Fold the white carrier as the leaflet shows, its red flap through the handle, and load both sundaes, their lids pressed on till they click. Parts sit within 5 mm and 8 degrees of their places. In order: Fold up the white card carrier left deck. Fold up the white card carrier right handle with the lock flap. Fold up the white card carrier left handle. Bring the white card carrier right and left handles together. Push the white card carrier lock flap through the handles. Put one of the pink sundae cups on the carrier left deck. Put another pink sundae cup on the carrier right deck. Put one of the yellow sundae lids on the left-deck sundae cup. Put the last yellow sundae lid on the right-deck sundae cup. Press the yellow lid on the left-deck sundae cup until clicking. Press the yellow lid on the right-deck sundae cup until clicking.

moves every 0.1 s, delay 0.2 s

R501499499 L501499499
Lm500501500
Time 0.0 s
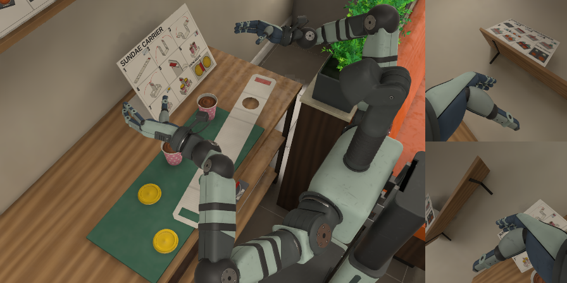C554 R523702498422485439439499579080t513490603i518589604m503590605r489590602e614673475 L456682406462491592591513539081t513510603i518411604m503411605r489410602e502705308

Li498500500m500516499r500509501
Li496500500m500537488r500536496
Li496500500m501548468r502554473
Li497500500m502537463r502545457
Lm502517472r502523461
hold
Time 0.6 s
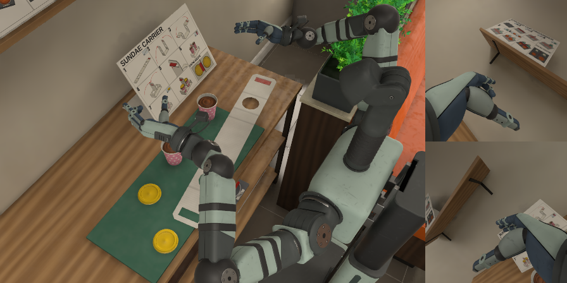C554 R523702498422485439439499579080t513490603i518589604m503590605r489590602e614673475 L456682406462491592591513539063t513510603i514411604m504459578r491463580e502705308

Lm500502494r500501493
Lm500500496r500499496
L500503499498501501500r500499497
L498507497496502501500
L494517493490505502500
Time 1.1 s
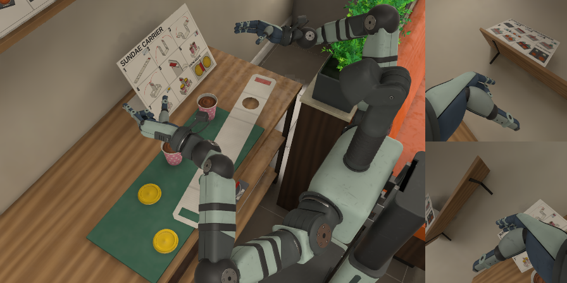C554 R523702498422485439439499579080t513490603i518589604m503590605r489590602e614673475 L456683406463492593591515538061t513511603i513411604m505463563r491466556e502705308

L489528488484509504500
L487538484479512506500
L488544481476513507500
L493548481475513507500
L499550481476513507500
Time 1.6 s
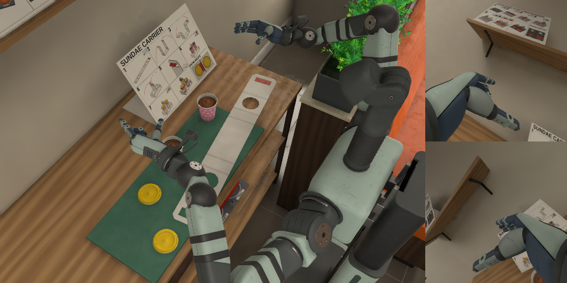C554 R523702498422485439439499579080t513490603i518589604m503590605r489590602e614673475 L451701399479520596594530515061t513511603i513411604m505463563r491466556e506722296

R502500501 L504550481476513507500
L506550481476512506500
L507550482477512506500
L508551483477512506500
L509550484476512506500
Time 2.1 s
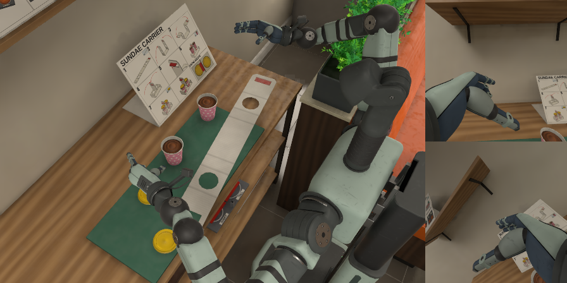C554 R523702498422485439439499579080t513490603i518589604m503590605r489590602e614673475 L454734388497563578589538473061t513511603i513411604m505463563r491466556e512734288

L509550484476513506500
L509551484476513506500
L508551484476512506500
L508552484475513507500
L507552485475513507500
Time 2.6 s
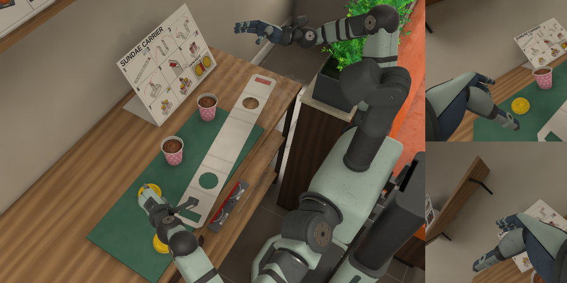C554 R523702498422485439439499579080t513490603i518589604m503590605r489590602e614673475 L459764378504591541574525437061t513511603i513411604m505463563r491466556e513736287

L506548486477512506500
L505543487479511505500
L504533490484508504500
L503520493490505503500
L502509496495502502500
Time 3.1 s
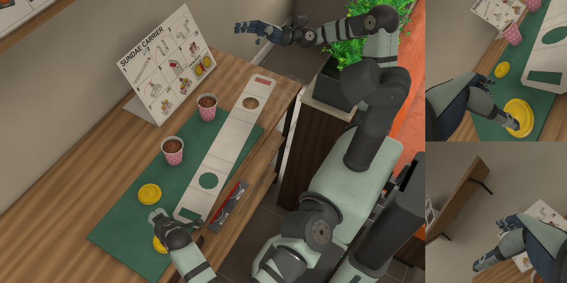C554 R523702498422485439439499579080t513490603i518589604m503590605r489590602e614673475 L461787370500600504558503419061t513511603i513411604m505463563r491466556e509734290

L502502499
L502500500500500500500
L501499500
hold
L500502499
L499507497
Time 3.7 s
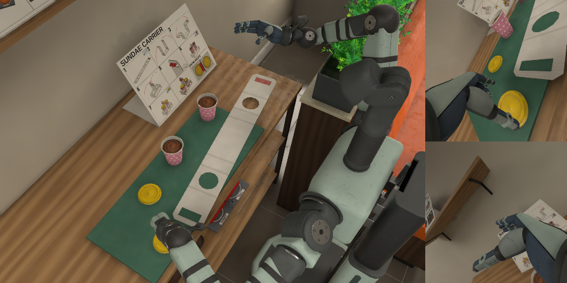C554 R523702498422485439439499579080t513490603i518589604m503590605r489590602e614673475 L461789369500600501557501418061t513511603i513411604m505463563r491466556e509734291

L498513494
L497519492
L497519494
L499514497
L500509499
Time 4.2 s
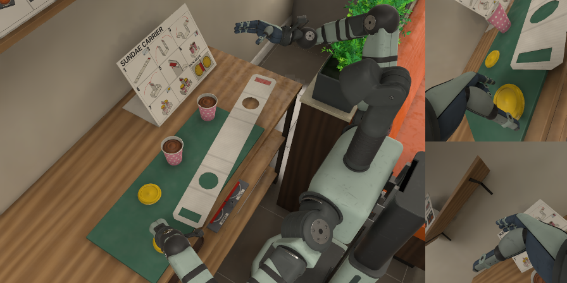C554 R523702498422485439439499579080t513490603i518589604m503590605r489590602e614673475 L459797366500600501557501418061t513511603i513411604m505463563r491466556e510736290

L501505499
L502502500
hold
hold
hold
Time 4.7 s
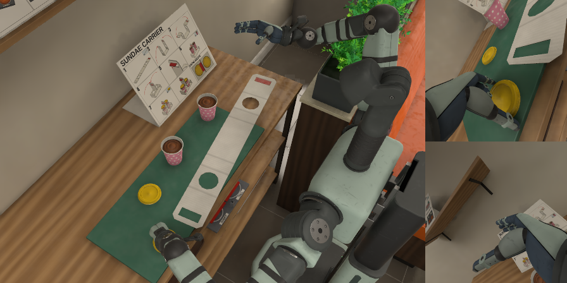C554 R523702498422485439439499579080t513490603i518589604m503590605r489590602e614673475 L459799366500600501557501418061t512511603i513411604m505463563r491466556e510736290

L501499499t501496501i500503501
L501498499t501495501i500504501
hold
Lt500493501i500505501
Lt500491501i500507501
Lt500495501i500503501
Lt500491502i500507502m500500498r500500498
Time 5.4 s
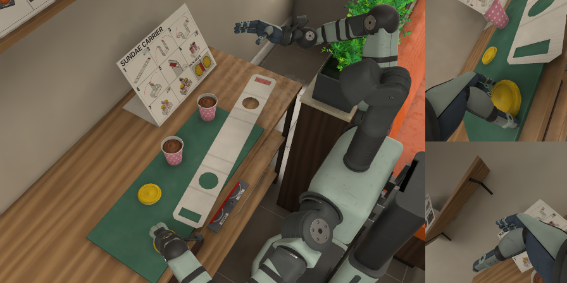C554 R523702498422485439439499579080t513490603i518589604m503590605r489590602e614673475 L459799366500600501557501418056t513508604i513415605m505463563r491466556e510736290

Li500508502m500500497
Li500509502r500500497
Lm500500497
L501500500m500500497r500500498
Lr500500498
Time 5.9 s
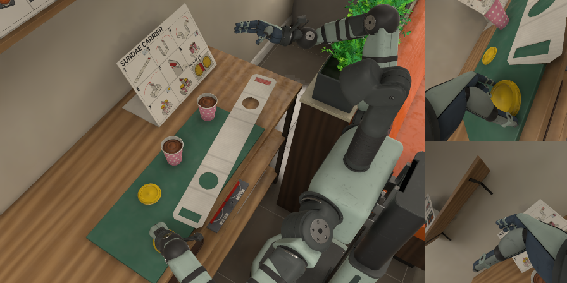C554 R523702498422485439439499579080t513490603i518589604m503590605r489590602e614673475 L459799366500600501557501418054t513506604i513416605m505463560r491466553e510736290

hold
L501499500m500500498r500499498
L501497500
L502494502
L504490504
L508486511r500499499
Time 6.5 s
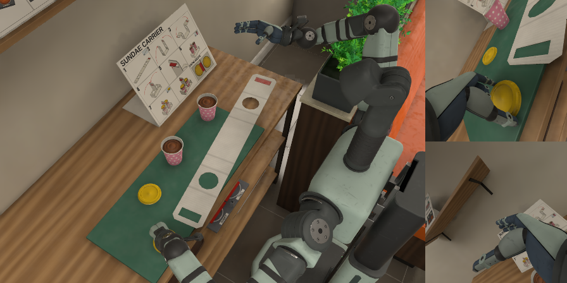C554 R523702498422485439439499579080t513490603i518589604m503590605r489590602e614673475 L459798366500600501557501418051t513505604i513418606m505463556r491465550e510736290

L512484520
L517484529500499500500
L522485537
L524487542500499500500e477480529
L525489544500498500500e476478535
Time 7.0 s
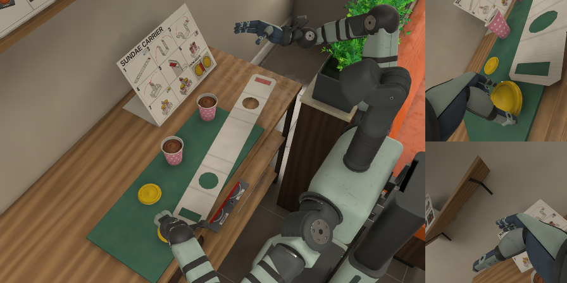C554 R523702498422485439439499579080t513490603i518589604m503590605r489590602e614673475 L466790379500600501558501418050t513503605i513419606m505463556r491464549e504729296

L525492544
L524493545
L524496546
L523498546
L523498546501500500500
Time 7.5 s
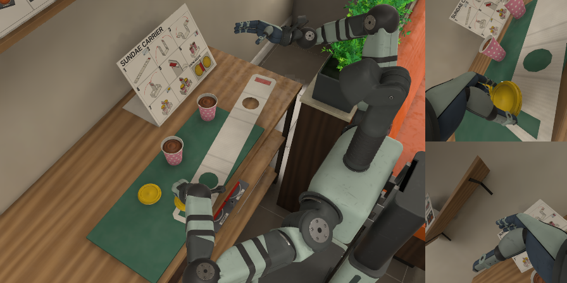C554 R523702498422485439439499579080t513490603i518589604m503590605r489590602e614673475 L477786402500600501559501420050t513503605i513419606m505463556r491464549e491716320

L523497545
L523498545e500491559
L522498546e503495556
L518499546e507497553
L513500545e510500549
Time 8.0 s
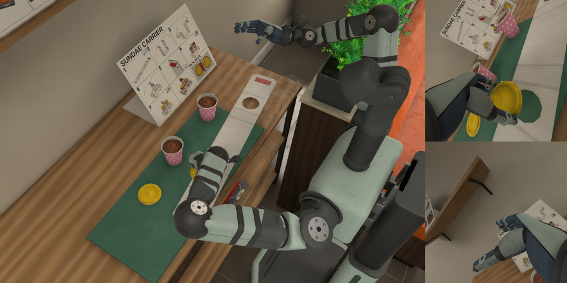C554 R523702498422485439439499579080t513490603i518589604m503590605r489590602e614673475 L489785429500600501560501420050t513503605i513419606m505463556r491464549e489708352

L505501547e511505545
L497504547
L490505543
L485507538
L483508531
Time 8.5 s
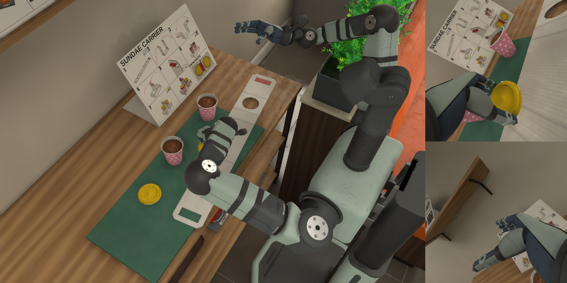C554 R523702498422485439439499579080t513490603i518589604m503590605r489590602e614673475 L491787455500600501560501420050t513503605i513419606m505463556r491464549e494711376

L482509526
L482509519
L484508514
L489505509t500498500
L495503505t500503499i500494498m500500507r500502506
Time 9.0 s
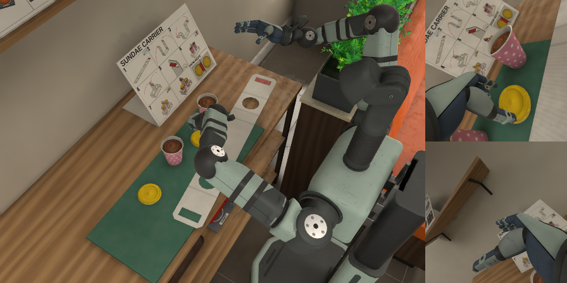C554 R523702498422485439439499579080t513490603i518589604m503590605r489590602e614673475 L480792471500600501559501420043t513499605i513423607m505463556r491464549e498717387

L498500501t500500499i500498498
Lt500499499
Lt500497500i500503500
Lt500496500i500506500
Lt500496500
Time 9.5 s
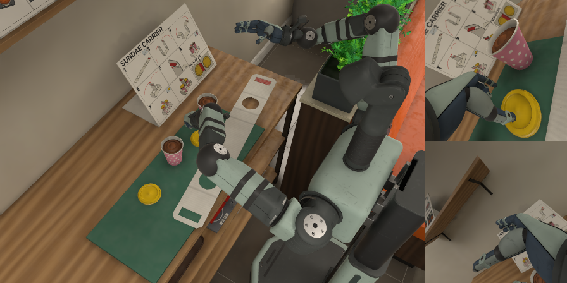C554 R523702498422485439439499579080t513490603i518589604m503590605r489590602e614673475 L478793473499600501559501420043t513498605i513422605m505463563r491466555e499719388

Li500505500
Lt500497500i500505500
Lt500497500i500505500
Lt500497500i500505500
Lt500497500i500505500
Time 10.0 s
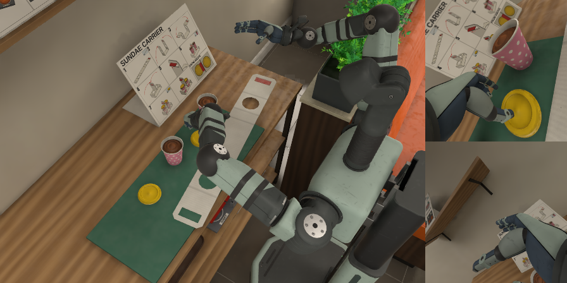C554 R523702498422485439439499579080t513490603i518589604m503590605r489590602e614673475 L478793473499600501559501420033t513493605i513431605m505463563r491466555e499718388

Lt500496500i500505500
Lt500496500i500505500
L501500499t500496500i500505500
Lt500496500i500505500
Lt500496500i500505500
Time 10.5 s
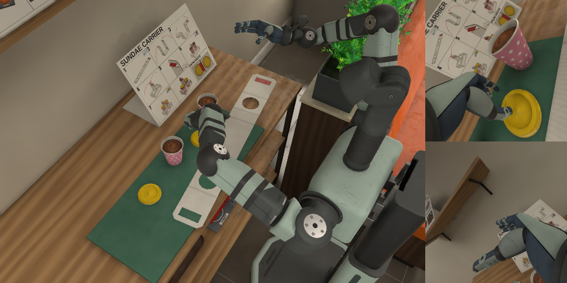C554 R523702498422485439439499579080t513490603i518589604m503590605r489590602e614673475 L478793473499600501559501420025t513488605i513438605m505463563r491466555e499719388

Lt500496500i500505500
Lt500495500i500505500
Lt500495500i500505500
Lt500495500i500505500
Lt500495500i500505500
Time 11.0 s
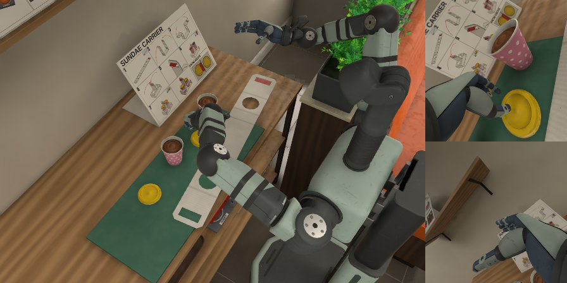C554 R523702498422485439439499579080t513490603i518589604m503590605r489590602e614673475 L478793473499600501559501420015t513482605i513445605m505463563r491466555e499719389

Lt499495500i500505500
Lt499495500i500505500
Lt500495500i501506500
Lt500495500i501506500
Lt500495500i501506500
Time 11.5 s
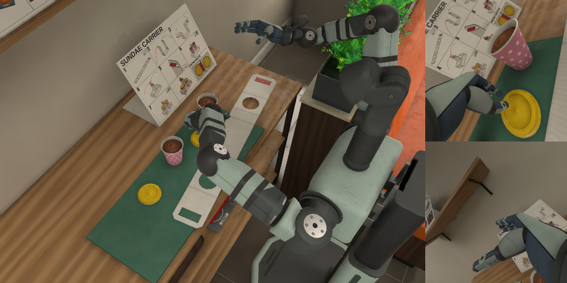C554 R523702498422485439439499579080t513490603i518589604m503590605r489590602e614673475 L478793473499600501559501420004t513474605i514453606m505463563r491466555e499719389

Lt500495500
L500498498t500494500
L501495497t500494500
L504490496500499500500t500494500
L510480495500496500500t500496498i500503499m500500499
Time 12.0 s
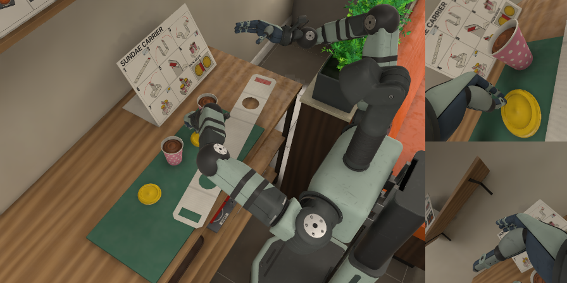C554 R523702498422485439439499579080t513490603i518589604m503590605r489590602e614673475 L478792473499600501560501420000t513468605i514457605m505463563r491466555e499718388

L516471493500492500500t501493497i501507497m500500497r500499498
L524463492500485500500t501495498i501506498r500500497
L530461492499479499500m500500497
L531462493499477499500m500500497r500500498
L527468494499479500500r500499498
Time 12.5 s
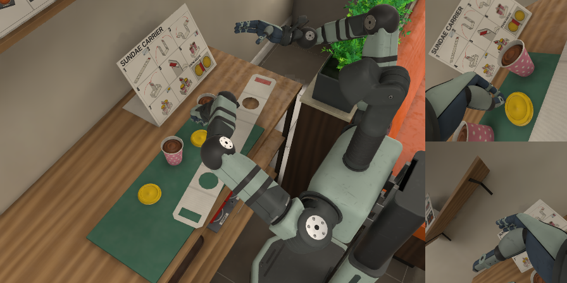C554 R523702498422485439439499579080t513490603i518589604m503590605r489590602e614673475 L488777470500600501575501434000t513466605i514458605m505463560r491466553e505707390

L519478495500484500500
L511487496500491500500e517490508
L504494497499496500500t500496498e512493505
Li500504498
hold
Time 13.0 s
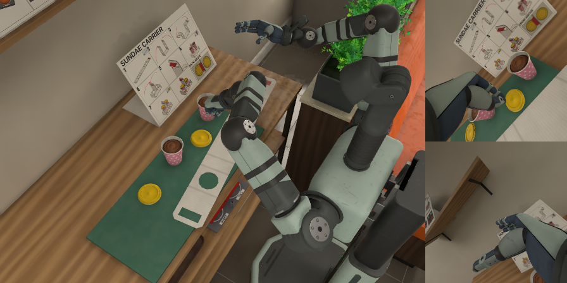C554 R523702498422485439439499579080t513490603i518589604m503590605r489590602e614673475 L497766469500600500589500455000t512467604i514458605m505463558r491465551e515699396

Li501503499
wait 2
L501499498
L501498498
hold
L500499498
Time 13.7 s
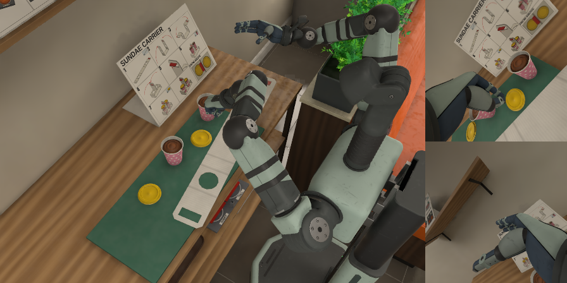C554 R523702498422485439439499579080t513490603i518589604m503590605r489590602e614673475 L498766469500600500589500455000t512466604i515457605m505463558r491465551e516699396

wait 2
Lt500498499i500501499
Lt500508502i498488503
Lt500523503i498471503m500500502r500500501
Lt500538501i498461500m500500504r500501503
Lt501534498i500465496m500500504r500501504
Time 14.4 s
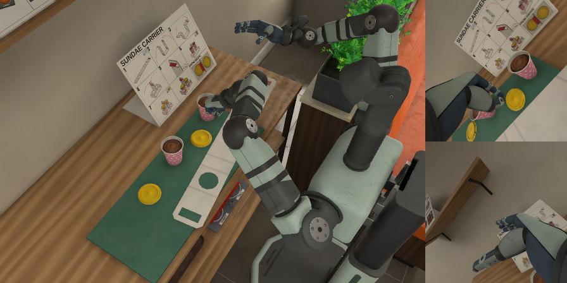C554 R523702498422485439439499579080t513490603i518589604m503590605r489590602e614673475 L497766469500600500589500455006t512473606i513446608m505463558r491465551e516699396

Lt500525496i500479496m500501503
Lt500513497i500489497m500500502r500500502
Lm500500501
Lt500502499i500498499
B498503501
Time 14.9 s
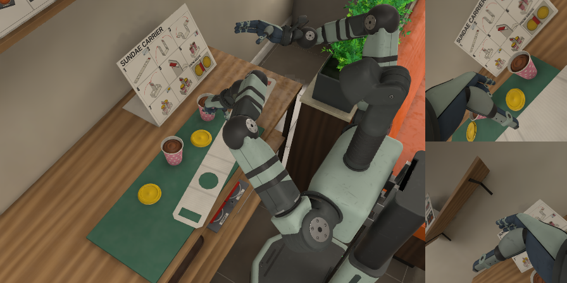C554 R523702498422485439439499579080t513490603i518589604m503590605r489590602e614673475 L497766469500600500589500455060t512510603i513411604m505463562r491466555e516699396

B490510502
B480520504
B471529506
Li500497499 B464536508
B460541509
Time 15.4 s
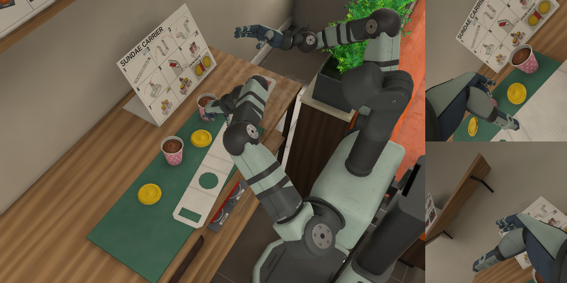C554 R524702484423485438437499578080t513490603i518589604m503590605r489590602e615673463 L499766454500600500590500457059t512510603i513414605m505463563r491466555e517698383

B460542508
B462539508
B467534507
B474526506
B484516504
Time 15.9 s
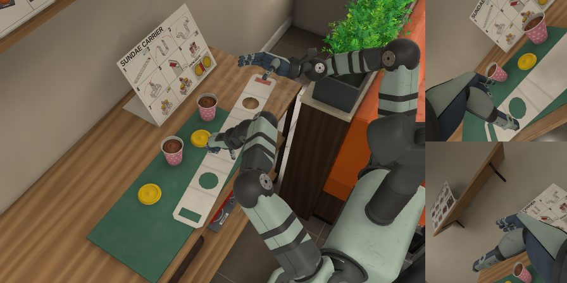C554 R526702451425485436435499576080t513490603i518589604m503590605r489590602e618673435 L502765420500600500591500459060t512510603i513412604m505463563r491466555e523699352

B493507501
hold
hold
hold
L502497496501500500500
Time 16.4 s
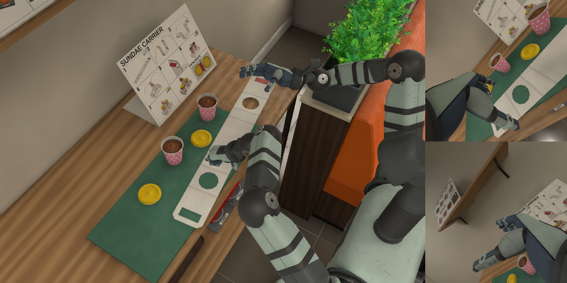C554 R526703449425485436435500576080t513490603i518589604m503590605r489590602e618673429 L502766418500600499592500460060t512510603i513412604m505463563r491466555e524699345

hold
hold
hold
hold
hold
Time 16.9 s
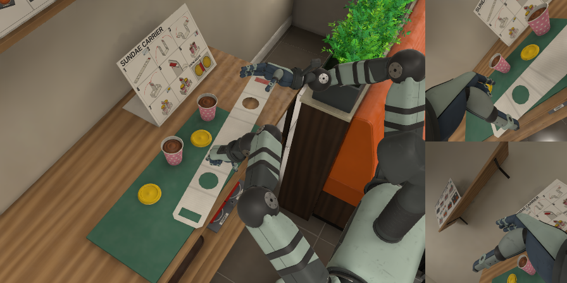C554 R527702448425485435435499576080t513490603i518589604m503590605r489590602e619673429 L502766417500600500592500460060t512510603i513412604m505463563r491466555e524699345

hold
hold
hold
hold
R500502499e498504501 L500503499e500504501
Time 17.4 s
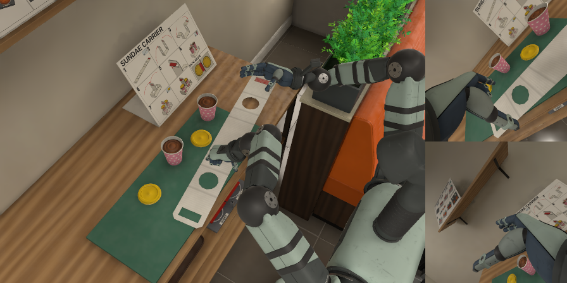C554 R527702448425485435435499576080t513490603i518589604m503590605r489590602e619673429 L503766417500600500592500460060t512510603i513412604m505463563r491466555e524699345

R500509498e498511501 L501509499e500511501
R501517498e499518502 L501517498e500519501
R501523499e498523504 L500523498e499523501
R500525499e498524505 L500525499e499524502
R500522498e498522503 L500522499e500522501
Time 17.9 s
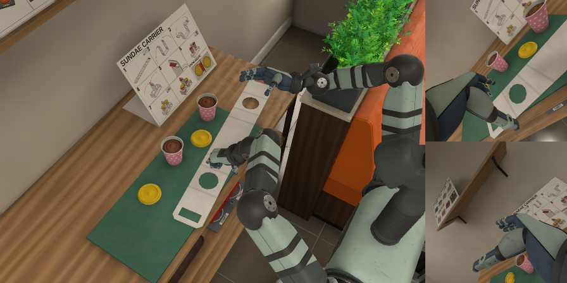C554 R527709448425485435435499576080t513490603i518589604m503590605r489590602e618680429 L503773417500600500592500460060t512510603i513412604m505463563r491466555e524706345

R501519498e498521501 L500519498e500520501
R501518498e499520501 L501518498e500520501
R500514498e500518499 L501514498e501519501
R500507498e500513497 L500507499e502513500
hold
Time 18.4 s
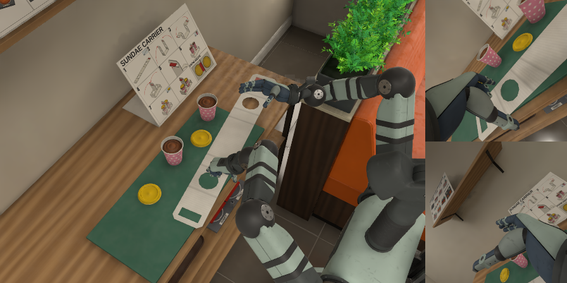C554 R527721448425485435435499576080t513490603i518589604m503590605r489590602e618691430 L503784417500600500592500460060t512510603i513412604m505463563r491466555e524717345

hold
hold
hold
hold
hold
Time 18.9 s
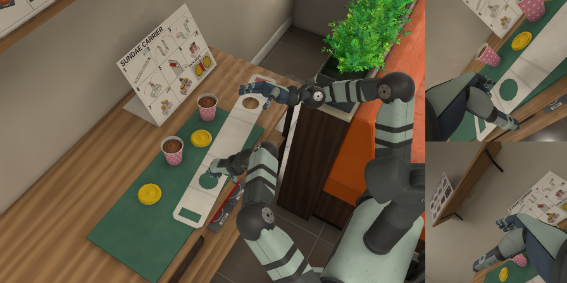C554 R527721448425485435435499576080t513490603i518589604m503590605r489590602e619692429 L502784417500600500592500460060t512510603i513412604m505463563r491466555e524718345

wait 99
L501501498t500497501i500501500
L501502498t501491500i500504501e502499501
L500504499t501488495i500507499e504498502
L500505499t500486490i500508494e503500502
L500506499t500488488i500509490e502501502
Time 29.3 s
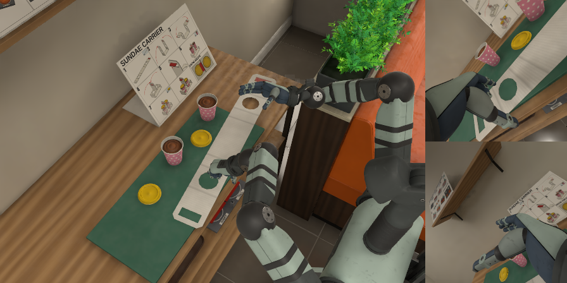C554 R527721448425485435435499576080t513490603i518589604m503590605r489590602e619692429 L502786417500600500592500460046t513500602i513419606m505463563r491466555e525717345

L500506499t500489491i500509487e502501502
L500506499t500492495i500509491e501502503
L500506499t500497498i501509495
L500506499t500497499i500503498
L499506499t500497500i500503500
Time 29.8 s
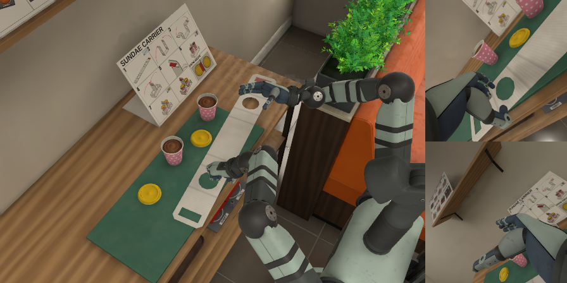C554 R527721448425485435435499576080t513490603i518589604m503590605r489590602e619692429 L502789417500600500592500460026t513487591i513433592m505463563r491466555e525718346

L499506499t500498500i500502500m500500499
L500506499t500497499i500503499m500500497r500500498
L500507499t500499500i500501500m499500500r501500500
L500507499i500502500m500500501
L500508499t500501501i500500501r500500501
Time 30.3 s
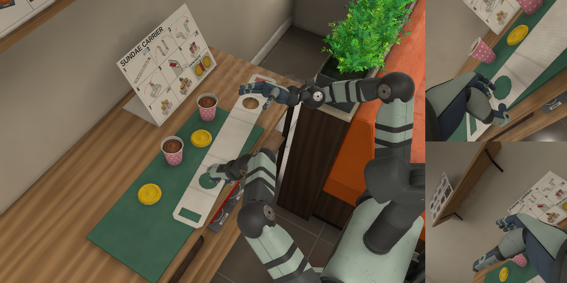C554 R527721448425485435435499576080t513490603i518589604m503590605r489590602e619692429 L502794417500600500592500460021t513484590i514437591m505463561r492466555e525720347

L500509498t500501500
L500509498i500499500
L500508498
L501509499
L501510499
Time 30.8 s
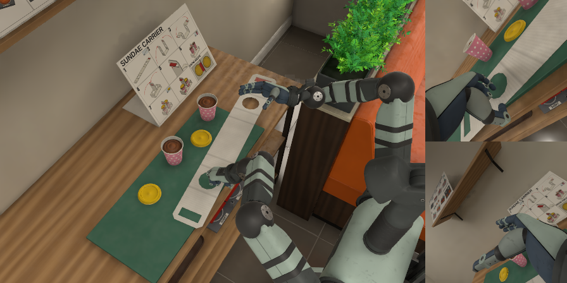C554 R527721448425485435435499576080t513490603i518589604m503590605r489590602e619692429 L502798417500600500592500460022t513485590i514437592m505463562r491466555e524722348

L500508499
L500505499
L501502498
L501501498
hold
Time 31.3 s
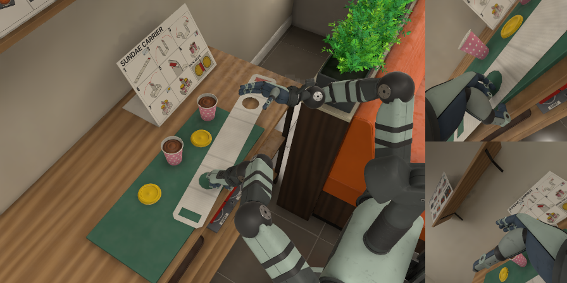C554 R527721448425485435435499576080t513490603i518589604m503590605r489590602e619692429 L502802417500600500592501460022t513485590i514437591m505463562r491466555e523724348

hold
L501501498t501498500i500501501
L503501497t501495500i500505501
L505501497
L506501496
L506501496t500498500i500505500
L504501497i501505500
Lt500499500i500505500
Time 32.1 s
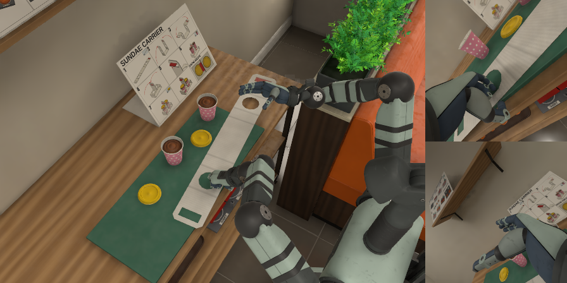C554 R527721448425485435435499576080t513490603i518589604m503590605r489590602e619692429 L503802417499600500592501460016t514480590i514440592m505463562r491466555e523723348

Lt500498500i500505500
Lt501497500i501505500
hold
Lt500497500i500505500
Lt500497500i500504500
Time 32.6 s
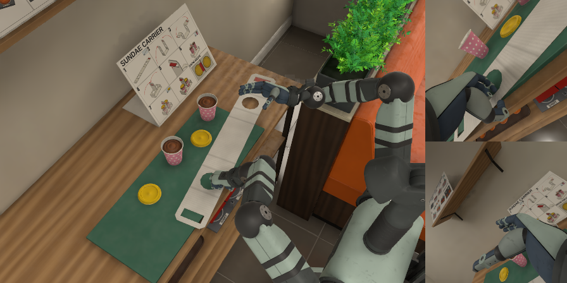C554 R527721448425485435435499576080t513490603i518589604m503590605r489590602e619692429 L503802416500600500592501460010t515477590i515446591m505463562r491466555e523723348

Li500502501
Lt500499499i500502499
Lt500496497i501506497m500500497r500500498
Lt501492496i502509495
Lr500500497
Lt501490496i502510496m500500497
Lr500500498
Lm500500497r500500498
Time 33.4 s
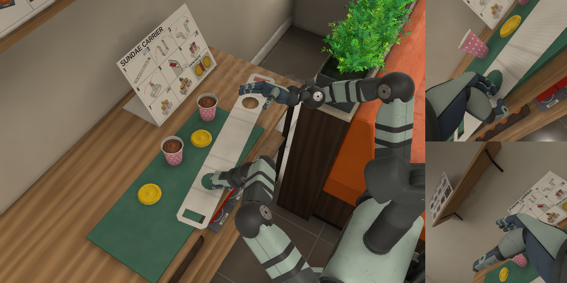C554 R527721448425485435435499576080t513490603i518589604m503590605r489590602e619692429 L504802416500600500592500460008t515476590i515447591m505463558r491466552e523723348

Lm500500497r500500498
R501502501503500499500 L501500499
R501506505507500497500t500502501i500498501m500498500r500498500 L501499499499500499500m500500498r500499498
R502512510514499494500t500505501i500495501m500495500r500495500 L501497498499501497500
R502518515520498492500t500508501i500492501m500492500r500492500 L499495496499501496500m500499498r500499498
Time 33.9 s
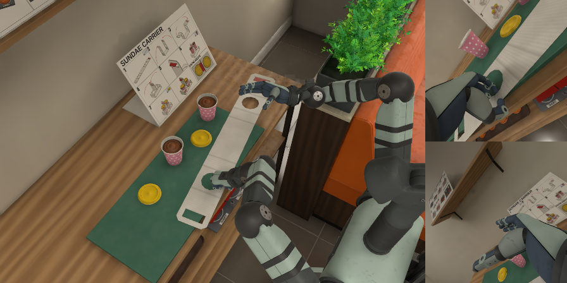C554 R527723450425492434434495575080t513491604i518588605m503589605r489589602e618692429 L504802416501600499592499460008t515476591i515447591m505463555r491466549e524723348

R503523520526498490500t500510500i500490500m500490500r500490500 L493495491499502497500
R503527522529498488500t500511500i500490500m500489500r500489500 L488496484499504497500
R503528521530498488500t500511500i500490500m500488500r500489500 L481497475499506498500r500499499
R503528521531498488500t500511500i500490500m500488500r500489500 L476498469499507499500
R502528521531498487500t500511500i500489500m500489500r500489500e490506504 L474498466500506500500
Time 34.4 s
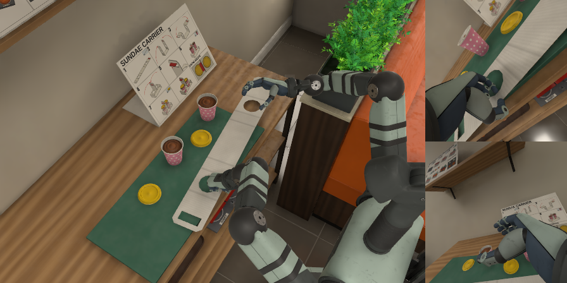C554 R528738461430535438429474565058t513504604i518574605m503575605r490575602e612696433 L499800410506600497589493454009t515476591i516448592m505462553r491465548e517721340

R502529521530499487500t500504500i500498500m500499500r500494500e488505502 L473499465500504500500
R504529522530499488500t501517498i500491499m500495499r500495500e481504500 L473499465500502500500
R503529521530498488500t500499500i500498500m500498500r500499500 L473499465500502500500
R502530520530498488500t500502500i500496500m500495500r500497500 L472499465
R502529519529498488500t500506499i500496500m500498500 L472499466500501500500e487505465
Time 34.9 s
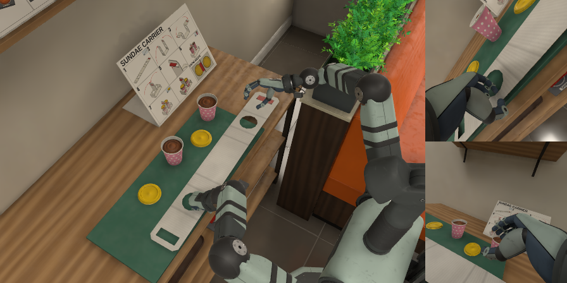C554 R529756475445578470419458541031t513520604i518562605m503565605r490564602e604698433 L484800390506600497585493448009t515476591i516448592m505462553r491464547e507719319

R502525517526499489500t502523494i500487497m500495498 L474499467500502499500
R502520513521499491500t500499500i500499500m500499500 L475499468499502499500
R502513507513499495500i500503501 L480496475498501497500
R502507504507500497500t499487503m500501501 L485493484496500495500
L491491493494500492500
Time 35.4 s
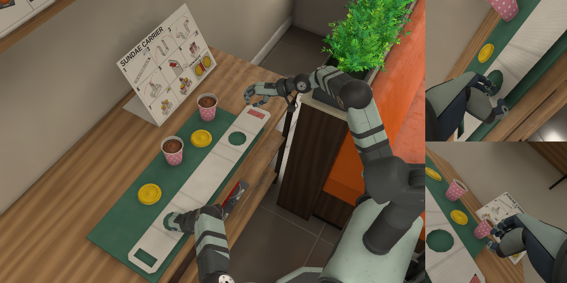C554 R530769484459591506411459519024t513523603i518558605m503562605r490563602e594700430 L471800373509600495583490445009t515476591i516448592m505462553r491464547e503720302

L495490498493500490500
L497490501493500490500
L497489501493500490500
L498490501493500490500
L499492501494500492500
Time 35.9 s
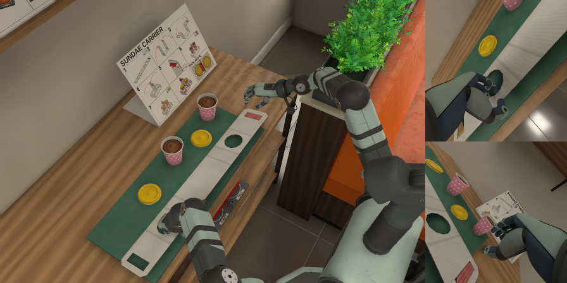C554 R530770485460591508410460519032t513517605i518561606m503562605r490562602e593700429 L468794371526595483579469448009t515476591i516448592m505462553r491464547e504718309

L499494501496500494500
L500496500
L501498499500500499500
hold
hold
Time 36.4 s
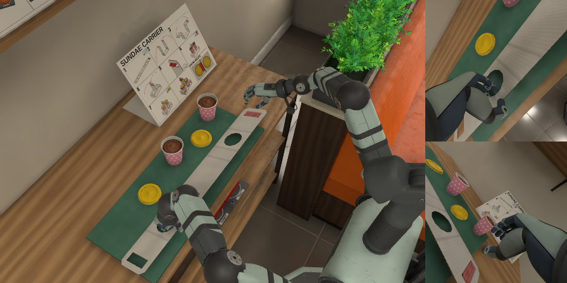C554 R530770485460591508411460519032t513517605i518561606m503562605r490562602e593700429 L468791372536591478576458450009t515476591i516448592m505462553r491464547e506718316

hold
hold
hold
R501499498
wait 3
R506502498500500505500t500501500m500499500r500499500
R512506498499499510500
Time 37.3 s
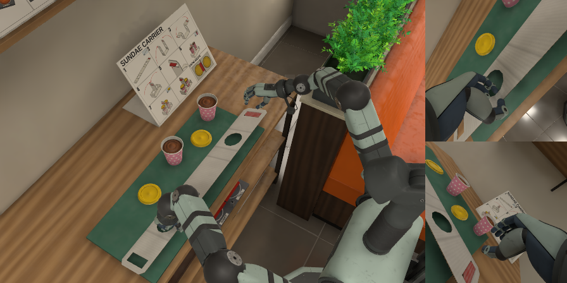C554 R530770485460591508411460519032t513517605i518561606m503562605r490562602e593700429 L468791372536591478576458450009t515476591i516448592m505462553r491464547e506718316

R523513498497499519500
R531519498496498526500r500499500e550531550
R533523498496498529500e566547555
R529523498497499528500e567561548
R499498499501500500500
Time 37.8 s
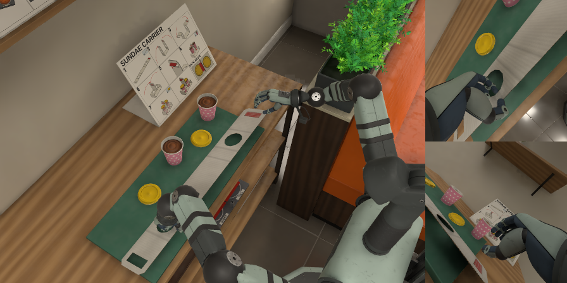C554 R542777484430572501430432521030t513518605i518561606m503561605r490561602e613712449 L468791372536591478576458450009t515476591i516448592m505462553r491464547e506718316

hold
hold
hold
hold
R499498497500500499500t500501500i500498500r500499500e501499500 L500499497
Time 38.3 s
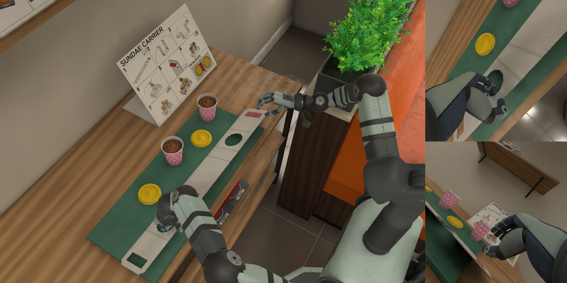C554 R541777484430572502430431521030t513518605i518561606m503561605r490561602e612712449 L468791372536591478576458450009t515476591i516448592m505462553r491464547e506718316

R496498495500500498500t500504500i500494500m500496500r500496500e502497498 L498500495
R492497492500500497500t500505500i500493500r500495500 L496500492
R489495489501500496500t500505500i500493500m500495500r500495500 L494500489
R485494486501500494500t500505500i500493499m500495500r500495500 L491499485
R483493484501501493500t500504500i500493499m500496500r500495500 L490499483
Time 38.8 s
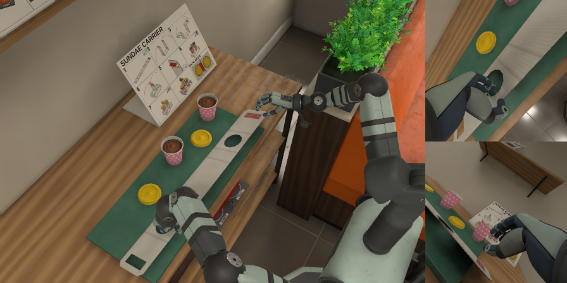C554 R538776481434575502427435520019t513523605i518554606m503556605r490556602e611709446 L465791368536591478576458449009t515476591i516448592m505462553r491464547e506719314

R482493483502501492500t500504500i500494500m500495500r500495500 L490500482
R482494484502500492500t500505500i500496500m500495500r500495500 L490500482
R484495486501500494500t500505500i500495500m500495500r500495500 L492499485
R487495488501500495500t500505500i500494500m500495500r500495500 L493499488
R492496492500500496500t500505500m500495500r500494500 L496500492
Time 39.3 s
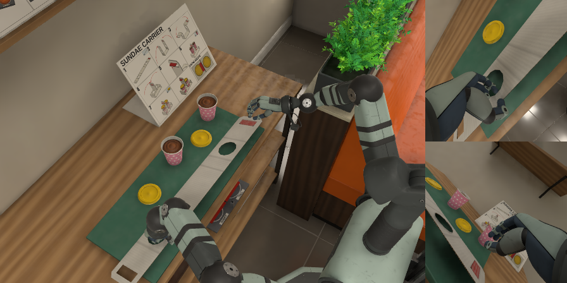C554 R529774473444583505419444519007t513529605i518546605m503550605r490549602e602700434 L460791360536591478575458449009t515476591i516448592m505462553r491464547e504718308

R496497495500500498500t499505500m500495500r500495500 L498499495
Rt499505500m500495500
Rt500504499i500497499m500499500
Rt501509497i499494498m500498499
Rt502514494i499491496m500497498
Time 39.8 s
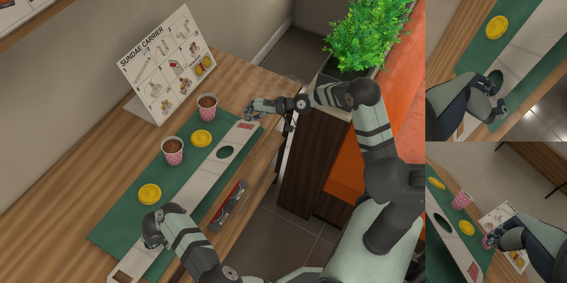C554 R526773471447585505417447519000t512534605i518543606m503543605r490543602e599698430 L459791358536591478575458449009t515476591i516448592m505462553r491464547e504718307

Rt501511496i499493498
R502501499500500501500t501504498i500499499m500503500r500504500
R505502499500500503500t501491501i500513502m500510501r500511500
R509504499499500507500t501482501i501517501m500514501r500514500
R512505498499500510500t501482501i500516500m500515501r500515500
R514506498499500511500m500510500
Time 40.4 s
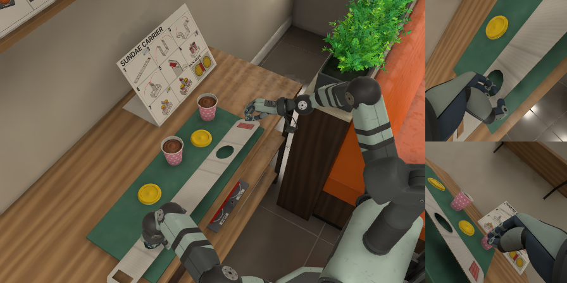C554 R529774470441581504421442520014t513527605i518554607m503553605r490554602e601700433 L459791358536591478575458449009t515476591i516448592m505462553r491464547e504718307

R515506497499500511500i499504499
R515505497498500511500e522521525
R515505497498500511500e530524526
R514506497499499511500e532527525
R514507497499499512500e532533524
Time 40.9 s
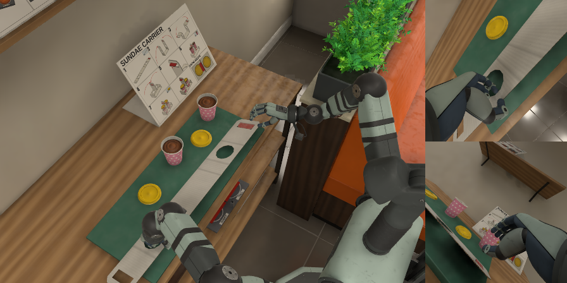C554 R535777470427568502434429522030t513518605i517561606m503560605r490561602e613710447 L459791358536591478575458449009t515476591i516448592m505462553r491464547e504718307

R512512498499500511500e528537522
R508516498499500509500e524540519
R499517498499500506500e517537515
R491514499500500503500e508530510
R486512499e502523507
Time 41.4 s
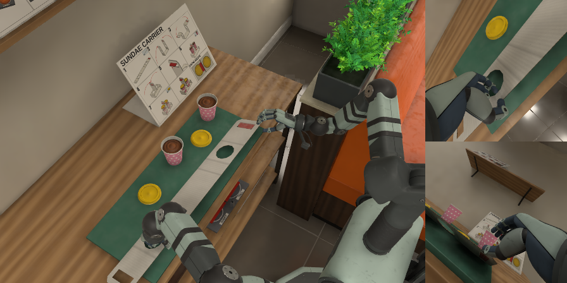C554 R539784469416554500447418524030t513518605i517561606m503561605r490561602e628729458 L459791358536591478576458450009t515476591i516448592m505462553r491464547e504718307

R485510499e498519505
R486508500e492514504
R487507500
R489505499
R493504499
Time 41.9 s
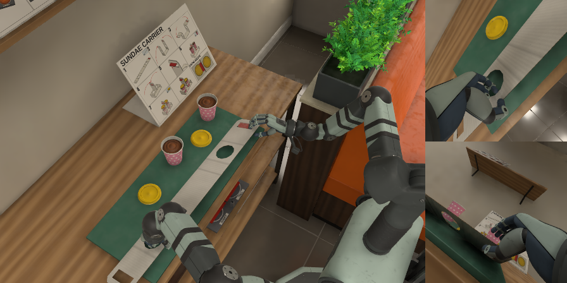C554 R531791469416554501448418524030t513518605i517561606m503561605r490561602e626738461 L459791358536591478576458449009t515476591i516448592m505462553r491464547e504718307

R497501499
hold
hold
Rt500504500i500495500m500497500r500496500
R500500499t500506500i500494500m500495500r500495500
Ri500494500m500495500r500495500
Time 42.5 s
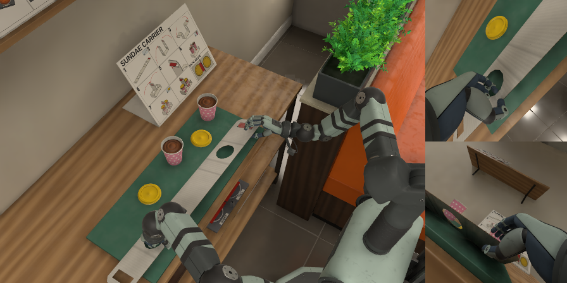C554 R529791469416554501448418523029t513518605i517560606m503560605r490561602e624739461 L459791358536591478576458449009t515476591i516448592m505462553r491464547e504718307

Rt500505500i500494500m500495500r500494500
Rt500504500i500494500m500495500r500494500
Rt500504500i500494500m500495500r500494500
Rt500505500i500493500m500495500r500494500
Rt500505500i500493500m500495500r500494500
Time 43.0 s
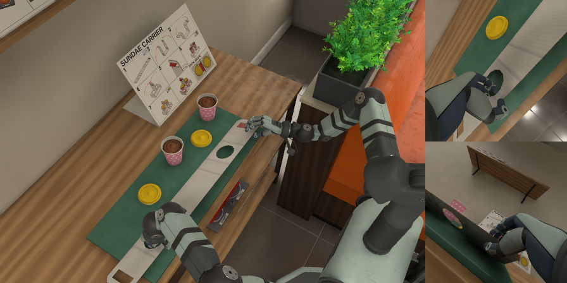C554 R529792469416554501448418523014t513525605i517551606m503553605r490552602e623740461 L459791358536591478576458450009t515476591i516448592m505462553r491464547e504718307

Rt500505500i500493499m500495500r500494500
Rt500505500m500495500r500494500 Lt502490496
Rt499505500m500495500
Rt500504498i500498499m500499499r500496499
Rt501509496i500494498m500499499r500496499
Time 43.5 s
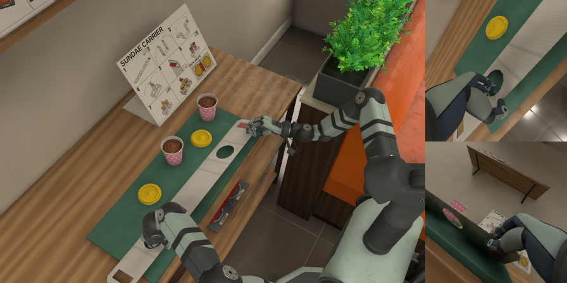C554 R529792469416554501448418523001t513531605i517543606m503546605r489544603e623740461 L459791358536591478576458449009t515476591i516448592m505462553r491464547e504718307

Rt502515493i499490496m500498498
Rt502516493i499489495m500497498
Ri499489495r501498499
Rr501497499
hold
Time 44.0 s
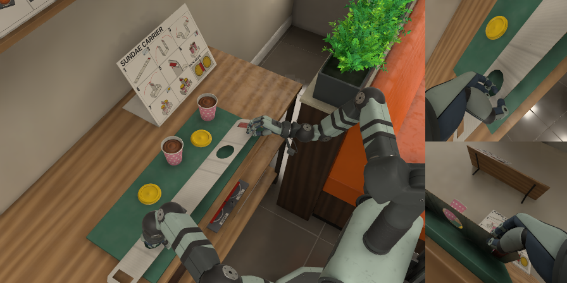C554 R529792469416554501448418523000t513533604i518542605m503544604r489541602e623740461 L459791358536591478575458449009t515476591i516448592m505462553r491464547e504718307

Rr500498499
hold
hold
hold
hold
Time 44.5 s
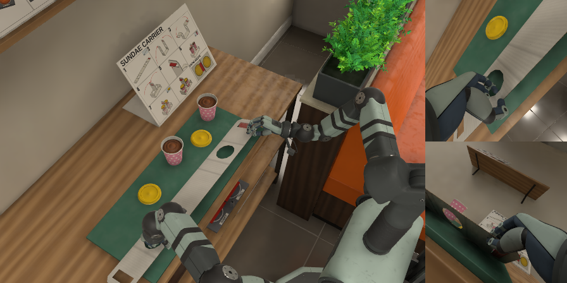C554 R529792469416554501448418523000t513533604i519542605m503544604r489540602e623740461 L459791358536591478575458449009t515476591i515448592m505462553r491464547e504718307

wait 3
Lt501495498i500505498
Lt501500500i500501500
Lt500501500i500499500
hold
Lt499502500i500498500
Lt499504500i499495500m500501503r500501503
Lt499507500i499492500m500501506r500502505
Lt499507500i499492499m500502506r500502506
Lt499504500m500500505
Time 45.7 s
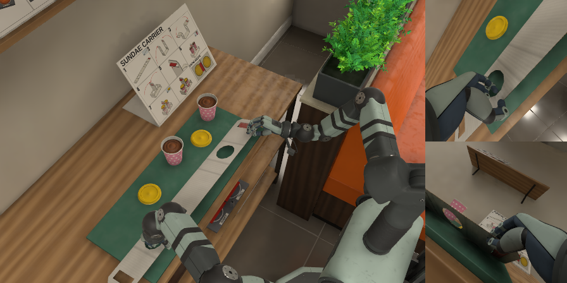C554 R529792469416554501448418523000t513533604i519542605m503544604r489540602e623740461 L459791358536591478576458450013t515479591i515444592m505463555r491465549e504718307

Li499497500m500500504r500500503
Rt501515494i498488495r501497499 Lr500500502
hold
Lr500500501
Ri494489495m501499500
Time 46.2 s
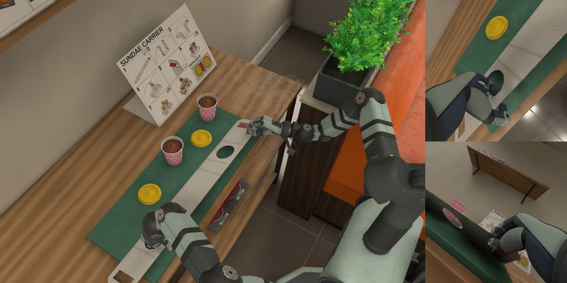C554 R529792469416554501448418524000t514532604i522541605m503543604r490540602e623740461 L459791358536591478576458450021t514484591i514437592m505464562r491466555e504718307

hold
Ri494489494
hold
hold
Rt501517493i498489495m500498499 L500497499
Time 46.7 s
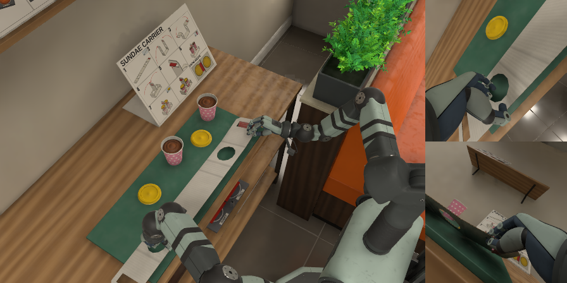C554 R529792469416554501448418524000t514532604i519541605m504544604r490539602e623740461 L459791358536591478576458450021t513484591i514437592m505464562r491466555e504718307

Rt501514495i499491496m500499499r500499499 L498493501
Rt500511496i500493497 L496487502501500501500
L494482502502501502500
Ri499492497m500499500 L491480497505503505500
Ri499491496 L490483490509505510500
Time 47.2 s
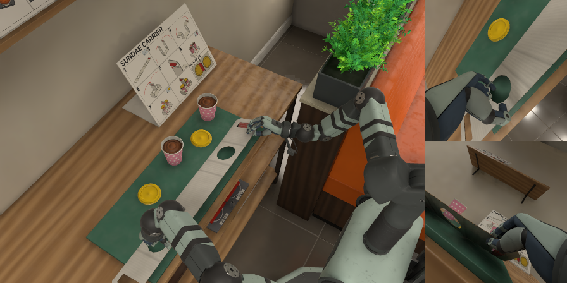C554 R529792469416554501448418524000t514533604i518542605m504544604r490539601e623740461 L457786359534592479576460449021t513484591i514437592m505464562r491466555e505717309

L488484484514507515500
L488485480518509518500
Rt501512496m500498499 L488486479519509519500
Ri498490496 L488487480519509519500e503524438
Rt501513495 L488488480519509519500e505532442
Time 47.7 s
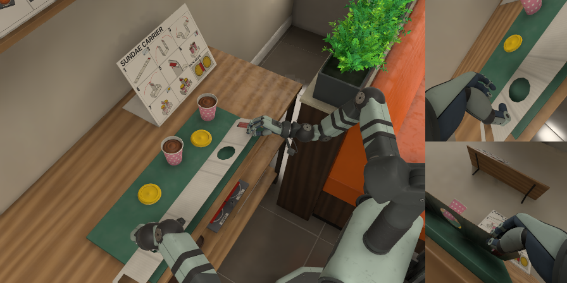C554 R529791469416553501448418523000t513533604i518542605m504544604r490539601e623740461 L449778352504600502574498432021t513484591i514437592m505464562r491466555e507717280

L488488480518509519500
L491491484514507515500
Rt501511496i501492497 L494494489510505510500
L497496495505503505500
L500499498502501502500
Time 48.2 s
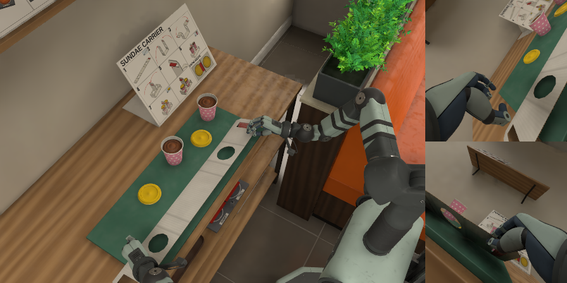C554 R529791469416554501448418523000t513533604i516542605m504544604r489539601e623740461 L443772344476592531557539428021t513484591i514437592m505464562r491466555e511732256

Ri500491496r500500501
R501499499
hold
hold
Rt500512495i499490496r500499500
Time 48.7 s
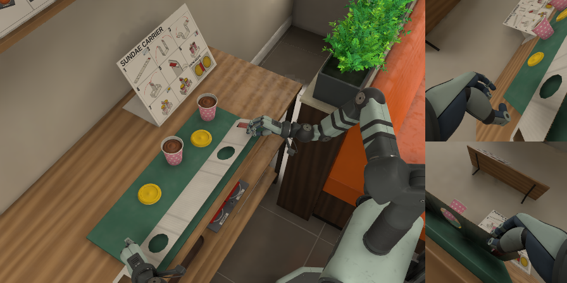C554 R529791469416554501448418523000t514533604i518542605m504544604r489539602e623740461 L443772343474591533556541428021t513484591i514437592m505464562r491466555e512734255

L501499500
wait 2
Rt501514495i498490495
Lt500501503i500497504m500500504r500500501
Lt501508509i500489511m499499517r500501512
Lt502518513i502480513m498481536r499494532
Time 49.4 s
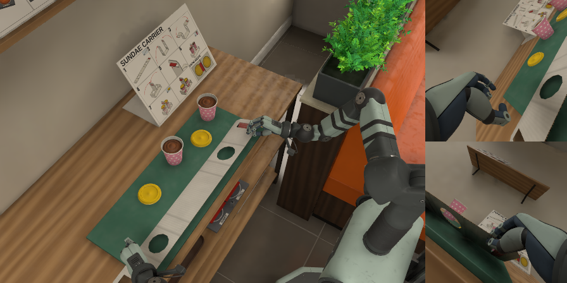C554 R529791469416554501448418523000t514533604i517542605m504544604r489538602e623740461 L443772343475591533556541428022t513485592i513436593m505464563r491466555e512734255

Lt500523509i503478507m498453538r498463545
Lt499519504i504486502m499454526r498448536
Lt498510500m500465509r499454516
Lt499504499i502498500m500483500
Lr500488498
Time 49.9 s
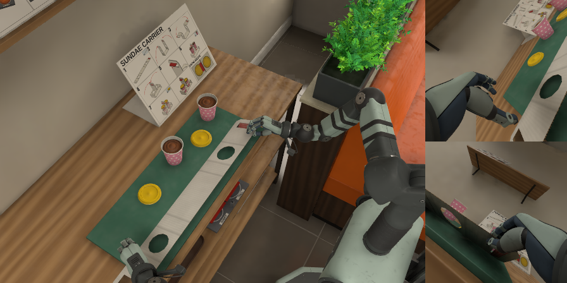C554 R529791469416554501448418523000t514533604i517542605m504544604r489538602e623740461 L443772343475591533556541428079t514509604i517412604m503422606r489429604e512734255

hold
Lt500494501i500502501m500501500r500499499
L502500498501500500500t500490501i500505501m500506500r500506499
L504500495503500501500t500488501i500508501m500509500r500510500
L506501491507500502500t499488501i500510501m500511500r500511500
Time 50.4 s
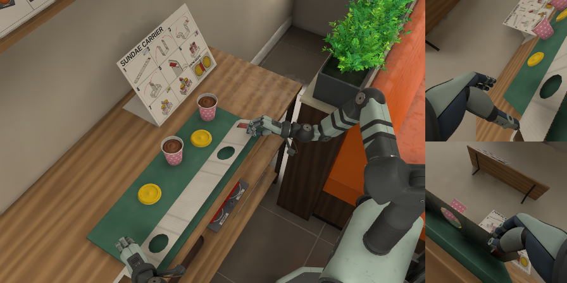C554 R529791469416554501448418523000t514533604i517542605m504544604r489538602e623740461 L443772343475591533556541428081t513507604i518412604m503412605r489412602e512734254

L507502488509500503500t499489500i500510500m500511500r500511500
L509503486510500504500t500488500i500511500m500511500r500511500
L509503486511500504500t500488500i500510500m500511500r500511500
L509504486511500503500t500495500i500510500m500511500r500511500
L509504486511500503500t500496500i500510500m500505500r500505500
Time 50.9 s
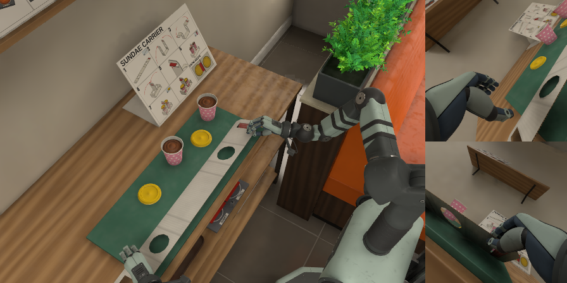C554 R529791469416554501448418523000t514533604i517542605m504544604r489538602e623740461 L447773338469582547553557437046t513488605i518429606m503430605r489431602e518746244

L509504485511500504500t500497500i500505500m500505500r500505500
L509505486511500504500i500505500m500504500
Rt500513495i500490496r501499499 L510509487511500504500t500499500i500502500m500501500
L509513487511500504500t500493499i500506499m500503499
L509517487511500503500t500499500i500501500m500501500
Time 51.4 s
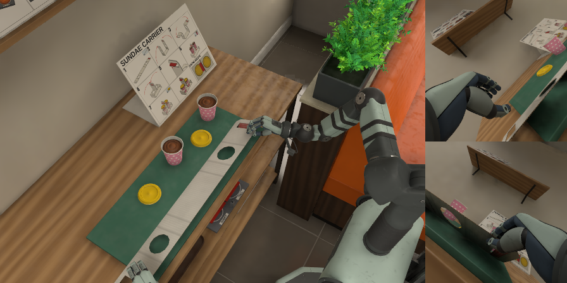C554 R529791469416554501448418523000t514533604i517542605m504544604r489538602e623740461 L451776331463570562549571449033t513483605i518438606m503438605r489438602e528760236

L507518489510500503500
Rt499510496i499491496 L503518495508499503500
Rr500500499 L499516503505499502500
L496514510
L494512513
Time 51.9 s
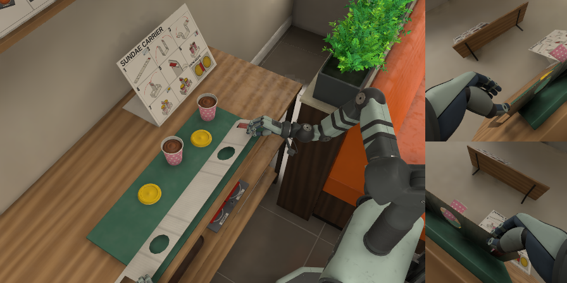C554 R529791469416554501448418523000t513533604i518542605m504544604r490538602e623740461 L454786328458555572544582463030t513482605i518440606m503439605r490439602e530763235

L494510514
Ri499492497r500501500 L494508513
L495507512
L497505509501500500500
L499502505
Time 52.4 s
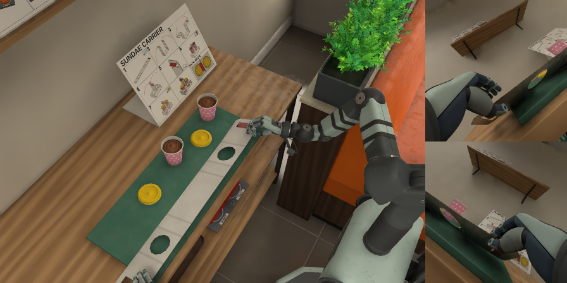C554 R529791469416554501448418523000t513533604i517542605m504544604r490540601e623740461 L449792335458555572544582463030t513482605i518440606m503439605r490439602e515751247

hold
hold
Lt500498500i500503500m500502500r500502500
Lt500495500i500506500m500505500r500505500
Lt500495500i500506500m500505500r500505500
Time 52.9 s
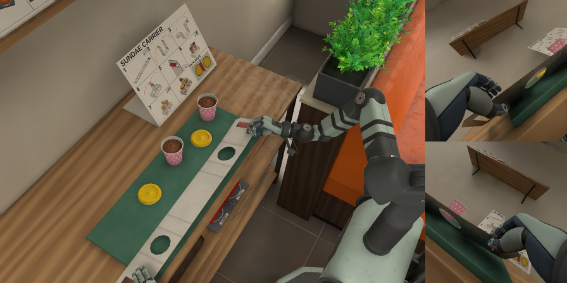C554 R529791469416554501448418523000t513533604i517542605m504544604r490540601e623740461 L449792336458554573544582464028t513481605i518441606m503440605r490440602e513750249

Lt500495500i500506500m500505500r500505500
Lt500495500i500506500m500505500r500506500
L501500500t500496500i500506500m500505500r500505500
Lt500495500i500507500m500505500r500506500
Lt500495500i500507500m500505500r500506500
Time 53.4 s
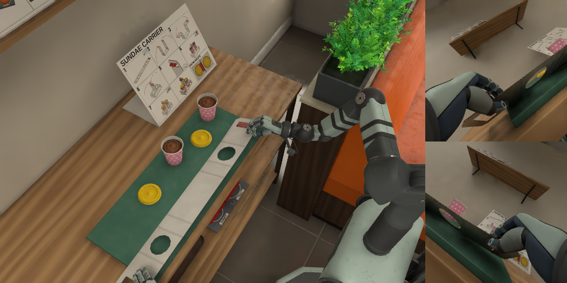C554 R529791469416554501448418523000t513533604i517542605m504544604r490540601e623740461 L449793336458554573544582464013t513474605i518450606m503447605r489448602e513750249

Lt500495500i500507500m500505500r500506500
Lt500495500m500506500r500506500
Lt500495500m500506500r500505500
Lt500498499i500503499m500502499r500504500
Rt501510496r500501501 Lt501492497i499506498r500506499
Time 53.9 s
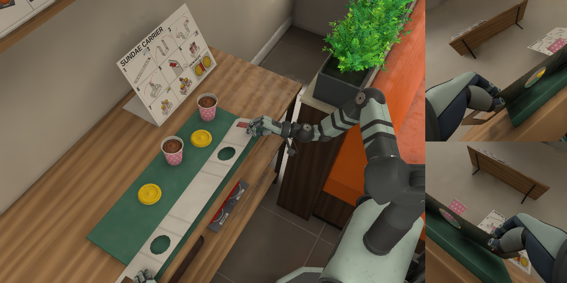C554 R529791469416554501448418523000t513533604i517542605m504544604r490540601e623740461 L449793336458554573544582464000t513469605i518458606m503456606r489457603e512750249

Lt501485494i499509496m500501498
Lt502481492i499510495m500503498r501503499
Lr501503499
Li498511495
hold
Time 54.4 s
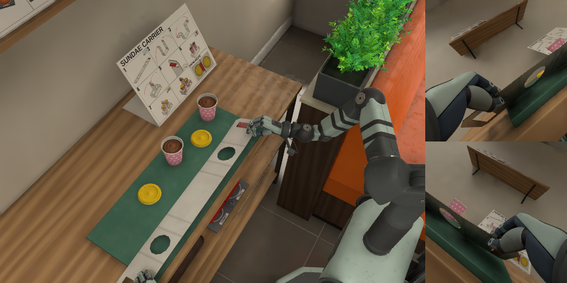C554 R529791469416554501448418523000t513533604i517542605m504544604r490540602e623740461 L449793336458554573544582464000t513468604i519458605m503457604r489459603e512750249

Lt501483493
L500499499i502512495
hold
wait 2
R501499500502499501500t501514495i500488495m500496498 L501499499499501502500t502478490i502516493m500503499r501504498
R500498500506498501500t501515494 L500498500498502506500t503476489i501517492m500503498
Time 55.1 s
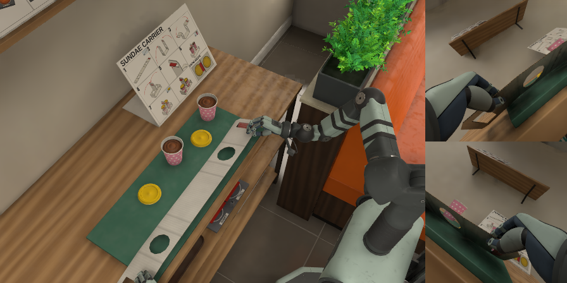C554 R529791469416554501448418524000t513533604i517542605m504544604r490540602e623740461 L449793336458554573544582464000t513467604i514458605m503457604r489459603e512750250

R499496500511496502500t501516494i498488494 L499496502497503512500
R497494500516494503500t500517493i495490495m500498499r500499500e497505501 L500495503495504517500i499516492
R496493500520493503500t500518493r500498499e499510502 L500494504494505521500i498515493
R496492500523493503500t500519492e501510502 L500493504493507523500
R496490498524493503500i495489495e500505501 L501491505491507524500
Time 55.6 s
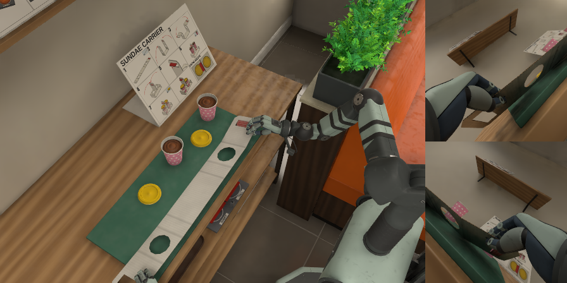C554 R528789469413549505451413503000t514532604i521540605m504543604r490541602e622742462 L448791337451550571524586456000t513468604i518459605m503458603r490460603e509750253

R496487495524493502500t500519492i496487494e498496499 L502489505491505524500
R497484492524495500500m500497499 L505486505490504523500
R497481488524496498500t500520491i495486493 L508484506488504521500
R496478485523496497500r501498499 L510481507487504520500
R494478483522497495500t503520491 L511481509486503519500t501476488
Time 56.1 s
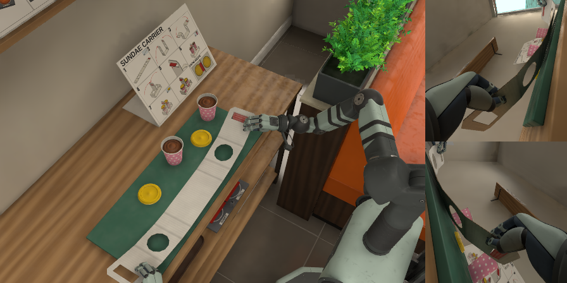C554 R525783467410542515456420458000t513533604i516542605m504543604r490540602e623737461 L448785340439539569481577439000t514467604i518458605m503458603r490460602e509746255

R491477481521498493500m500497498 L512479514484503517500
R489475478520498491500 L514477517482503516500
R487474476520498489500t503521490i499485492 L515476519481502515500
R486474475519498489500t503522490i499484492e482448465 L516476520481501514500
R488476477517499489500 L514478519482501512500
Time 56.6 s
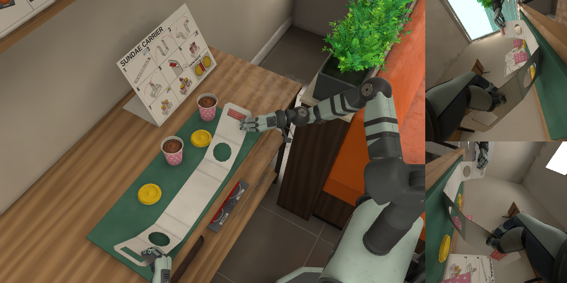C554 R520768456415543529451454426000t513533604i517542605m503543604r490539601e619714451 L455772349430538560455541421000t514467604i518458605m503458603r490461602e513727257

R490480481514500491500 L511482516485501510500
R493486487510500494500 L509487511490500507500t500477489m501502500
R496491493506500497500 L506491506494500504500
R499496497
L501498501499500500500
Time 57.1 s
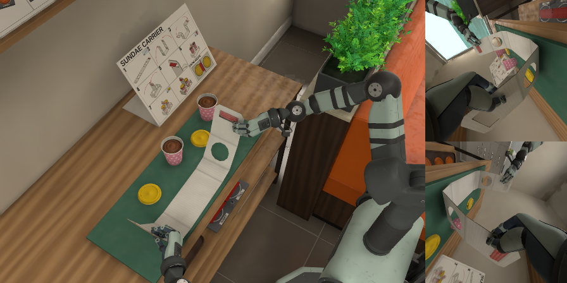C554 R515760448420546539448479417000t514534604i518542605m503543604r490539601e614697435 L459764356424540551450513415000t514467604i518458605m504458603r490461602e519709266

R501499499500499499500
hold
R501499500
L502499500
R499499496502500499500 L503499503498500502500
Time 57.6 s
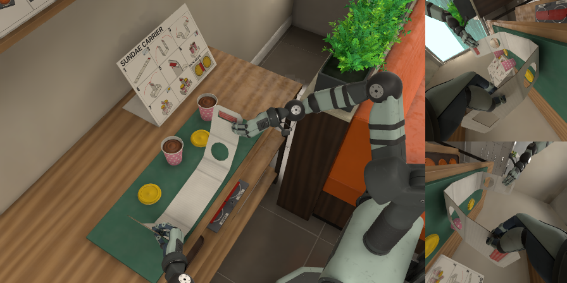C554 R515759447421547538448480417000t514534604i518542605m503543604r490539601e614697434 L459764356424541550450512414000t514467604i518458605m504458604r490461602e520708266

R496497491504500498500 L506497507496500503500
R491494483507500496500 L511494514492500505500
R486492475511500493500 L516492522488501508500
R483490469514500491500 L519490528485501510500
R482490467515500490500 L520490530484500510500
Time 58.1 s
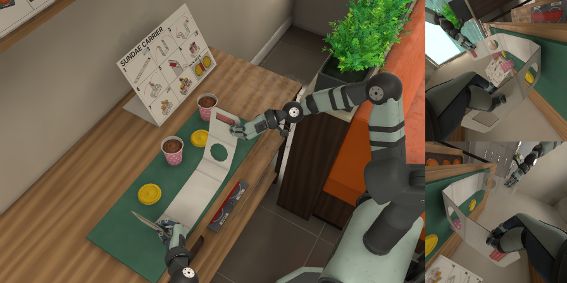C554 R510757440423547544448493415000t514534604i518542605m503543604r490539601e609691424 L463762363421541546449497414000t513467604i518458605m504458604r490460602e523701274

R483490469512499492500 L519490528487500508500
R486491475 L517491524493501505500
R493494485494500504500 L511493515502501499500
R499497495484500511500 L505496506512500492500
R503498503476500516500 L500498500520500487500t500477489m500503498r501505497
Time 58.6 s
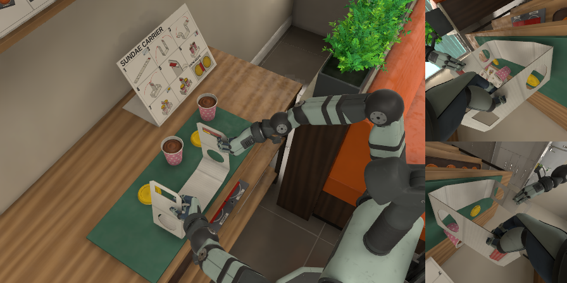C554 R503752426427547550449511415000t513534604i518542605m503543604r490540602e603686407 L471757376417540539449476417000t513467604i518458605m504458604r490460603e531690291

R505499508471499519500m500497499r500496498 L498499497524500485500
R507501509469499520500 L498499495525500484500
R507502509469500520500 L498500496525500484500
R506503507471500519500m501496498r501494497 L499500497525500484500
R504504506472500518500 L500501498525500485500
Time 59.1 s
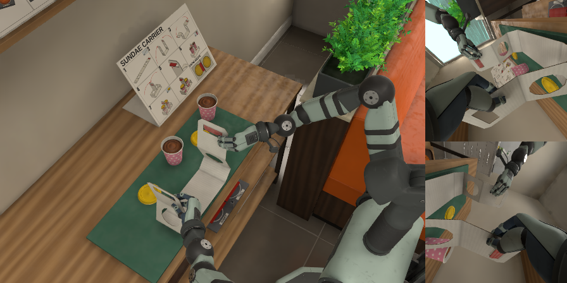C554 R504752428413542526454454424000t513534604i518541605m503544604r489541602e607701437 L471757376427540555450523417000t513467604i518459605m504458604r489459603e517705276

R503505504473500518500e493557538 L501501499524500485500
R503505503474500517500e496563534 L501501500523500485500
R503504503475501516500e496562526 L503501502522500486500
R502504501478501514500e491556516 L504501504520499487500
R500503497483500511500m500495497e489545508 L507500508516500489500
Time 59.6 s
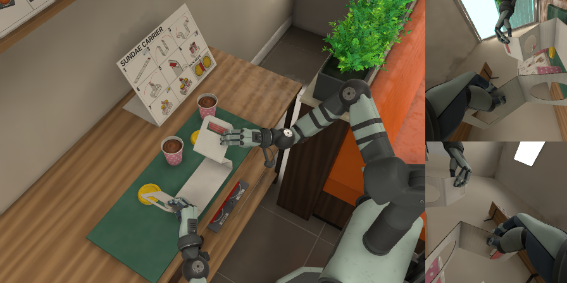C554 R505755430402520509478408467000t512534604i518541605m504545604r489539601e604731456 L471757376437528573465573442000t513467604i518459605m504458604r489459603e505726273

R498501494487500509500e488534503 L511499513512500492500
R496500492491500507500e487524500 L513498517509500495500
R496499491495500504500e487516497 L513497518506500497500
R497496493499500501500e497506500 L511495515502500500500
R499492495504499498500e506498501 L510494512497501503500
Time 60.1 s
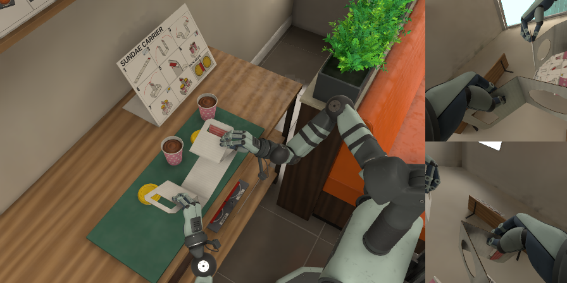C554 R504755428401508506491401489000t512534604i518541605m503544604r489538601e598748458 L475757383440521578476588458000t513467604i518459605m504458604r489459603e499735283

R499488495513499493500e520487504 L510491511490501508500
R499485494521499488500e528472503 L510489511483501512500
R499483493526499485500 L509487510478501515500
R497483491530499482500 L509487510475501517500
R495486489532499480500 L509489511474501518500
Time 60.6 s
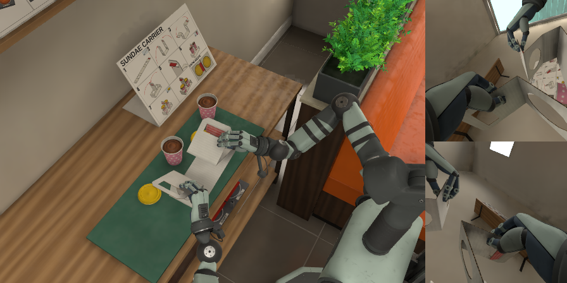C554 R502750425402519508480408466000t512534604i518541605m503544604r489538601e609737459 L479753390438527574465575444000t513467604i518459605m504458603r489459603e504720284

R494489488532500480500 L508492511474501518500e533456512
R492491487533499479500t505521490i498484492m500495498r501498499 L508494511474501517500
R492493486533499479500 L508495510474501517500
R493494487531500481500 L507496509476501516500
R494496489526500483500 L507497508480500513500
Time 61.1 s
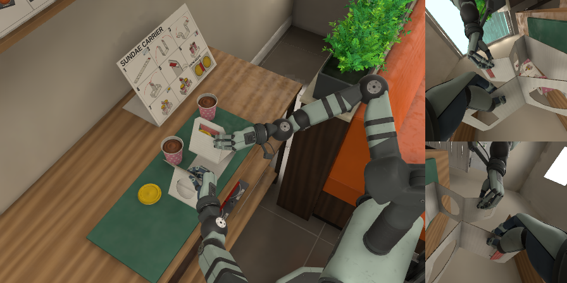C554 R499744420413542525457457421000t513534604i518541605m503544604r490538601e615707445 L483749397429539559446524419000t513467604i518458605m504458603r489459602e523696293

R495497491518500488500 L505498506486500509500
R497498494510500493500 L503498504492500505500
R499499498505500497500i497483491r500499500 L502500502496500502500
hold
R501499499 L501499499
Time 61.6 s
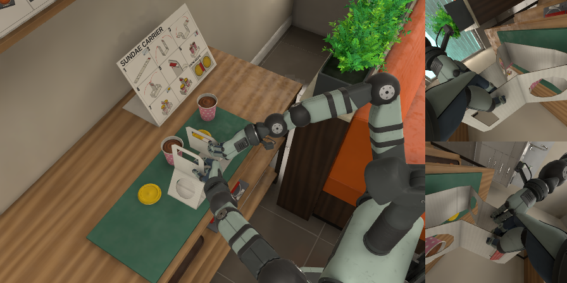C554 R496743416423547542452499412000t513534604i518542605m503544604r490538601e611695431 L485748400422541547444490417000t513467604i518458605m504458603r489459602e534689301

hold
hold
hold
R501504499 L501504500
R501511499e495506507 L501510500
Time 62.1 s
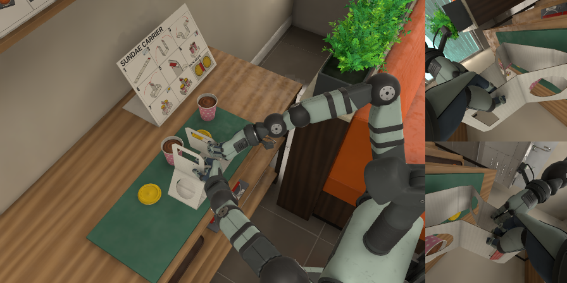C554 R496743415423547542452500412000t513534604i518541605m503544604r490538601e611695431 L485748400422542547444490417000t513467604i518458605m504458603r489459602e534689301

R500520500 L501520499
R500527500 L501528499
R500528499 L501529499
R501525499t503516493i498487494m501496498 L501525499t500478489i498514493m500504497
R502517500499500501500t501506498i499496498m500499499r500499500 L501517499
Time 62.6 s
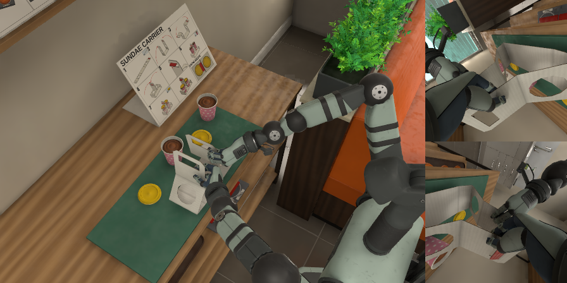C554 R496754416423547542452500412000t513534604i518541605m503544604r490538601e607699434 L485759400422542547445490417000t513467604i518458605m504458603r489459602e529692305

R503509502498500501500t500499500i501500500m500501500r500501500 L501509499
R504502504497500502500i501501500 L502504499500501501500
R505499505496500503500m500501500r500502500
R505497506496500503500t501500500i500501500m500501500r500502500
R505497506496500503500t500498500i500503500m500503500r500504500 L500499500
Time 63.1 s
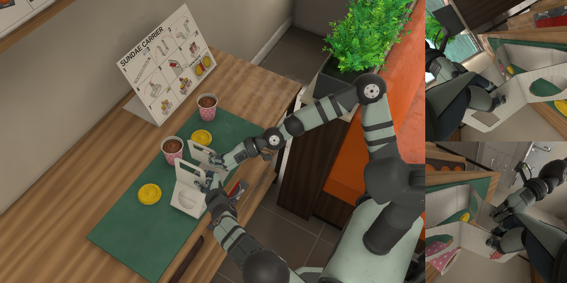C554 R498759418421547540452493412000t513532604i518543605m503546604r490539601e607702438 L485765400422541548444490418000t513467604i519458605m504458603r489460602e526694307

R505497505496500503500t500493500i500509499m500508500r500509500
R505496505496500503500t500489500i500513500m500511501r499520501
R506496505496500502500t500489500i499513500m500510501r500518500
R508496503496500502500t500494500r501518499
R513495499r501506500
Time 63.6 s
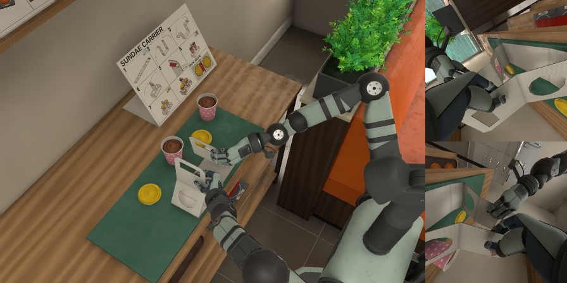C554 R500758421419546536452484413023t513521604i518556605m503557605r489558602e611706443 L485765400422541548444490418000t513467604i519458605m504458603r489460602e526694307

R518493495499499501500r500500501
R520492493r499496501
R520493492
R515494493
R509496496
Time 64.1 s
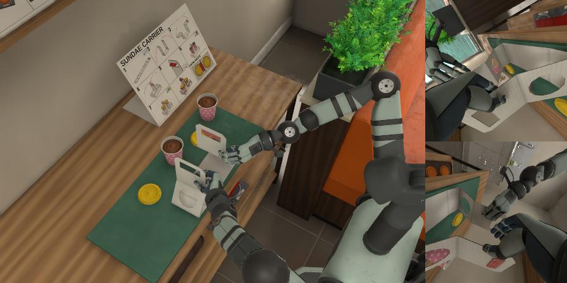C554 R509755419418546534453482413026t513520604i518559605m503559605r489560602e621706444 L485765400422541548444490418000t513467604i519458605m504458603r489460602e526694307

R504498498
hold
hold
Lt501478490i497515493m500503499r501506497
hold
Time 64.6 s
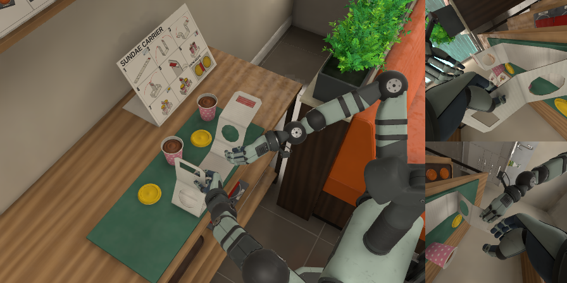C554 R511754418418546535453482413026t513520604i518559605m503559605r489559602e623705444 L485765400422541548444490418000t513467604i519458605m504458603r489460602e526694307

hold
hold
hold
R501500499499501500500t499499500m500499500
R500504500495503501500t500501500i500499500r500499500
R498509501490505502500t500506499i500496499m500498499
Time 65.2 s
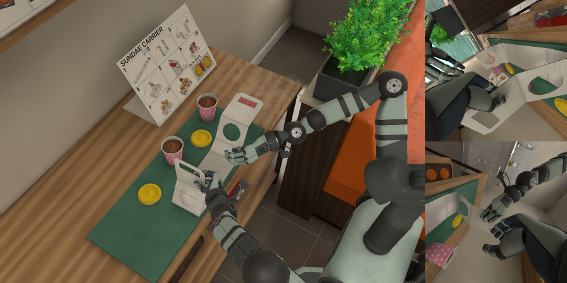C554 R511754418418546535453482414026t513520604i518559605m503559605r489559602e623705444 L485765400422541548444490418000t513467604i518458606m504458603r489461602e526694307

R496518504481509503500t500501500i500499500m500499500
R494527506472514505500
R492531507468517505500 Li498517492r502505497
R492532507467517505500m500501500e476539520
R493532507466517506500e475544518
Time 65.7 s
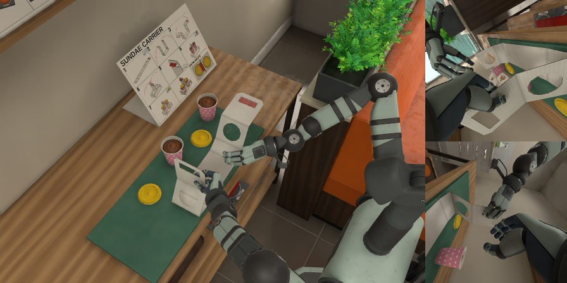C554 R509764420422554531441452435022t513522604i518557605m503557605r489558602e615716452 L485765400422541548444490418000t513467604i518458606m504458603r489461602e526694307

R493532508467517506500 Lt500479490r501503498
R492532507469516506500
R491531506472514505500
R489527505482509504500
R487522503491505502500
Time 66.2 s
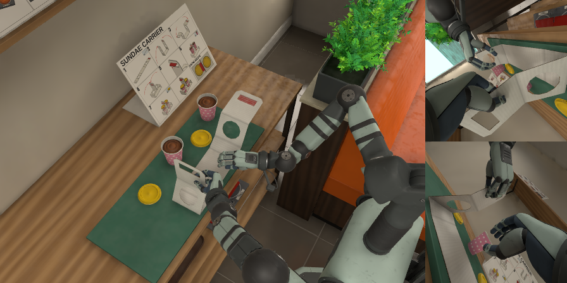C554 R504783424425564518435424497024t513521604i518557605m503558605r489558602e601739457 L485765400422541548444490418000t513467604i517458606m504459603r490461601e526694307

R489517502496502501500
R492513501
R497509500 Lm500503498r500502499
R500504499
R501502499
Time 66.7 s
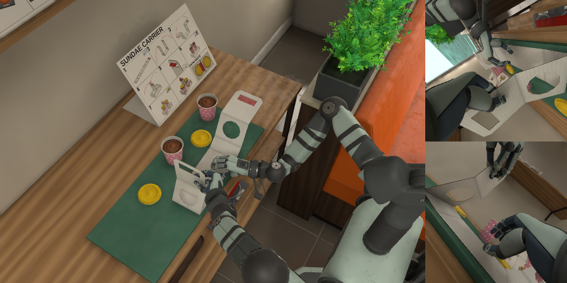C554 R498793426425564514437424513024t513521604i518557605m503558605r489558602e594746456 L485765400422541548444490418000t513467604i517458606m504459603r490461601e526694307

hold
hold
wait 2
R501501499
R501503499
R500504499
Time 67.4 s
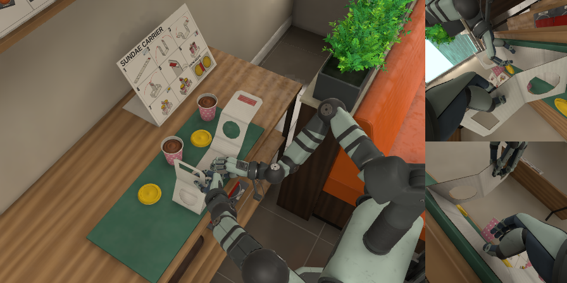C554 R498794426425564514437424512024t513521604i518557605m503558605r489558602e593747456 L485765400422541548444490418000t513467604i517458606m503459603r490461601e526694307

R500503499
R501503499
R501503500
Rt500498501
Rt500497501
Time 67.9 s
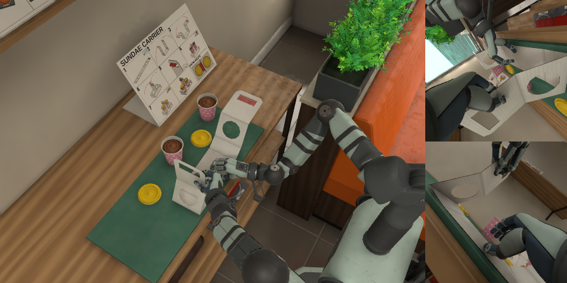C554 R499796425425564514437423512022t513523604i518557605m503558605r489558602e592748455 L485765400422541548444490418000t513467604i517458606m503459603r490461601e526694307

Rt499496501 Lt499479490
Rt499495501
Rt499494501
R500502499
R500503499t499493501
Rt499492501
hold
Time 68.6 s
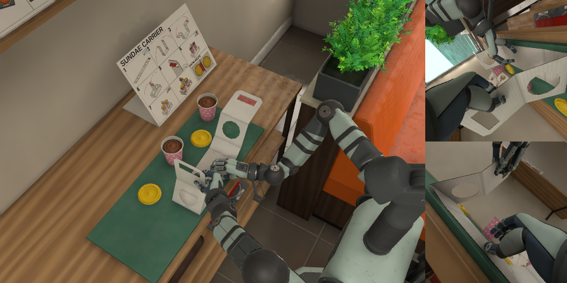C554 R498796425425564514437423513021t513524604i518557605m503558605r489558602e592748455 L485765400422541548444490418000t513467604i517458606m503458603r490461602e526694307

R500503500t499491502
Rt500490502
Rt500489502
hold
Rt499488501
Li499518491r500502499
Rt499487501 L501499499
Rt499487501 L501498500501500499500
R501504499t499486502 L502496501502500499500
L502494502503500498500
Rt499486502 L503492503504500498500
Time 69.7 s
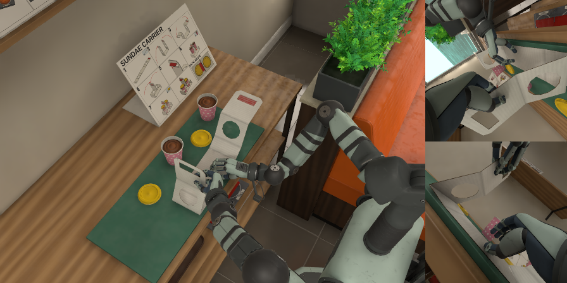C554 R498796426424564514437423513022t513523604i518557605m503558605r489558602e592748455 L485764400423541548444491418000t513467604i517458605m503458603r489460602e525694307

Rt499485501 L504491504504500498500
R501504500 L505491505504500497500
Rt500484501 L505491506504500498500
L505491507504500498500
Rt500484501 L506491508503500498500
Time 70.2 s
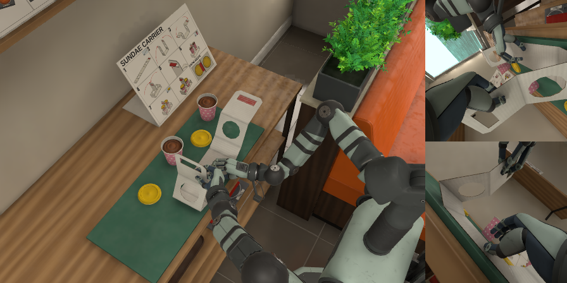C554 R498796425424564514437423513022t513523604i518557605m503558605r489558602e592748455 L487760403424541551444499417000t513467604i517458605m503458603r489460602e525694306

R501504499 L507493510e500501505
Rt499483501 L509496514500500501500
R501504499 L511499517498500501500
L513501518497500502500
L513502519496500503500
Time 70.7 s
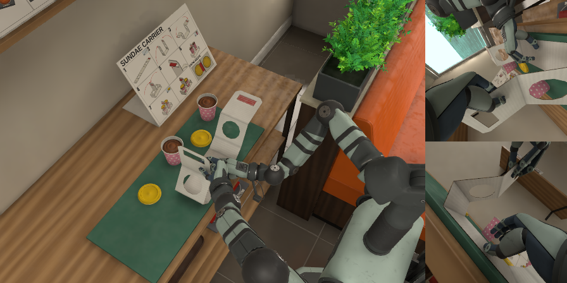C554 R498796425424564514437423513023t512522604i518557605m503558605r489558602e592748455 L491757410425541552444501417000t512467604i517458605m503458603r489460602e527694311

Rt500483501 L513506519495500503500
R501504500 L512508519494500504500
L512510518493500504500
L512511517493500504500
R501504499t499483501 L510510514494500504500
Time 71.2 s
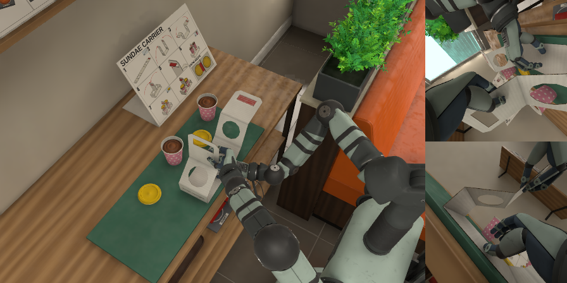C554 R498796426424564514437423513024t513521604i518557605m503558605r489558602e592748455 L496760421422541548444490418000t512467604i517459605m503458603r489459602e534694324

L507506509496500502500i498516492r501504498
Rt498483501 L503502502499500500500
L498497493504500498500
R501504498 L491492483510500495500i497514493
L486487475514500492500
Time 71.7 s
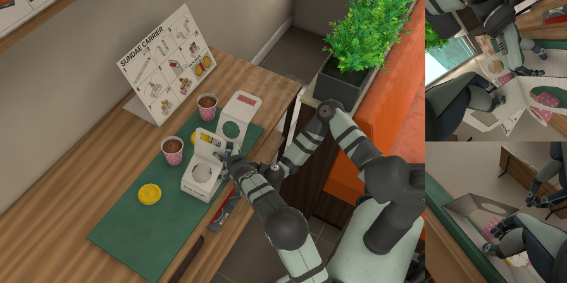C554 R498796426424564514437423513024t513521604i518557605m503558605r489558602e592748455 L499764426421542545444482419000t512467604i519459605m503458603r489459602e537695329

R501504499 L484485471516500490500
Rt498484501 L483487469517500490500
L483491469517500490500e463517459
L482495469518501490500e462525460
R501504499t498485500 L482499468518501489500e464531463
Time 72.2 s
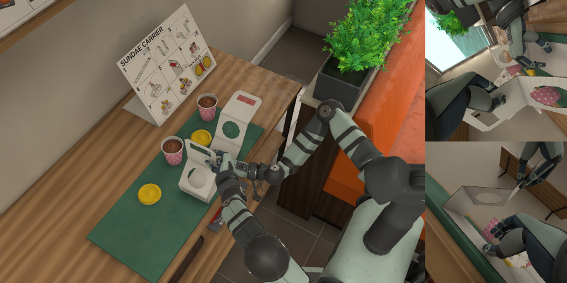C554 R498795426424564514437423513025t513520605i518557605m503558605r489558602e592748455 L492758412427539556445515418000t512467604i519459605m503458603r489459602e521698308

L482501469518500489500
Rt498486500 L483501470518500490500
R502504500 L486501475515500492500
Rt499487500 L492501483510500494500
Rt499488501 L496500492505500497500
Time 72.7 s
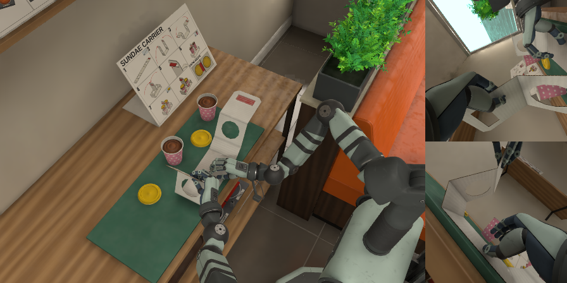C554 R498795425424564514437423513026t512519605i518557605m503558605r489558602e592748455 L482757395434530569451551430000t513467604i519459605m503458603r489459602e506715290

hold
Rt499489501 L501499500
Rt499489501
hold
R502502500t500485500i500504500m500504500r500504500
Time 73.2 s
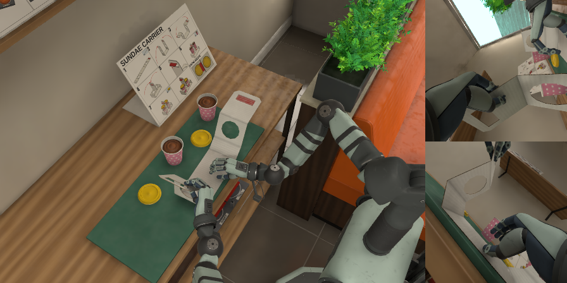C554 R498795425424564514437423512025t512520605i518558605m503558605r489558602e592748455 L481757392435528570453558434000t513467604i519459605m503458603r489459602e505718287

R502501500t500484500 Li496515493r502505498
R506497500
R512492499t500485500
R522488499501500500500 L501499499
R532485500501500502500t499494500
R538483506502498505500t500507500 L499499496
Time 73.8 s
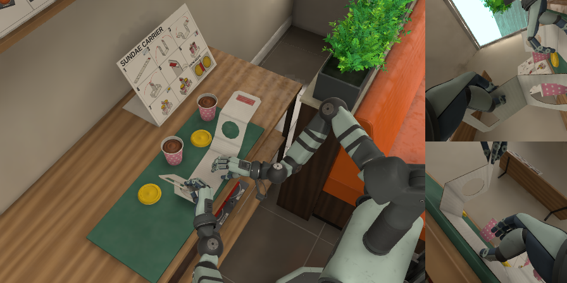C554 R503792425425564514437423512043t512506605i518561605m503562605r489562602e597746457 L481757392435528570453558434000t513467604i519459605m503458603r490460602e505718287

R540483515504496509500t500512500 L496500493500501500500
R539482524506495513500 L494500489
R537482532507495516500t500507500 L491499486500502500500
R534482537508494517500 L489499483
R530483540508494517500 L489500482500502500500
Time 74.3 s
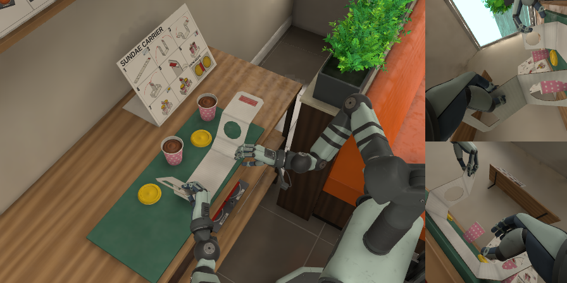C554 R524782437413547513452412502034t512515605i518561605m503562605r489562602e622748462 L478757387436528572452558434000t513467604i519459605m503458603r490460602e505719283

R525485541507494516500 L490500484
R521486539507494514500e521510497 L491500487500501500500
R516489531505495510500e514510498 L494499491t501479490i497516492
R510493520503498506500e505507500 L497499495
R505495510502499504500e499504501
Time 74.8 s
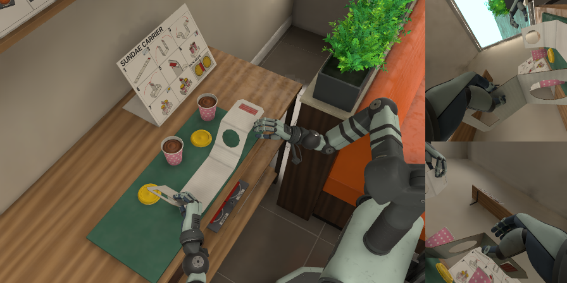C554 R535773458402521507478403487032t512517605i518561605m503562605r489562602e639753461 L473757380438528573450558436000t513467604i519459605m503458603r490460602e506720276

hold
R501499499
hold
hold
R500499502499501500500
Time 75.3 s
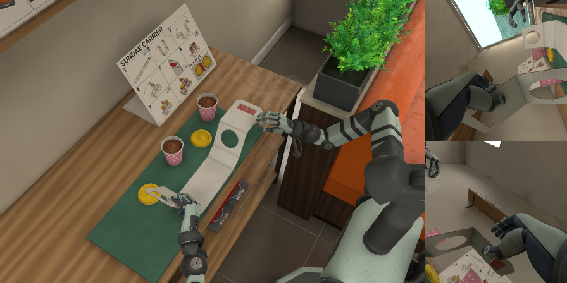C554 R537772461402517507482403485032t512517605i518561605m503562605r489562602e639754461 L473757379438528573450558436000t513467604i518458605m503458603r490460602e506720276

R500499506498501501500e498503500
R498500510497501502500e496507501
R495500513496501501500e493508501 Le499501501
R490500512e490506501
R487500510
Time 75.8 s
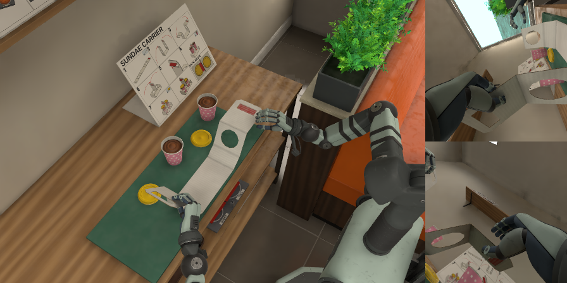C554 R535772466402516507483402490032t512517605i518561605m503562605r489562602e638756461 L473757379438528573450558436000t513467604i518458605m503458603r490460602e506720276

R488500508
R491499506
R495498503 L501499498
R499498500500501501500
hold
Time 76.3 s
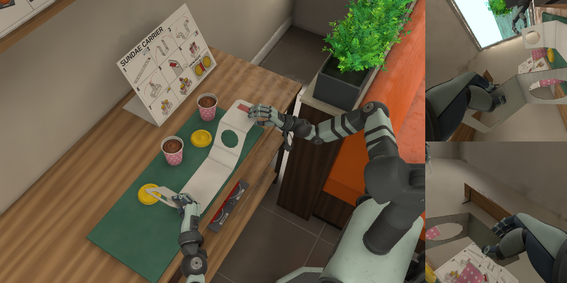C554 R529772470402516507483402490032t512517605i518561605m503562605r489562602e632757462 L473757379438528573450558436000t513467604i518458605m503458603r490460602e506720276

R501500499500500500500t500503500i500499500m500498500r500498500
Rt500506500i500495500m500495500r500495500
hold
R500499499t500506500i500495500m500495500r500495500
Rt500505500i500495500m500495500r500495500
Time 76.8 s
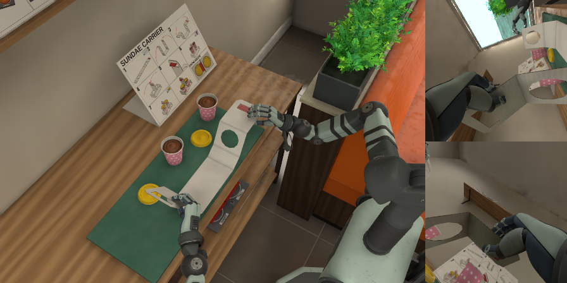C554 R529773470402516508484402491024t512521605i518558605m503558605r489558602e632757462 L473757379438528573450558436000t513467604i518458605m503458603r490460602e506720276

Rt500505500i500495500m500495500r500495500
Rt500506500i500495500m500495500r500495500
Rt500506500i500495500m500495500r500495500
Rt500506500i500495500m500495500r500495500
Rt500506500i500495500m500495500r500495500
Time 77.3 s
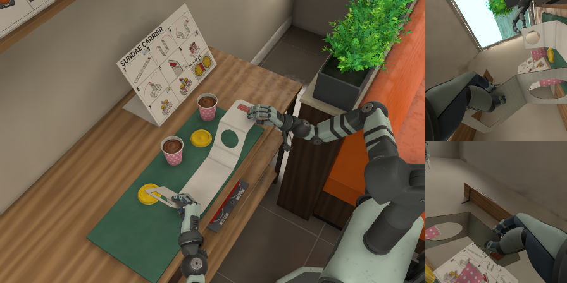C554 R529773470402516508484402491009t513529605i518551605m503551605r489551602e632757462 L473757379438528573450558436000t513467604i518458605m503458603r490460602e506720276

Rt500506500i500495500m500494500r500495500
Ri500494500m500494500r500495500
Rt500506498i500496499m500499499r500494500
Rt501515494i499492496m501498498
Rt503524488i499488494m501496497
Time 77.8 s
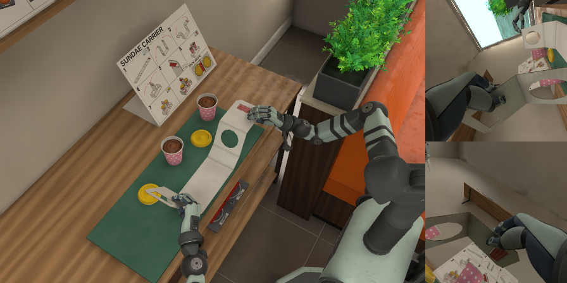C554 R529773470402516508484402491000t513534606i518546606m503544606r489544602e632757462 L473757379438528573450558436000t513467604i518458605m503458603r490460602e506720276

Rt503525487i499486493m501494497
Rt503524488i499484493m500492496
Rr500499500
hold
hold
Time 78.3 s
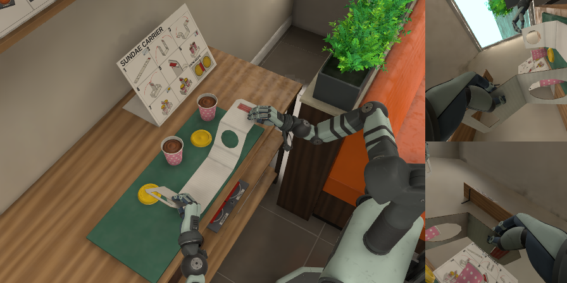C554 R529773470402516508484402491000t513537604i519546606m503545605r489541602e632757462 L473757379438528573450558436000t513467604i518458605m503458603r490460602e506720276

hold
Lt500480491r500504497
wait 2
R499497497501500499500 L501499499501500500500
R498493495503500498500 L501499500501500499500
R495488491507499497500 L502498500502499497500
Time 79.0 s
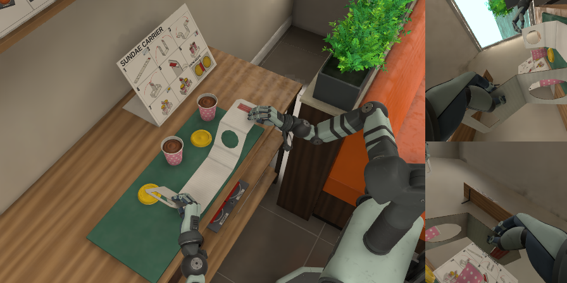C554 R529773470402516508483402491000t513537604i519545606m503545605r489541602e632757462 L473757379438528573450558436000t513467604i518458605m503458603r489460602e506720276

R492483487510499496500 L503497501503498496500
R490478484512499495500 L503497502504498496500
R489476481514499493500 L503496502504497495500
R488474480515499493500 L503496502504497494500
R488474480515499493500 L504496502503498495500
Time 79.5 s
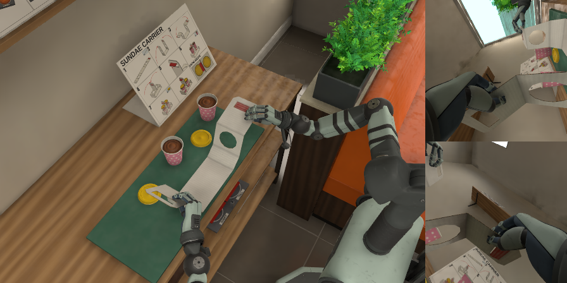C554 R525764464403521510477406474000t513537604i519545605m503545605r489541602e636750462 L474756380438528573456564438000t513467604i518459605m503458603r489460602e505721277

R487476479515499493500 L506495505501498497500
R486477477515499492500 L508493510498498500500
R485479474516498491500r501499499 L512491516493499504500
R484481472516498491500 L515489520488500508500
R483483471517499491500 L517487524485501511500
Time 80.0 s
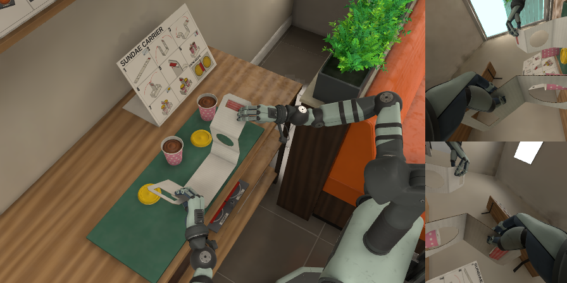C554 R516751451407532516465425444000t513537604i519545605m503545605r489541602e637739460 L477753386436531570461565435000t513467604i517459605m503458603r489460602e507717280

R482484470518499490500 L518487526483501512500
R483487471518499489500e481466490 L518490524482501513500
R484490472519499488500e479465487 L517492522481501513500
R485493474521499487500e476462482 L515495520480501513500
R486496476522499486500e476461478 L513497518480501513500t500479491i498517492r501503499
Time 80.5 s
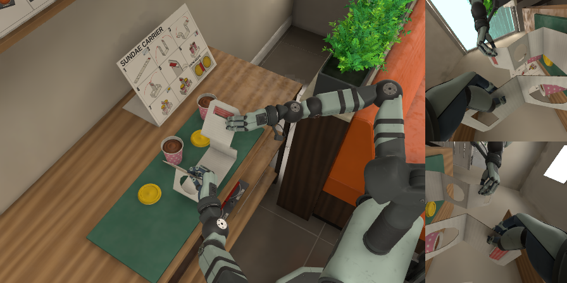C554 R508744437412540525456452424000t513537604i519545605m503545605r490540602e628721455 L485748398430538561449534421000t513467604i517459605m503458603r489460601e522697295

R488498479520499487500i497484492m501493497 L511499515482501512500
R490499483517499489500 L509500512485501510500
R493499488513499492500 L507501508489501507500
R497500492507500496500r500497498 L505500504494501504500
R499499496503500498500
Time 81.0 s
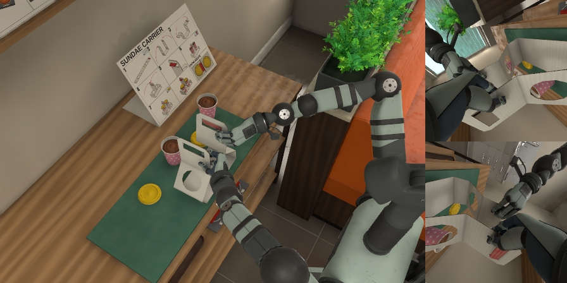C554 R501743426421547540452494412000t513536604i520544605m503545605r490540602e618704443 L490747407423541549444495417000t513468604i518459605m503459603r489460602e537688309

L501499500499500501500
hold
hold
R501502499499500501500i496484492m501492496r501499500 L501501499i498515493r501504498
R501504499 L501502499499500501500
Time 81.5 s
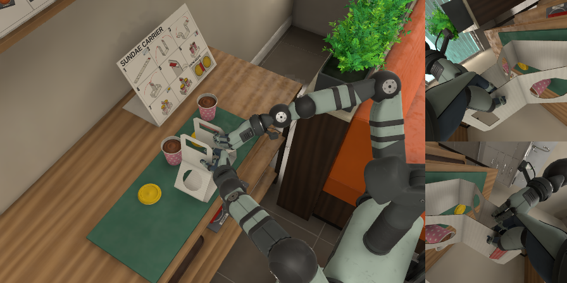C554 R501743425422547542452499412000t513536604i520544605m503545605r489539601e617703441 L491748408422541547444489418000t513468604i518460605m503459603r489460602e538688310

R502507500497500502500 L502505500497500502500
R503510502496500503500 L502507501496500503500
R503512503496500504500 L503509502496501504500
R503513502495500504500 L503509502496500504500
R503513501495500504500 L502509501495500504500
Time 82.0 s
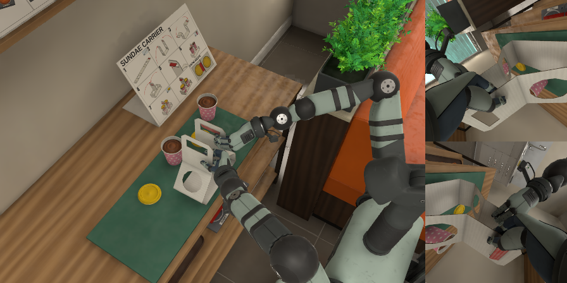C554 R501747426421546540452493412000t513537604i517545605m504545605r490539601e618707445 L491750409421541545445484418000t513468604i518459605m503459603r489460602e540688313

R503512501496500503500 L502508501496500503500
R502509501497500502500 L502508500497500502500
R501506500498500502500 L501507500498500502500
R501503499 L501507499
R500502498i500484492r499500500 L501506498
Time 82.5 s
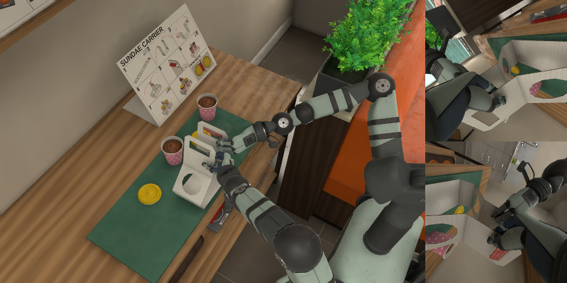C554 R503753427418544536453483413000t513537604i517545605m504545605r490539601e618713450 L492756410419540542446474420000t513468604i518459605m503459603r489460602e542688318

R500502498 L500505498
L500504499
R500500499 L500503499
L501502498
hold
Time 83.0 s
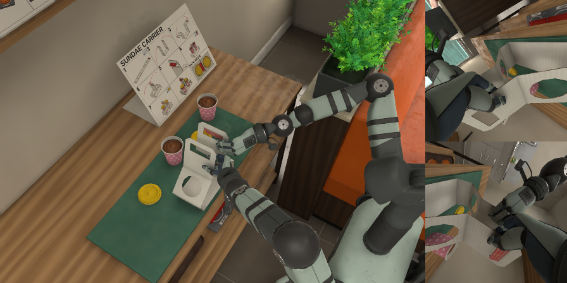C554 R502755427418544536453483414000t512537604i515545605m504545605r489539601e618713450 L492759410418540542446474420000t513468604i518459605m503459603r489460602e541689320

hold
L500499499
hold
hold
hold
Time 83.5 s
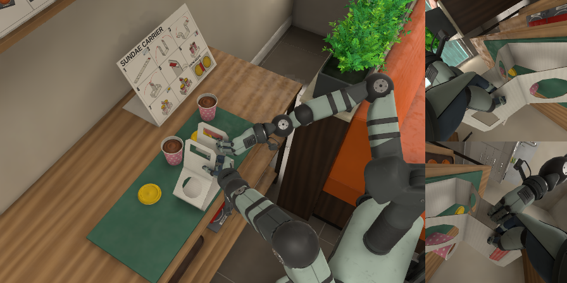C554 R502755427418544536453483413000t512537604i515545605m504545605r489539601e618713450 L492759410418540542446474420000t513468604i518459605m503459603r489460602e541689320

hold
L500499498
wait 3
R501500499 Lt500488496i499508497m500501500r500502499
Lt499500500i500499500m500501500r500501500
Lt500501500m500499500r500499500
Rt504523489r500501501
Lt500500499i500499501m500498500r500498500
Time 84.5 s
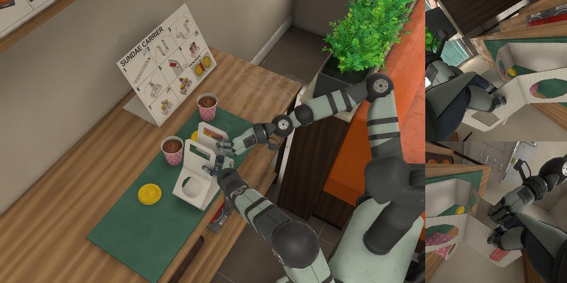C554 R503755427418544536453483413000t512537604i515545605m504545605r489539601e618713450 L492759410418540542446474420000t512469605i517459605m503458603r489459602e541689319

Lt500500499i500497501m500498500r500498500
Lt500504499i500493500m500495500r500495500
Lt500506500i500487500m500492501r501492500
Lt500505500m500493502r500492500
Lt500501501i500494500m500495502r500493500
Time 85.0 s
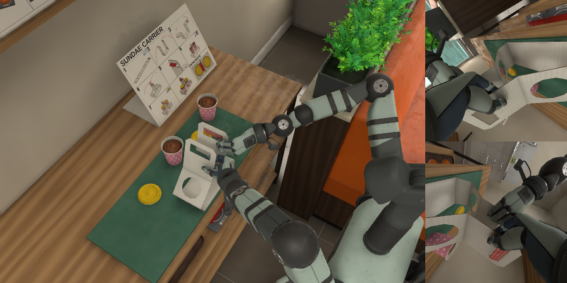C554 R503755427418544536453483414000t512537604i515545605m504545605r489539602e618714450 L492759410418540542446474420005t513472604i517456605m503455603r489456602e541689319

Lm500497501
L501500498501500499500t500498500
L501501495504501498500r500499500
L500503492508502495500e479506487
R500499498 L501506490512503493500t500503500i500497500m500497500r500496500e469510482
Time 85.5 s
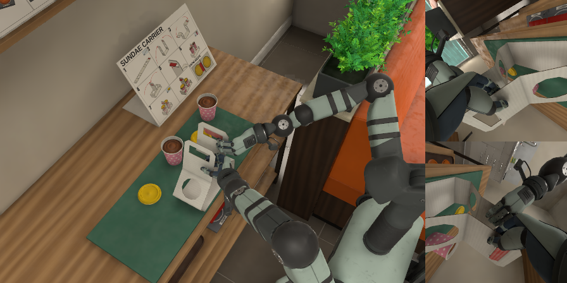C554 R503755427418544536453483414000t512537604i515545605m504545605r489539602e618714450 L492760410419539544445476420014t513474604i517447605m503448605r489447602e539689318

L501509488514505493500t500505500i500495500m500495500r500495500e464515481
L501510490513508495500
L502511494509510498500
L503512497506512501500r500499500
L504512499505513503500
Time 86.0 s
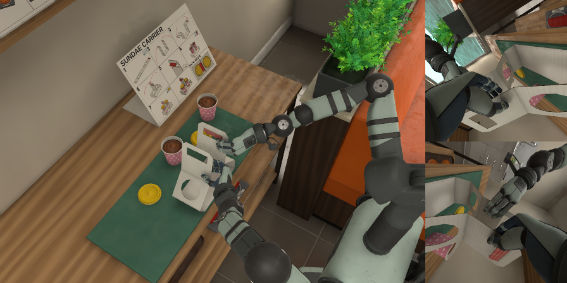C554 R502755427418544536453483413000t512537604i515545605m504545605r489539602e618713450 L493764406428536559436499423023t512478604i517443605m503443605r489443602e522698309

L503510499504513504500t500503500i500497500m500497500r500497500
L503507498504514503500t500507500i500494500m500493500r500493500
L503505497503514502500t500510500i500491500m500490500r500490500
L503503497503513502500t500510500i500490500m500490500r500490500
L503501498503513501500
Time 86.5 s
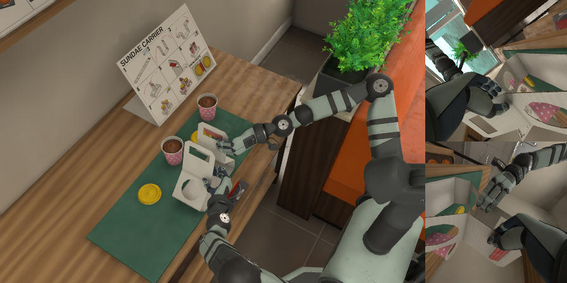C554 R502755427418544536453483414000t512537604i515545605m504545605r489539602e618713450 L495770406446527580417500444035t512484604i517437605m503437605r489436602e511708307

L504501498503514501500
L503500498503514501500i500499500
R500500498 L503500498502514501500
R499501496502500499500 L504501498502513501500
R497502493504500497500i501483492r500502501 L504501499503512501500
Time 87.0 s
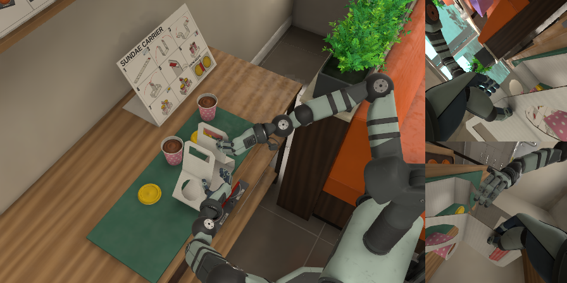C554 R502755427418544536453483414000t512537604i515545605m504545605r489539602e618713450 L497770405468521592406500467048t512491604i517430605m503430605r489430602e506715307

R496503491505500497500 L503500500503510501500
R495503491505500497500 L504500502502506501500
R495504491506500496500 L506501505502503500500
R495504490506500496500t503522489i499485493r500499500 L507501506
R495504490505500496500 L506502505501500500500
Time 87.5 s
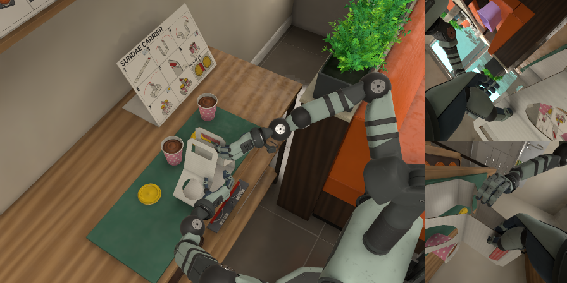C554 R500757423420545540452494412000t513537604i517545605m504545605r489541602e613709446 L499771407482516597402500482048t512491604i517430605m503430605r489430602e503721309

R496503491505500497500 L506501505
R497503493505500498500i497487494 L505501506501497501500
R498501495503500498500 L505501506501494501500
R500500497 L504499507501488500500
Ri501483491r500501500 L503499507501482500500
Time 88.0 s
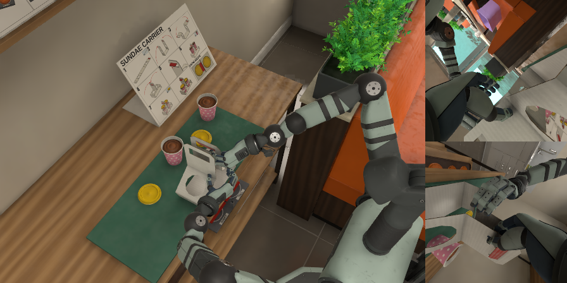C554 R497759419423546544452504412000t513537604i516545605m504545605r489540602e607704441 L502772410478515596403500478049t512491604i517430605m503430605r489430602e504721312

R501499499 L503499507500479500500
L502499507500477500500t501499500
Rr500499500 L500500506500478500500
L499500506500479500500
L498499506500480500500
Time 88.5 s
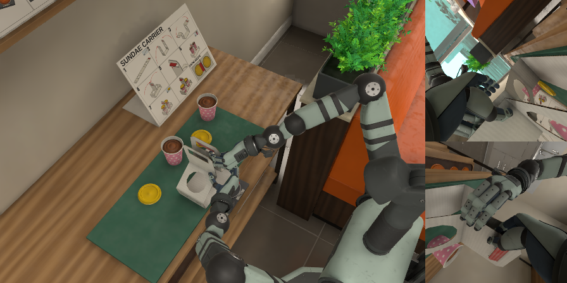C554 R498759418423546544452504412000t513537604i516545605m504545605r489540602e607704441 L501772414443515581419500442048t513491604i517430605m503430605r489430602e509714315

Ri500484492r500501500 L499500506500481500500e511493514
L499499505500484501500e509495512
L499499503500489501500e507496510
Ri498486494r500498499 L500499501500494500500t499499500
Lt499500500
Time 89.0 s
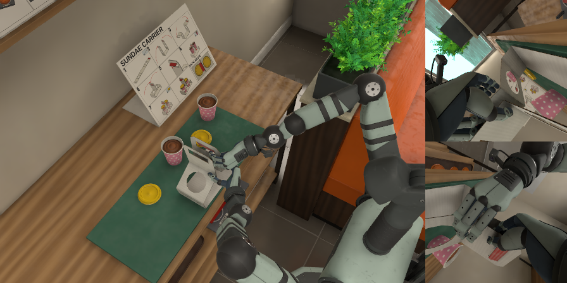C554 R498759419423546544452504412000t513536604i518545605m504545605r489541603e607704441 L499772417421514560440500420048t513491604i517430605m503430605r489430602e514710322

Ri498487494
hold
Ri497488494r501500500
Ri496490495
hold
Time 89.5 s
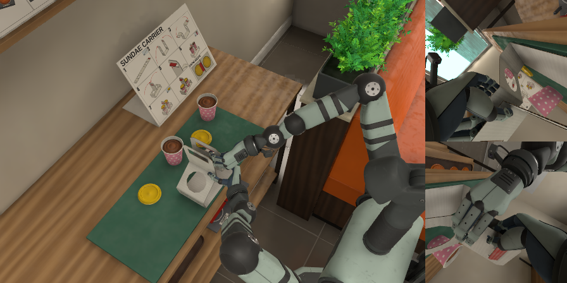C554 R497759419423546544452504412000t514536604i521544605m504545605r489540602e607704441 L499772417419515557442500418049t513491604i517430605m503430605r489430602e515709322

Ri496488494m500492495r500499499 Lt500499500i500503500m500503500r500504500
L500499498i500507500m500507500r500507500
Ri498485493 Li500510500m500510500r500510500
Rt503521490i500482492m501492496 L500499498t500498500i500502500m500502500r500505500
Rt501511496i502490496m501496498 L499500498500499500500t500491500i500500499m500498500
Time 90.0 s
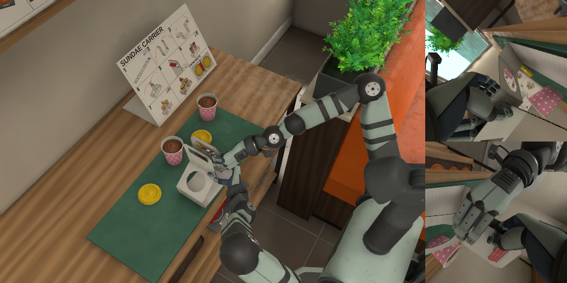C554 R498759419423546544452504412000t513537604i515546605m503545605r490540602e607704441 L499772417419515557442500418044t513491604i517435605m503434605r489434602e515709322

Rt501500500i501500500m500500501 L499500498t501482498i500503499m500499500
Rt500500499i499501500m500501500r500501500 L499500498t502472494i500513497m500506498r500502500
Rt500500499i499502500 L499499497501499500500t502476494
Rt500500499m500501499r500502500 L499499497t502481494i500513497m501509498r500504500
Ri499502500m500501500r500502500 L499500498500499500500t501492498i500507499m500507500r500506500
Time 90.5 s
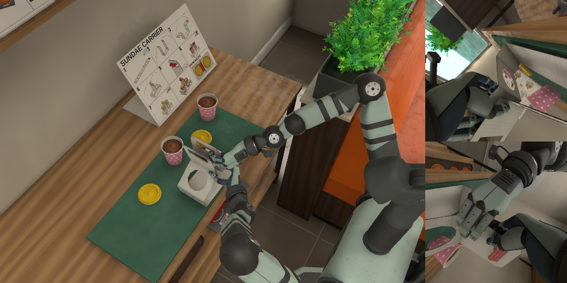C554 R498759419423546544452504412000t513535604i517547605m503546605r489541602e607704441 L498772416418514556443500418012t514468601i518447603m503440604r489439602e514709322

R503498498t500495500i499505500m500506500r500505500 L499500498t499504502i500502501m500504501r500507500
R507495496t500491501i500507500m500508500r500508500 L499499498500499500500t499508503i500499501r500507500
R511491493t500492501i501506500m500509500r500508500 Li500500501r500506500
R515488491i502503500m500504500r500508501 L500499498t499505502i500499501m500500501
R517487492i501500500m500501500e516497500 Lt499503501
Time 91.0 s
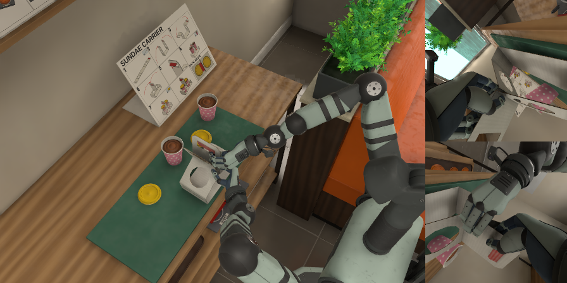C554 R500757417423546544452504412013t513528605i516554605m503553605r489548602e610703440 L497772415418515555445500417010t513470602i518449604m503446604r489448602e514709322

R517486493498500501500i501498500m500498500
R517485498494501502500 L499500500499499501500t500496499i500503499m500502499
R517484504488502504500 L499500500497499502500t501492498i500505499m500503499
R517484510482503507500m500499500 L499499501497499503500r500503499
R517483514479504508500 L499500501496499503500m500502500
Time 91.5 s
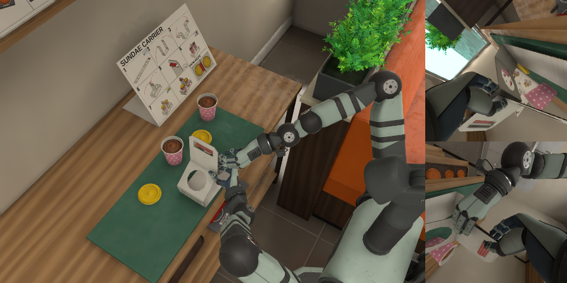C554 R508750416422547542451497413014t513526605i518553605m503553605r489553602e622704443 L496772415417515554445498416011t513472603i518450604m503447604r489450603e515709322

R516483515478504508500 L498501501496498503500t500496499i500502499m500502500
R515484514479504508500 L498500500496498503500
R512487511483503507500 L498499499497499502500i500502500m500502500
R508491507489502505500 L499499499498500501500
R504495503494501503500
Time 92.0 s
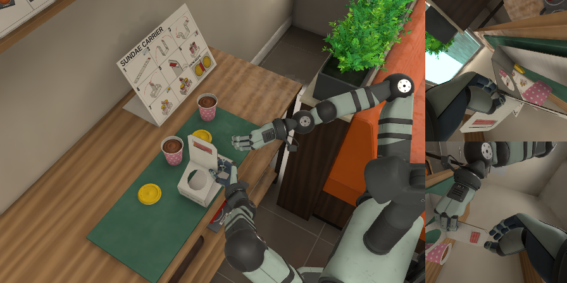C554 R517741424418550527448455427014t513526605i518553605m503553605r489553602e636717452 L495772416415514551448489415002t514466602i518453604m503450604r489452602e518706323

Lt500499500
L500499499500499500500t500500501
R500499498500500500500 L500499499t500501501i500501500
Lt500502501i499500500
Lt500501500
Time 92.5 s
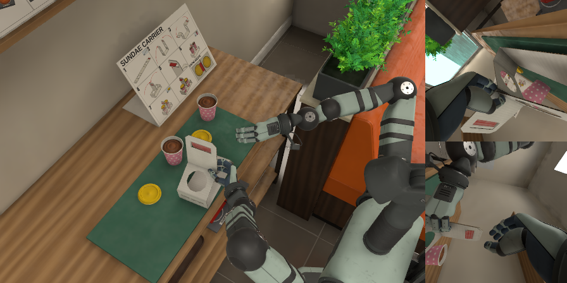C554 R518740425417549525449450430014t513526605i518553605m503553605r489553602e638720453 L495773416415514550448488415002t514467603i518453604m503451604r489452602e518706323

Rt503501500i500504501m500501501 Lm500500501
Rt522510497i501522501m500511504r500505501 Li500499500r500497500
Rt538526487i503547493m500538503r499517503
R501499499t539540474i504554483m500561490r497542498
Rt520548464i504545476m501558482r496559482
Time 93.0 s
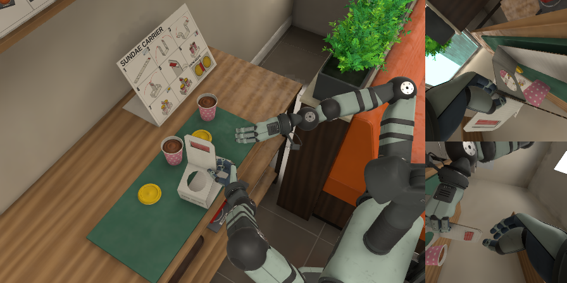C554 R518740425417549525449450430027t541540600i519584605m503575610r489563605e638720453 L495772416415514550448488415004t513468603i517452605m503451605r489450602e518706323

Rt500540467i502525481
Rt489525479m501519485
Rt493509493i499500500m500507493
Rt496497503i495483515m499485509r501494504
Rt495483510i492456524m499440514r502463515
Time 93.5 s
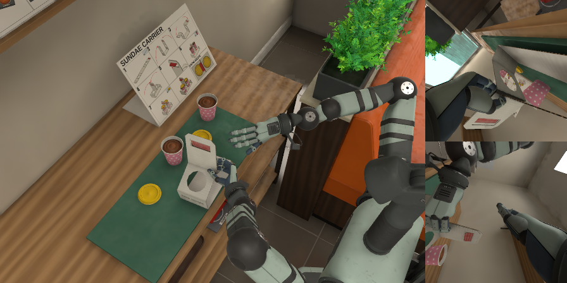C554 R518740425417549525449450430023t550585563i522617585m504626588r485617586e638720453 L495772416415514550448488415004t513468603i517452605m503451605r489449602e518706323

Rt486471511i493432519m501416488r505427500
Rt477463503i496442509m502431464r505427469
Rt476468495m502466464r504453455
Rt483478495m501492482
Rm500498494
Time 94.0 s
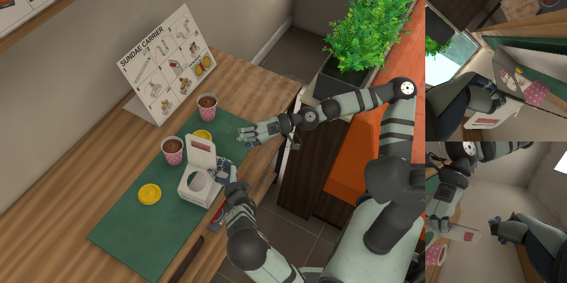C554 R518740425417549525449450430000t529550572i513548607m505538571r491535569e638720453 L495772416415514550448488415004t513468603i517452605m503451605r489449602e518706323

Ri501496499m500500495
R500499500497500500500t499498499
R499499502492499501500t499499499i501497499
R498498507484499503500t499499499i500498499 Lt499501501m500499500
R497497512473498504500t498499499 Lt499502501i500499501
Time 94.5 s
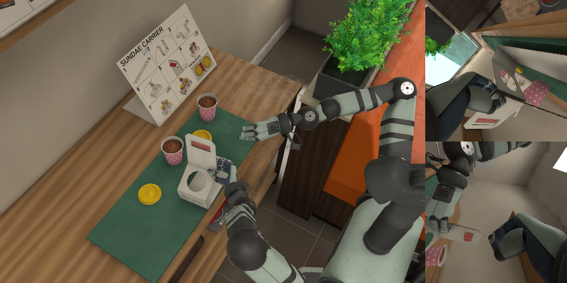C554 R518740426416550522450445433000t520538568i515542605m505537563r492534556e638721453 L495772416415514550448488415004t514468603i517452605m503451605r489449602e518706323

R495496515465497505500
R495496517462497506500
R494497515461498504500
R492497511462500500500 Lt500501500
R489498505462502495500 Li500499500
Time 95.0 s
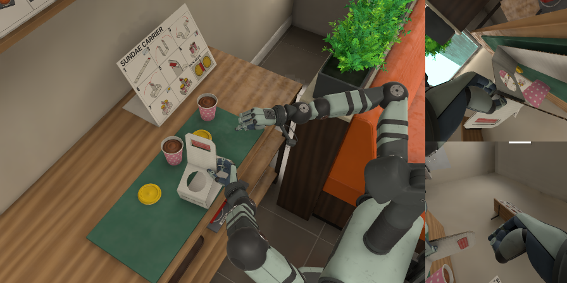C554 R514738434413547482455412485000t518537568i514540604m505537563r492534556e636731458 L495773416415514550448487415007t513470604i517451606m503450605r489449602e518706323

R487499501462503490500 Lr500499500
R486499498463503487500e488492499
R486499497464504486500
R486500498463504485500
R486500498463504485500
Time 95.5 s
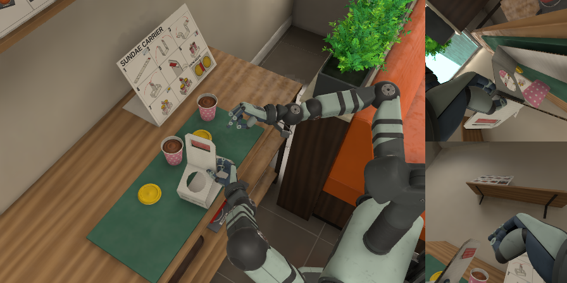C554 R507738434421544458439432541000t518537568i514540604m505537563r492534556e629728458 L495773416415514550448488415009t513471604i517450606m503450605r489448602e518706323

R486501497463504486500
R486501497463504486500
R486501497463504485500
R486501497463504485500
R487501497465504486500
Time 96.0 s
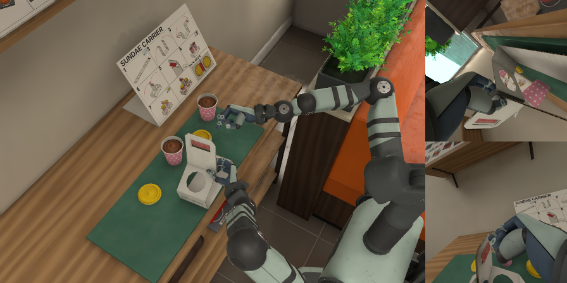C554 R500738432429529436432495573000t518537568i514540604m505537563r492534556e621721455 L495772416415514550448488415009t513471604i517450606m503450605r489448602e518706323

R487501495467503488500
R487502492475502491500
R487504488486502494500
R489504486494501497500
R491505487
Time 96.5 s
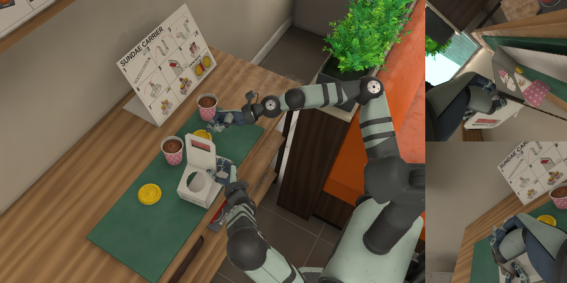C554 R491740428429509430441547566000t518537568i514540604m505537563r492534556e612719453 L495773416415514550448488415009t513471604i517450606m503450605r489448602e518706323

R494505490 L501500499
R498507494e494506502 L501501500499500501500t500501500i500499500m500499500r500499500
R500510497 L501502500t500502501m500498500
R502511498 L502503501498500501500i500498500
R502511497500500500500 L503504502498500502500
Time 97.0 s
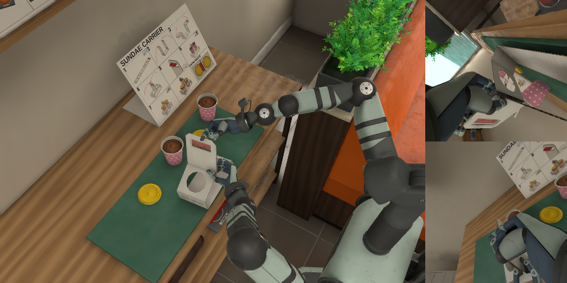C554 R489744424429509430441547566000t518537568i514540604m505537563r492534556e608720452 L495773416414514550449486415010t512472604i517449606m503449605r489448602e519706324

R502511497i499503501 L503503502498500502500
R502511497 L503503501497500501500
R502511496 L503503501498500501500
R502511496 L502504502498500502500
R502510496i500501500 L502504502498500502500t500500499
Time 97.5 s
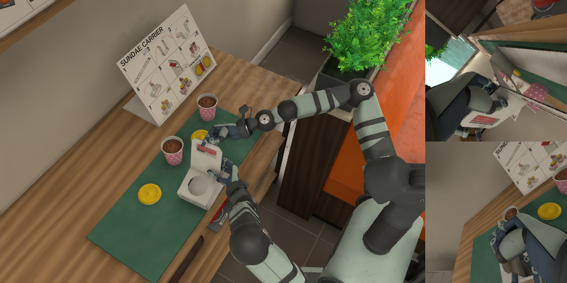C554 R490750423429509430441548566000t518537568i514542605m505537563r492534556e608723454 L496775417414514549449481416013t513474605i517448606m503448605r489447602e520706327

R502509497m501499500 L502502501498500501500
R501506497 L502501500
R501503498i501497499 L501500500
R500501498i501496499
Lt500498500
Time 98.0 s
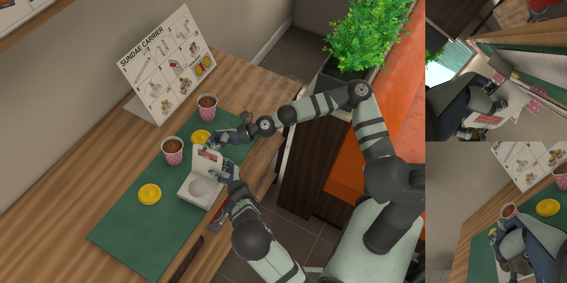C554 R491754422429509430441547565000t518537568i514542605m506536563r492534556e608724454 L497777419414514549449478417014t513475604i517448606m503448605r489447602e521707329

Ri499501501
Ri499501500m500501500
L501499498499500501500t500501500i500504500m500504500r500503500
Rm499501500 Lt500501500i500506500m500505500r500504500
Ri499503501 L500500499499500501500m500505500r500504500
Ri499504502 L499500498498500501500i500506500m500505500r500505500
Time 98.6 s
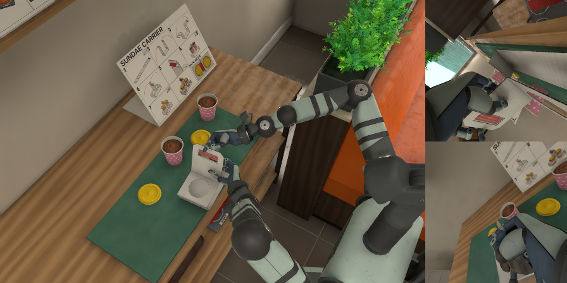C554 R491755422429509430441548565000t518537568i515539604m506537562r492534556e607724454 L497777419414514549449476417012t513475605i517450606m503451605r489449602e521706329

L500499498498500501500i500506500m500505500r500505500
Lt500498500i500504500m500501500r500505500
Ri500498499m500499500 Lt501487497i500507497m500503499r501504500
Ri501497499 Lt503474490i499513493m501506496r500506500
Lt505464480i499519488m501510494r500505500
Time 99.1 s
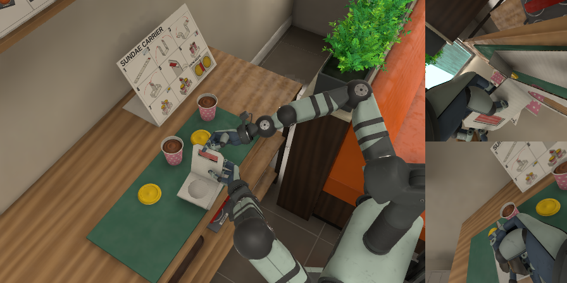C554 R491755422429509430441548565000t518537568i514543605m505537562r492534556e607724454 L497777418414514548450474418006t513475605i517457606m503456605r489456602e522706329

Ri500498500 Lt505465479i498521487m501509494
Ri500499500m501500500 Li497522487m500509495r502507497
Li498523486r502508496
R501499499i500501500 Lr502508496
R501498499 Lr502506497
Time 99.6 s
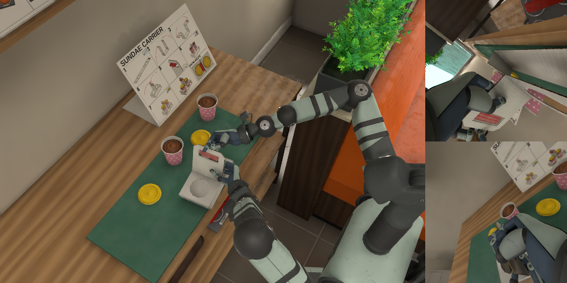C554 R491755422429509430441548565000t518537567i515539604m506536562r492534556e607724454 L497777418414514548450474418000t514468603i517459605m507459603r489460602e522706329

R503496502501500500500i500501500m499500500
R507495506503500500500
R512496510507500501500
R518497516511501501500i500501501
R522501518516501501500
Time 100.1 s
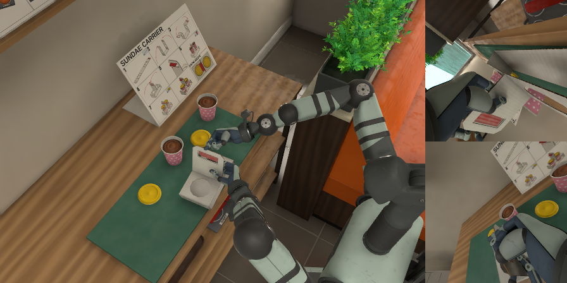C554 R493753426429512431441543568000t518537567i515538604m505536562r492534556e611724455 L497777418414514548450474418000t514468603i517459605m506459603r490461602e522706329

R524506517522501501500
R525513514529501501500i499501500
R525519511535501501500
R525522509538502502500
R525523508538502502500
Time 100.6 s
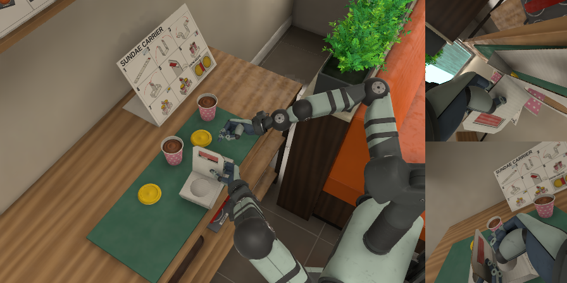C554 R506760436427540445441505581000t518537567i515539604m505536562r492534556e624725457 L497777418414514548450474418000t514468603i517459605m506459603r490461602e522706329

R523522506538501502500i500499500
R517521501538501502500
R512519497536501502500i500499500
R507516494530501501500i500501500
R504513493526501501500
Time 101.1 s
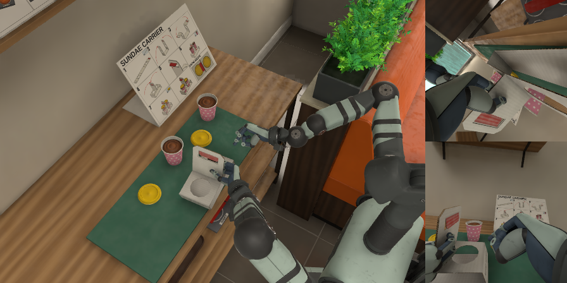C554 R517772440423561484445447564000t518537567i515539604m505536562r492534556e630734460 L497777418414514548450474418000t514468603i517459605m506459603r491461602e522706329

R503513493526501502500 Lm498509495r500505497
R504512494526501502500
R504513495525501502500i500501501
R503511495523501502500 Li498523486m501506497r502506497
R502508496519502502500e480531500
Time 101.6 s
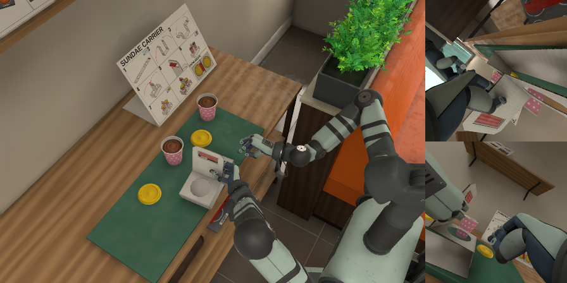C554 R519780438421560513447423536000t518537567i515538604m505536562r492534556e618747462 L497777418414514548450474418000t514468603i517459605m503460603r489462602e522706329

R502506497513501501500i500501500e492525500
R501502498506500501500 L500499499m499508495r501505497
R501499499502500501500
R500500498i500499500
Lt503467480m498509494r500504497
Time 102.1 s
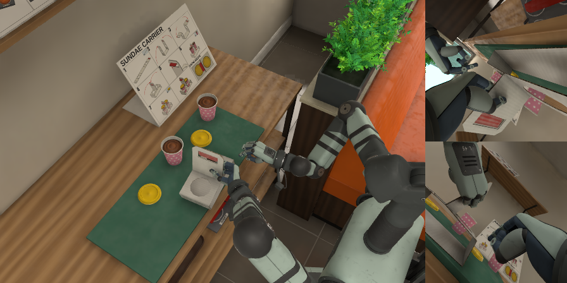C554 R520783438420553527450415518000t518537567i515540604m505536562r492534556e613757462 L497777418414514548450474418000t514468603i517459605m507460604r491462602e522705330

Ri500499500
R500499498i500501500
R499499497 Lm500506497
Lm501505498
hold
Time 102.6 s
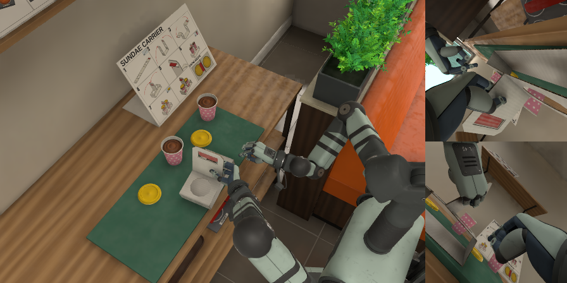C554 R520783437420553527450415518000t518537567i515538604m505536562r492534556e612757462 L497777418414514548450474418000t514468603i517458605m503460603r490462601e522705330

Ri499501501
hold
Lm501507496
Rt500500504i499506502m500500502
Rt499496521i499520504m500502514r500499508
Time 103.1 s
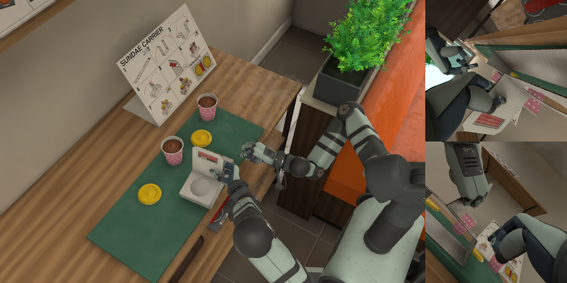C554 R520783437420553527450415518000t518537567i515539604m505536562r492534556e612757462 L497777418414514548450474418000t514468603i517458605m504459604r490461601e522705330

Rt497477535i500535503m499518534r499506529 Lt503467481m498509494
Rt495457532i503540499m498538540r498528544
Rt496459518m499547529r498551538
Rt498471503i503520496m500538511r499547519
Rt499487497i502510497m500522500r500533503
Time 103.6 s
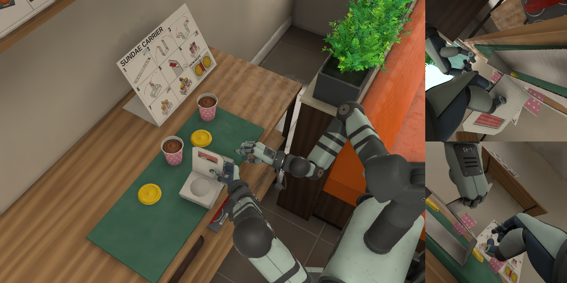C554 R520783437420553527450415518044t514510605i515575608m503559601r490545593e612757462 L497777418414514548450474418000t514468603i517459605m506460604r490461601e522705330

Rr500515498
Rt500497499m500504499
hold
hold
hold
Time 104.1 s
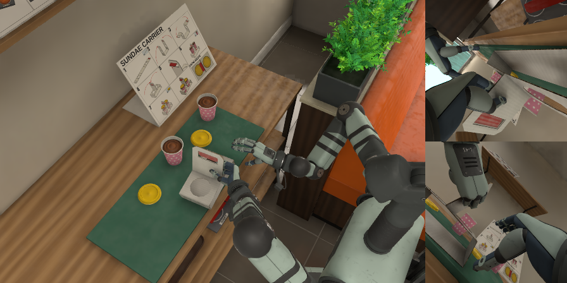C554 R520783437420553527450415518080t513489603i517586605m503590605r489590602e612757462 L497777418414514548450474418000t514468603i517459605m506460604r490461601e522705330

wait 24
Lt502467481m499510494
hold
Li497524485m499509494
Lm500505497
hold
hold
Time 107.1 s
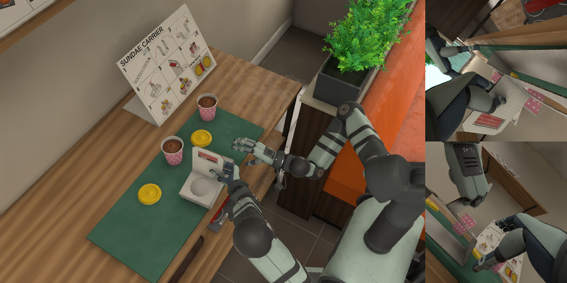C554 R520783437420553527450415518080t513489603i517586605m503590605r489590602e612757462 L497777418414514548450474418000t514468603i518459605m504460604r490461601e522705330

hold
Lm501504498r501504498
hold
hold
Lt502468481m501505497
hold
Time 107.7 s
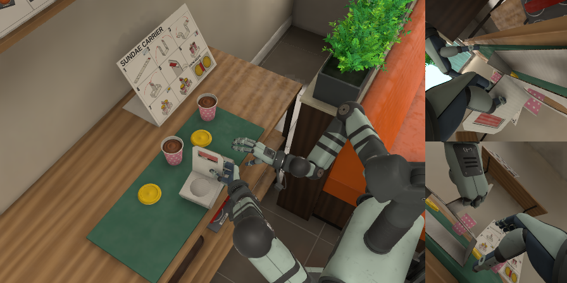C554 R520783437420553527450415518080t513489603i517586605m503590605r489590602e612757462 L497777418414514548450474418000t513468603i518458605m503459604r490461602e522705330

hold
Lm501506496
hold
hold
Lm500508495
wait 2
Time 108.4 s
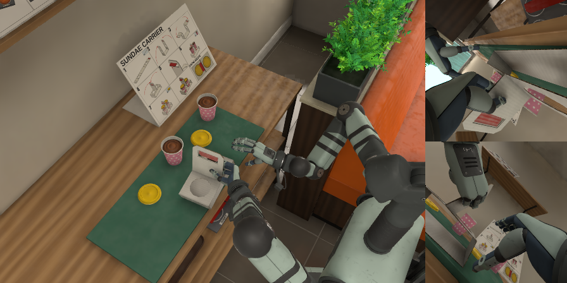C554 R520783437420553527450415518080t513489603i517586605m503590605r489590602e612757462 L497777418414514548450474418000t513468603i518459605m505459604r490461602e522705330

R498500498 Lm499510494
R494501498e496502499
R486502498e492507499
R480504497e488510498 Lm500507495
R477505498e487509497 Lm500507496
R477504500e486505497
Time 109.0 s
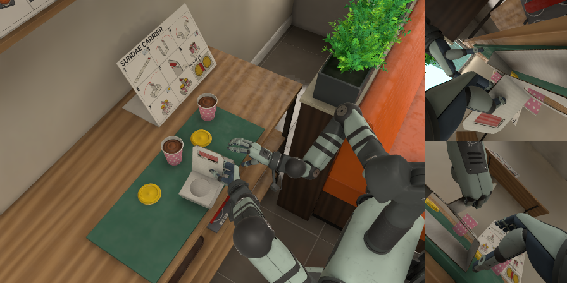C554 R514785437420553527450415518080t513489603i517586605m503590605r489590602e609760461 L497777418414514548450474418000t513468603i518459605m504459604r490461602e522705329

R482505501
R487506502 Lm501504498
R493504501
R497503499
hold
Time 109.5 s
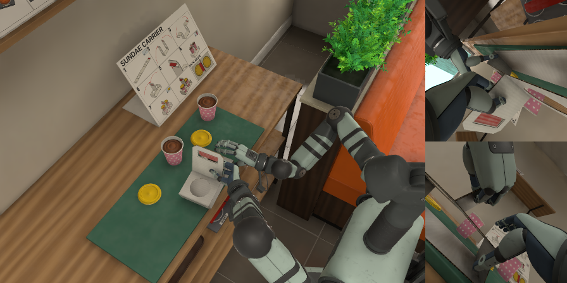C554 R505788437420553528450415518080t513489603i517586605m503590605r489590602e603761459 L497777418414514548450474418000t513468603i518459605m503459604r490460602e522705330

Lt503468482m501506497
hold
hold
hold
hold
R501500499
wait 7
R501501499
R501502499
R500503499
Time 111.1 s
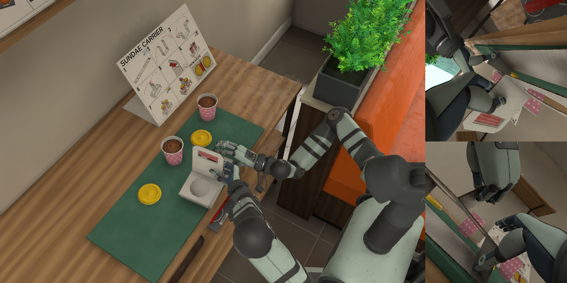C554 R505789438420553527450415518080t513489603i517586605m503590605r489590602e603762459 L497777418414514548450474418000t513468603i518459605m503459604r490460602e522705330

R500504499
R500504499
hold
Rt500496499
R499503499501500500500t500495498
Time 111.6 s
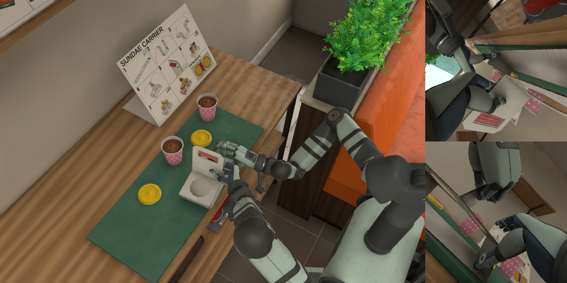C554 R505789437420553527450415518080t513493604i517586605m503590605r489590602e603762459 L497777418414514548450474418000t513468603i518459605m503459604r490460602e522705330

Rt500494498
Rt500493497
Rt500492497
Rt500491497 L501500500502500499500
L502500502505500498500
Rt500490496 L504500506508500496500
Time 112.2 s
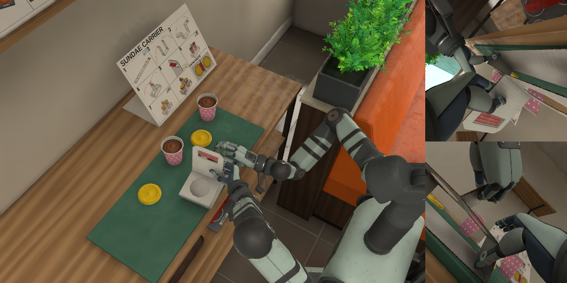C554 R505789437420553527450415517080t512493604i517586605m503590605r489590602e603762459 L497777418414514548450474418000t513468603i518459605m503459604r490460602e522706330

R500504500t501490496 L505500509511500495500
Rt501489496 L506501509511500495500
Rt501489496 L506502509510500495500t503468482m501507496
Rt501488495 L505502509508501496500
R500503500 L504502507506501498500
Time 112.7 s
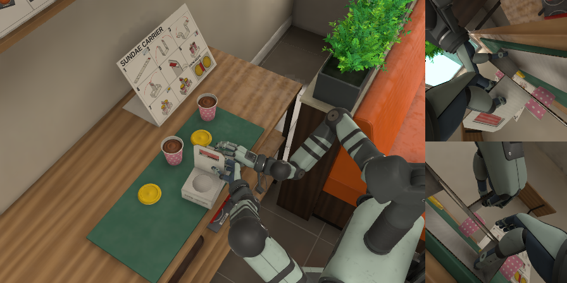C554 R505789437420553527450415517080t512493604i517586605m503590605r489590602e603762459 L499777423414512550449493414000t513468604i518459605m503459604r490460602e518712333

Rt501487495 L503501504504500499500
R500504499 L502500502
Rt500487495 L500499499499500500500
R500504499 L499499495497500501500
Rt500487494 L497498492495500503500e497495493
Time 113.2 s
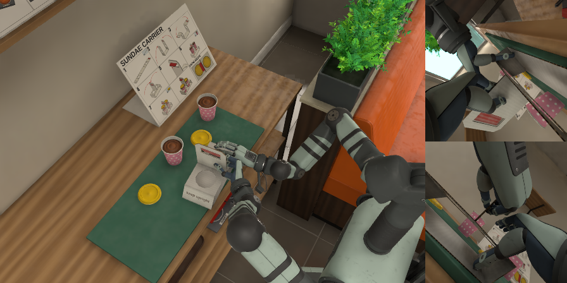C554 R505789437420553527450415517080t513491604i517587605m503590605r489590602e603762459 L500779426415511551448500414000t513468604i518459605m504459604r490460602e518714336

Rt500487494 L496498491494500503500
Rt500487494 L496498491494500503500
L497498492495500503500
R501504499 L498498494496500502500
Rt500486494 L498499496497500501500
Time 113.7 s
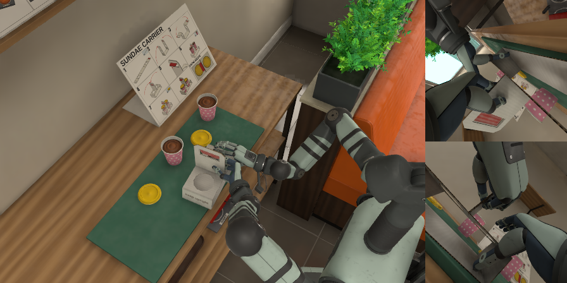C554 R504789438420553528450415517080t513490603i518587605m503590605r489590602e603762459 L498778422414512550449488415000t513468604i518459605m504459604r490460602e518710332

hold
L500499499
hold
R501504499
hold
hold
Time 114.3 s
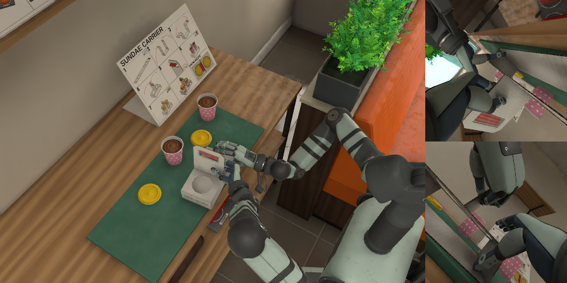C554 R504789438420553528450415517080t513490603i518588605m503590605r489590602e603762459 L498777421414513550449486415000t513468604i518459605m504459604r490460602e519709331

hold
L500499500
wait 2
R501501499
hold
R502500498
R503498497t500490495
R508496496
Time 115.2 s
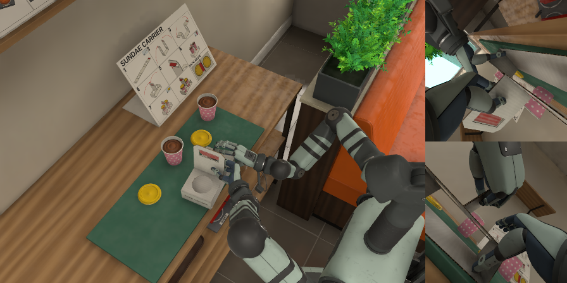C554 R505788437420553528450415517080t513487602i518588605m503590605r489590602e603761459 L498777421414513550449486415000t513468604i518459605m504459604r490460602e519709331

R514494494t500495497
R519492492499500500500t500504502
R522490492497500500500t500509504e516503503
R519482495490500499500t500509504e523493506
R514474499484500498500
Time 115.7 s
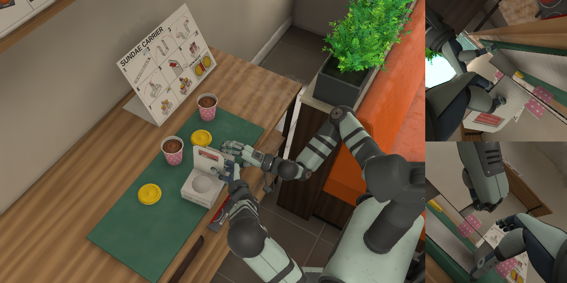C554 R513785435420554526449416519080t513483601i518588605m503590605r489590602e608761461 L498777421414513550449486415000t513468604i518459605m504459604r490460602e519709331

R509473500483500498500t500503501
R506478500485500499500
R504480501486500499500e525465499
R504482502486500498500e521462495
R505484502488501498500
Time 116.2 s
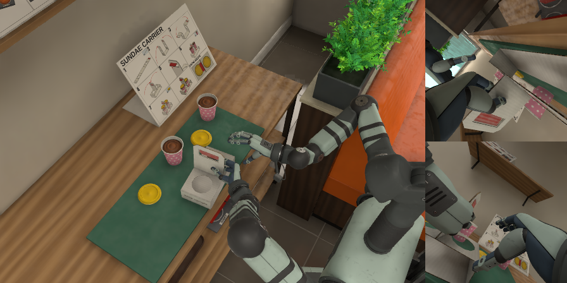C554 R517771436422562508447428544080t513489603i518588605m503590605r489590602e624745462 L498777421414513550449486415000t513468604i518459605m504459604r490460602e519709331

R504488502490501498500
R502494501
R501498500498500499500
Lt503469482m501508495r500505497
hold
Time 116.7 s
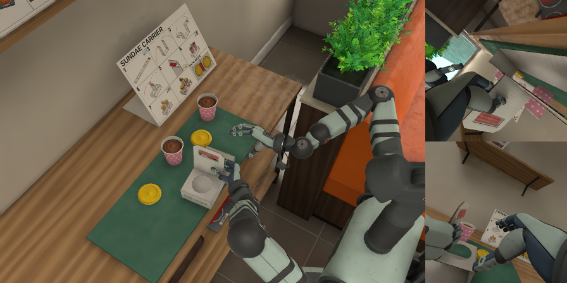C554 R519767437424565501446435553080t513489603i518588605m503590605r489590602e629736461 L498778421414513550449486415000t513468604i518459605m504459604r490460602e519709331

R500500498
Lm501506496
hold
Rt500501501
Rt507505502i500505498m500501500
Rt532524501i501512495m500507499r500504499
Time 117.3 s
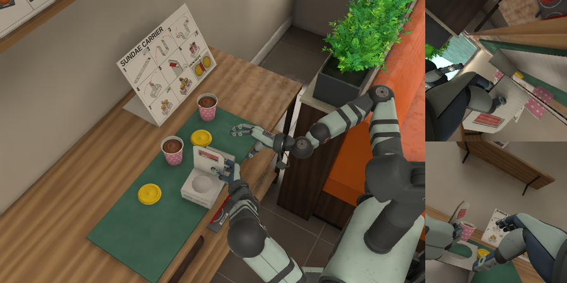C554 R519767437424565501446435553080t513489603i518588605m503590605r489590602e629736461 L498778421414513550449486415000t513468603i518459605m502460603r489461601e519709331

Rt549550489i503525485m500521494r498514494
Rt542571471i505528479m500529488r497522489
Rt509576460i504520484m500527486r496525484 Li497524484m502506497
Rt486556467i502511490m500517489r498516488
Rt484528483i501504495m500510491r499508493
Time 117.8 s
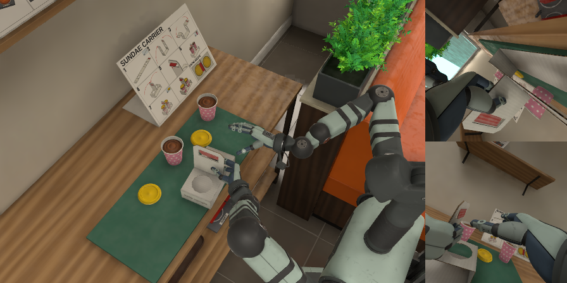C554 R519767437424565501446435553047t568557580i522615588m503618595r487611592e629736461 L498777421414513550449486415000t513468603i518459605m502460604r489461601e519709331

Rt487508497i499497503m500503498
Rt495494505i493476518m500476514r500489508
Rt493482510i491448524m500436514r502453516
Rt486470509i494432517m501415483r505422495
Rt476463501i498444505m502436459r506429463
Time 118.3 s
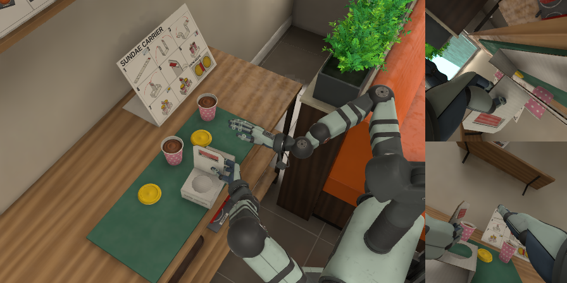C554 R519767437424565501446435553008t547579570i516597600m503601603r486604595e629736461 L498777421414513550449486415000t513468603i518459605m503459604r489461601e519709331

Rt477470495r502460455
Rr501490472
Rt492491497r501499494 Lt502469483i497525484m501507496
Rt496497498i500498499r500500497
R499499498498500500500t498499499
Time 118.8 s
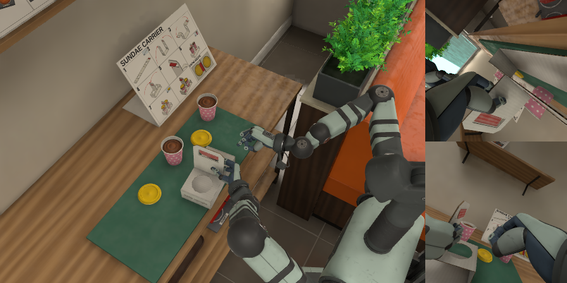C554 R519767437424565501446435553000t521539569i514543605m505537563r492534558e629736461 L498777421414513550449486415000t513469604i518459605m502460604r489461601e519709331

R497498498494501499500t499499499
R494497498486501499500t499499499i500501500
R490496499478501498500i500501500
R488496499474502497500t499500499i500501500
R488496499472502497500i500501500
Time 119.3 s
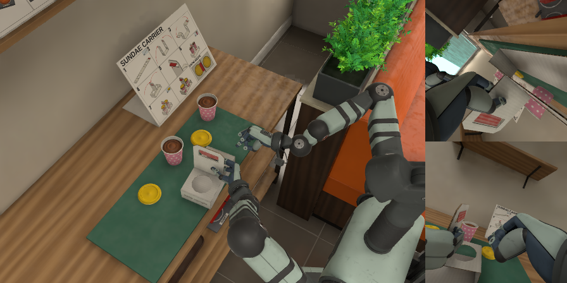C554 R516766436425566489445449566000t519537568i515539604m505537562r491534555e626731459 L498777421414513550449486415000t513469604i518459605m502460604r489461601e519709331

R487496498471502497500i500501500
R487496498471502497500t499500500i500501500
R487497498471502497500i500501500
R488498497471502497500i499503501
R488498495476501498500
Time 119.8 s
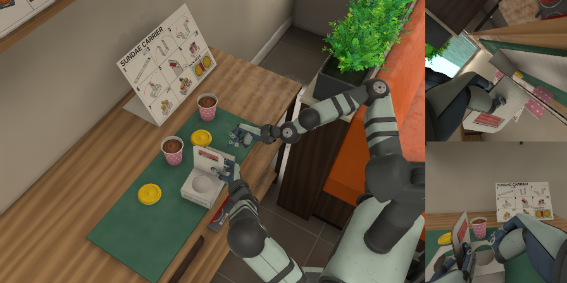C554 R508765435429554454446501584000t518536568i515537604m505537562r491534555e621726458 L498778421414513550449486415000t513469604i518459605m502460604r489461601e519709331

R488500492482501498500
R488502488488501499500i500501500
R490503485t500501500i500501500e485502499
R493504487
R496503491500500500500i500501501
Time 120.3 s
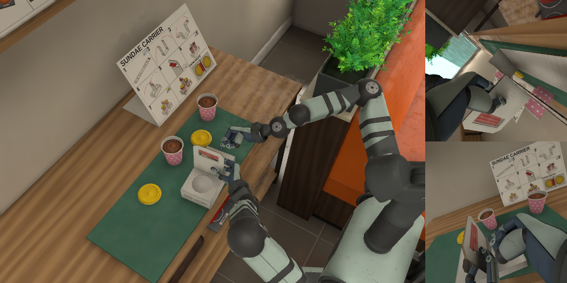C554 R502765429430543443448523582000t518536568i515538604m505537562r491534555e614726457 L498778421414513550449486415000t513469604i518459605m502460604r489461601e519709331

R498500495i500501500
hold
R500499499i499502501
Ri500500501
hold
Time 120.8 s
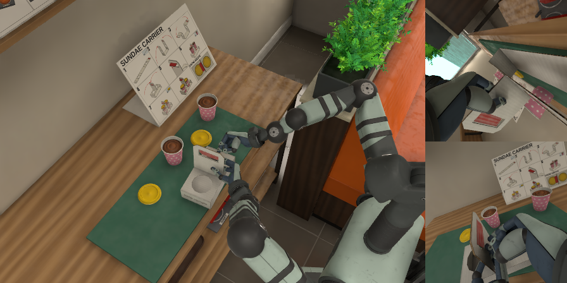C554 R501766427430543443448523582000t518537568i514540604m505537562r491534555e612726457 L498777421414513550449486415000t513469604i518459605m502460604r489461601e519709331

R499499494i500500501 Li497525483m502507495
R496498489
R495497487
R496498489i500501500
R498499493i500499500
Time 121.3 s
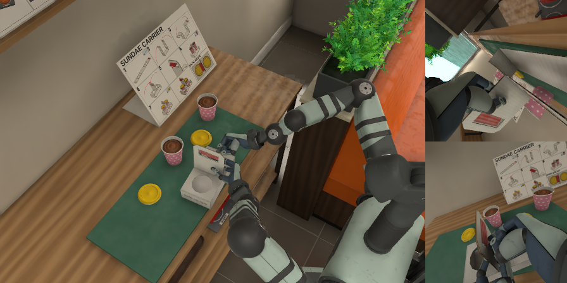C554 R499765424430543443448523582000t518537568i515540604m505537562r491534555e609725455 L498777421414513550449486415000t513469604i518460605m502460603r489461601e519709331

Ri500499500
R500499499
hold
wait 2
R501500500 L501500500
L502500501
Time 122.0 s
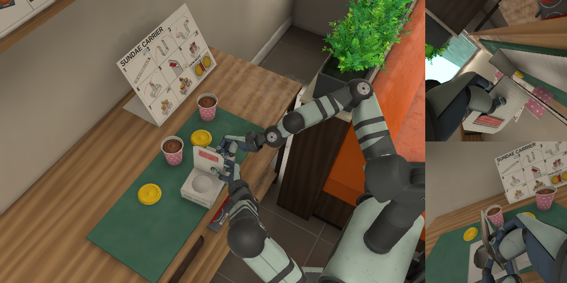C554 R499765423430543443448523582000t518537568i515540605m505537562r491534555e608724455 L498777421414513550449486415000t513469604i518460605m502460603r489461601e519709331

R502500501 L502500501
hold
Ri500501500
hold
hold
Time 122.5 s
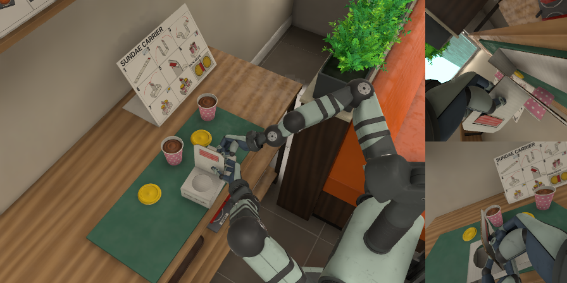C554 R499766423430543443448523582000t518537568i515539604m505537562r491534555e609725455 L498778422414513550449486415000t513469604i518460604m502460603r489461601e519709332

R499499496
R498498494i499502501
R497497493
R497497494i499502501
hold
R500499497 Lt501468482i497526482r501502499
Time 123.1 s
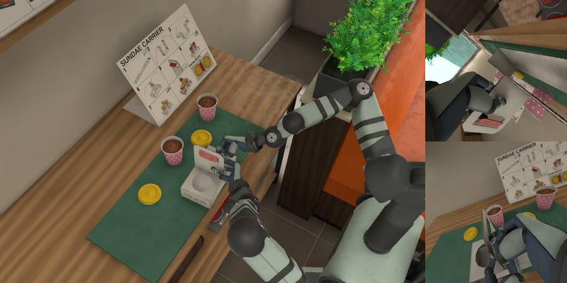C554 R498765422430543443448523582000t518537568i514541605m505537562r491534555e607723454 L498778422414513550449486415000t513469604i518460604m502460603r489462601e519709331

hold
hold
R501498500i500499500
R502497502
R505495508
R509493513501500500500
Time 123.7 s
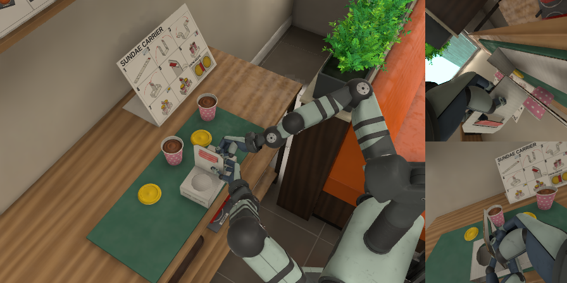C554 R498765422430543443448523582000t518537568i514541605m505537562r491534555e608723455 L498778422414513550449486415000t512469604i517460604m502460603r490461601e519709331

R515492519503501498500 L501499500
R520490523505502497500 L501498500
R526487528508502496500 L501497501
R530485530510503495500 L502496502500501500500
R526487525509503495500e521500500 L503497504500503500500
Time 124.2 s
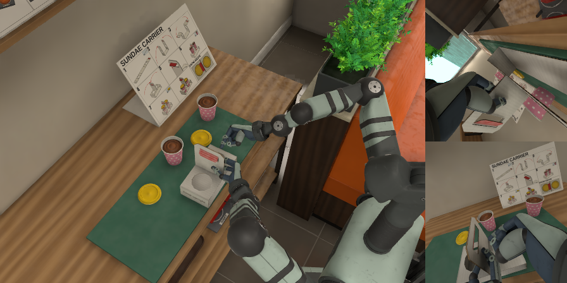C554 R509759437430552450451517586000t518537568i514540605m505537562r491534555e619723456 L498777422414513550448486416000t512469604i517460604m502460603r490461601e519709332

R519491518506502496500 L503498506500504501500
R510496513504501497500 L502499507500504500500
R504500512 L502500506500504500500
R504503521503500499500 L502501504501503500500
R507504532504500498500 L501502503t501475488i498520488m502506497r500502499
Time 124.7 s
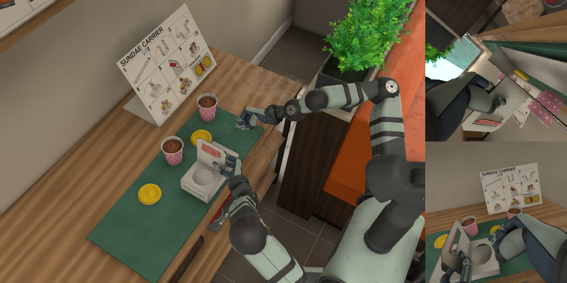C554 R516757448432560457454512588000t518537568i514540605m505537562r491534555e628723457 L500777426418513556443486419000t512469604i517460604m502460603r490461601e520710333

R508505538505501498500 L501502501t500491497i499507497m501502499r500501500
R508506540505501498500 L501501500t500501500i500499500m499500500r500499500
R507505540505500498500 Lm499499500
R507506540505500497500 Lr500498500
R508506540505500497500 Lt500500499i500499499m500499499r500498500
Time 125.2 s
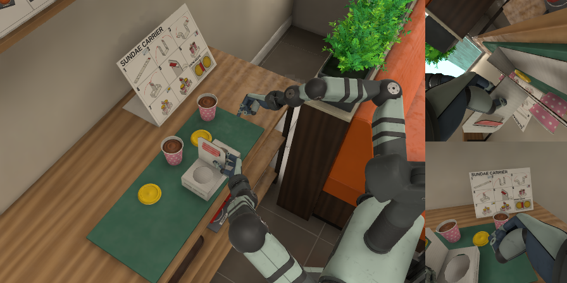C554 R519760468434565462455506589000t518537568i514540605m505537562r491534555e632728458 L500778428418513556442486420000t513472604i517458605m502459604r490460601e519711334

R508505538505500498500 Lt500502499i500497499m500497499r500496500
R506504531505501498500 L501499498t500506500i500490500m499491501r499491500
R504503522 L502499497t500510500i500485500m500489501r499488501
R503501511502500499500 L506498494t500508501i500488501m500488502r499486501
R501499502501500500500 L511497491t500503501m501491502r500490501
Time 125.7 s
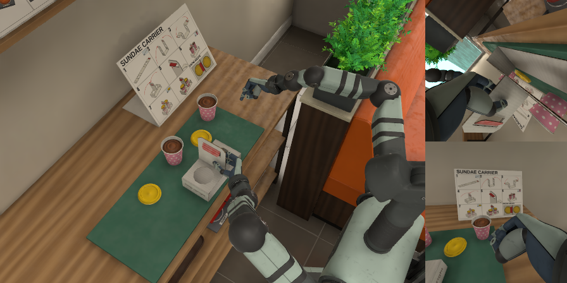C554 R522764488437571468455501589000t518537568i514540605m505537562r491534555e631729459 L500778427418513556442486420018t513478604i517447604m501450604r489450602e519711334

R500498498 L517495486m502494501
L521493483r501498500
L520492482500499498500t500499500m501499500e502491490
L517492481501497494500
L508489480503494485500
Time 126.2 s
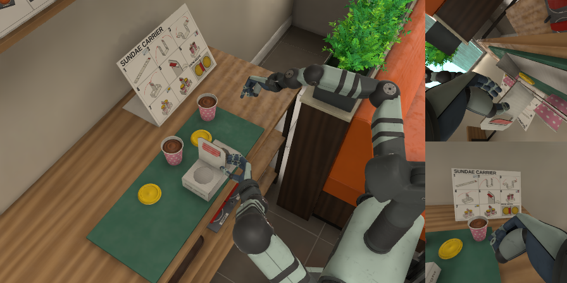C554 R522764489437571468455500589000t518537568i514540605m505537562r491534555e631729459 L509775421418514556442487419025t513480605i517443605m503442605r490442602e522706331

L498486479505490476500
L491484479506488470500
L488484480507487467500t500501500i500498500m500498500r500498500
L485486486507486467500t500505500i500494500m500495500r500494500
L482488493507486467500t500508500i500491500m500492500r500491500
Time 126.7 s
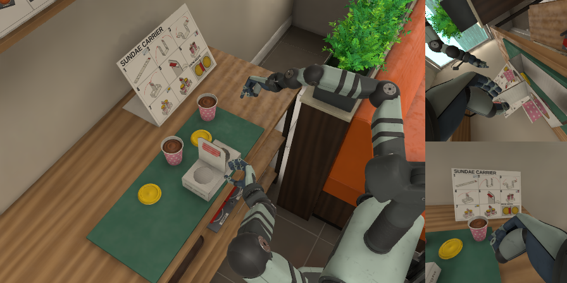C554 R522764488437571468455500589000t518537568i514540605m505537562r491534555e631729459 L508768409424549543464523410026t513480605i517442605m503441605r490441602e518702315

L479490499507486466500t500511500i500489500m500490500r500489500
L478492502507486466500t500512500i500489500m500489500r500489500
L477492502507486466500t500512500i500489500m500488500r500489500
L476493503507486466500t500512500i500489500m500488500r500489500
L477494503507486467500t500512500i500489500m500488500r500489500
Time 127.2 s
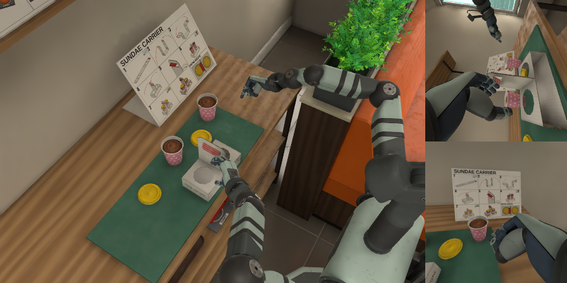C554 R522764489437571468455500589000t518537568i514540605m505537562r491534555e631729459 L498765408453581537507544411053t512493605i518427605m503428605r490427602e513704306

L477494504507486467500t500512499i500490500m500489500r500490500e486517496
L476496507507486467500t500510499i500493500m500490500r500490500
L476498509507486467500i500494499
L477499510508486467500
L478500511508486467500
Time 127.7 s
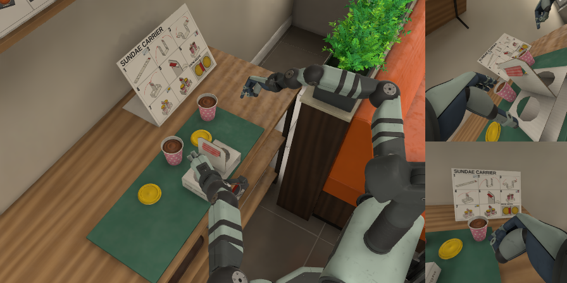C554 R522764488437571468455500589000t518537568i514540605m505537562r491534555e631729459 L485763413504589545561533428081t512510603i518412605m503411606r490411602e507713304

L478500510507487468500
L480500509506488470500
L486500507505491478500
L492500504503494487500
L497500501502497494500
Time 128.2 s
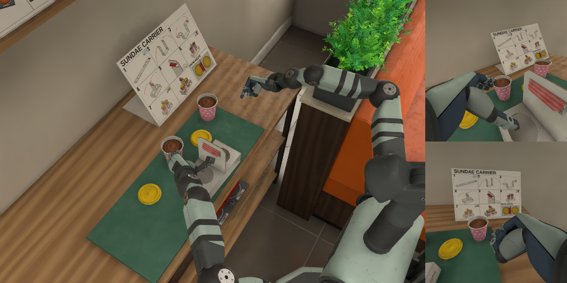C554 R522764489437571468455500589000t518537568i514540605m505537562r491534555e631729459 L476763418534573559584504446081t512510603i518411604m503410606r490410602e502722309

hold
hold
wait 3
L501499498
L501499497
hold
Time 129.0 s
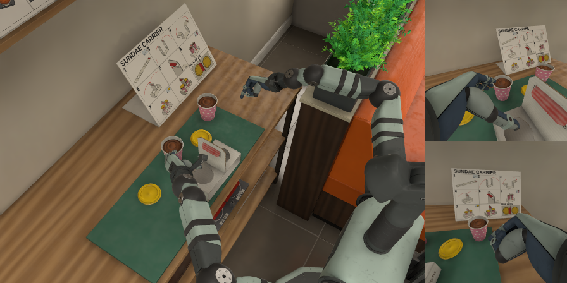C554 R522764489437571468455500589000t518537568i514540605m505537562r491534555e631729459 L475764419537570561585500448081t512510603i518411604m503410606r490410602e501723309

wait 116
Rt499500507i499509502m500500503r500500501
Rt497490525i498532502m499508518r500501511
Rt496468535i500555495m498535534r498518534
Rt496443523i503559485m498563528r498555539
Rt496440500i505539485m499562512r498572522
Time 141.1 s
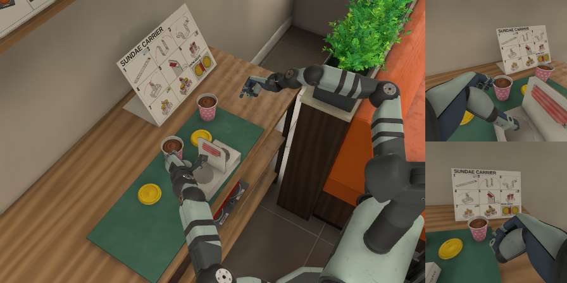C554 R522764488437571468455500589001t516535582i513558607m505539573r491534561e631729459 L475764418537570561586500448081t512510603i518411604m503410606r490410602e501723309

Rt499459489i504519488m500541497r500557502
Rt499480487i502508493m501520492
Rt500494494r500513493
Rt500497496
Rt500499499
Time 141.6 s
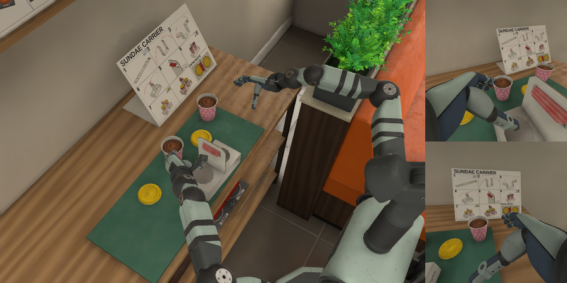C554 R522764488437571468455500589080t512470591i517609591m503608592r490605591e631729459 L475764418537570561586500448081t512510603i518411604m503410606r490410602e501723309

Rm500501500
hold
Lt500502500i500498499
Lt500507497i500492496m500495497r500497499
Lt500514492i500485491m500487492r500491495
Lt499517489i500482489m500485490r500487492
Lt499514489i500484488m500485489r500482487
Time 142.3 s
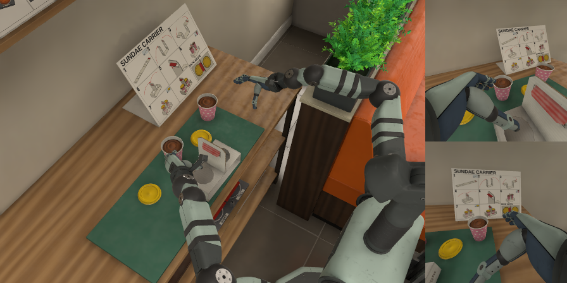C554 R522764488437571468455500589080t512469589i517610589m504611591r489611588e631729459 L475764418537570561586500448081t512517601i518406602m503406603r489407601e501723309

Lt501508492i500492492m500489491r500487490
Li500494493m500494495
Li500497496r500497497
hold
B505500500
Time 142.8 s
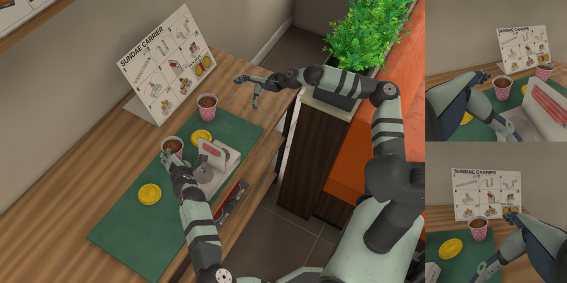C554 R522764488437571468455500589080t512469589i517610589m504611591r489611588e631729459 L475764418537570561586500448081t513531589i518391590m503390591r489390588e501723309

B515500500
B527500501
B536500501
B541500501
B540500501
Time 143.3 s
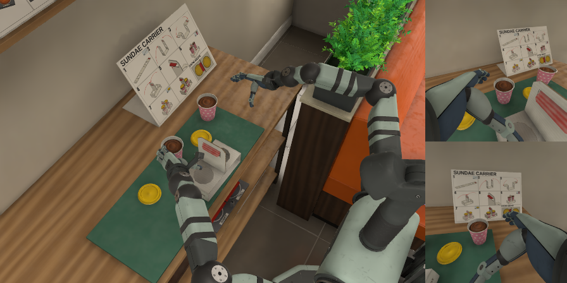C554 R513764494437571468455500589080t512469589i517610589m504611591r489611588e621729464 L466763424536570561586500448081t513531589i518390590m503390591r489389588e492724315

B533500501
B521500500
B509500500
hold
hold
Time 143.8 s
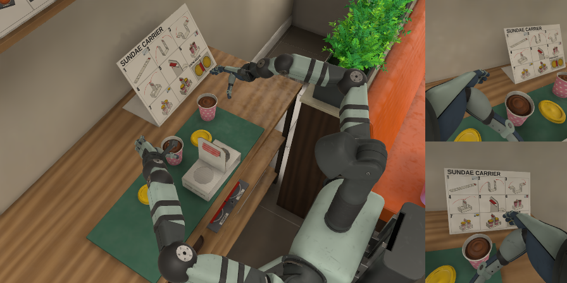C554 R499764502437571468455500589080t512469589i517610589m504611591r489611588e609730472 L452764432537570561586500448081t513531589i518390589m503390591r489389588e480723321

hold
hold
hold
hold
hold
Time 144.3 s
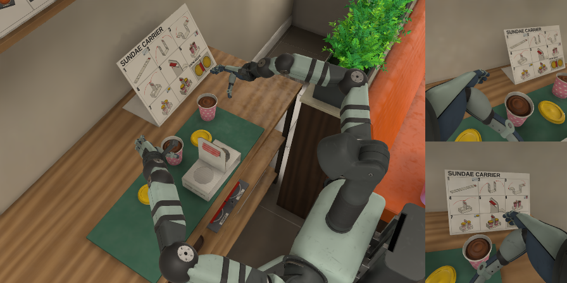C554 R500764501437571468455500589080t512469589i517610589m504611591r489611588e609729472 L453764431536570561586500449081t513531589i518390589m503390591r489389588e480723322

hold
hold
R499502498t500501501i500498502m500498502r500498502 L501502501t499499502i500501502m500501502r500502501
R497505498t500505504i500495505m500495505r500495504 L503506503t499495505i500505504m500505504r500505504
R495510497t500508507i500491507m500491507r500491507 L505511507t500492507i500509507m500508507r500508507
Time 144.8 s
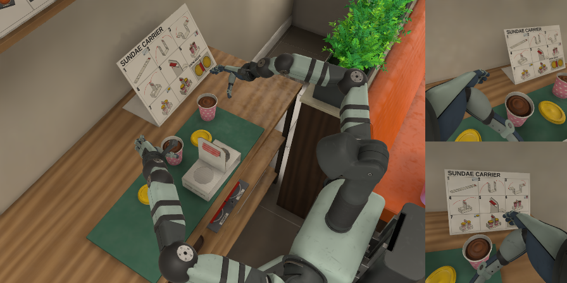C554 R500764501437571468455500589080t512469589i517610589m504611591r489611588e608730472 L453764431536570561586500449081t513531589i518390590m503390591r489389588e480723322

R492515497t500511508i500489508m500489508r500489508 L506515510t500489508i500511508m500511508r500510508
R491517497i500494504m500494504r500495504 L507517512m500505504
R491518497t500506504i500495504m500495504r500495503 L508518513m500506503r500505503
R490517495t500501501i501500500m500499500r500496502 L508517512t500499501i500501500m500501500r500504502
R490514494t500497497i500496502m500497501 L507515511t500504497i500503501m500504501
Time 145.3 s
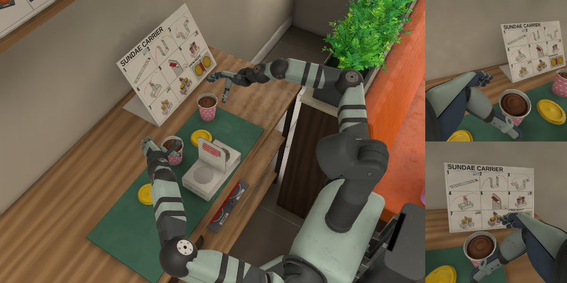C554 R495773500437571468455500589080t512480598i517599598m504600599r489601596e605731473 L456772438536570561586500448081t513519599i517402599m503400599r489400597e480727328

R490512494t500495496i500497501m500498501r500498501 L507513510i500502502m500502502
R491511495t500500499i500496503m500497503r500498502 L507511508t500500499i500503503m500503503r500502502
R493508495t500504503i500497503m500496503r500497503 L505508506t500496502i500503502m500504503r500503503
R495505496i500496502m500495503r500496503 L503505503t500496503i500507504m500505503r500504503
Rt500504502i500493503m500494503r500494503 L502502501t500496503i500508504m500506503r500506503
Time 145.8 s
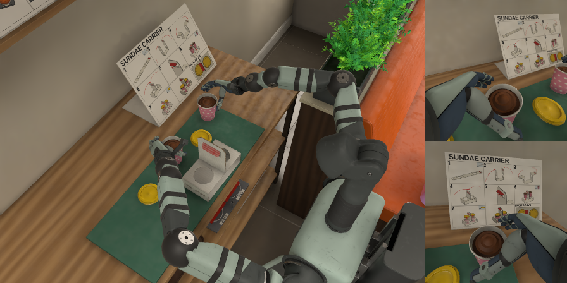C554 R490780498437571468455500589080t512479597i518596601m504597602r489597598e600733473 L459779444536570561586500448081t513521597i517404601m503404602r490404599e480731334

Rt500503502i500492503m500494502r500494502 Lt500497502i500506503m500505502r500507502
Rt500504502i500496502m500495501r500494501 Lt500496502i500505502m500506501r500506501
Rt500504502i500497501m500495500r500495501 L501499498t500496502i500505501m500505500r500505500
Rt500506503i500498501m500494500r500494500 Lt500495503i500505501m500505500r500505500
Ri500495500m500494500r500495500 Lt500495502i500499500m500505500r500505500
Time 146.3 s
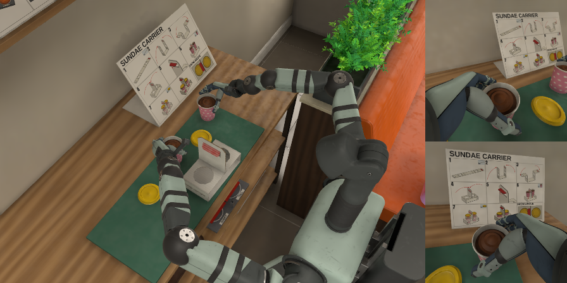C554 R489780497437571468455500589080t512486601i518588605m504588605r489588602e599733473 L460780444536570561586500449081t513514601i517414605m503413605r490413602e480731335

Rt500505502i500493500m500494500r500495500 Lt500495502m500506500r500506500
Rt501505501i500495500m500494500r500495500 Lt500494502m500505500r500506500
Rt500504501i500502500m500495500r500495500 Lt500495501m500505500r500506500
Rm500494501r500495500 Lt500499500m500501500r500506500
Rt500503501i500499501m500499500r500495500 Lt500496501i500504501m500502500r500501500
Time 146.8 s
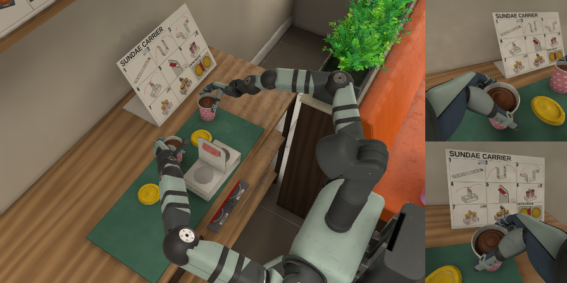C554 R489780497437571468455500589076t512492604i518582605m504579605r490579602e599733473 L460780444536570561586500448079t513508604i517412605m503419605r490422602e480731335

Rt500509502i500493501m500498500 Lt500492502i500506502m500503500r500499500
Rt501514503i500490501m500497500 Lt500487503i500508502m500504500
Rt501516502i500490501m500495500
Rr500497500 Lt500487502i500508501m500506500r500501500
Rt500514502
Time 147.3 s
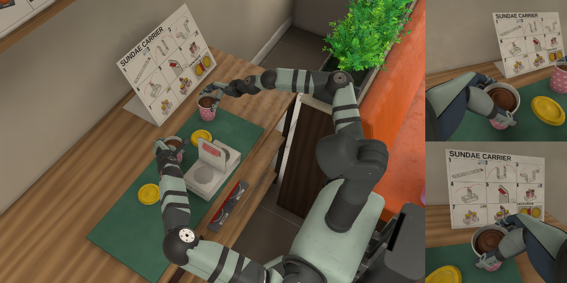C554 R489780497437571468455500589072t513495605i518581605m504579605r490575602e599733473 L460780444536570561586500448075t513505605i518415606m503420605r490422602e480731335

Rm500494500
R500497498 L500497499t499488502
R500493498 L501494498
R501487495500499500500 L501488496
R503481491 L502483492
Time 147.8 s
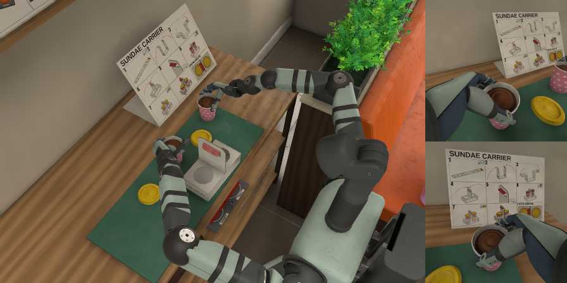C554 R489780497437571468455500589072t512495605i518581605m504578605r489575602e599733473 L460780444536571561586500449073t512505605i518417605m503420605r490423602e480731335

R505475483500497500500 L503479485501500500500
R506472476500494500500 L503477479501499499500t501488502r500503500
R507471470501493500500 L504477475501499499500
R507473468501493500500 L505479473502499499500
R508477465500492500500 L506480473
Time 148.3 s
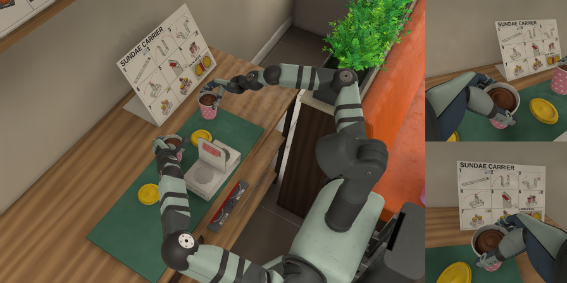C554 R491769489439571464449500586072t512495605i518581605m504578605r489575602e604728472 L461770438536570562586500449074t512505605i518417606m503420605r490423602e480724325

R508482464500492500500 L508482474501499499500e498496475
R509489462500491500500 L515486475501499498500e499497476
R509495459500490500500 L521492477502499498500
R509499458500490500500 L527495479502499499500
R509501458500490500500 L530498481501499499500
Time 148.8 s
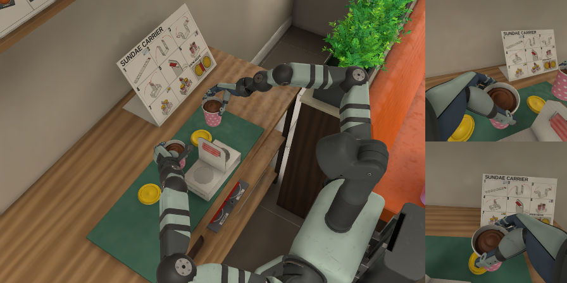C554 R496760470446571455436500577072t512495605i518581605m504578605r489575602e610726470 L467761424536567565587500451073t513505605i518417605m503420605r489424602e480721310

R509502459500491500500 L528500485501499499500
R508503461500491500500e500503501 L524501488501500499500
R506504467499493500500 L520501492
R503504474499495500500 L515501495
R501502484500497500500 L510500498
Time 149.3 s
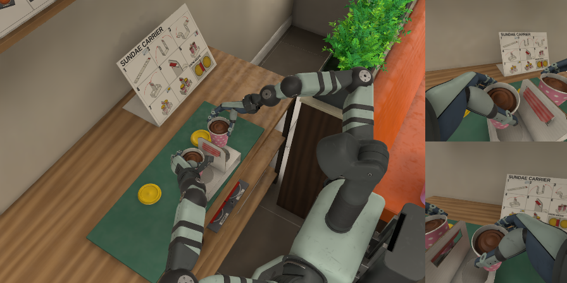C554 R502761446455571446423500564072t512495605i518581605m504578605r489574602e612727471 L483761417537565567588499453073t513505605i518417606m503420605r489424602e482719304

R500501492 L505500499
R500500496500499500500
hold
hold
R501500499
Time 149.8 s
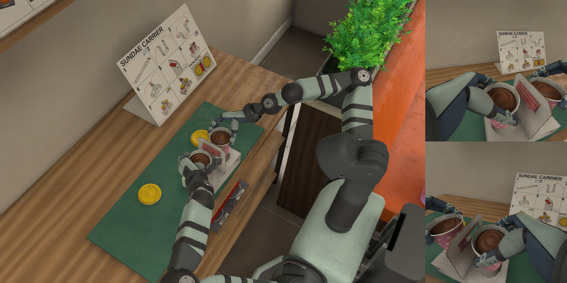C554 R502762442456571444421500562072t512495605i518581605m504578605r489574602e611726470 L485762416537565567588499453073t513505605i518417606m503420605r489424602e482718305

R500501499 L502499499
R500503499 L502500499
R500505499499500499500 L502501499
R500508499 L502502500501500499500
R500510499 L502501500t500489502i499506501m501506500r500501501
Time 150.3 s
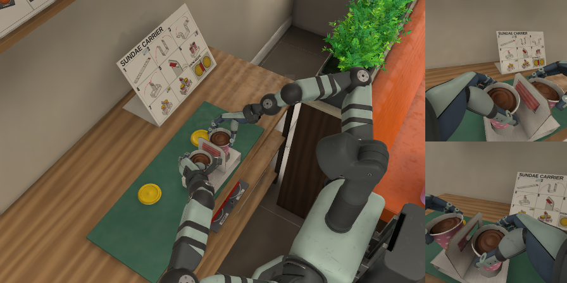C554 R502764442457571444421501562072t512495605i518581605m504578605r489574602e610727471 L486762417537565567588499452073t513505605i518417606m503420605r489424602e482718305

R501512499 L502501500
R501514498 L502502500
R501515499 L502505499
R500515499 L502507499
R500513499 L501509500499500500500
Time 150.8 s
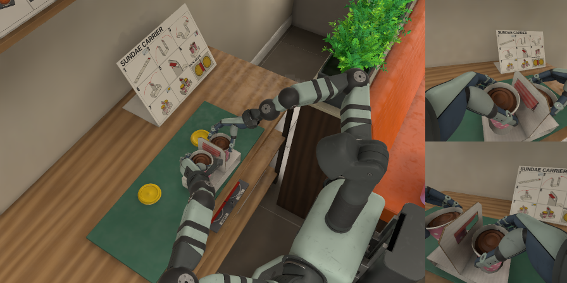C554 R502773442457571444421501562072t512495605i518581605m504578605r489574602e610729472 L487765417537564567588499452074t513505605i517417605m504421605r489423603e481719306

R501512499 L501510500
R501511499 L502510501499500501500
R501509499 L503510501498500502500
R501507499 L502509501498500502500
R501506499t501513502i499491501m500495500 L502508501498500502500
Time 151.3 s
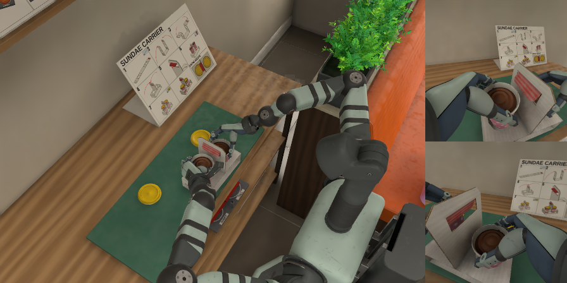C554 R502780442457571444421501562072t512495605i518581605m504578605r489574602e609732473 L487771418536566565588499453074t513505605i517417605m504421605r489424603e480720309

L503507501498500502500
R501503498t500510502i499494501m500497500 L502508501498500502500e499504509
Rt499503501i500498500m500499500r500499500 L501508501498500501500e498505507
R500503499t499500500i500501500m500501500r500501500 L501507501
Rt499500500 L501506500
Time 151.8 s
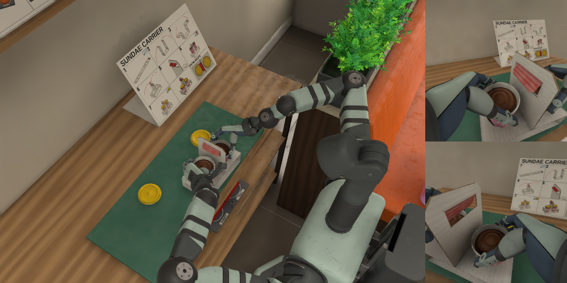C554 R502780442457570444421501562074t514493604i518581605m504578605r489574602e609733473 L488776419534570563588499452074t513505605i517417605m504421605r489424603e480721313

Ri500501500m500501500r500502500 L501507499
Rt499501500i500501500m500502500r500502500 L500506498
Rt498499500i500503500m500504500r500504500 L500504498
Rt498495498i500507499m500509500r500509500 L500502499
R501499499t498492496i500508498m500512499r500513500 L501501499t500492502i500504501m500504500r501500500
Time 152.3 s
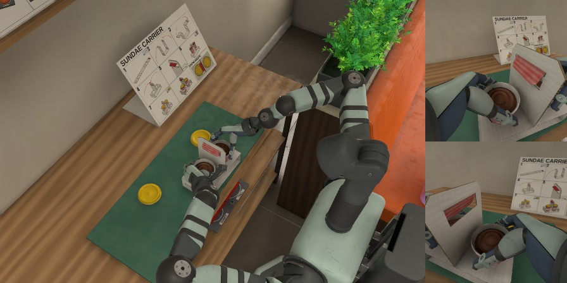C554 R502781442457571444421501562079t514491604i518584605m504581605r489577602e608733473 L488779419534570563588499452074t513505605i517417605m504421605r489424603e479723314

R503495501t498493496r500514498 Lt500497500i500501500m500501500r501500500
R505489504t499496497m500505498 Lt499500500i500499500m500499500r500499500
R507482507t501500500i500501499 Lt499500500
R509477509t501503501 Lt500501500i500499500m500499500r499499500
R510473510t500504502 Lm500499500r500498500
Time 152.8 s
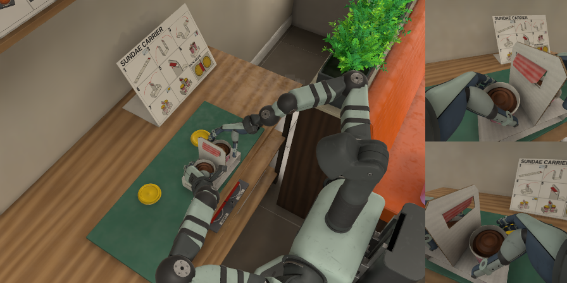C554 R503777444457571444421501562080t512483600i518592603m504592604r489593600e612732473 L488780420535570563588499452077t513507604i517415605m504419605r490423603e479723314

R510470510t500502501 Lt500502500i500498500m500497500r500496500
R508476508 Lt500507497i500493498m500492500r500492500
R505485504500500500500 L499498498t500509496i500491497m500489499r500488498
R502491502 L498494496t500505497i500495497r500489498
L497489493t500501500i500499499
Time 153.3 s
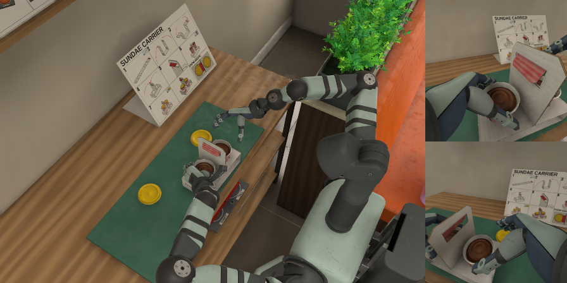C554 R508764449457570444421501562080t513486602i518589604m504592603r489593600e617731471 L488779419534570563588499452081t513515601i517408603m503410605r489412602e479723313

L496483490t500498501
L494477487
L493473485r500499500
L493470486
L495476489
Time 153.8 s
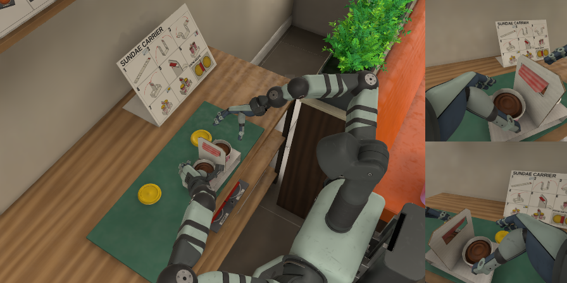C554 R508763449457570444421501562080t513486602i518589604m504592603r489593600e618731471 L485769414534570563588499452081t513513602i517411604m503407604r489407601e481719305

L497485493
L498492496
hold
hold
hold
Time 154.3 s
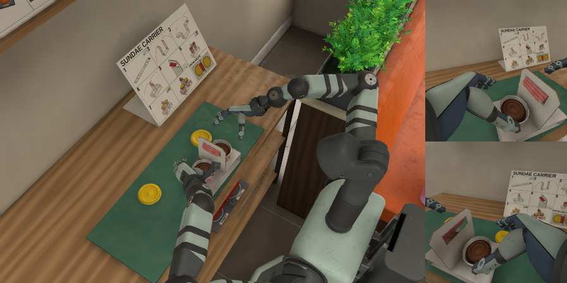C554 R508764449457570444421501562080t513486602i518589604m504592603r489593600e618731471 L483762411535570563588499452081t513513602i517411604m503407604r489407601e483716301

Lm500501500
Lt500499500i499497499m500515500r500507501
Lt500498501i497499499m500538490r500533498
Lt500498501i496500499m501550471r501556477
Lt500498501i497501500m502540460r502549460
Lr501527458
hold
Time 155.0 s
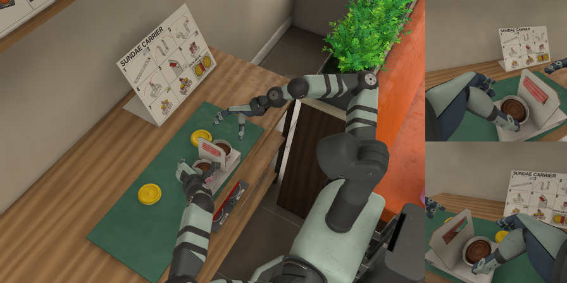C554 R508764449457570444421501562080t513486602i518589604m504592603r489593600e618731471 L483762411535570563588499452065t513512603i514411603m504458579r491460582e483716301

Lm500501495r501501490
Lm500500498r501500497
hold
Lr500500499
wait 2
Ri499502499m500490501r500496501
Rt500501501i497500499m500468494r500475501
Rt500502502i496500500m501451476r501447483
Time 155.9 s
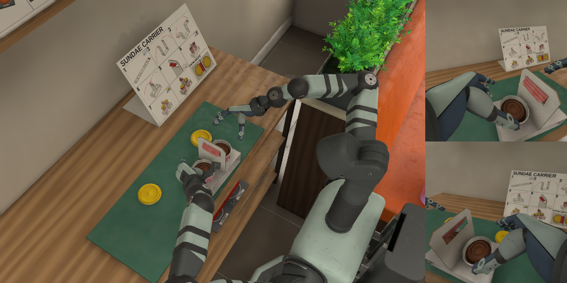C554 R508764449457570444421501562080t513486602i518590604m504591604r489593600e618731471 L483762411535570563588499452061t513511603i513411604m505463563r492466556e483716301

Rt500503502i496500500m501456464r502447462
Rm502476469r503467456
hold
Rm500498494
Rm500499495r500500496
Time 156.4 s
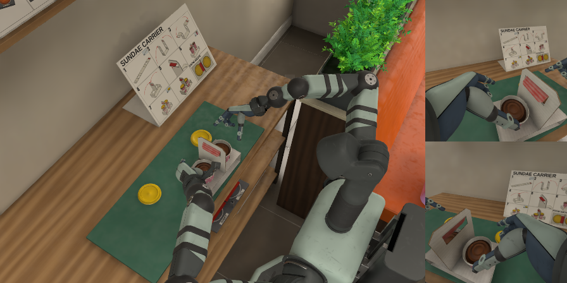C554 R508764449457570444421501562061t513489603i513588604m505538569r491534563e618731471 L483762411535570563588499452061t513511603i513411604m505463563r492466556e483716301

hold
hold
hold
hold
hold
hold
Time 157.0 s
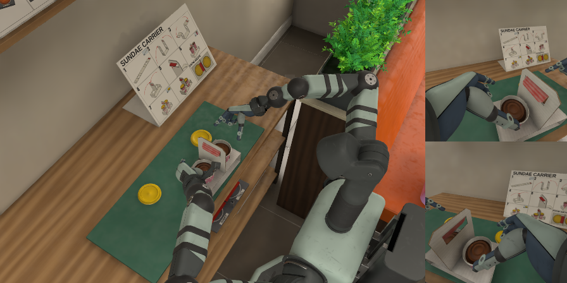C554 R508764449457570444421501562060t513490603i513588604m505537563r492534556e618731471 L483762411535570563588499452061t513511603i513411604m505463563r492466556e483716301

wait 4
R499501500502498500500 L497502499498501502500
R496503502504495500500 L491505500496502504500
R491507506508490499500 L482511500493504507500
R486510510512485498500 L473518500489507510500e496505511
R482512512516481498500e473493502 L465523500486509513500
R480512514519478498500 L459526501484511516500
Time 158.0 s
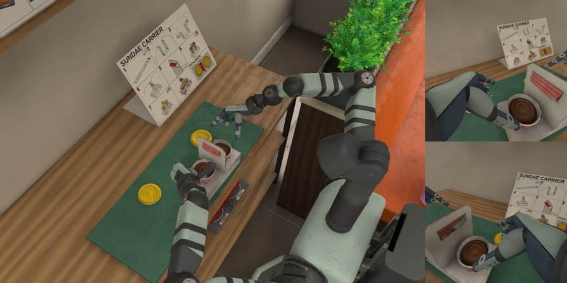C554 R503768453468579448411495545060t513490603i513588604m505537563r492534556e612729471 L473769410530582549583502445061t513511603i513411604m505463563r492466556e482717304

R480510514519477498500 L458527501483511517500
R480510514519476498500 L459528500482511517500
R480510514520476498500 L461527500483511516500
R481512514520477498500 L464525501485510515500
R481516513519478498500 L471520500488508512500
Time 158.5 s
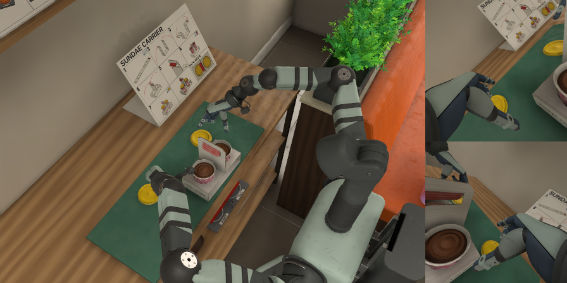C554 R492775462490595471401489498060t513490603i513588604m505537563r492534556e593722469 L450785409510599513568503427061t513511603i513411604m505463563r492466556e482718319

R483521512518479498500 L480513499491506509500
R486525510515482498500 L490507499495503505500
R489526507512486499500 L496502499
R493520504508491500500 L500500499500500501500
R497512502504495500500 L501499499
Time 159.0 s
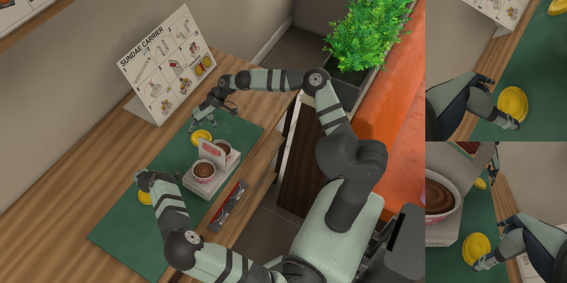C554 R484787468498600496407497464060t513490603i513588604m505537563r492534556e575722463 L441791409500600501562501422061t513511603i513411604m505463563r492466556e483719328

R499505501
R500501499501500500500
hold
hold
R501499499
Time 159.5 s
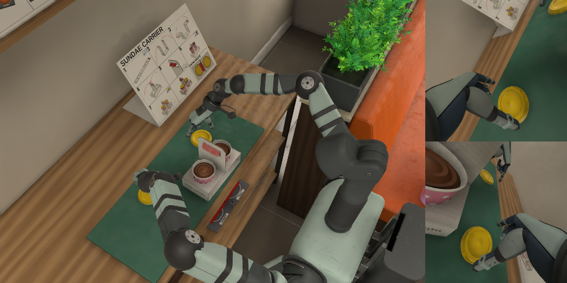C554 R482790469499600500408499460060t513490603i513588604m505537563r492534556e572723463 L441791409499600501562501422061t513511603i513411604m505463563r492466556e483719328

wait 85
R502504499 L501504498
R503509499 L500509496
R503514499 L500514496
R503516500 L501516496
R502514500 L501514497
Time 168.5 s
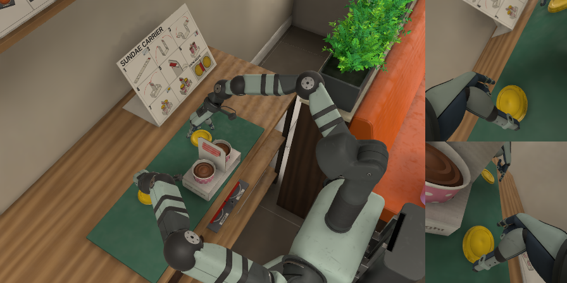C554 R483793469499600500408499460060t513490603i513588604m505537563r492534556e572725463 L441793408499600501562502422061t513511603i513411604m505463563r492466556e482721327

R501510499 L501509498
R501505499 L501505499
R501502499 L500503499
R501501499
hold
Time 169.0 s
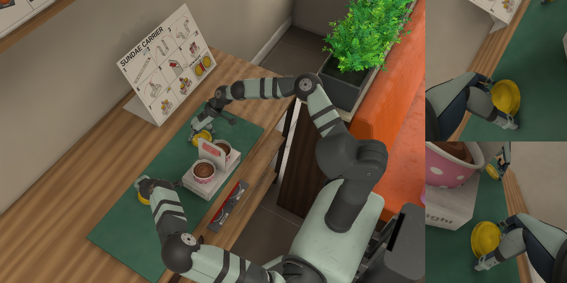C554 R484799469499600500408499460060t513490603i513588604m505537563r492534556e572727464 L441799408499600501562501422061t513511603i513411604m505463563r492466556e481723327

hold
hold
Lt500499500
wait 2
Lt499498500
L501500499
hold
Lt500498500
R501501499 Lt500497501
Lt500496501
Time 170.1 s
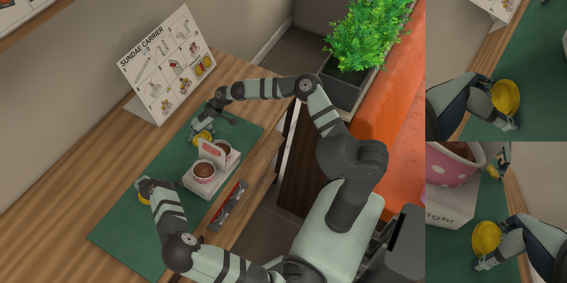C554 R484800469499600500408499460060t512489603i513588604m505537563r492534556e572727464 L441799407499600501562501422061t513511602i513411604m505463563r492466556e481723328

Lt500494502
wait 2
Lt500495501
Lt500496500
Rt501500499
Rt501506502i500499501 Lt500493503i500506502
R500499499t501509502i500495501 L500500500t500490503i500510502
R500498499t501510502 L500499500t500489502
R500498499t500508501i500495501 Lt500492501
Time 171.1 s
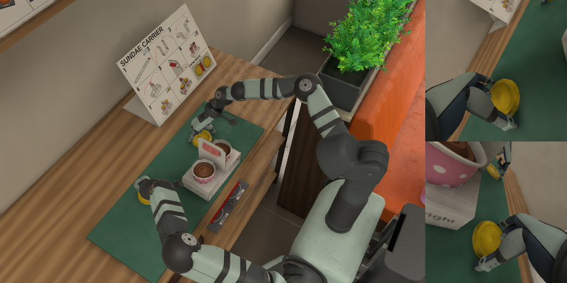C554 R484800469499600500408499460059t512490603i513588604m505537563r492534556e572727464 L441799407499600501562501422058t513509603i513413605m505463563r492466556e481723328

Rt500502500 Lt500495501i500503501m500500499
Rt500505501i500493501m500500498r500500499 Lt500493502i500506502m500500497r500500498
Rt500506502i500492502m501500497r500500497 Lt500492502
Rt500508501i500492501 Lt500490502i500507501m500500497r500500497
Rt500509501m500500497 Lm500500497
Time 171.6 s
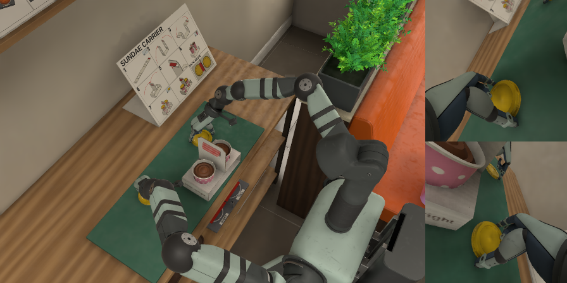C554 R484799469499600500408499460053t513494604i513583605m505537561r492534554e572727464 L441799408499600501562501422054t513507604i513417606m505463560r492466554e481723328

Rt500508501m500500497r500500498
Rr500500498 Lm500500497r500500498
Rm500500497r500500498
hold
hold
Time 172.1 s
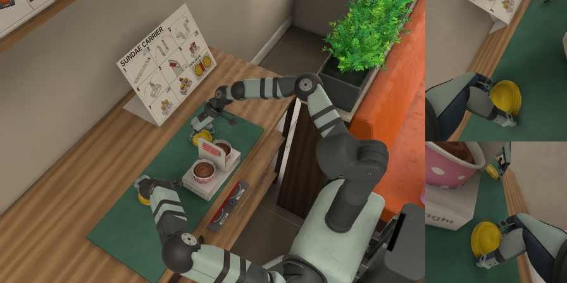C554 R484799469498600500408498460051t512495604i513581605m505537557r492534551e572727464 L441799407499600501562501422054t513506604i513417605m505463556r492466551e481723328

R500499499r500501499 L500498499t500491501r500499499
R500496499 L500496499
R501492499 L500492499
R501489499 L501490499
R501489499 L502489499
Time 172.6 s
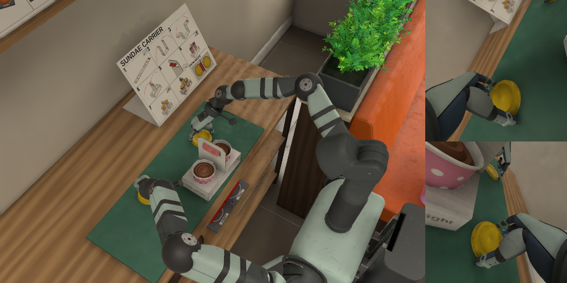C554 R484798469499600500408499460050t512496604i513581605m505537556r492535550e572726464 L441798407499600501562501422051t513504604i513418605m505463556r492465550e481722327

R501491499 L502491499
hold
hold
hold
hold
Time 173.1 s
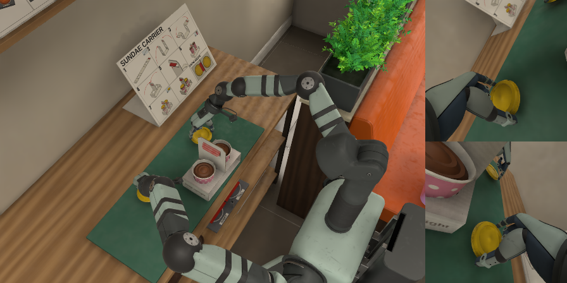C554 R484794469499600500408499460050t512496604i513581605m505537556r492535550e573724463 L441794407499600501562501422051t513504604i513418605m505463556r492465550e482720327

L502497499
L504494499
L507489500500499500500e501498500
L511484501
L515478501500498500500
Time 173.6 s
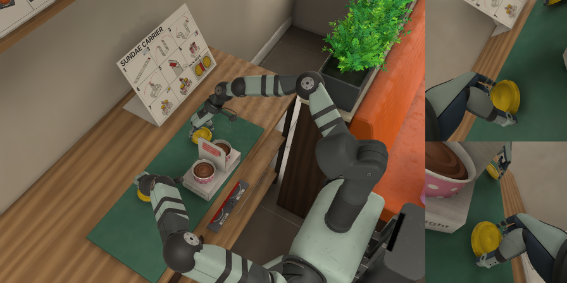C554 R484794469499600500408499460050t512496604i513581605m505537556r492535550e573724463 L443792408499600501563501422051t513504604i513418605m505463556r492465550e483719326

L518473501500498500500
L521472501500498500500
L522473501500498500500
L525477502500497500500
L528481503500497500500
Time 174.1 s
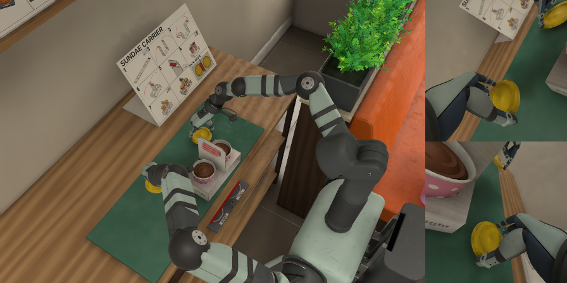C554 R484794469499600500408499460050t512496604i513581605m505537556r492535550e573724463 L454777409499600501566502425051t513504604i513418605m505463556r492465550e488711326

L531486503499497500500
L533489503499497500500
L534491503500496500500
L534491503500496500500
L533492504500497500500
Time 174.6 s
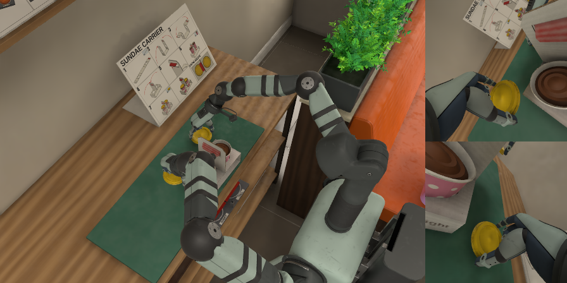C554 R484794469499600500408499460050t512496604i513581605m505537556r492535550e573724463 L471770412499600501571501430051t513504604i513418605m505463556r492465550e495703329

L531494504500497500500e510495511
L525497505
L520499507500498499500
L514499507
L509500506
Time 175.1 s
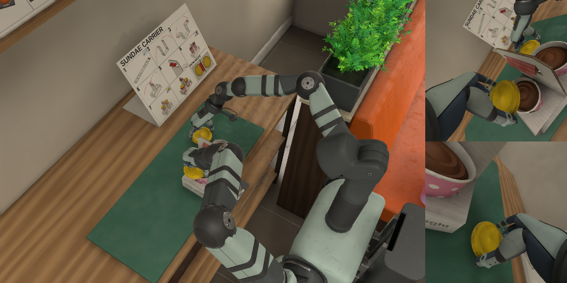C554 R484794469499600500408499460050t512496604i513581605m505537556r492535550e572724463 L485768417499600501574501433051t513504604i513418605m505463556r492465550e501699335

L505501504
L502501501
L501500499
hold
L501499499
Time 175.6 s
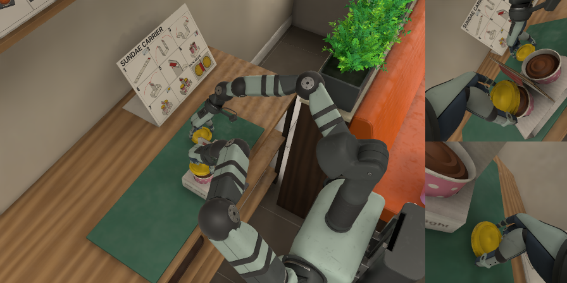C554 R484794469499600500408499460050t512496604i513581605m505537556r492535550e572724463 L487768419499600501574501433051t513504604i513418605m505463556r492465550e503699337

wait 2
L501502499501500501500
L502506499t500495501i500507501
L503510500501500500500
L503511501502500500500
L503511500
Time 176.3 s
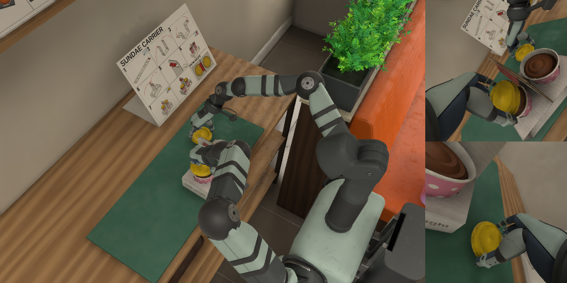C554 R484794469499600500408499460050t512496604i513581605m505537556r492535550e572724463 L488771419499600502574502433051t513504604i513418605m505463556r492465550e503700338

L502509499501500501500
L501506499
L500504499
L500503498
Lt500495501i500505501
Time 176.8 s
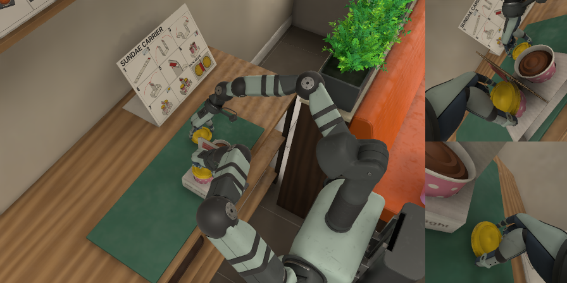C554 R484794469499600500408499460050t512496604i513581605m505537556r492535550e572724463 L489776420497600503574504433051t513505604i513418605m505463556r492465550e502702340

Lt500499500i500502500
Lt500501500i500501500
Li500500501
Lt500501500i500500501
Lt500501500i500500501
Lt500503500i500499500
Lt500505499i500495498m500500502r500500502
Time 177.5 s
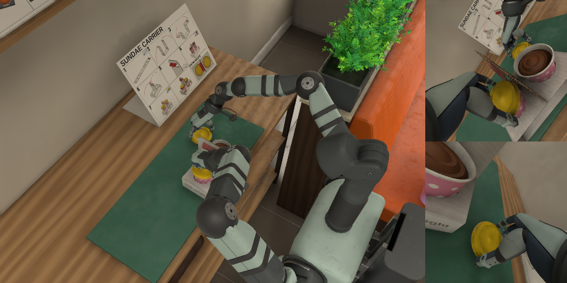C554 R484794469499600500408499460050t512496604i513581605m505537556r492535550e572724463 L489776420497600503574504433055t513506604i513415605m505463556r492465550e502702340

Lt500503499i500494498m500500504r500501503
Li500496499m500500505r500501504
Lm500500504
Lr500500502
Lr500500502
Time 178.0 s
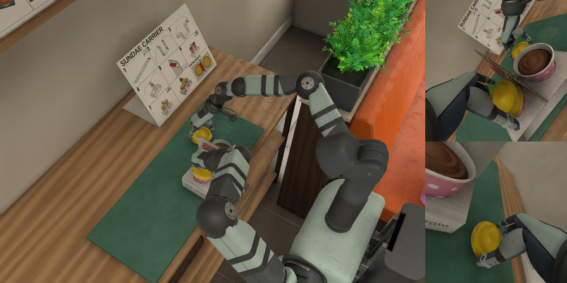C554 R484794469499600500408499460050t512496604i513581605m505537556r492535550e572724463 L489776420498600503574504433061t513510603i513411604m505463561r492466554e501702340

Lm500500501
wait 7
L501499499
L501497499
L500493499
L500489499
L498487500503499503500
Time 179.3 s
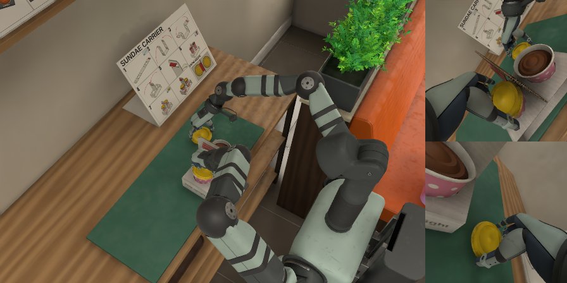C554 R484794469499600500408499460050t512496604i513581605m505537556r492535550e572724463 L489775420498600503574504433061t513510603i513411604m505463562r492466556e502701340

L494487503506498507500
L490490507509497510500
L488493509511496513500
L487494510512495514500
L488495509511496513500
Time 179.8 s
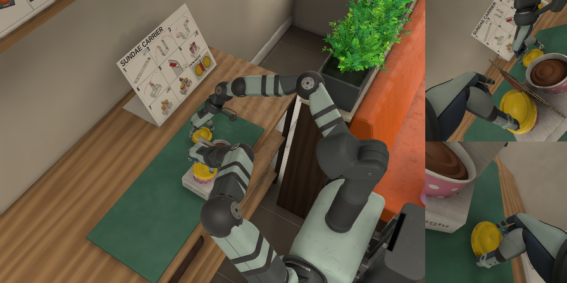C554 R484794469499600500408499460050t512496604i513581605m505537556r492535550e572724463 L483769424480596517575526439061t513511603i513411604m505463562r492466556e505699340

L492500505507498509500
L496505501504499505500
L499506499
L500505499
hold
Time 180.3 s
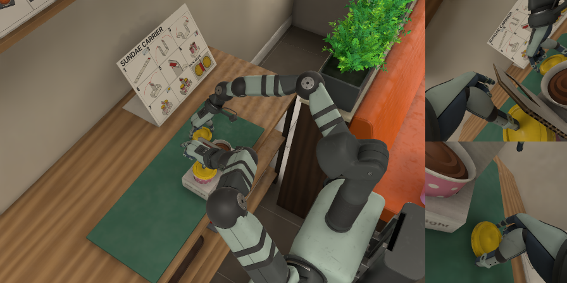C554 R484794469499600500408499460050t512496604i513581605m505537556r492535550e572724463 L479770427467591524573541445061t513511603i513411604m505463562r492466556e507701345

hold
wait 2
L500501499
L499501499
hold
L498501498
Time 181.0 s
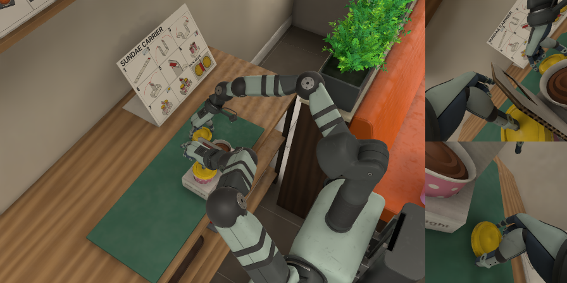C554 R484794469499600500408499460050t512496604i513581605m505537556r492535550e572724463 L479770427468591524573540445062t513511603i513411604m505463562r492466556e507701345

L498501498t500499500
L498501499
hold
L499501498t499498500
Lt499498500
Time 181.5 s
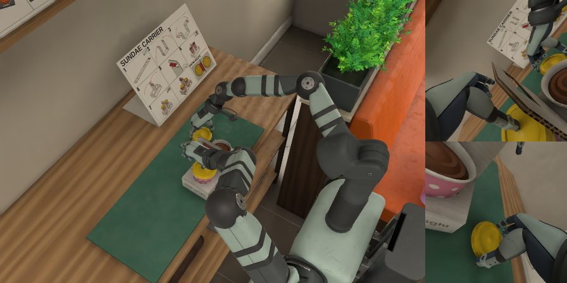C554 R484794469499600500408499460050t512496604i513581605m505537556r492535550e572724463 L478770427468592524573540445062t513511603i513411604m505463562r492466556e506701345

Lt499497500
Lt499496500
Lt499495501
hold
hold
hold
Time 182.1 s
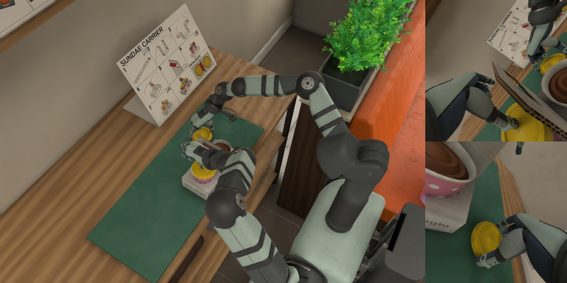C554 R484794469499600500408499460050t512496604i513581605m505537556r492535550e572724463 L478770427468592524573540445059t513508603i513411604m505463562r492466556e506701345

Lt500497501
hold
hold
Lt500498500
hold
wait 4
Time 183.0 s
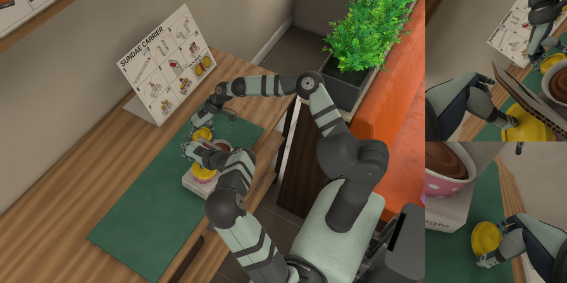C554 R484794469499600500408499460050t512496604i513581605m505537556r492535550e572724463 L478770427468591524573540445057t513506603i513411604m505463562r492466556e506701345

hold
hold
hold
hold
hold
hold
hold
Lt501500500
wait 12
L500499499
hold
hold
L499499498t499503500
L498498498t499504500
L495498498
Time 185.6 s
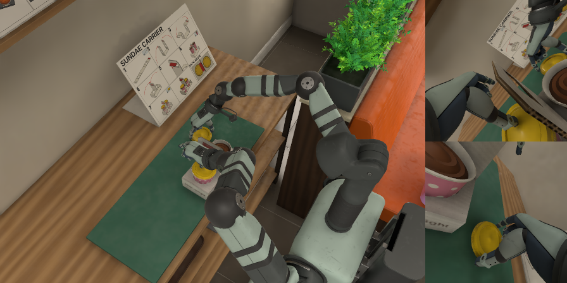C554 R484794469499600500408499460050t512496604i513581605m505537556r492535550e572724463 L478770427468591524573540445057t514507603i513411604m505463562r492466556e506701345

L493498499
L493499499
L494499499
L495499498
L496499498
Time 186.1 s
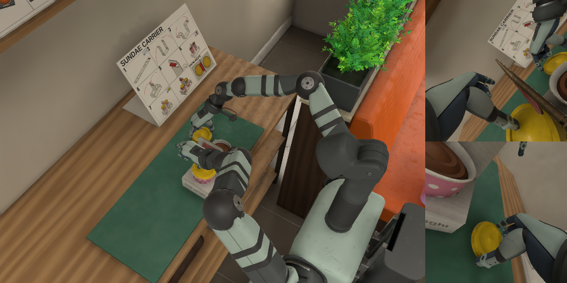C554 R484794469499600500408499460050t512496604i513581605m505537556r492535550e572724463 L475770427468591524573541445061t513510603i513411604m505463562r492466556e505701344

L497499498
L497499499
L498499499
Rt501505501i500493501
L500499498
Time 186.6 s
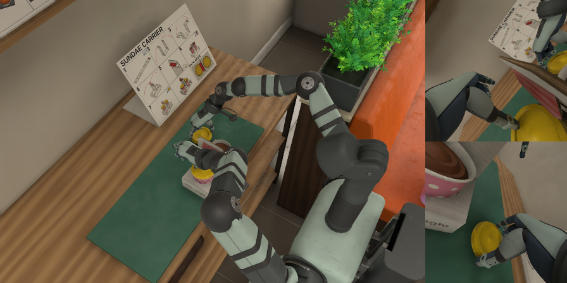C554 R484794469499600500408499460050t512496604i513581605m505537556r492535550e572724463 L472769427467591524573541445061t513510603i513411604m505463562r492466556e504702343

hold
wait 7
Rt499507501
hold
hold
hold
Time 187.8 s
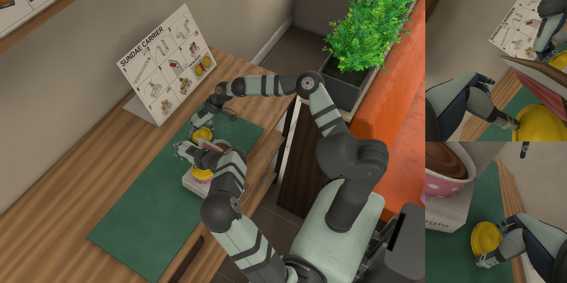C554 R484794469499600500408499460050t513495604i512581605m505537556r492535550e572724463 L472769426467591524573541445061t513510603i513411604m505463562r492466556e504702343

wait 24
L502499499
L504499499
L507499498
L510499498
L512500498
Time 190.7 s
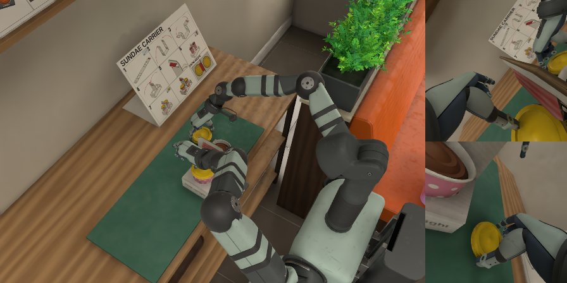C554 R484794469499600500408499460050t512496604i512581605m505537556r492535550e572724463 L474769426467591524573541445061t513510603i513411604m505463562r492466556e504701343

L512502498
L508503498
L503502498
R500499498
L500500499
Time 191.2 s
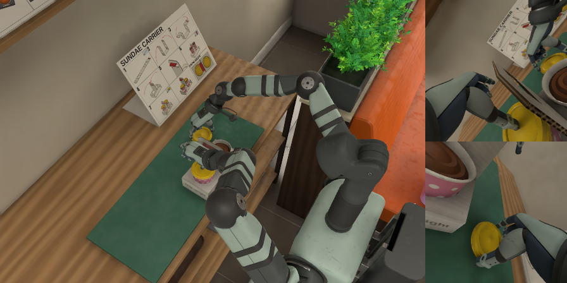C554 R484794469499600500408499460050t512496604i512581605m505537556r492535550e572724463 L478770426467591524573541445061t513510603i513411604m505463562r492466556e507701345

hold
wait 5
L500502498
Rt501506501 L500505498
L500508499
L500510499t500500499
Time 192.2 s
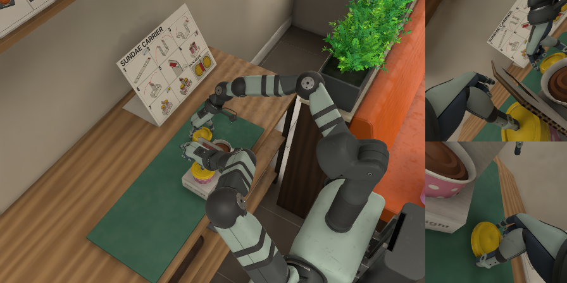C554 R484794469498600500408498460050t512496604i512581605m505537556r492535550e572724463 L479771426468591525573541445061t513510603i513411604m505463562r492466556e506701345

L500512499t501499499
L499513499t501498500
L499513499t502497501
L499513499
L499514500
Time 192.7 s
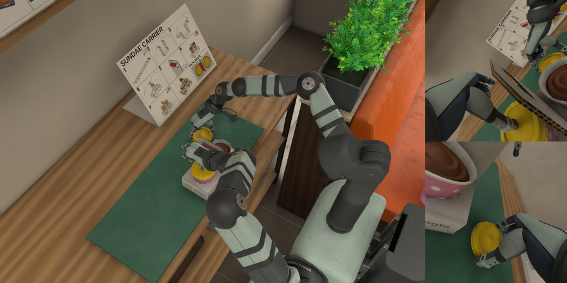C554 R484794469498600500408498460050t513495604i512581605m505537556r492535550e572724463 L479771426469592524574539445059t512509602i513411604m505463562r492466556e506701345

L498514500t503498501
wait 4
Lt504499500
hold
hold
Lt504498501
hold
hold
hold
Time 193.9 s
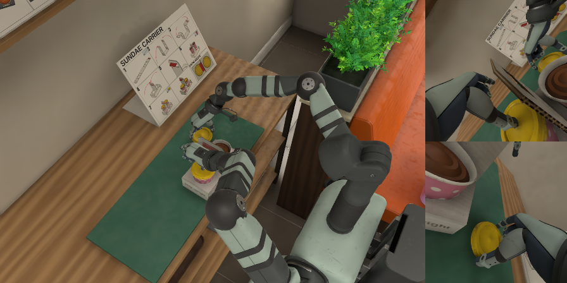C554 R484794469498600500408498460050t513495604i512581605m505537556r492535550e572725463 L479771426470592524574538444058t513508603i513411604m505463562r492466556e506701345

L499514500
Rt499506501 Lt504499500
Lt504499500
hold
Lt504498500
hold
Lt504499501
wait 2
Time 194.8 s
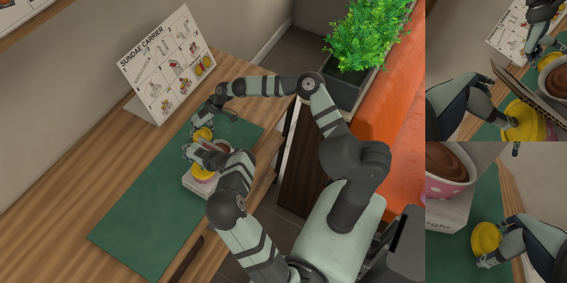C554 R484794469498600500408498460050t512495604i512581605m505537556r492535550e572725463 L479771426470592524574538444058t513507603i513411604m505463562r492466556e506701345

hold
hold
Lt505499500
hold
hold
hold
Lt504499500
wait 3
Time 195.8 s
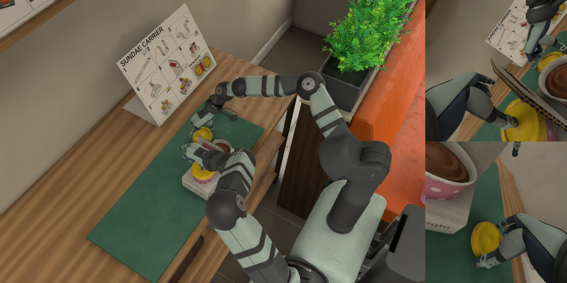C554 R484794469498600500408498460050t512495604i512581605m505537556r492535550e572725463 L479771426470592524574538444058t513507602i513411604m505463562r492466556e506701345

hold
hold
hold
hold
hold
hold
Lt504499500
hold
hold
hold
Rt501506501
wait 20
L498512501
L498511501
L498507501
R500498500 L498503501t503499501
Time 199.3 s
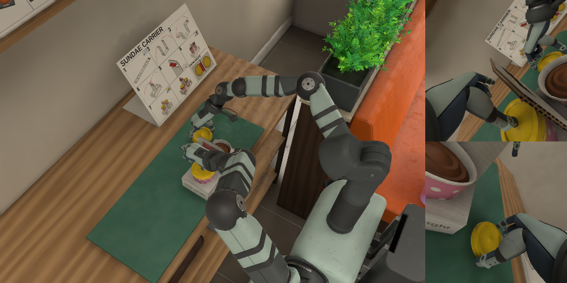C554 R484794469498600500408499460050t513495604i512581605m505537556r492535550e572725463 L479771426470592523574538444058t513507602i513411604m505463562r492466556e506701345

R501493499500501500500 L498497500
R502488498500502500500 L498491497
R503480496500502500500 L496486490502500502500t499500501
R505472493500503500500 L495484482502501502500t498503500
R505467493500504500500 L493486473503504502500t497504500
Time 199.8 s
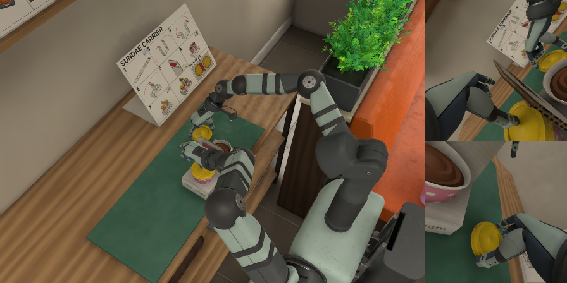C554 R484789469499600499408499462050t513495604i512581605m505537556r492535550e574721463 L477768425468592524573540444057t516507603i513411604m505463562r492466556e506699342

R505466493500505500500 L492488466504506503500
R505467492500506500500 L493489460504509504500
R507470491500508499500 L495490455505511505500
R510477488500511499500 L497490452506513505500e473518423
R513484485500514500500t499506501 L498490452506513505500
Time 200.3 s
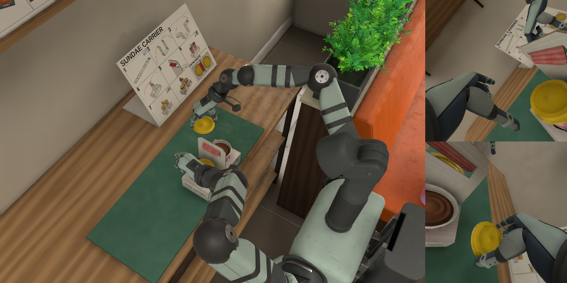C554 R488770465499600499403499475050t513495604i512581605m505537556r492535550e580712460 L474761403466586537559550437061t513511603i513411604m505463562r492466556e499696315

R516490482500518500500 L498491456506512504500
R519496480500520500500 L498492462505511504500
R520499479500521500500e516493498 L499494471504508504500
R520500479500521500500 L500496481503506502500
R519501481500521500500 L500498490
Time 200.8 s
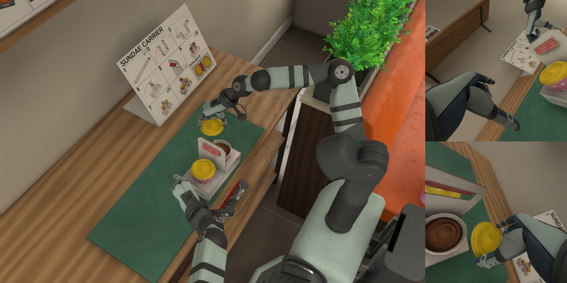C554 R498766454498600500401498511050t512495604i512581605m505537556r492535550e591706458 L474756383468579552542561433061t513511603i513411604m505463562r492466556e493717275

R516501481500519499500 L500500496500501501500
R511502482500515499500
R506503483500511500500 L500500499500500500500
R502503487500506500500
R499502490500503500500 L501499500
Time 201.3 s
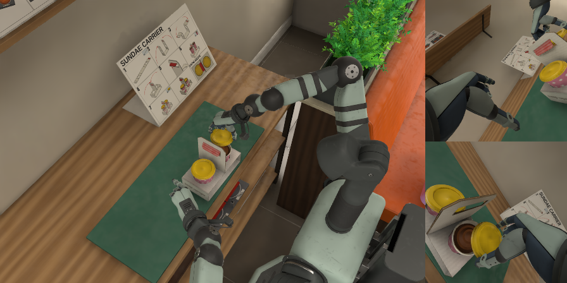C554 R504767446499600501408498538050t512495604i512581605m505537556r492535550e592700453 L474756382468579553540562432061t513511603i513411604m505463562r492466556e493722270

R498501494
R499501497
R500500498
hold
hold
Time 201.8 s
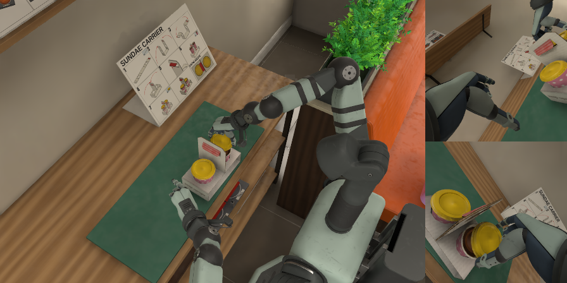C554 R503768443499600501409499541050t512495604i512581605m505537556r492535550e589698451 L474756382469579553540562432061t513511603i513411604m505463562r492466556e494722270

Rt501506501
hold
hold
R501500501
L502500501
R502500501
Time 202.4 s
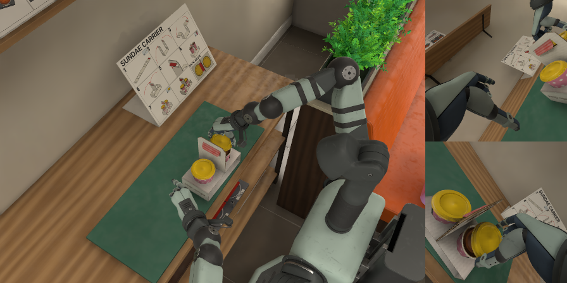C554 R503768443499600501409499541050t512495604i512581605m505537556r492535550e589698451 L474756382468579553540562432061t513511603i513411604m505463562r492466556e493722270

hold
hold
hold
R500503498
R498506496
R498509495
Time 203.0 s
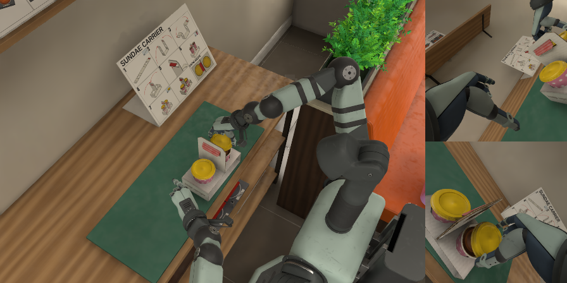C554 R503769443499600501409498541050t512495604i512581605m505537556r492535550e589699451 L474756382468579553540562432061t513511603i513411604m505463562r492466556e493722270

R498511495
R499509498
R501505499
R502502500
hold
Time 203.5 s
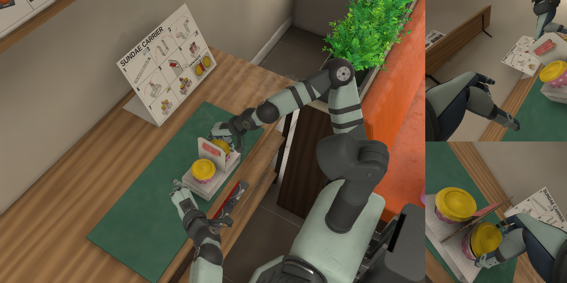C554 R502774441499600501409499541050t512495604i512581605m505537556r492535550e586700451 L474756382469579553540562432061t513511603i513411604m505463562r492466556e493722270

R501500500
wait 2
R501501499
R501503499
R501504499
R501504500
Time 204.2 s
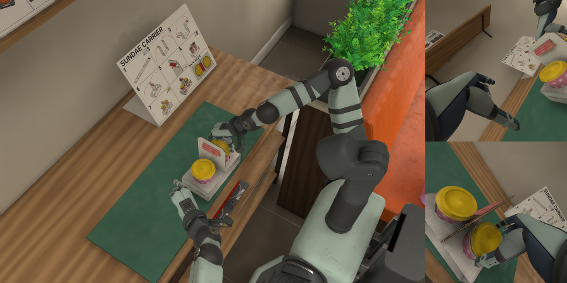C554 R502775441499600501409499541050t512495604i512581605m505537556r492535550e586700451 L474756382468579553540562432061t513511603i513411604m505463562r492466556e493722270

R501502500
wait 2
Rt500505501i500495501
Rt500502500i500498500
Rt500499500i500501500
hold
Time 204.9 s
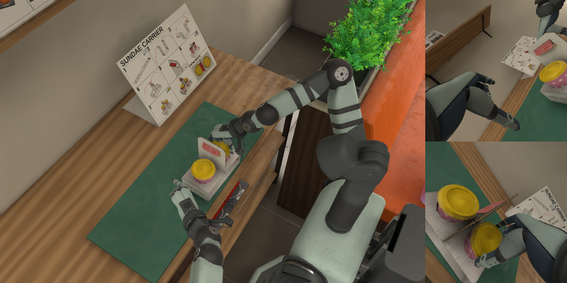C554 R502776441498600501409498541051t512495604i512581605m505537556r492535550e585700451 L474756382468579553540562432061t513511603i513411604m505463562r492466556e493722270

Rt500499500i500501500
Rt500499500
Rt500497500i500502500
Rt500495499i500507499m500500502r500499502
Ri501506499m500500504r500499504
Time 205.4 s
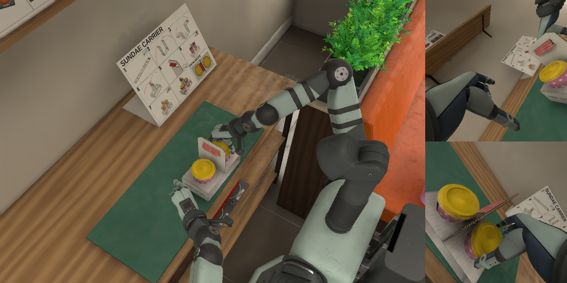C554 R502776441499600501409498541054t512493604i512583605m505537556r492535550e585700451 L474756382469579553540562432061t513511603i513411604m505463562r492466556e493722270

Rm500500505r500499504
Rt501500500m500500504r500500503
Rm500500503r500500502
hold
Ri500499500r500500501
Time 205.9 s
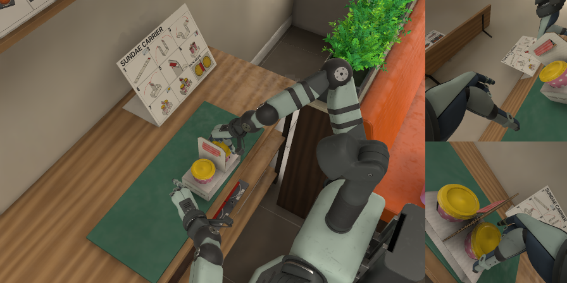C554 R502776441499600501409499541061t513490603i513590604m505537562r492534555e585700451 L474756382468579553540562432061t513511603i513411604m505463562r492466556e493722270

hold
hold
R501498500
R501493500
R501489500
R499487502502501504500
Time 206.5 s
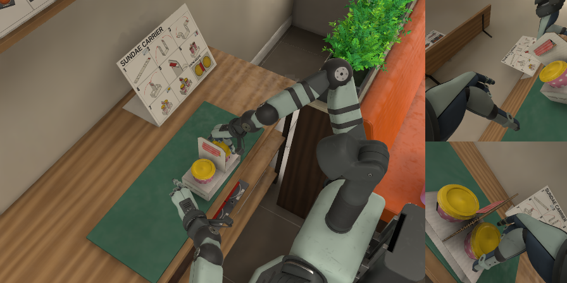C554 R502775441499600501409499541060t513490603i513588604m505537562r492534555e585700451 L474756382469579553540562432061t513511603i513411604m505463562r492466556e493722270

R495487504505503508500
R492490507507504512500
R489493509509505516500e497503502
R488494510509505517500
R488496509508505516500 L501499500
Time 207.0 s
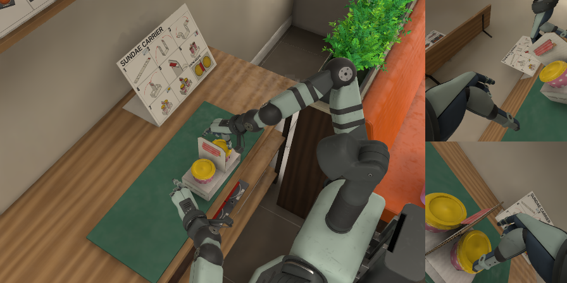C554 R496769445478597513415474545060t513490603i513589604m505537562r492534555e586699450 L474756382469579553540562432061t513511603i513411604m505463562r492466556e493722270

R493501506506503511500
R497505503503502506500
R500506501
R501505500
R501502500501500500500
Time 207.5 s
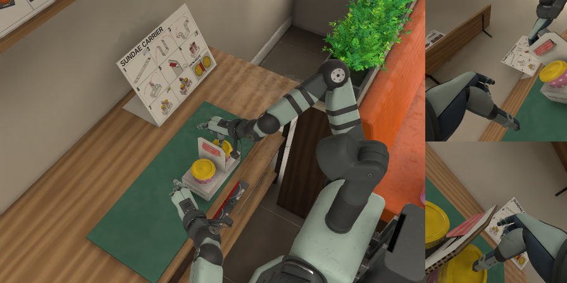C554 R492770447465591520421460547060t513490603i513589604m505537562r492534555e582700450 L474756382469579553540562432061t513511603i513411604m505463562r492466556e493722270

R501500500
hold
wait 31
R501501500
R501504500
R501506500
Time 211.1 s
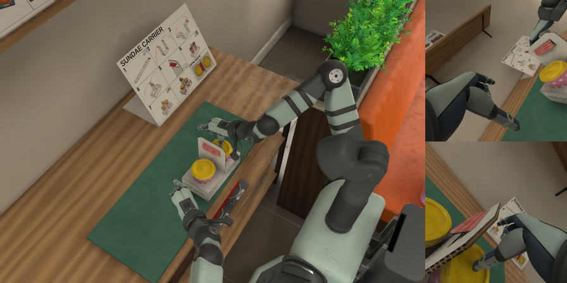C554 R492770447465591521421459546060t513490603i513589604m505537562r492534555e581700450 L474756382469579553540562432061t513511603i513411604m505463562r492466556e493722270

R501508500
R501510500
R501512501t501499500
R501514501
hold
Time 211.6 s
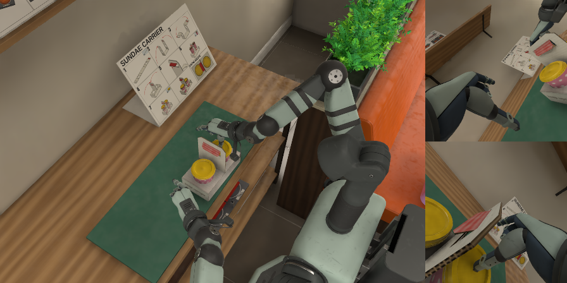C554 R492771447465591521421459547059t512490603i513589604m505537562r492534555e581701450 L474756382468579553540562432061t513511603i513411604m505463562r492466556e493722270

R502514502
R502514502
R502514502501500501500t503498499
hold
R502514502t504497499
hold
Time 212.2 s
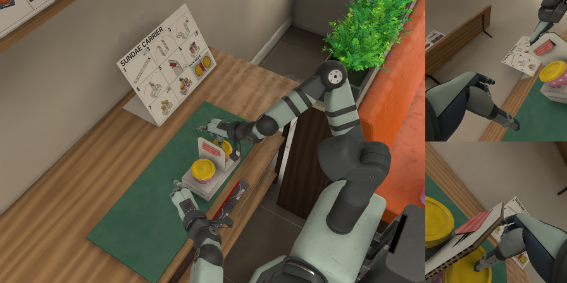C554 R492772447466592520421461547059t511491603i513589604m505537562r492534555e581701450 L474756382468579553540562432061t513511603i513411604m505463562r492466556e493722270

Rt504497500
hold
Rt505497499
hold
hold
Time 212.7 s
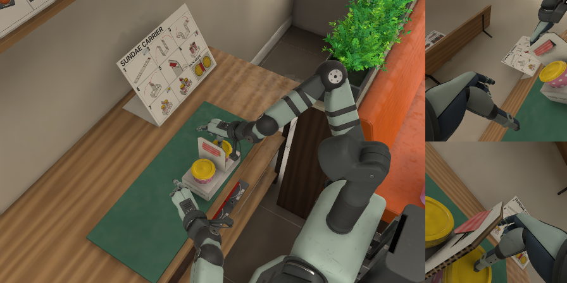C554 R492772447466592520421461547059t511491603i513589604m505537562r492534555e581701450 L474756382468579553540562432061t513511603i513411604m505463562r492466556e493722270

Rt505496499
hold
hold
Rt505496498
hold
Rt506496498
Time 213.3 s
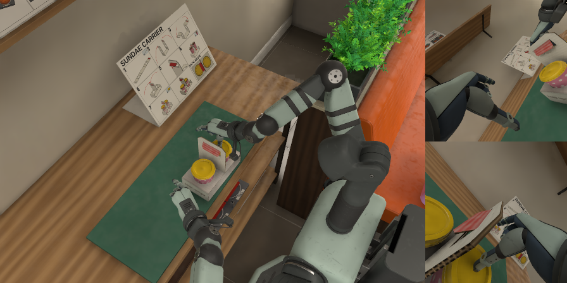C554 R492772447466592520421461547059t512490603i513589604m505537562r492534555e581701450 L474756382468579553540562432061t513511603i513411604m505463562r492466556e493722270

Rt507495498
Rt505495498
Rt507495498
hold
Rt503496498
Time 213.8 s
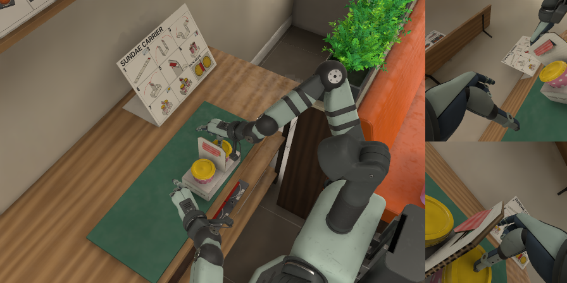C554 R492772447466592520421460547060t512490602i513589604m505537562r492534555e581701450 L474756382468579553540562432061t513511603i513411604m505463562r492466556e493722270

hold
hold
Rt505496498
Rt505496498
Rt503496498
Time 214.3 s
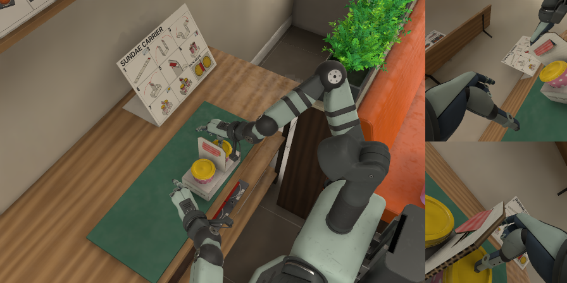C554 R492772447466592520421460547060t511490602i513589604m505537562r492534555e580701450 L474756382468579553540562432061t513511603i513411604m505463562r492466556e493722270

Rt505496498
Rt504496499
Rt501496499
Rt503496499
Rt505496499
R503512501t505495499
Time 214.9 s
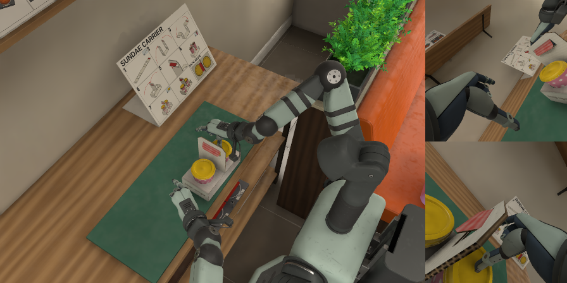C554 R492772447466592520421460547059t511490601i513589604m505537562r492534555e580701450 L474756382468579553540562432061t513511603i513411604m505463562r492466556e493722270

Rt503496499
Rt505496499
Rt504496498
Rt501496498
Rt505495498
Rt504495499
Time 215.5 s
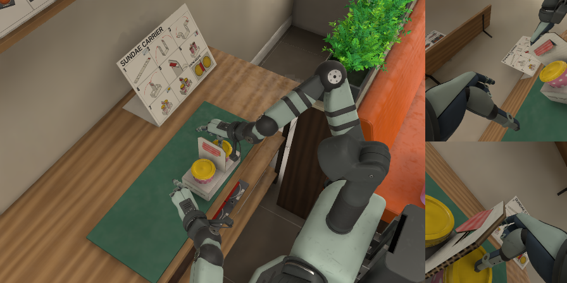C554 R492772447466592520421460547059t511491601i513589604m505537562r492534555e580701450 L474756382468579553540562432061t513511603i513411604m505463562r492466556e493722270

hold
Rt504496499
Rt503496498
Rt504496498
Rt501496498
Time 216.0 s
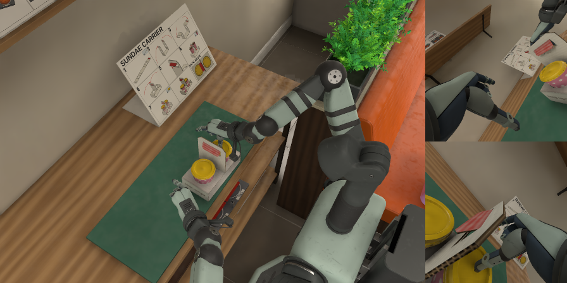C554 R492772447466592520421460547059t511490602i513589604m505537562r492534555e580701450 L474756382468579553540562432061t513511603i513411604m505463562r492466556e493722270

Rt505495499
Rt504496499
hold
hold
Rt503496498
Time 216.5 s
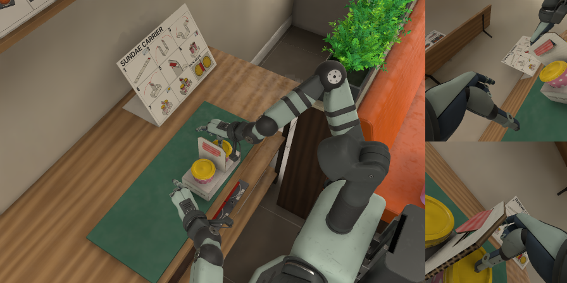C554 R492772447466592520421460547059t511490602i513589604m505537562r492534555e580701450 L474756382468579553540562432061t513511603i513411604m505463562r492466556e493722270

Rt504496498
Rt504496499
Rt501496499
Rt503496499
Rt505495499
Rt505495499
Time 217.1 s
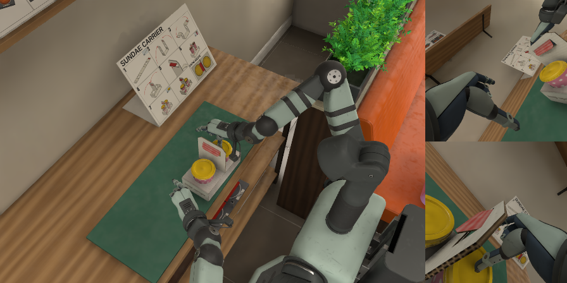C554 R492772447466592520421460547059t511490601i513589604m505537562r492534555e580701450 L474756382468579553540562432061t513511603i513411604m505463562r492466556e493722270

hold
Rt503496498
Rt505496498
Rt504496498
Rt501496498
Rt503496499
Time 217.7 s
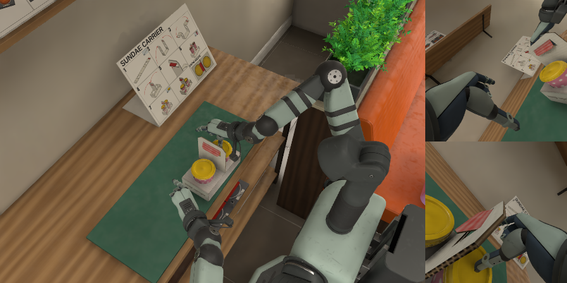C554 R492772447466592520421460547060t511490601i513589604m505537562r492534555e580701450 L474756382468579553540562432061t513511603i513411604m505463562r492466556e493722270

R501500501500500500500t505496499
R502502501t505496499
R502504500501500503500t502497499
R504499499t499501501
R503493500
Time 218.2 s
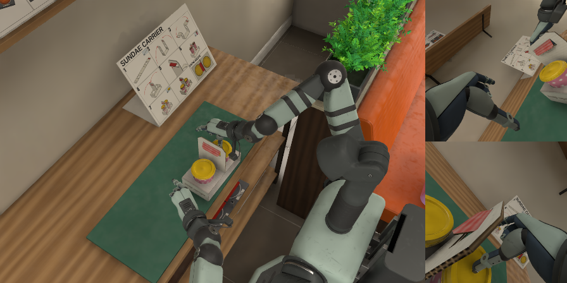C554 R492772447467592520421461547063t515487600i513589604m505537562r492534555e581701450 L474756382469579553540562432061t513511603i513411604m505463562r492466556e493722270

R504487504t498501500
R507484508t500501501
R516486514501497502500t499501502
R525487521502493504500
R532489522502489506500t501500501
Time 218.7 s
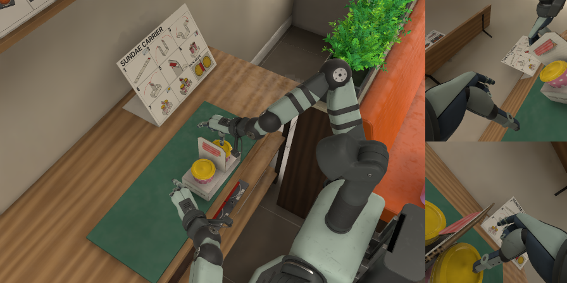C554 R494767450465591520421459546061t514489602i513589604m505537562r492534555e590701453 L474756382469579553540562432061t513511603i513411604m505463562r492466556e494722270

R535490520502486507500t499500500
R536489518502484508500
R535489517503483508500t499500500
R534490516503483508500
R530491515503485508500
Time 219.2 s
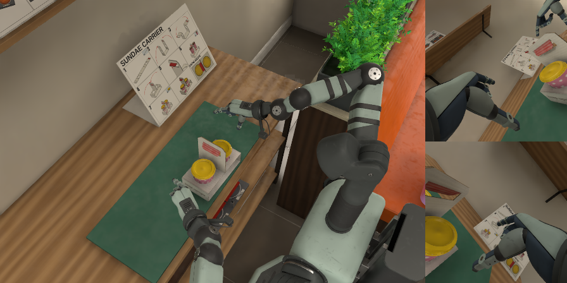C554 R513759463448585512418447522060t513489603i513589604m505537562r492534555e627731468 L474756382469579553540562432061t513511603i513411604m505463562r492466556e493722270

R526493514503488507500e519561495
R518495509502492504500
R509498504
hold
R500499499500500500500
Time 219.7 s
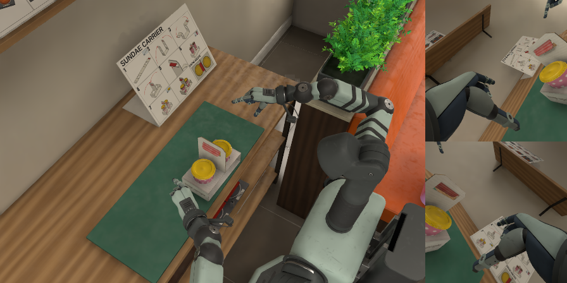C554 R524756469438579504422438505060t513489603i513589604m505537562r492534555e638758467 L474756382468579553540562432061t513511603i513411604m505463562r492466556e493722270

hold
hold
hold
hold
hold
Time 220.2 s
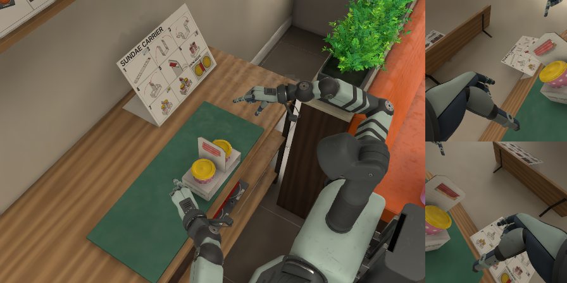C554 R524756469438579504421438505060t513489603i513589604m505537562r492534555e638758467 L474756382468579553540562432061t513511603i513411604m505463562r492466556e493722270

hold
hold
hold
hold
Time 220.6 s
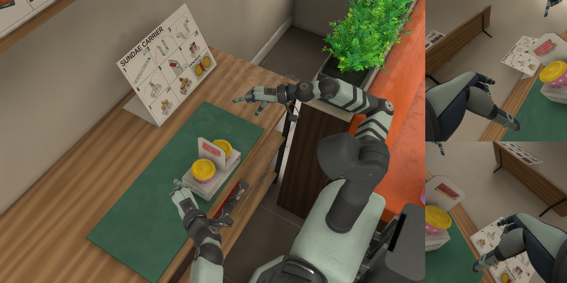C554 R524756469438579504421438505060t513489603i513589604m505537562r492534555e638758467 L474756382468579553540562432061t513511603i513411604m505463562r492466556e493722270

hold
hold
hold
hold
hold
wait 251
done
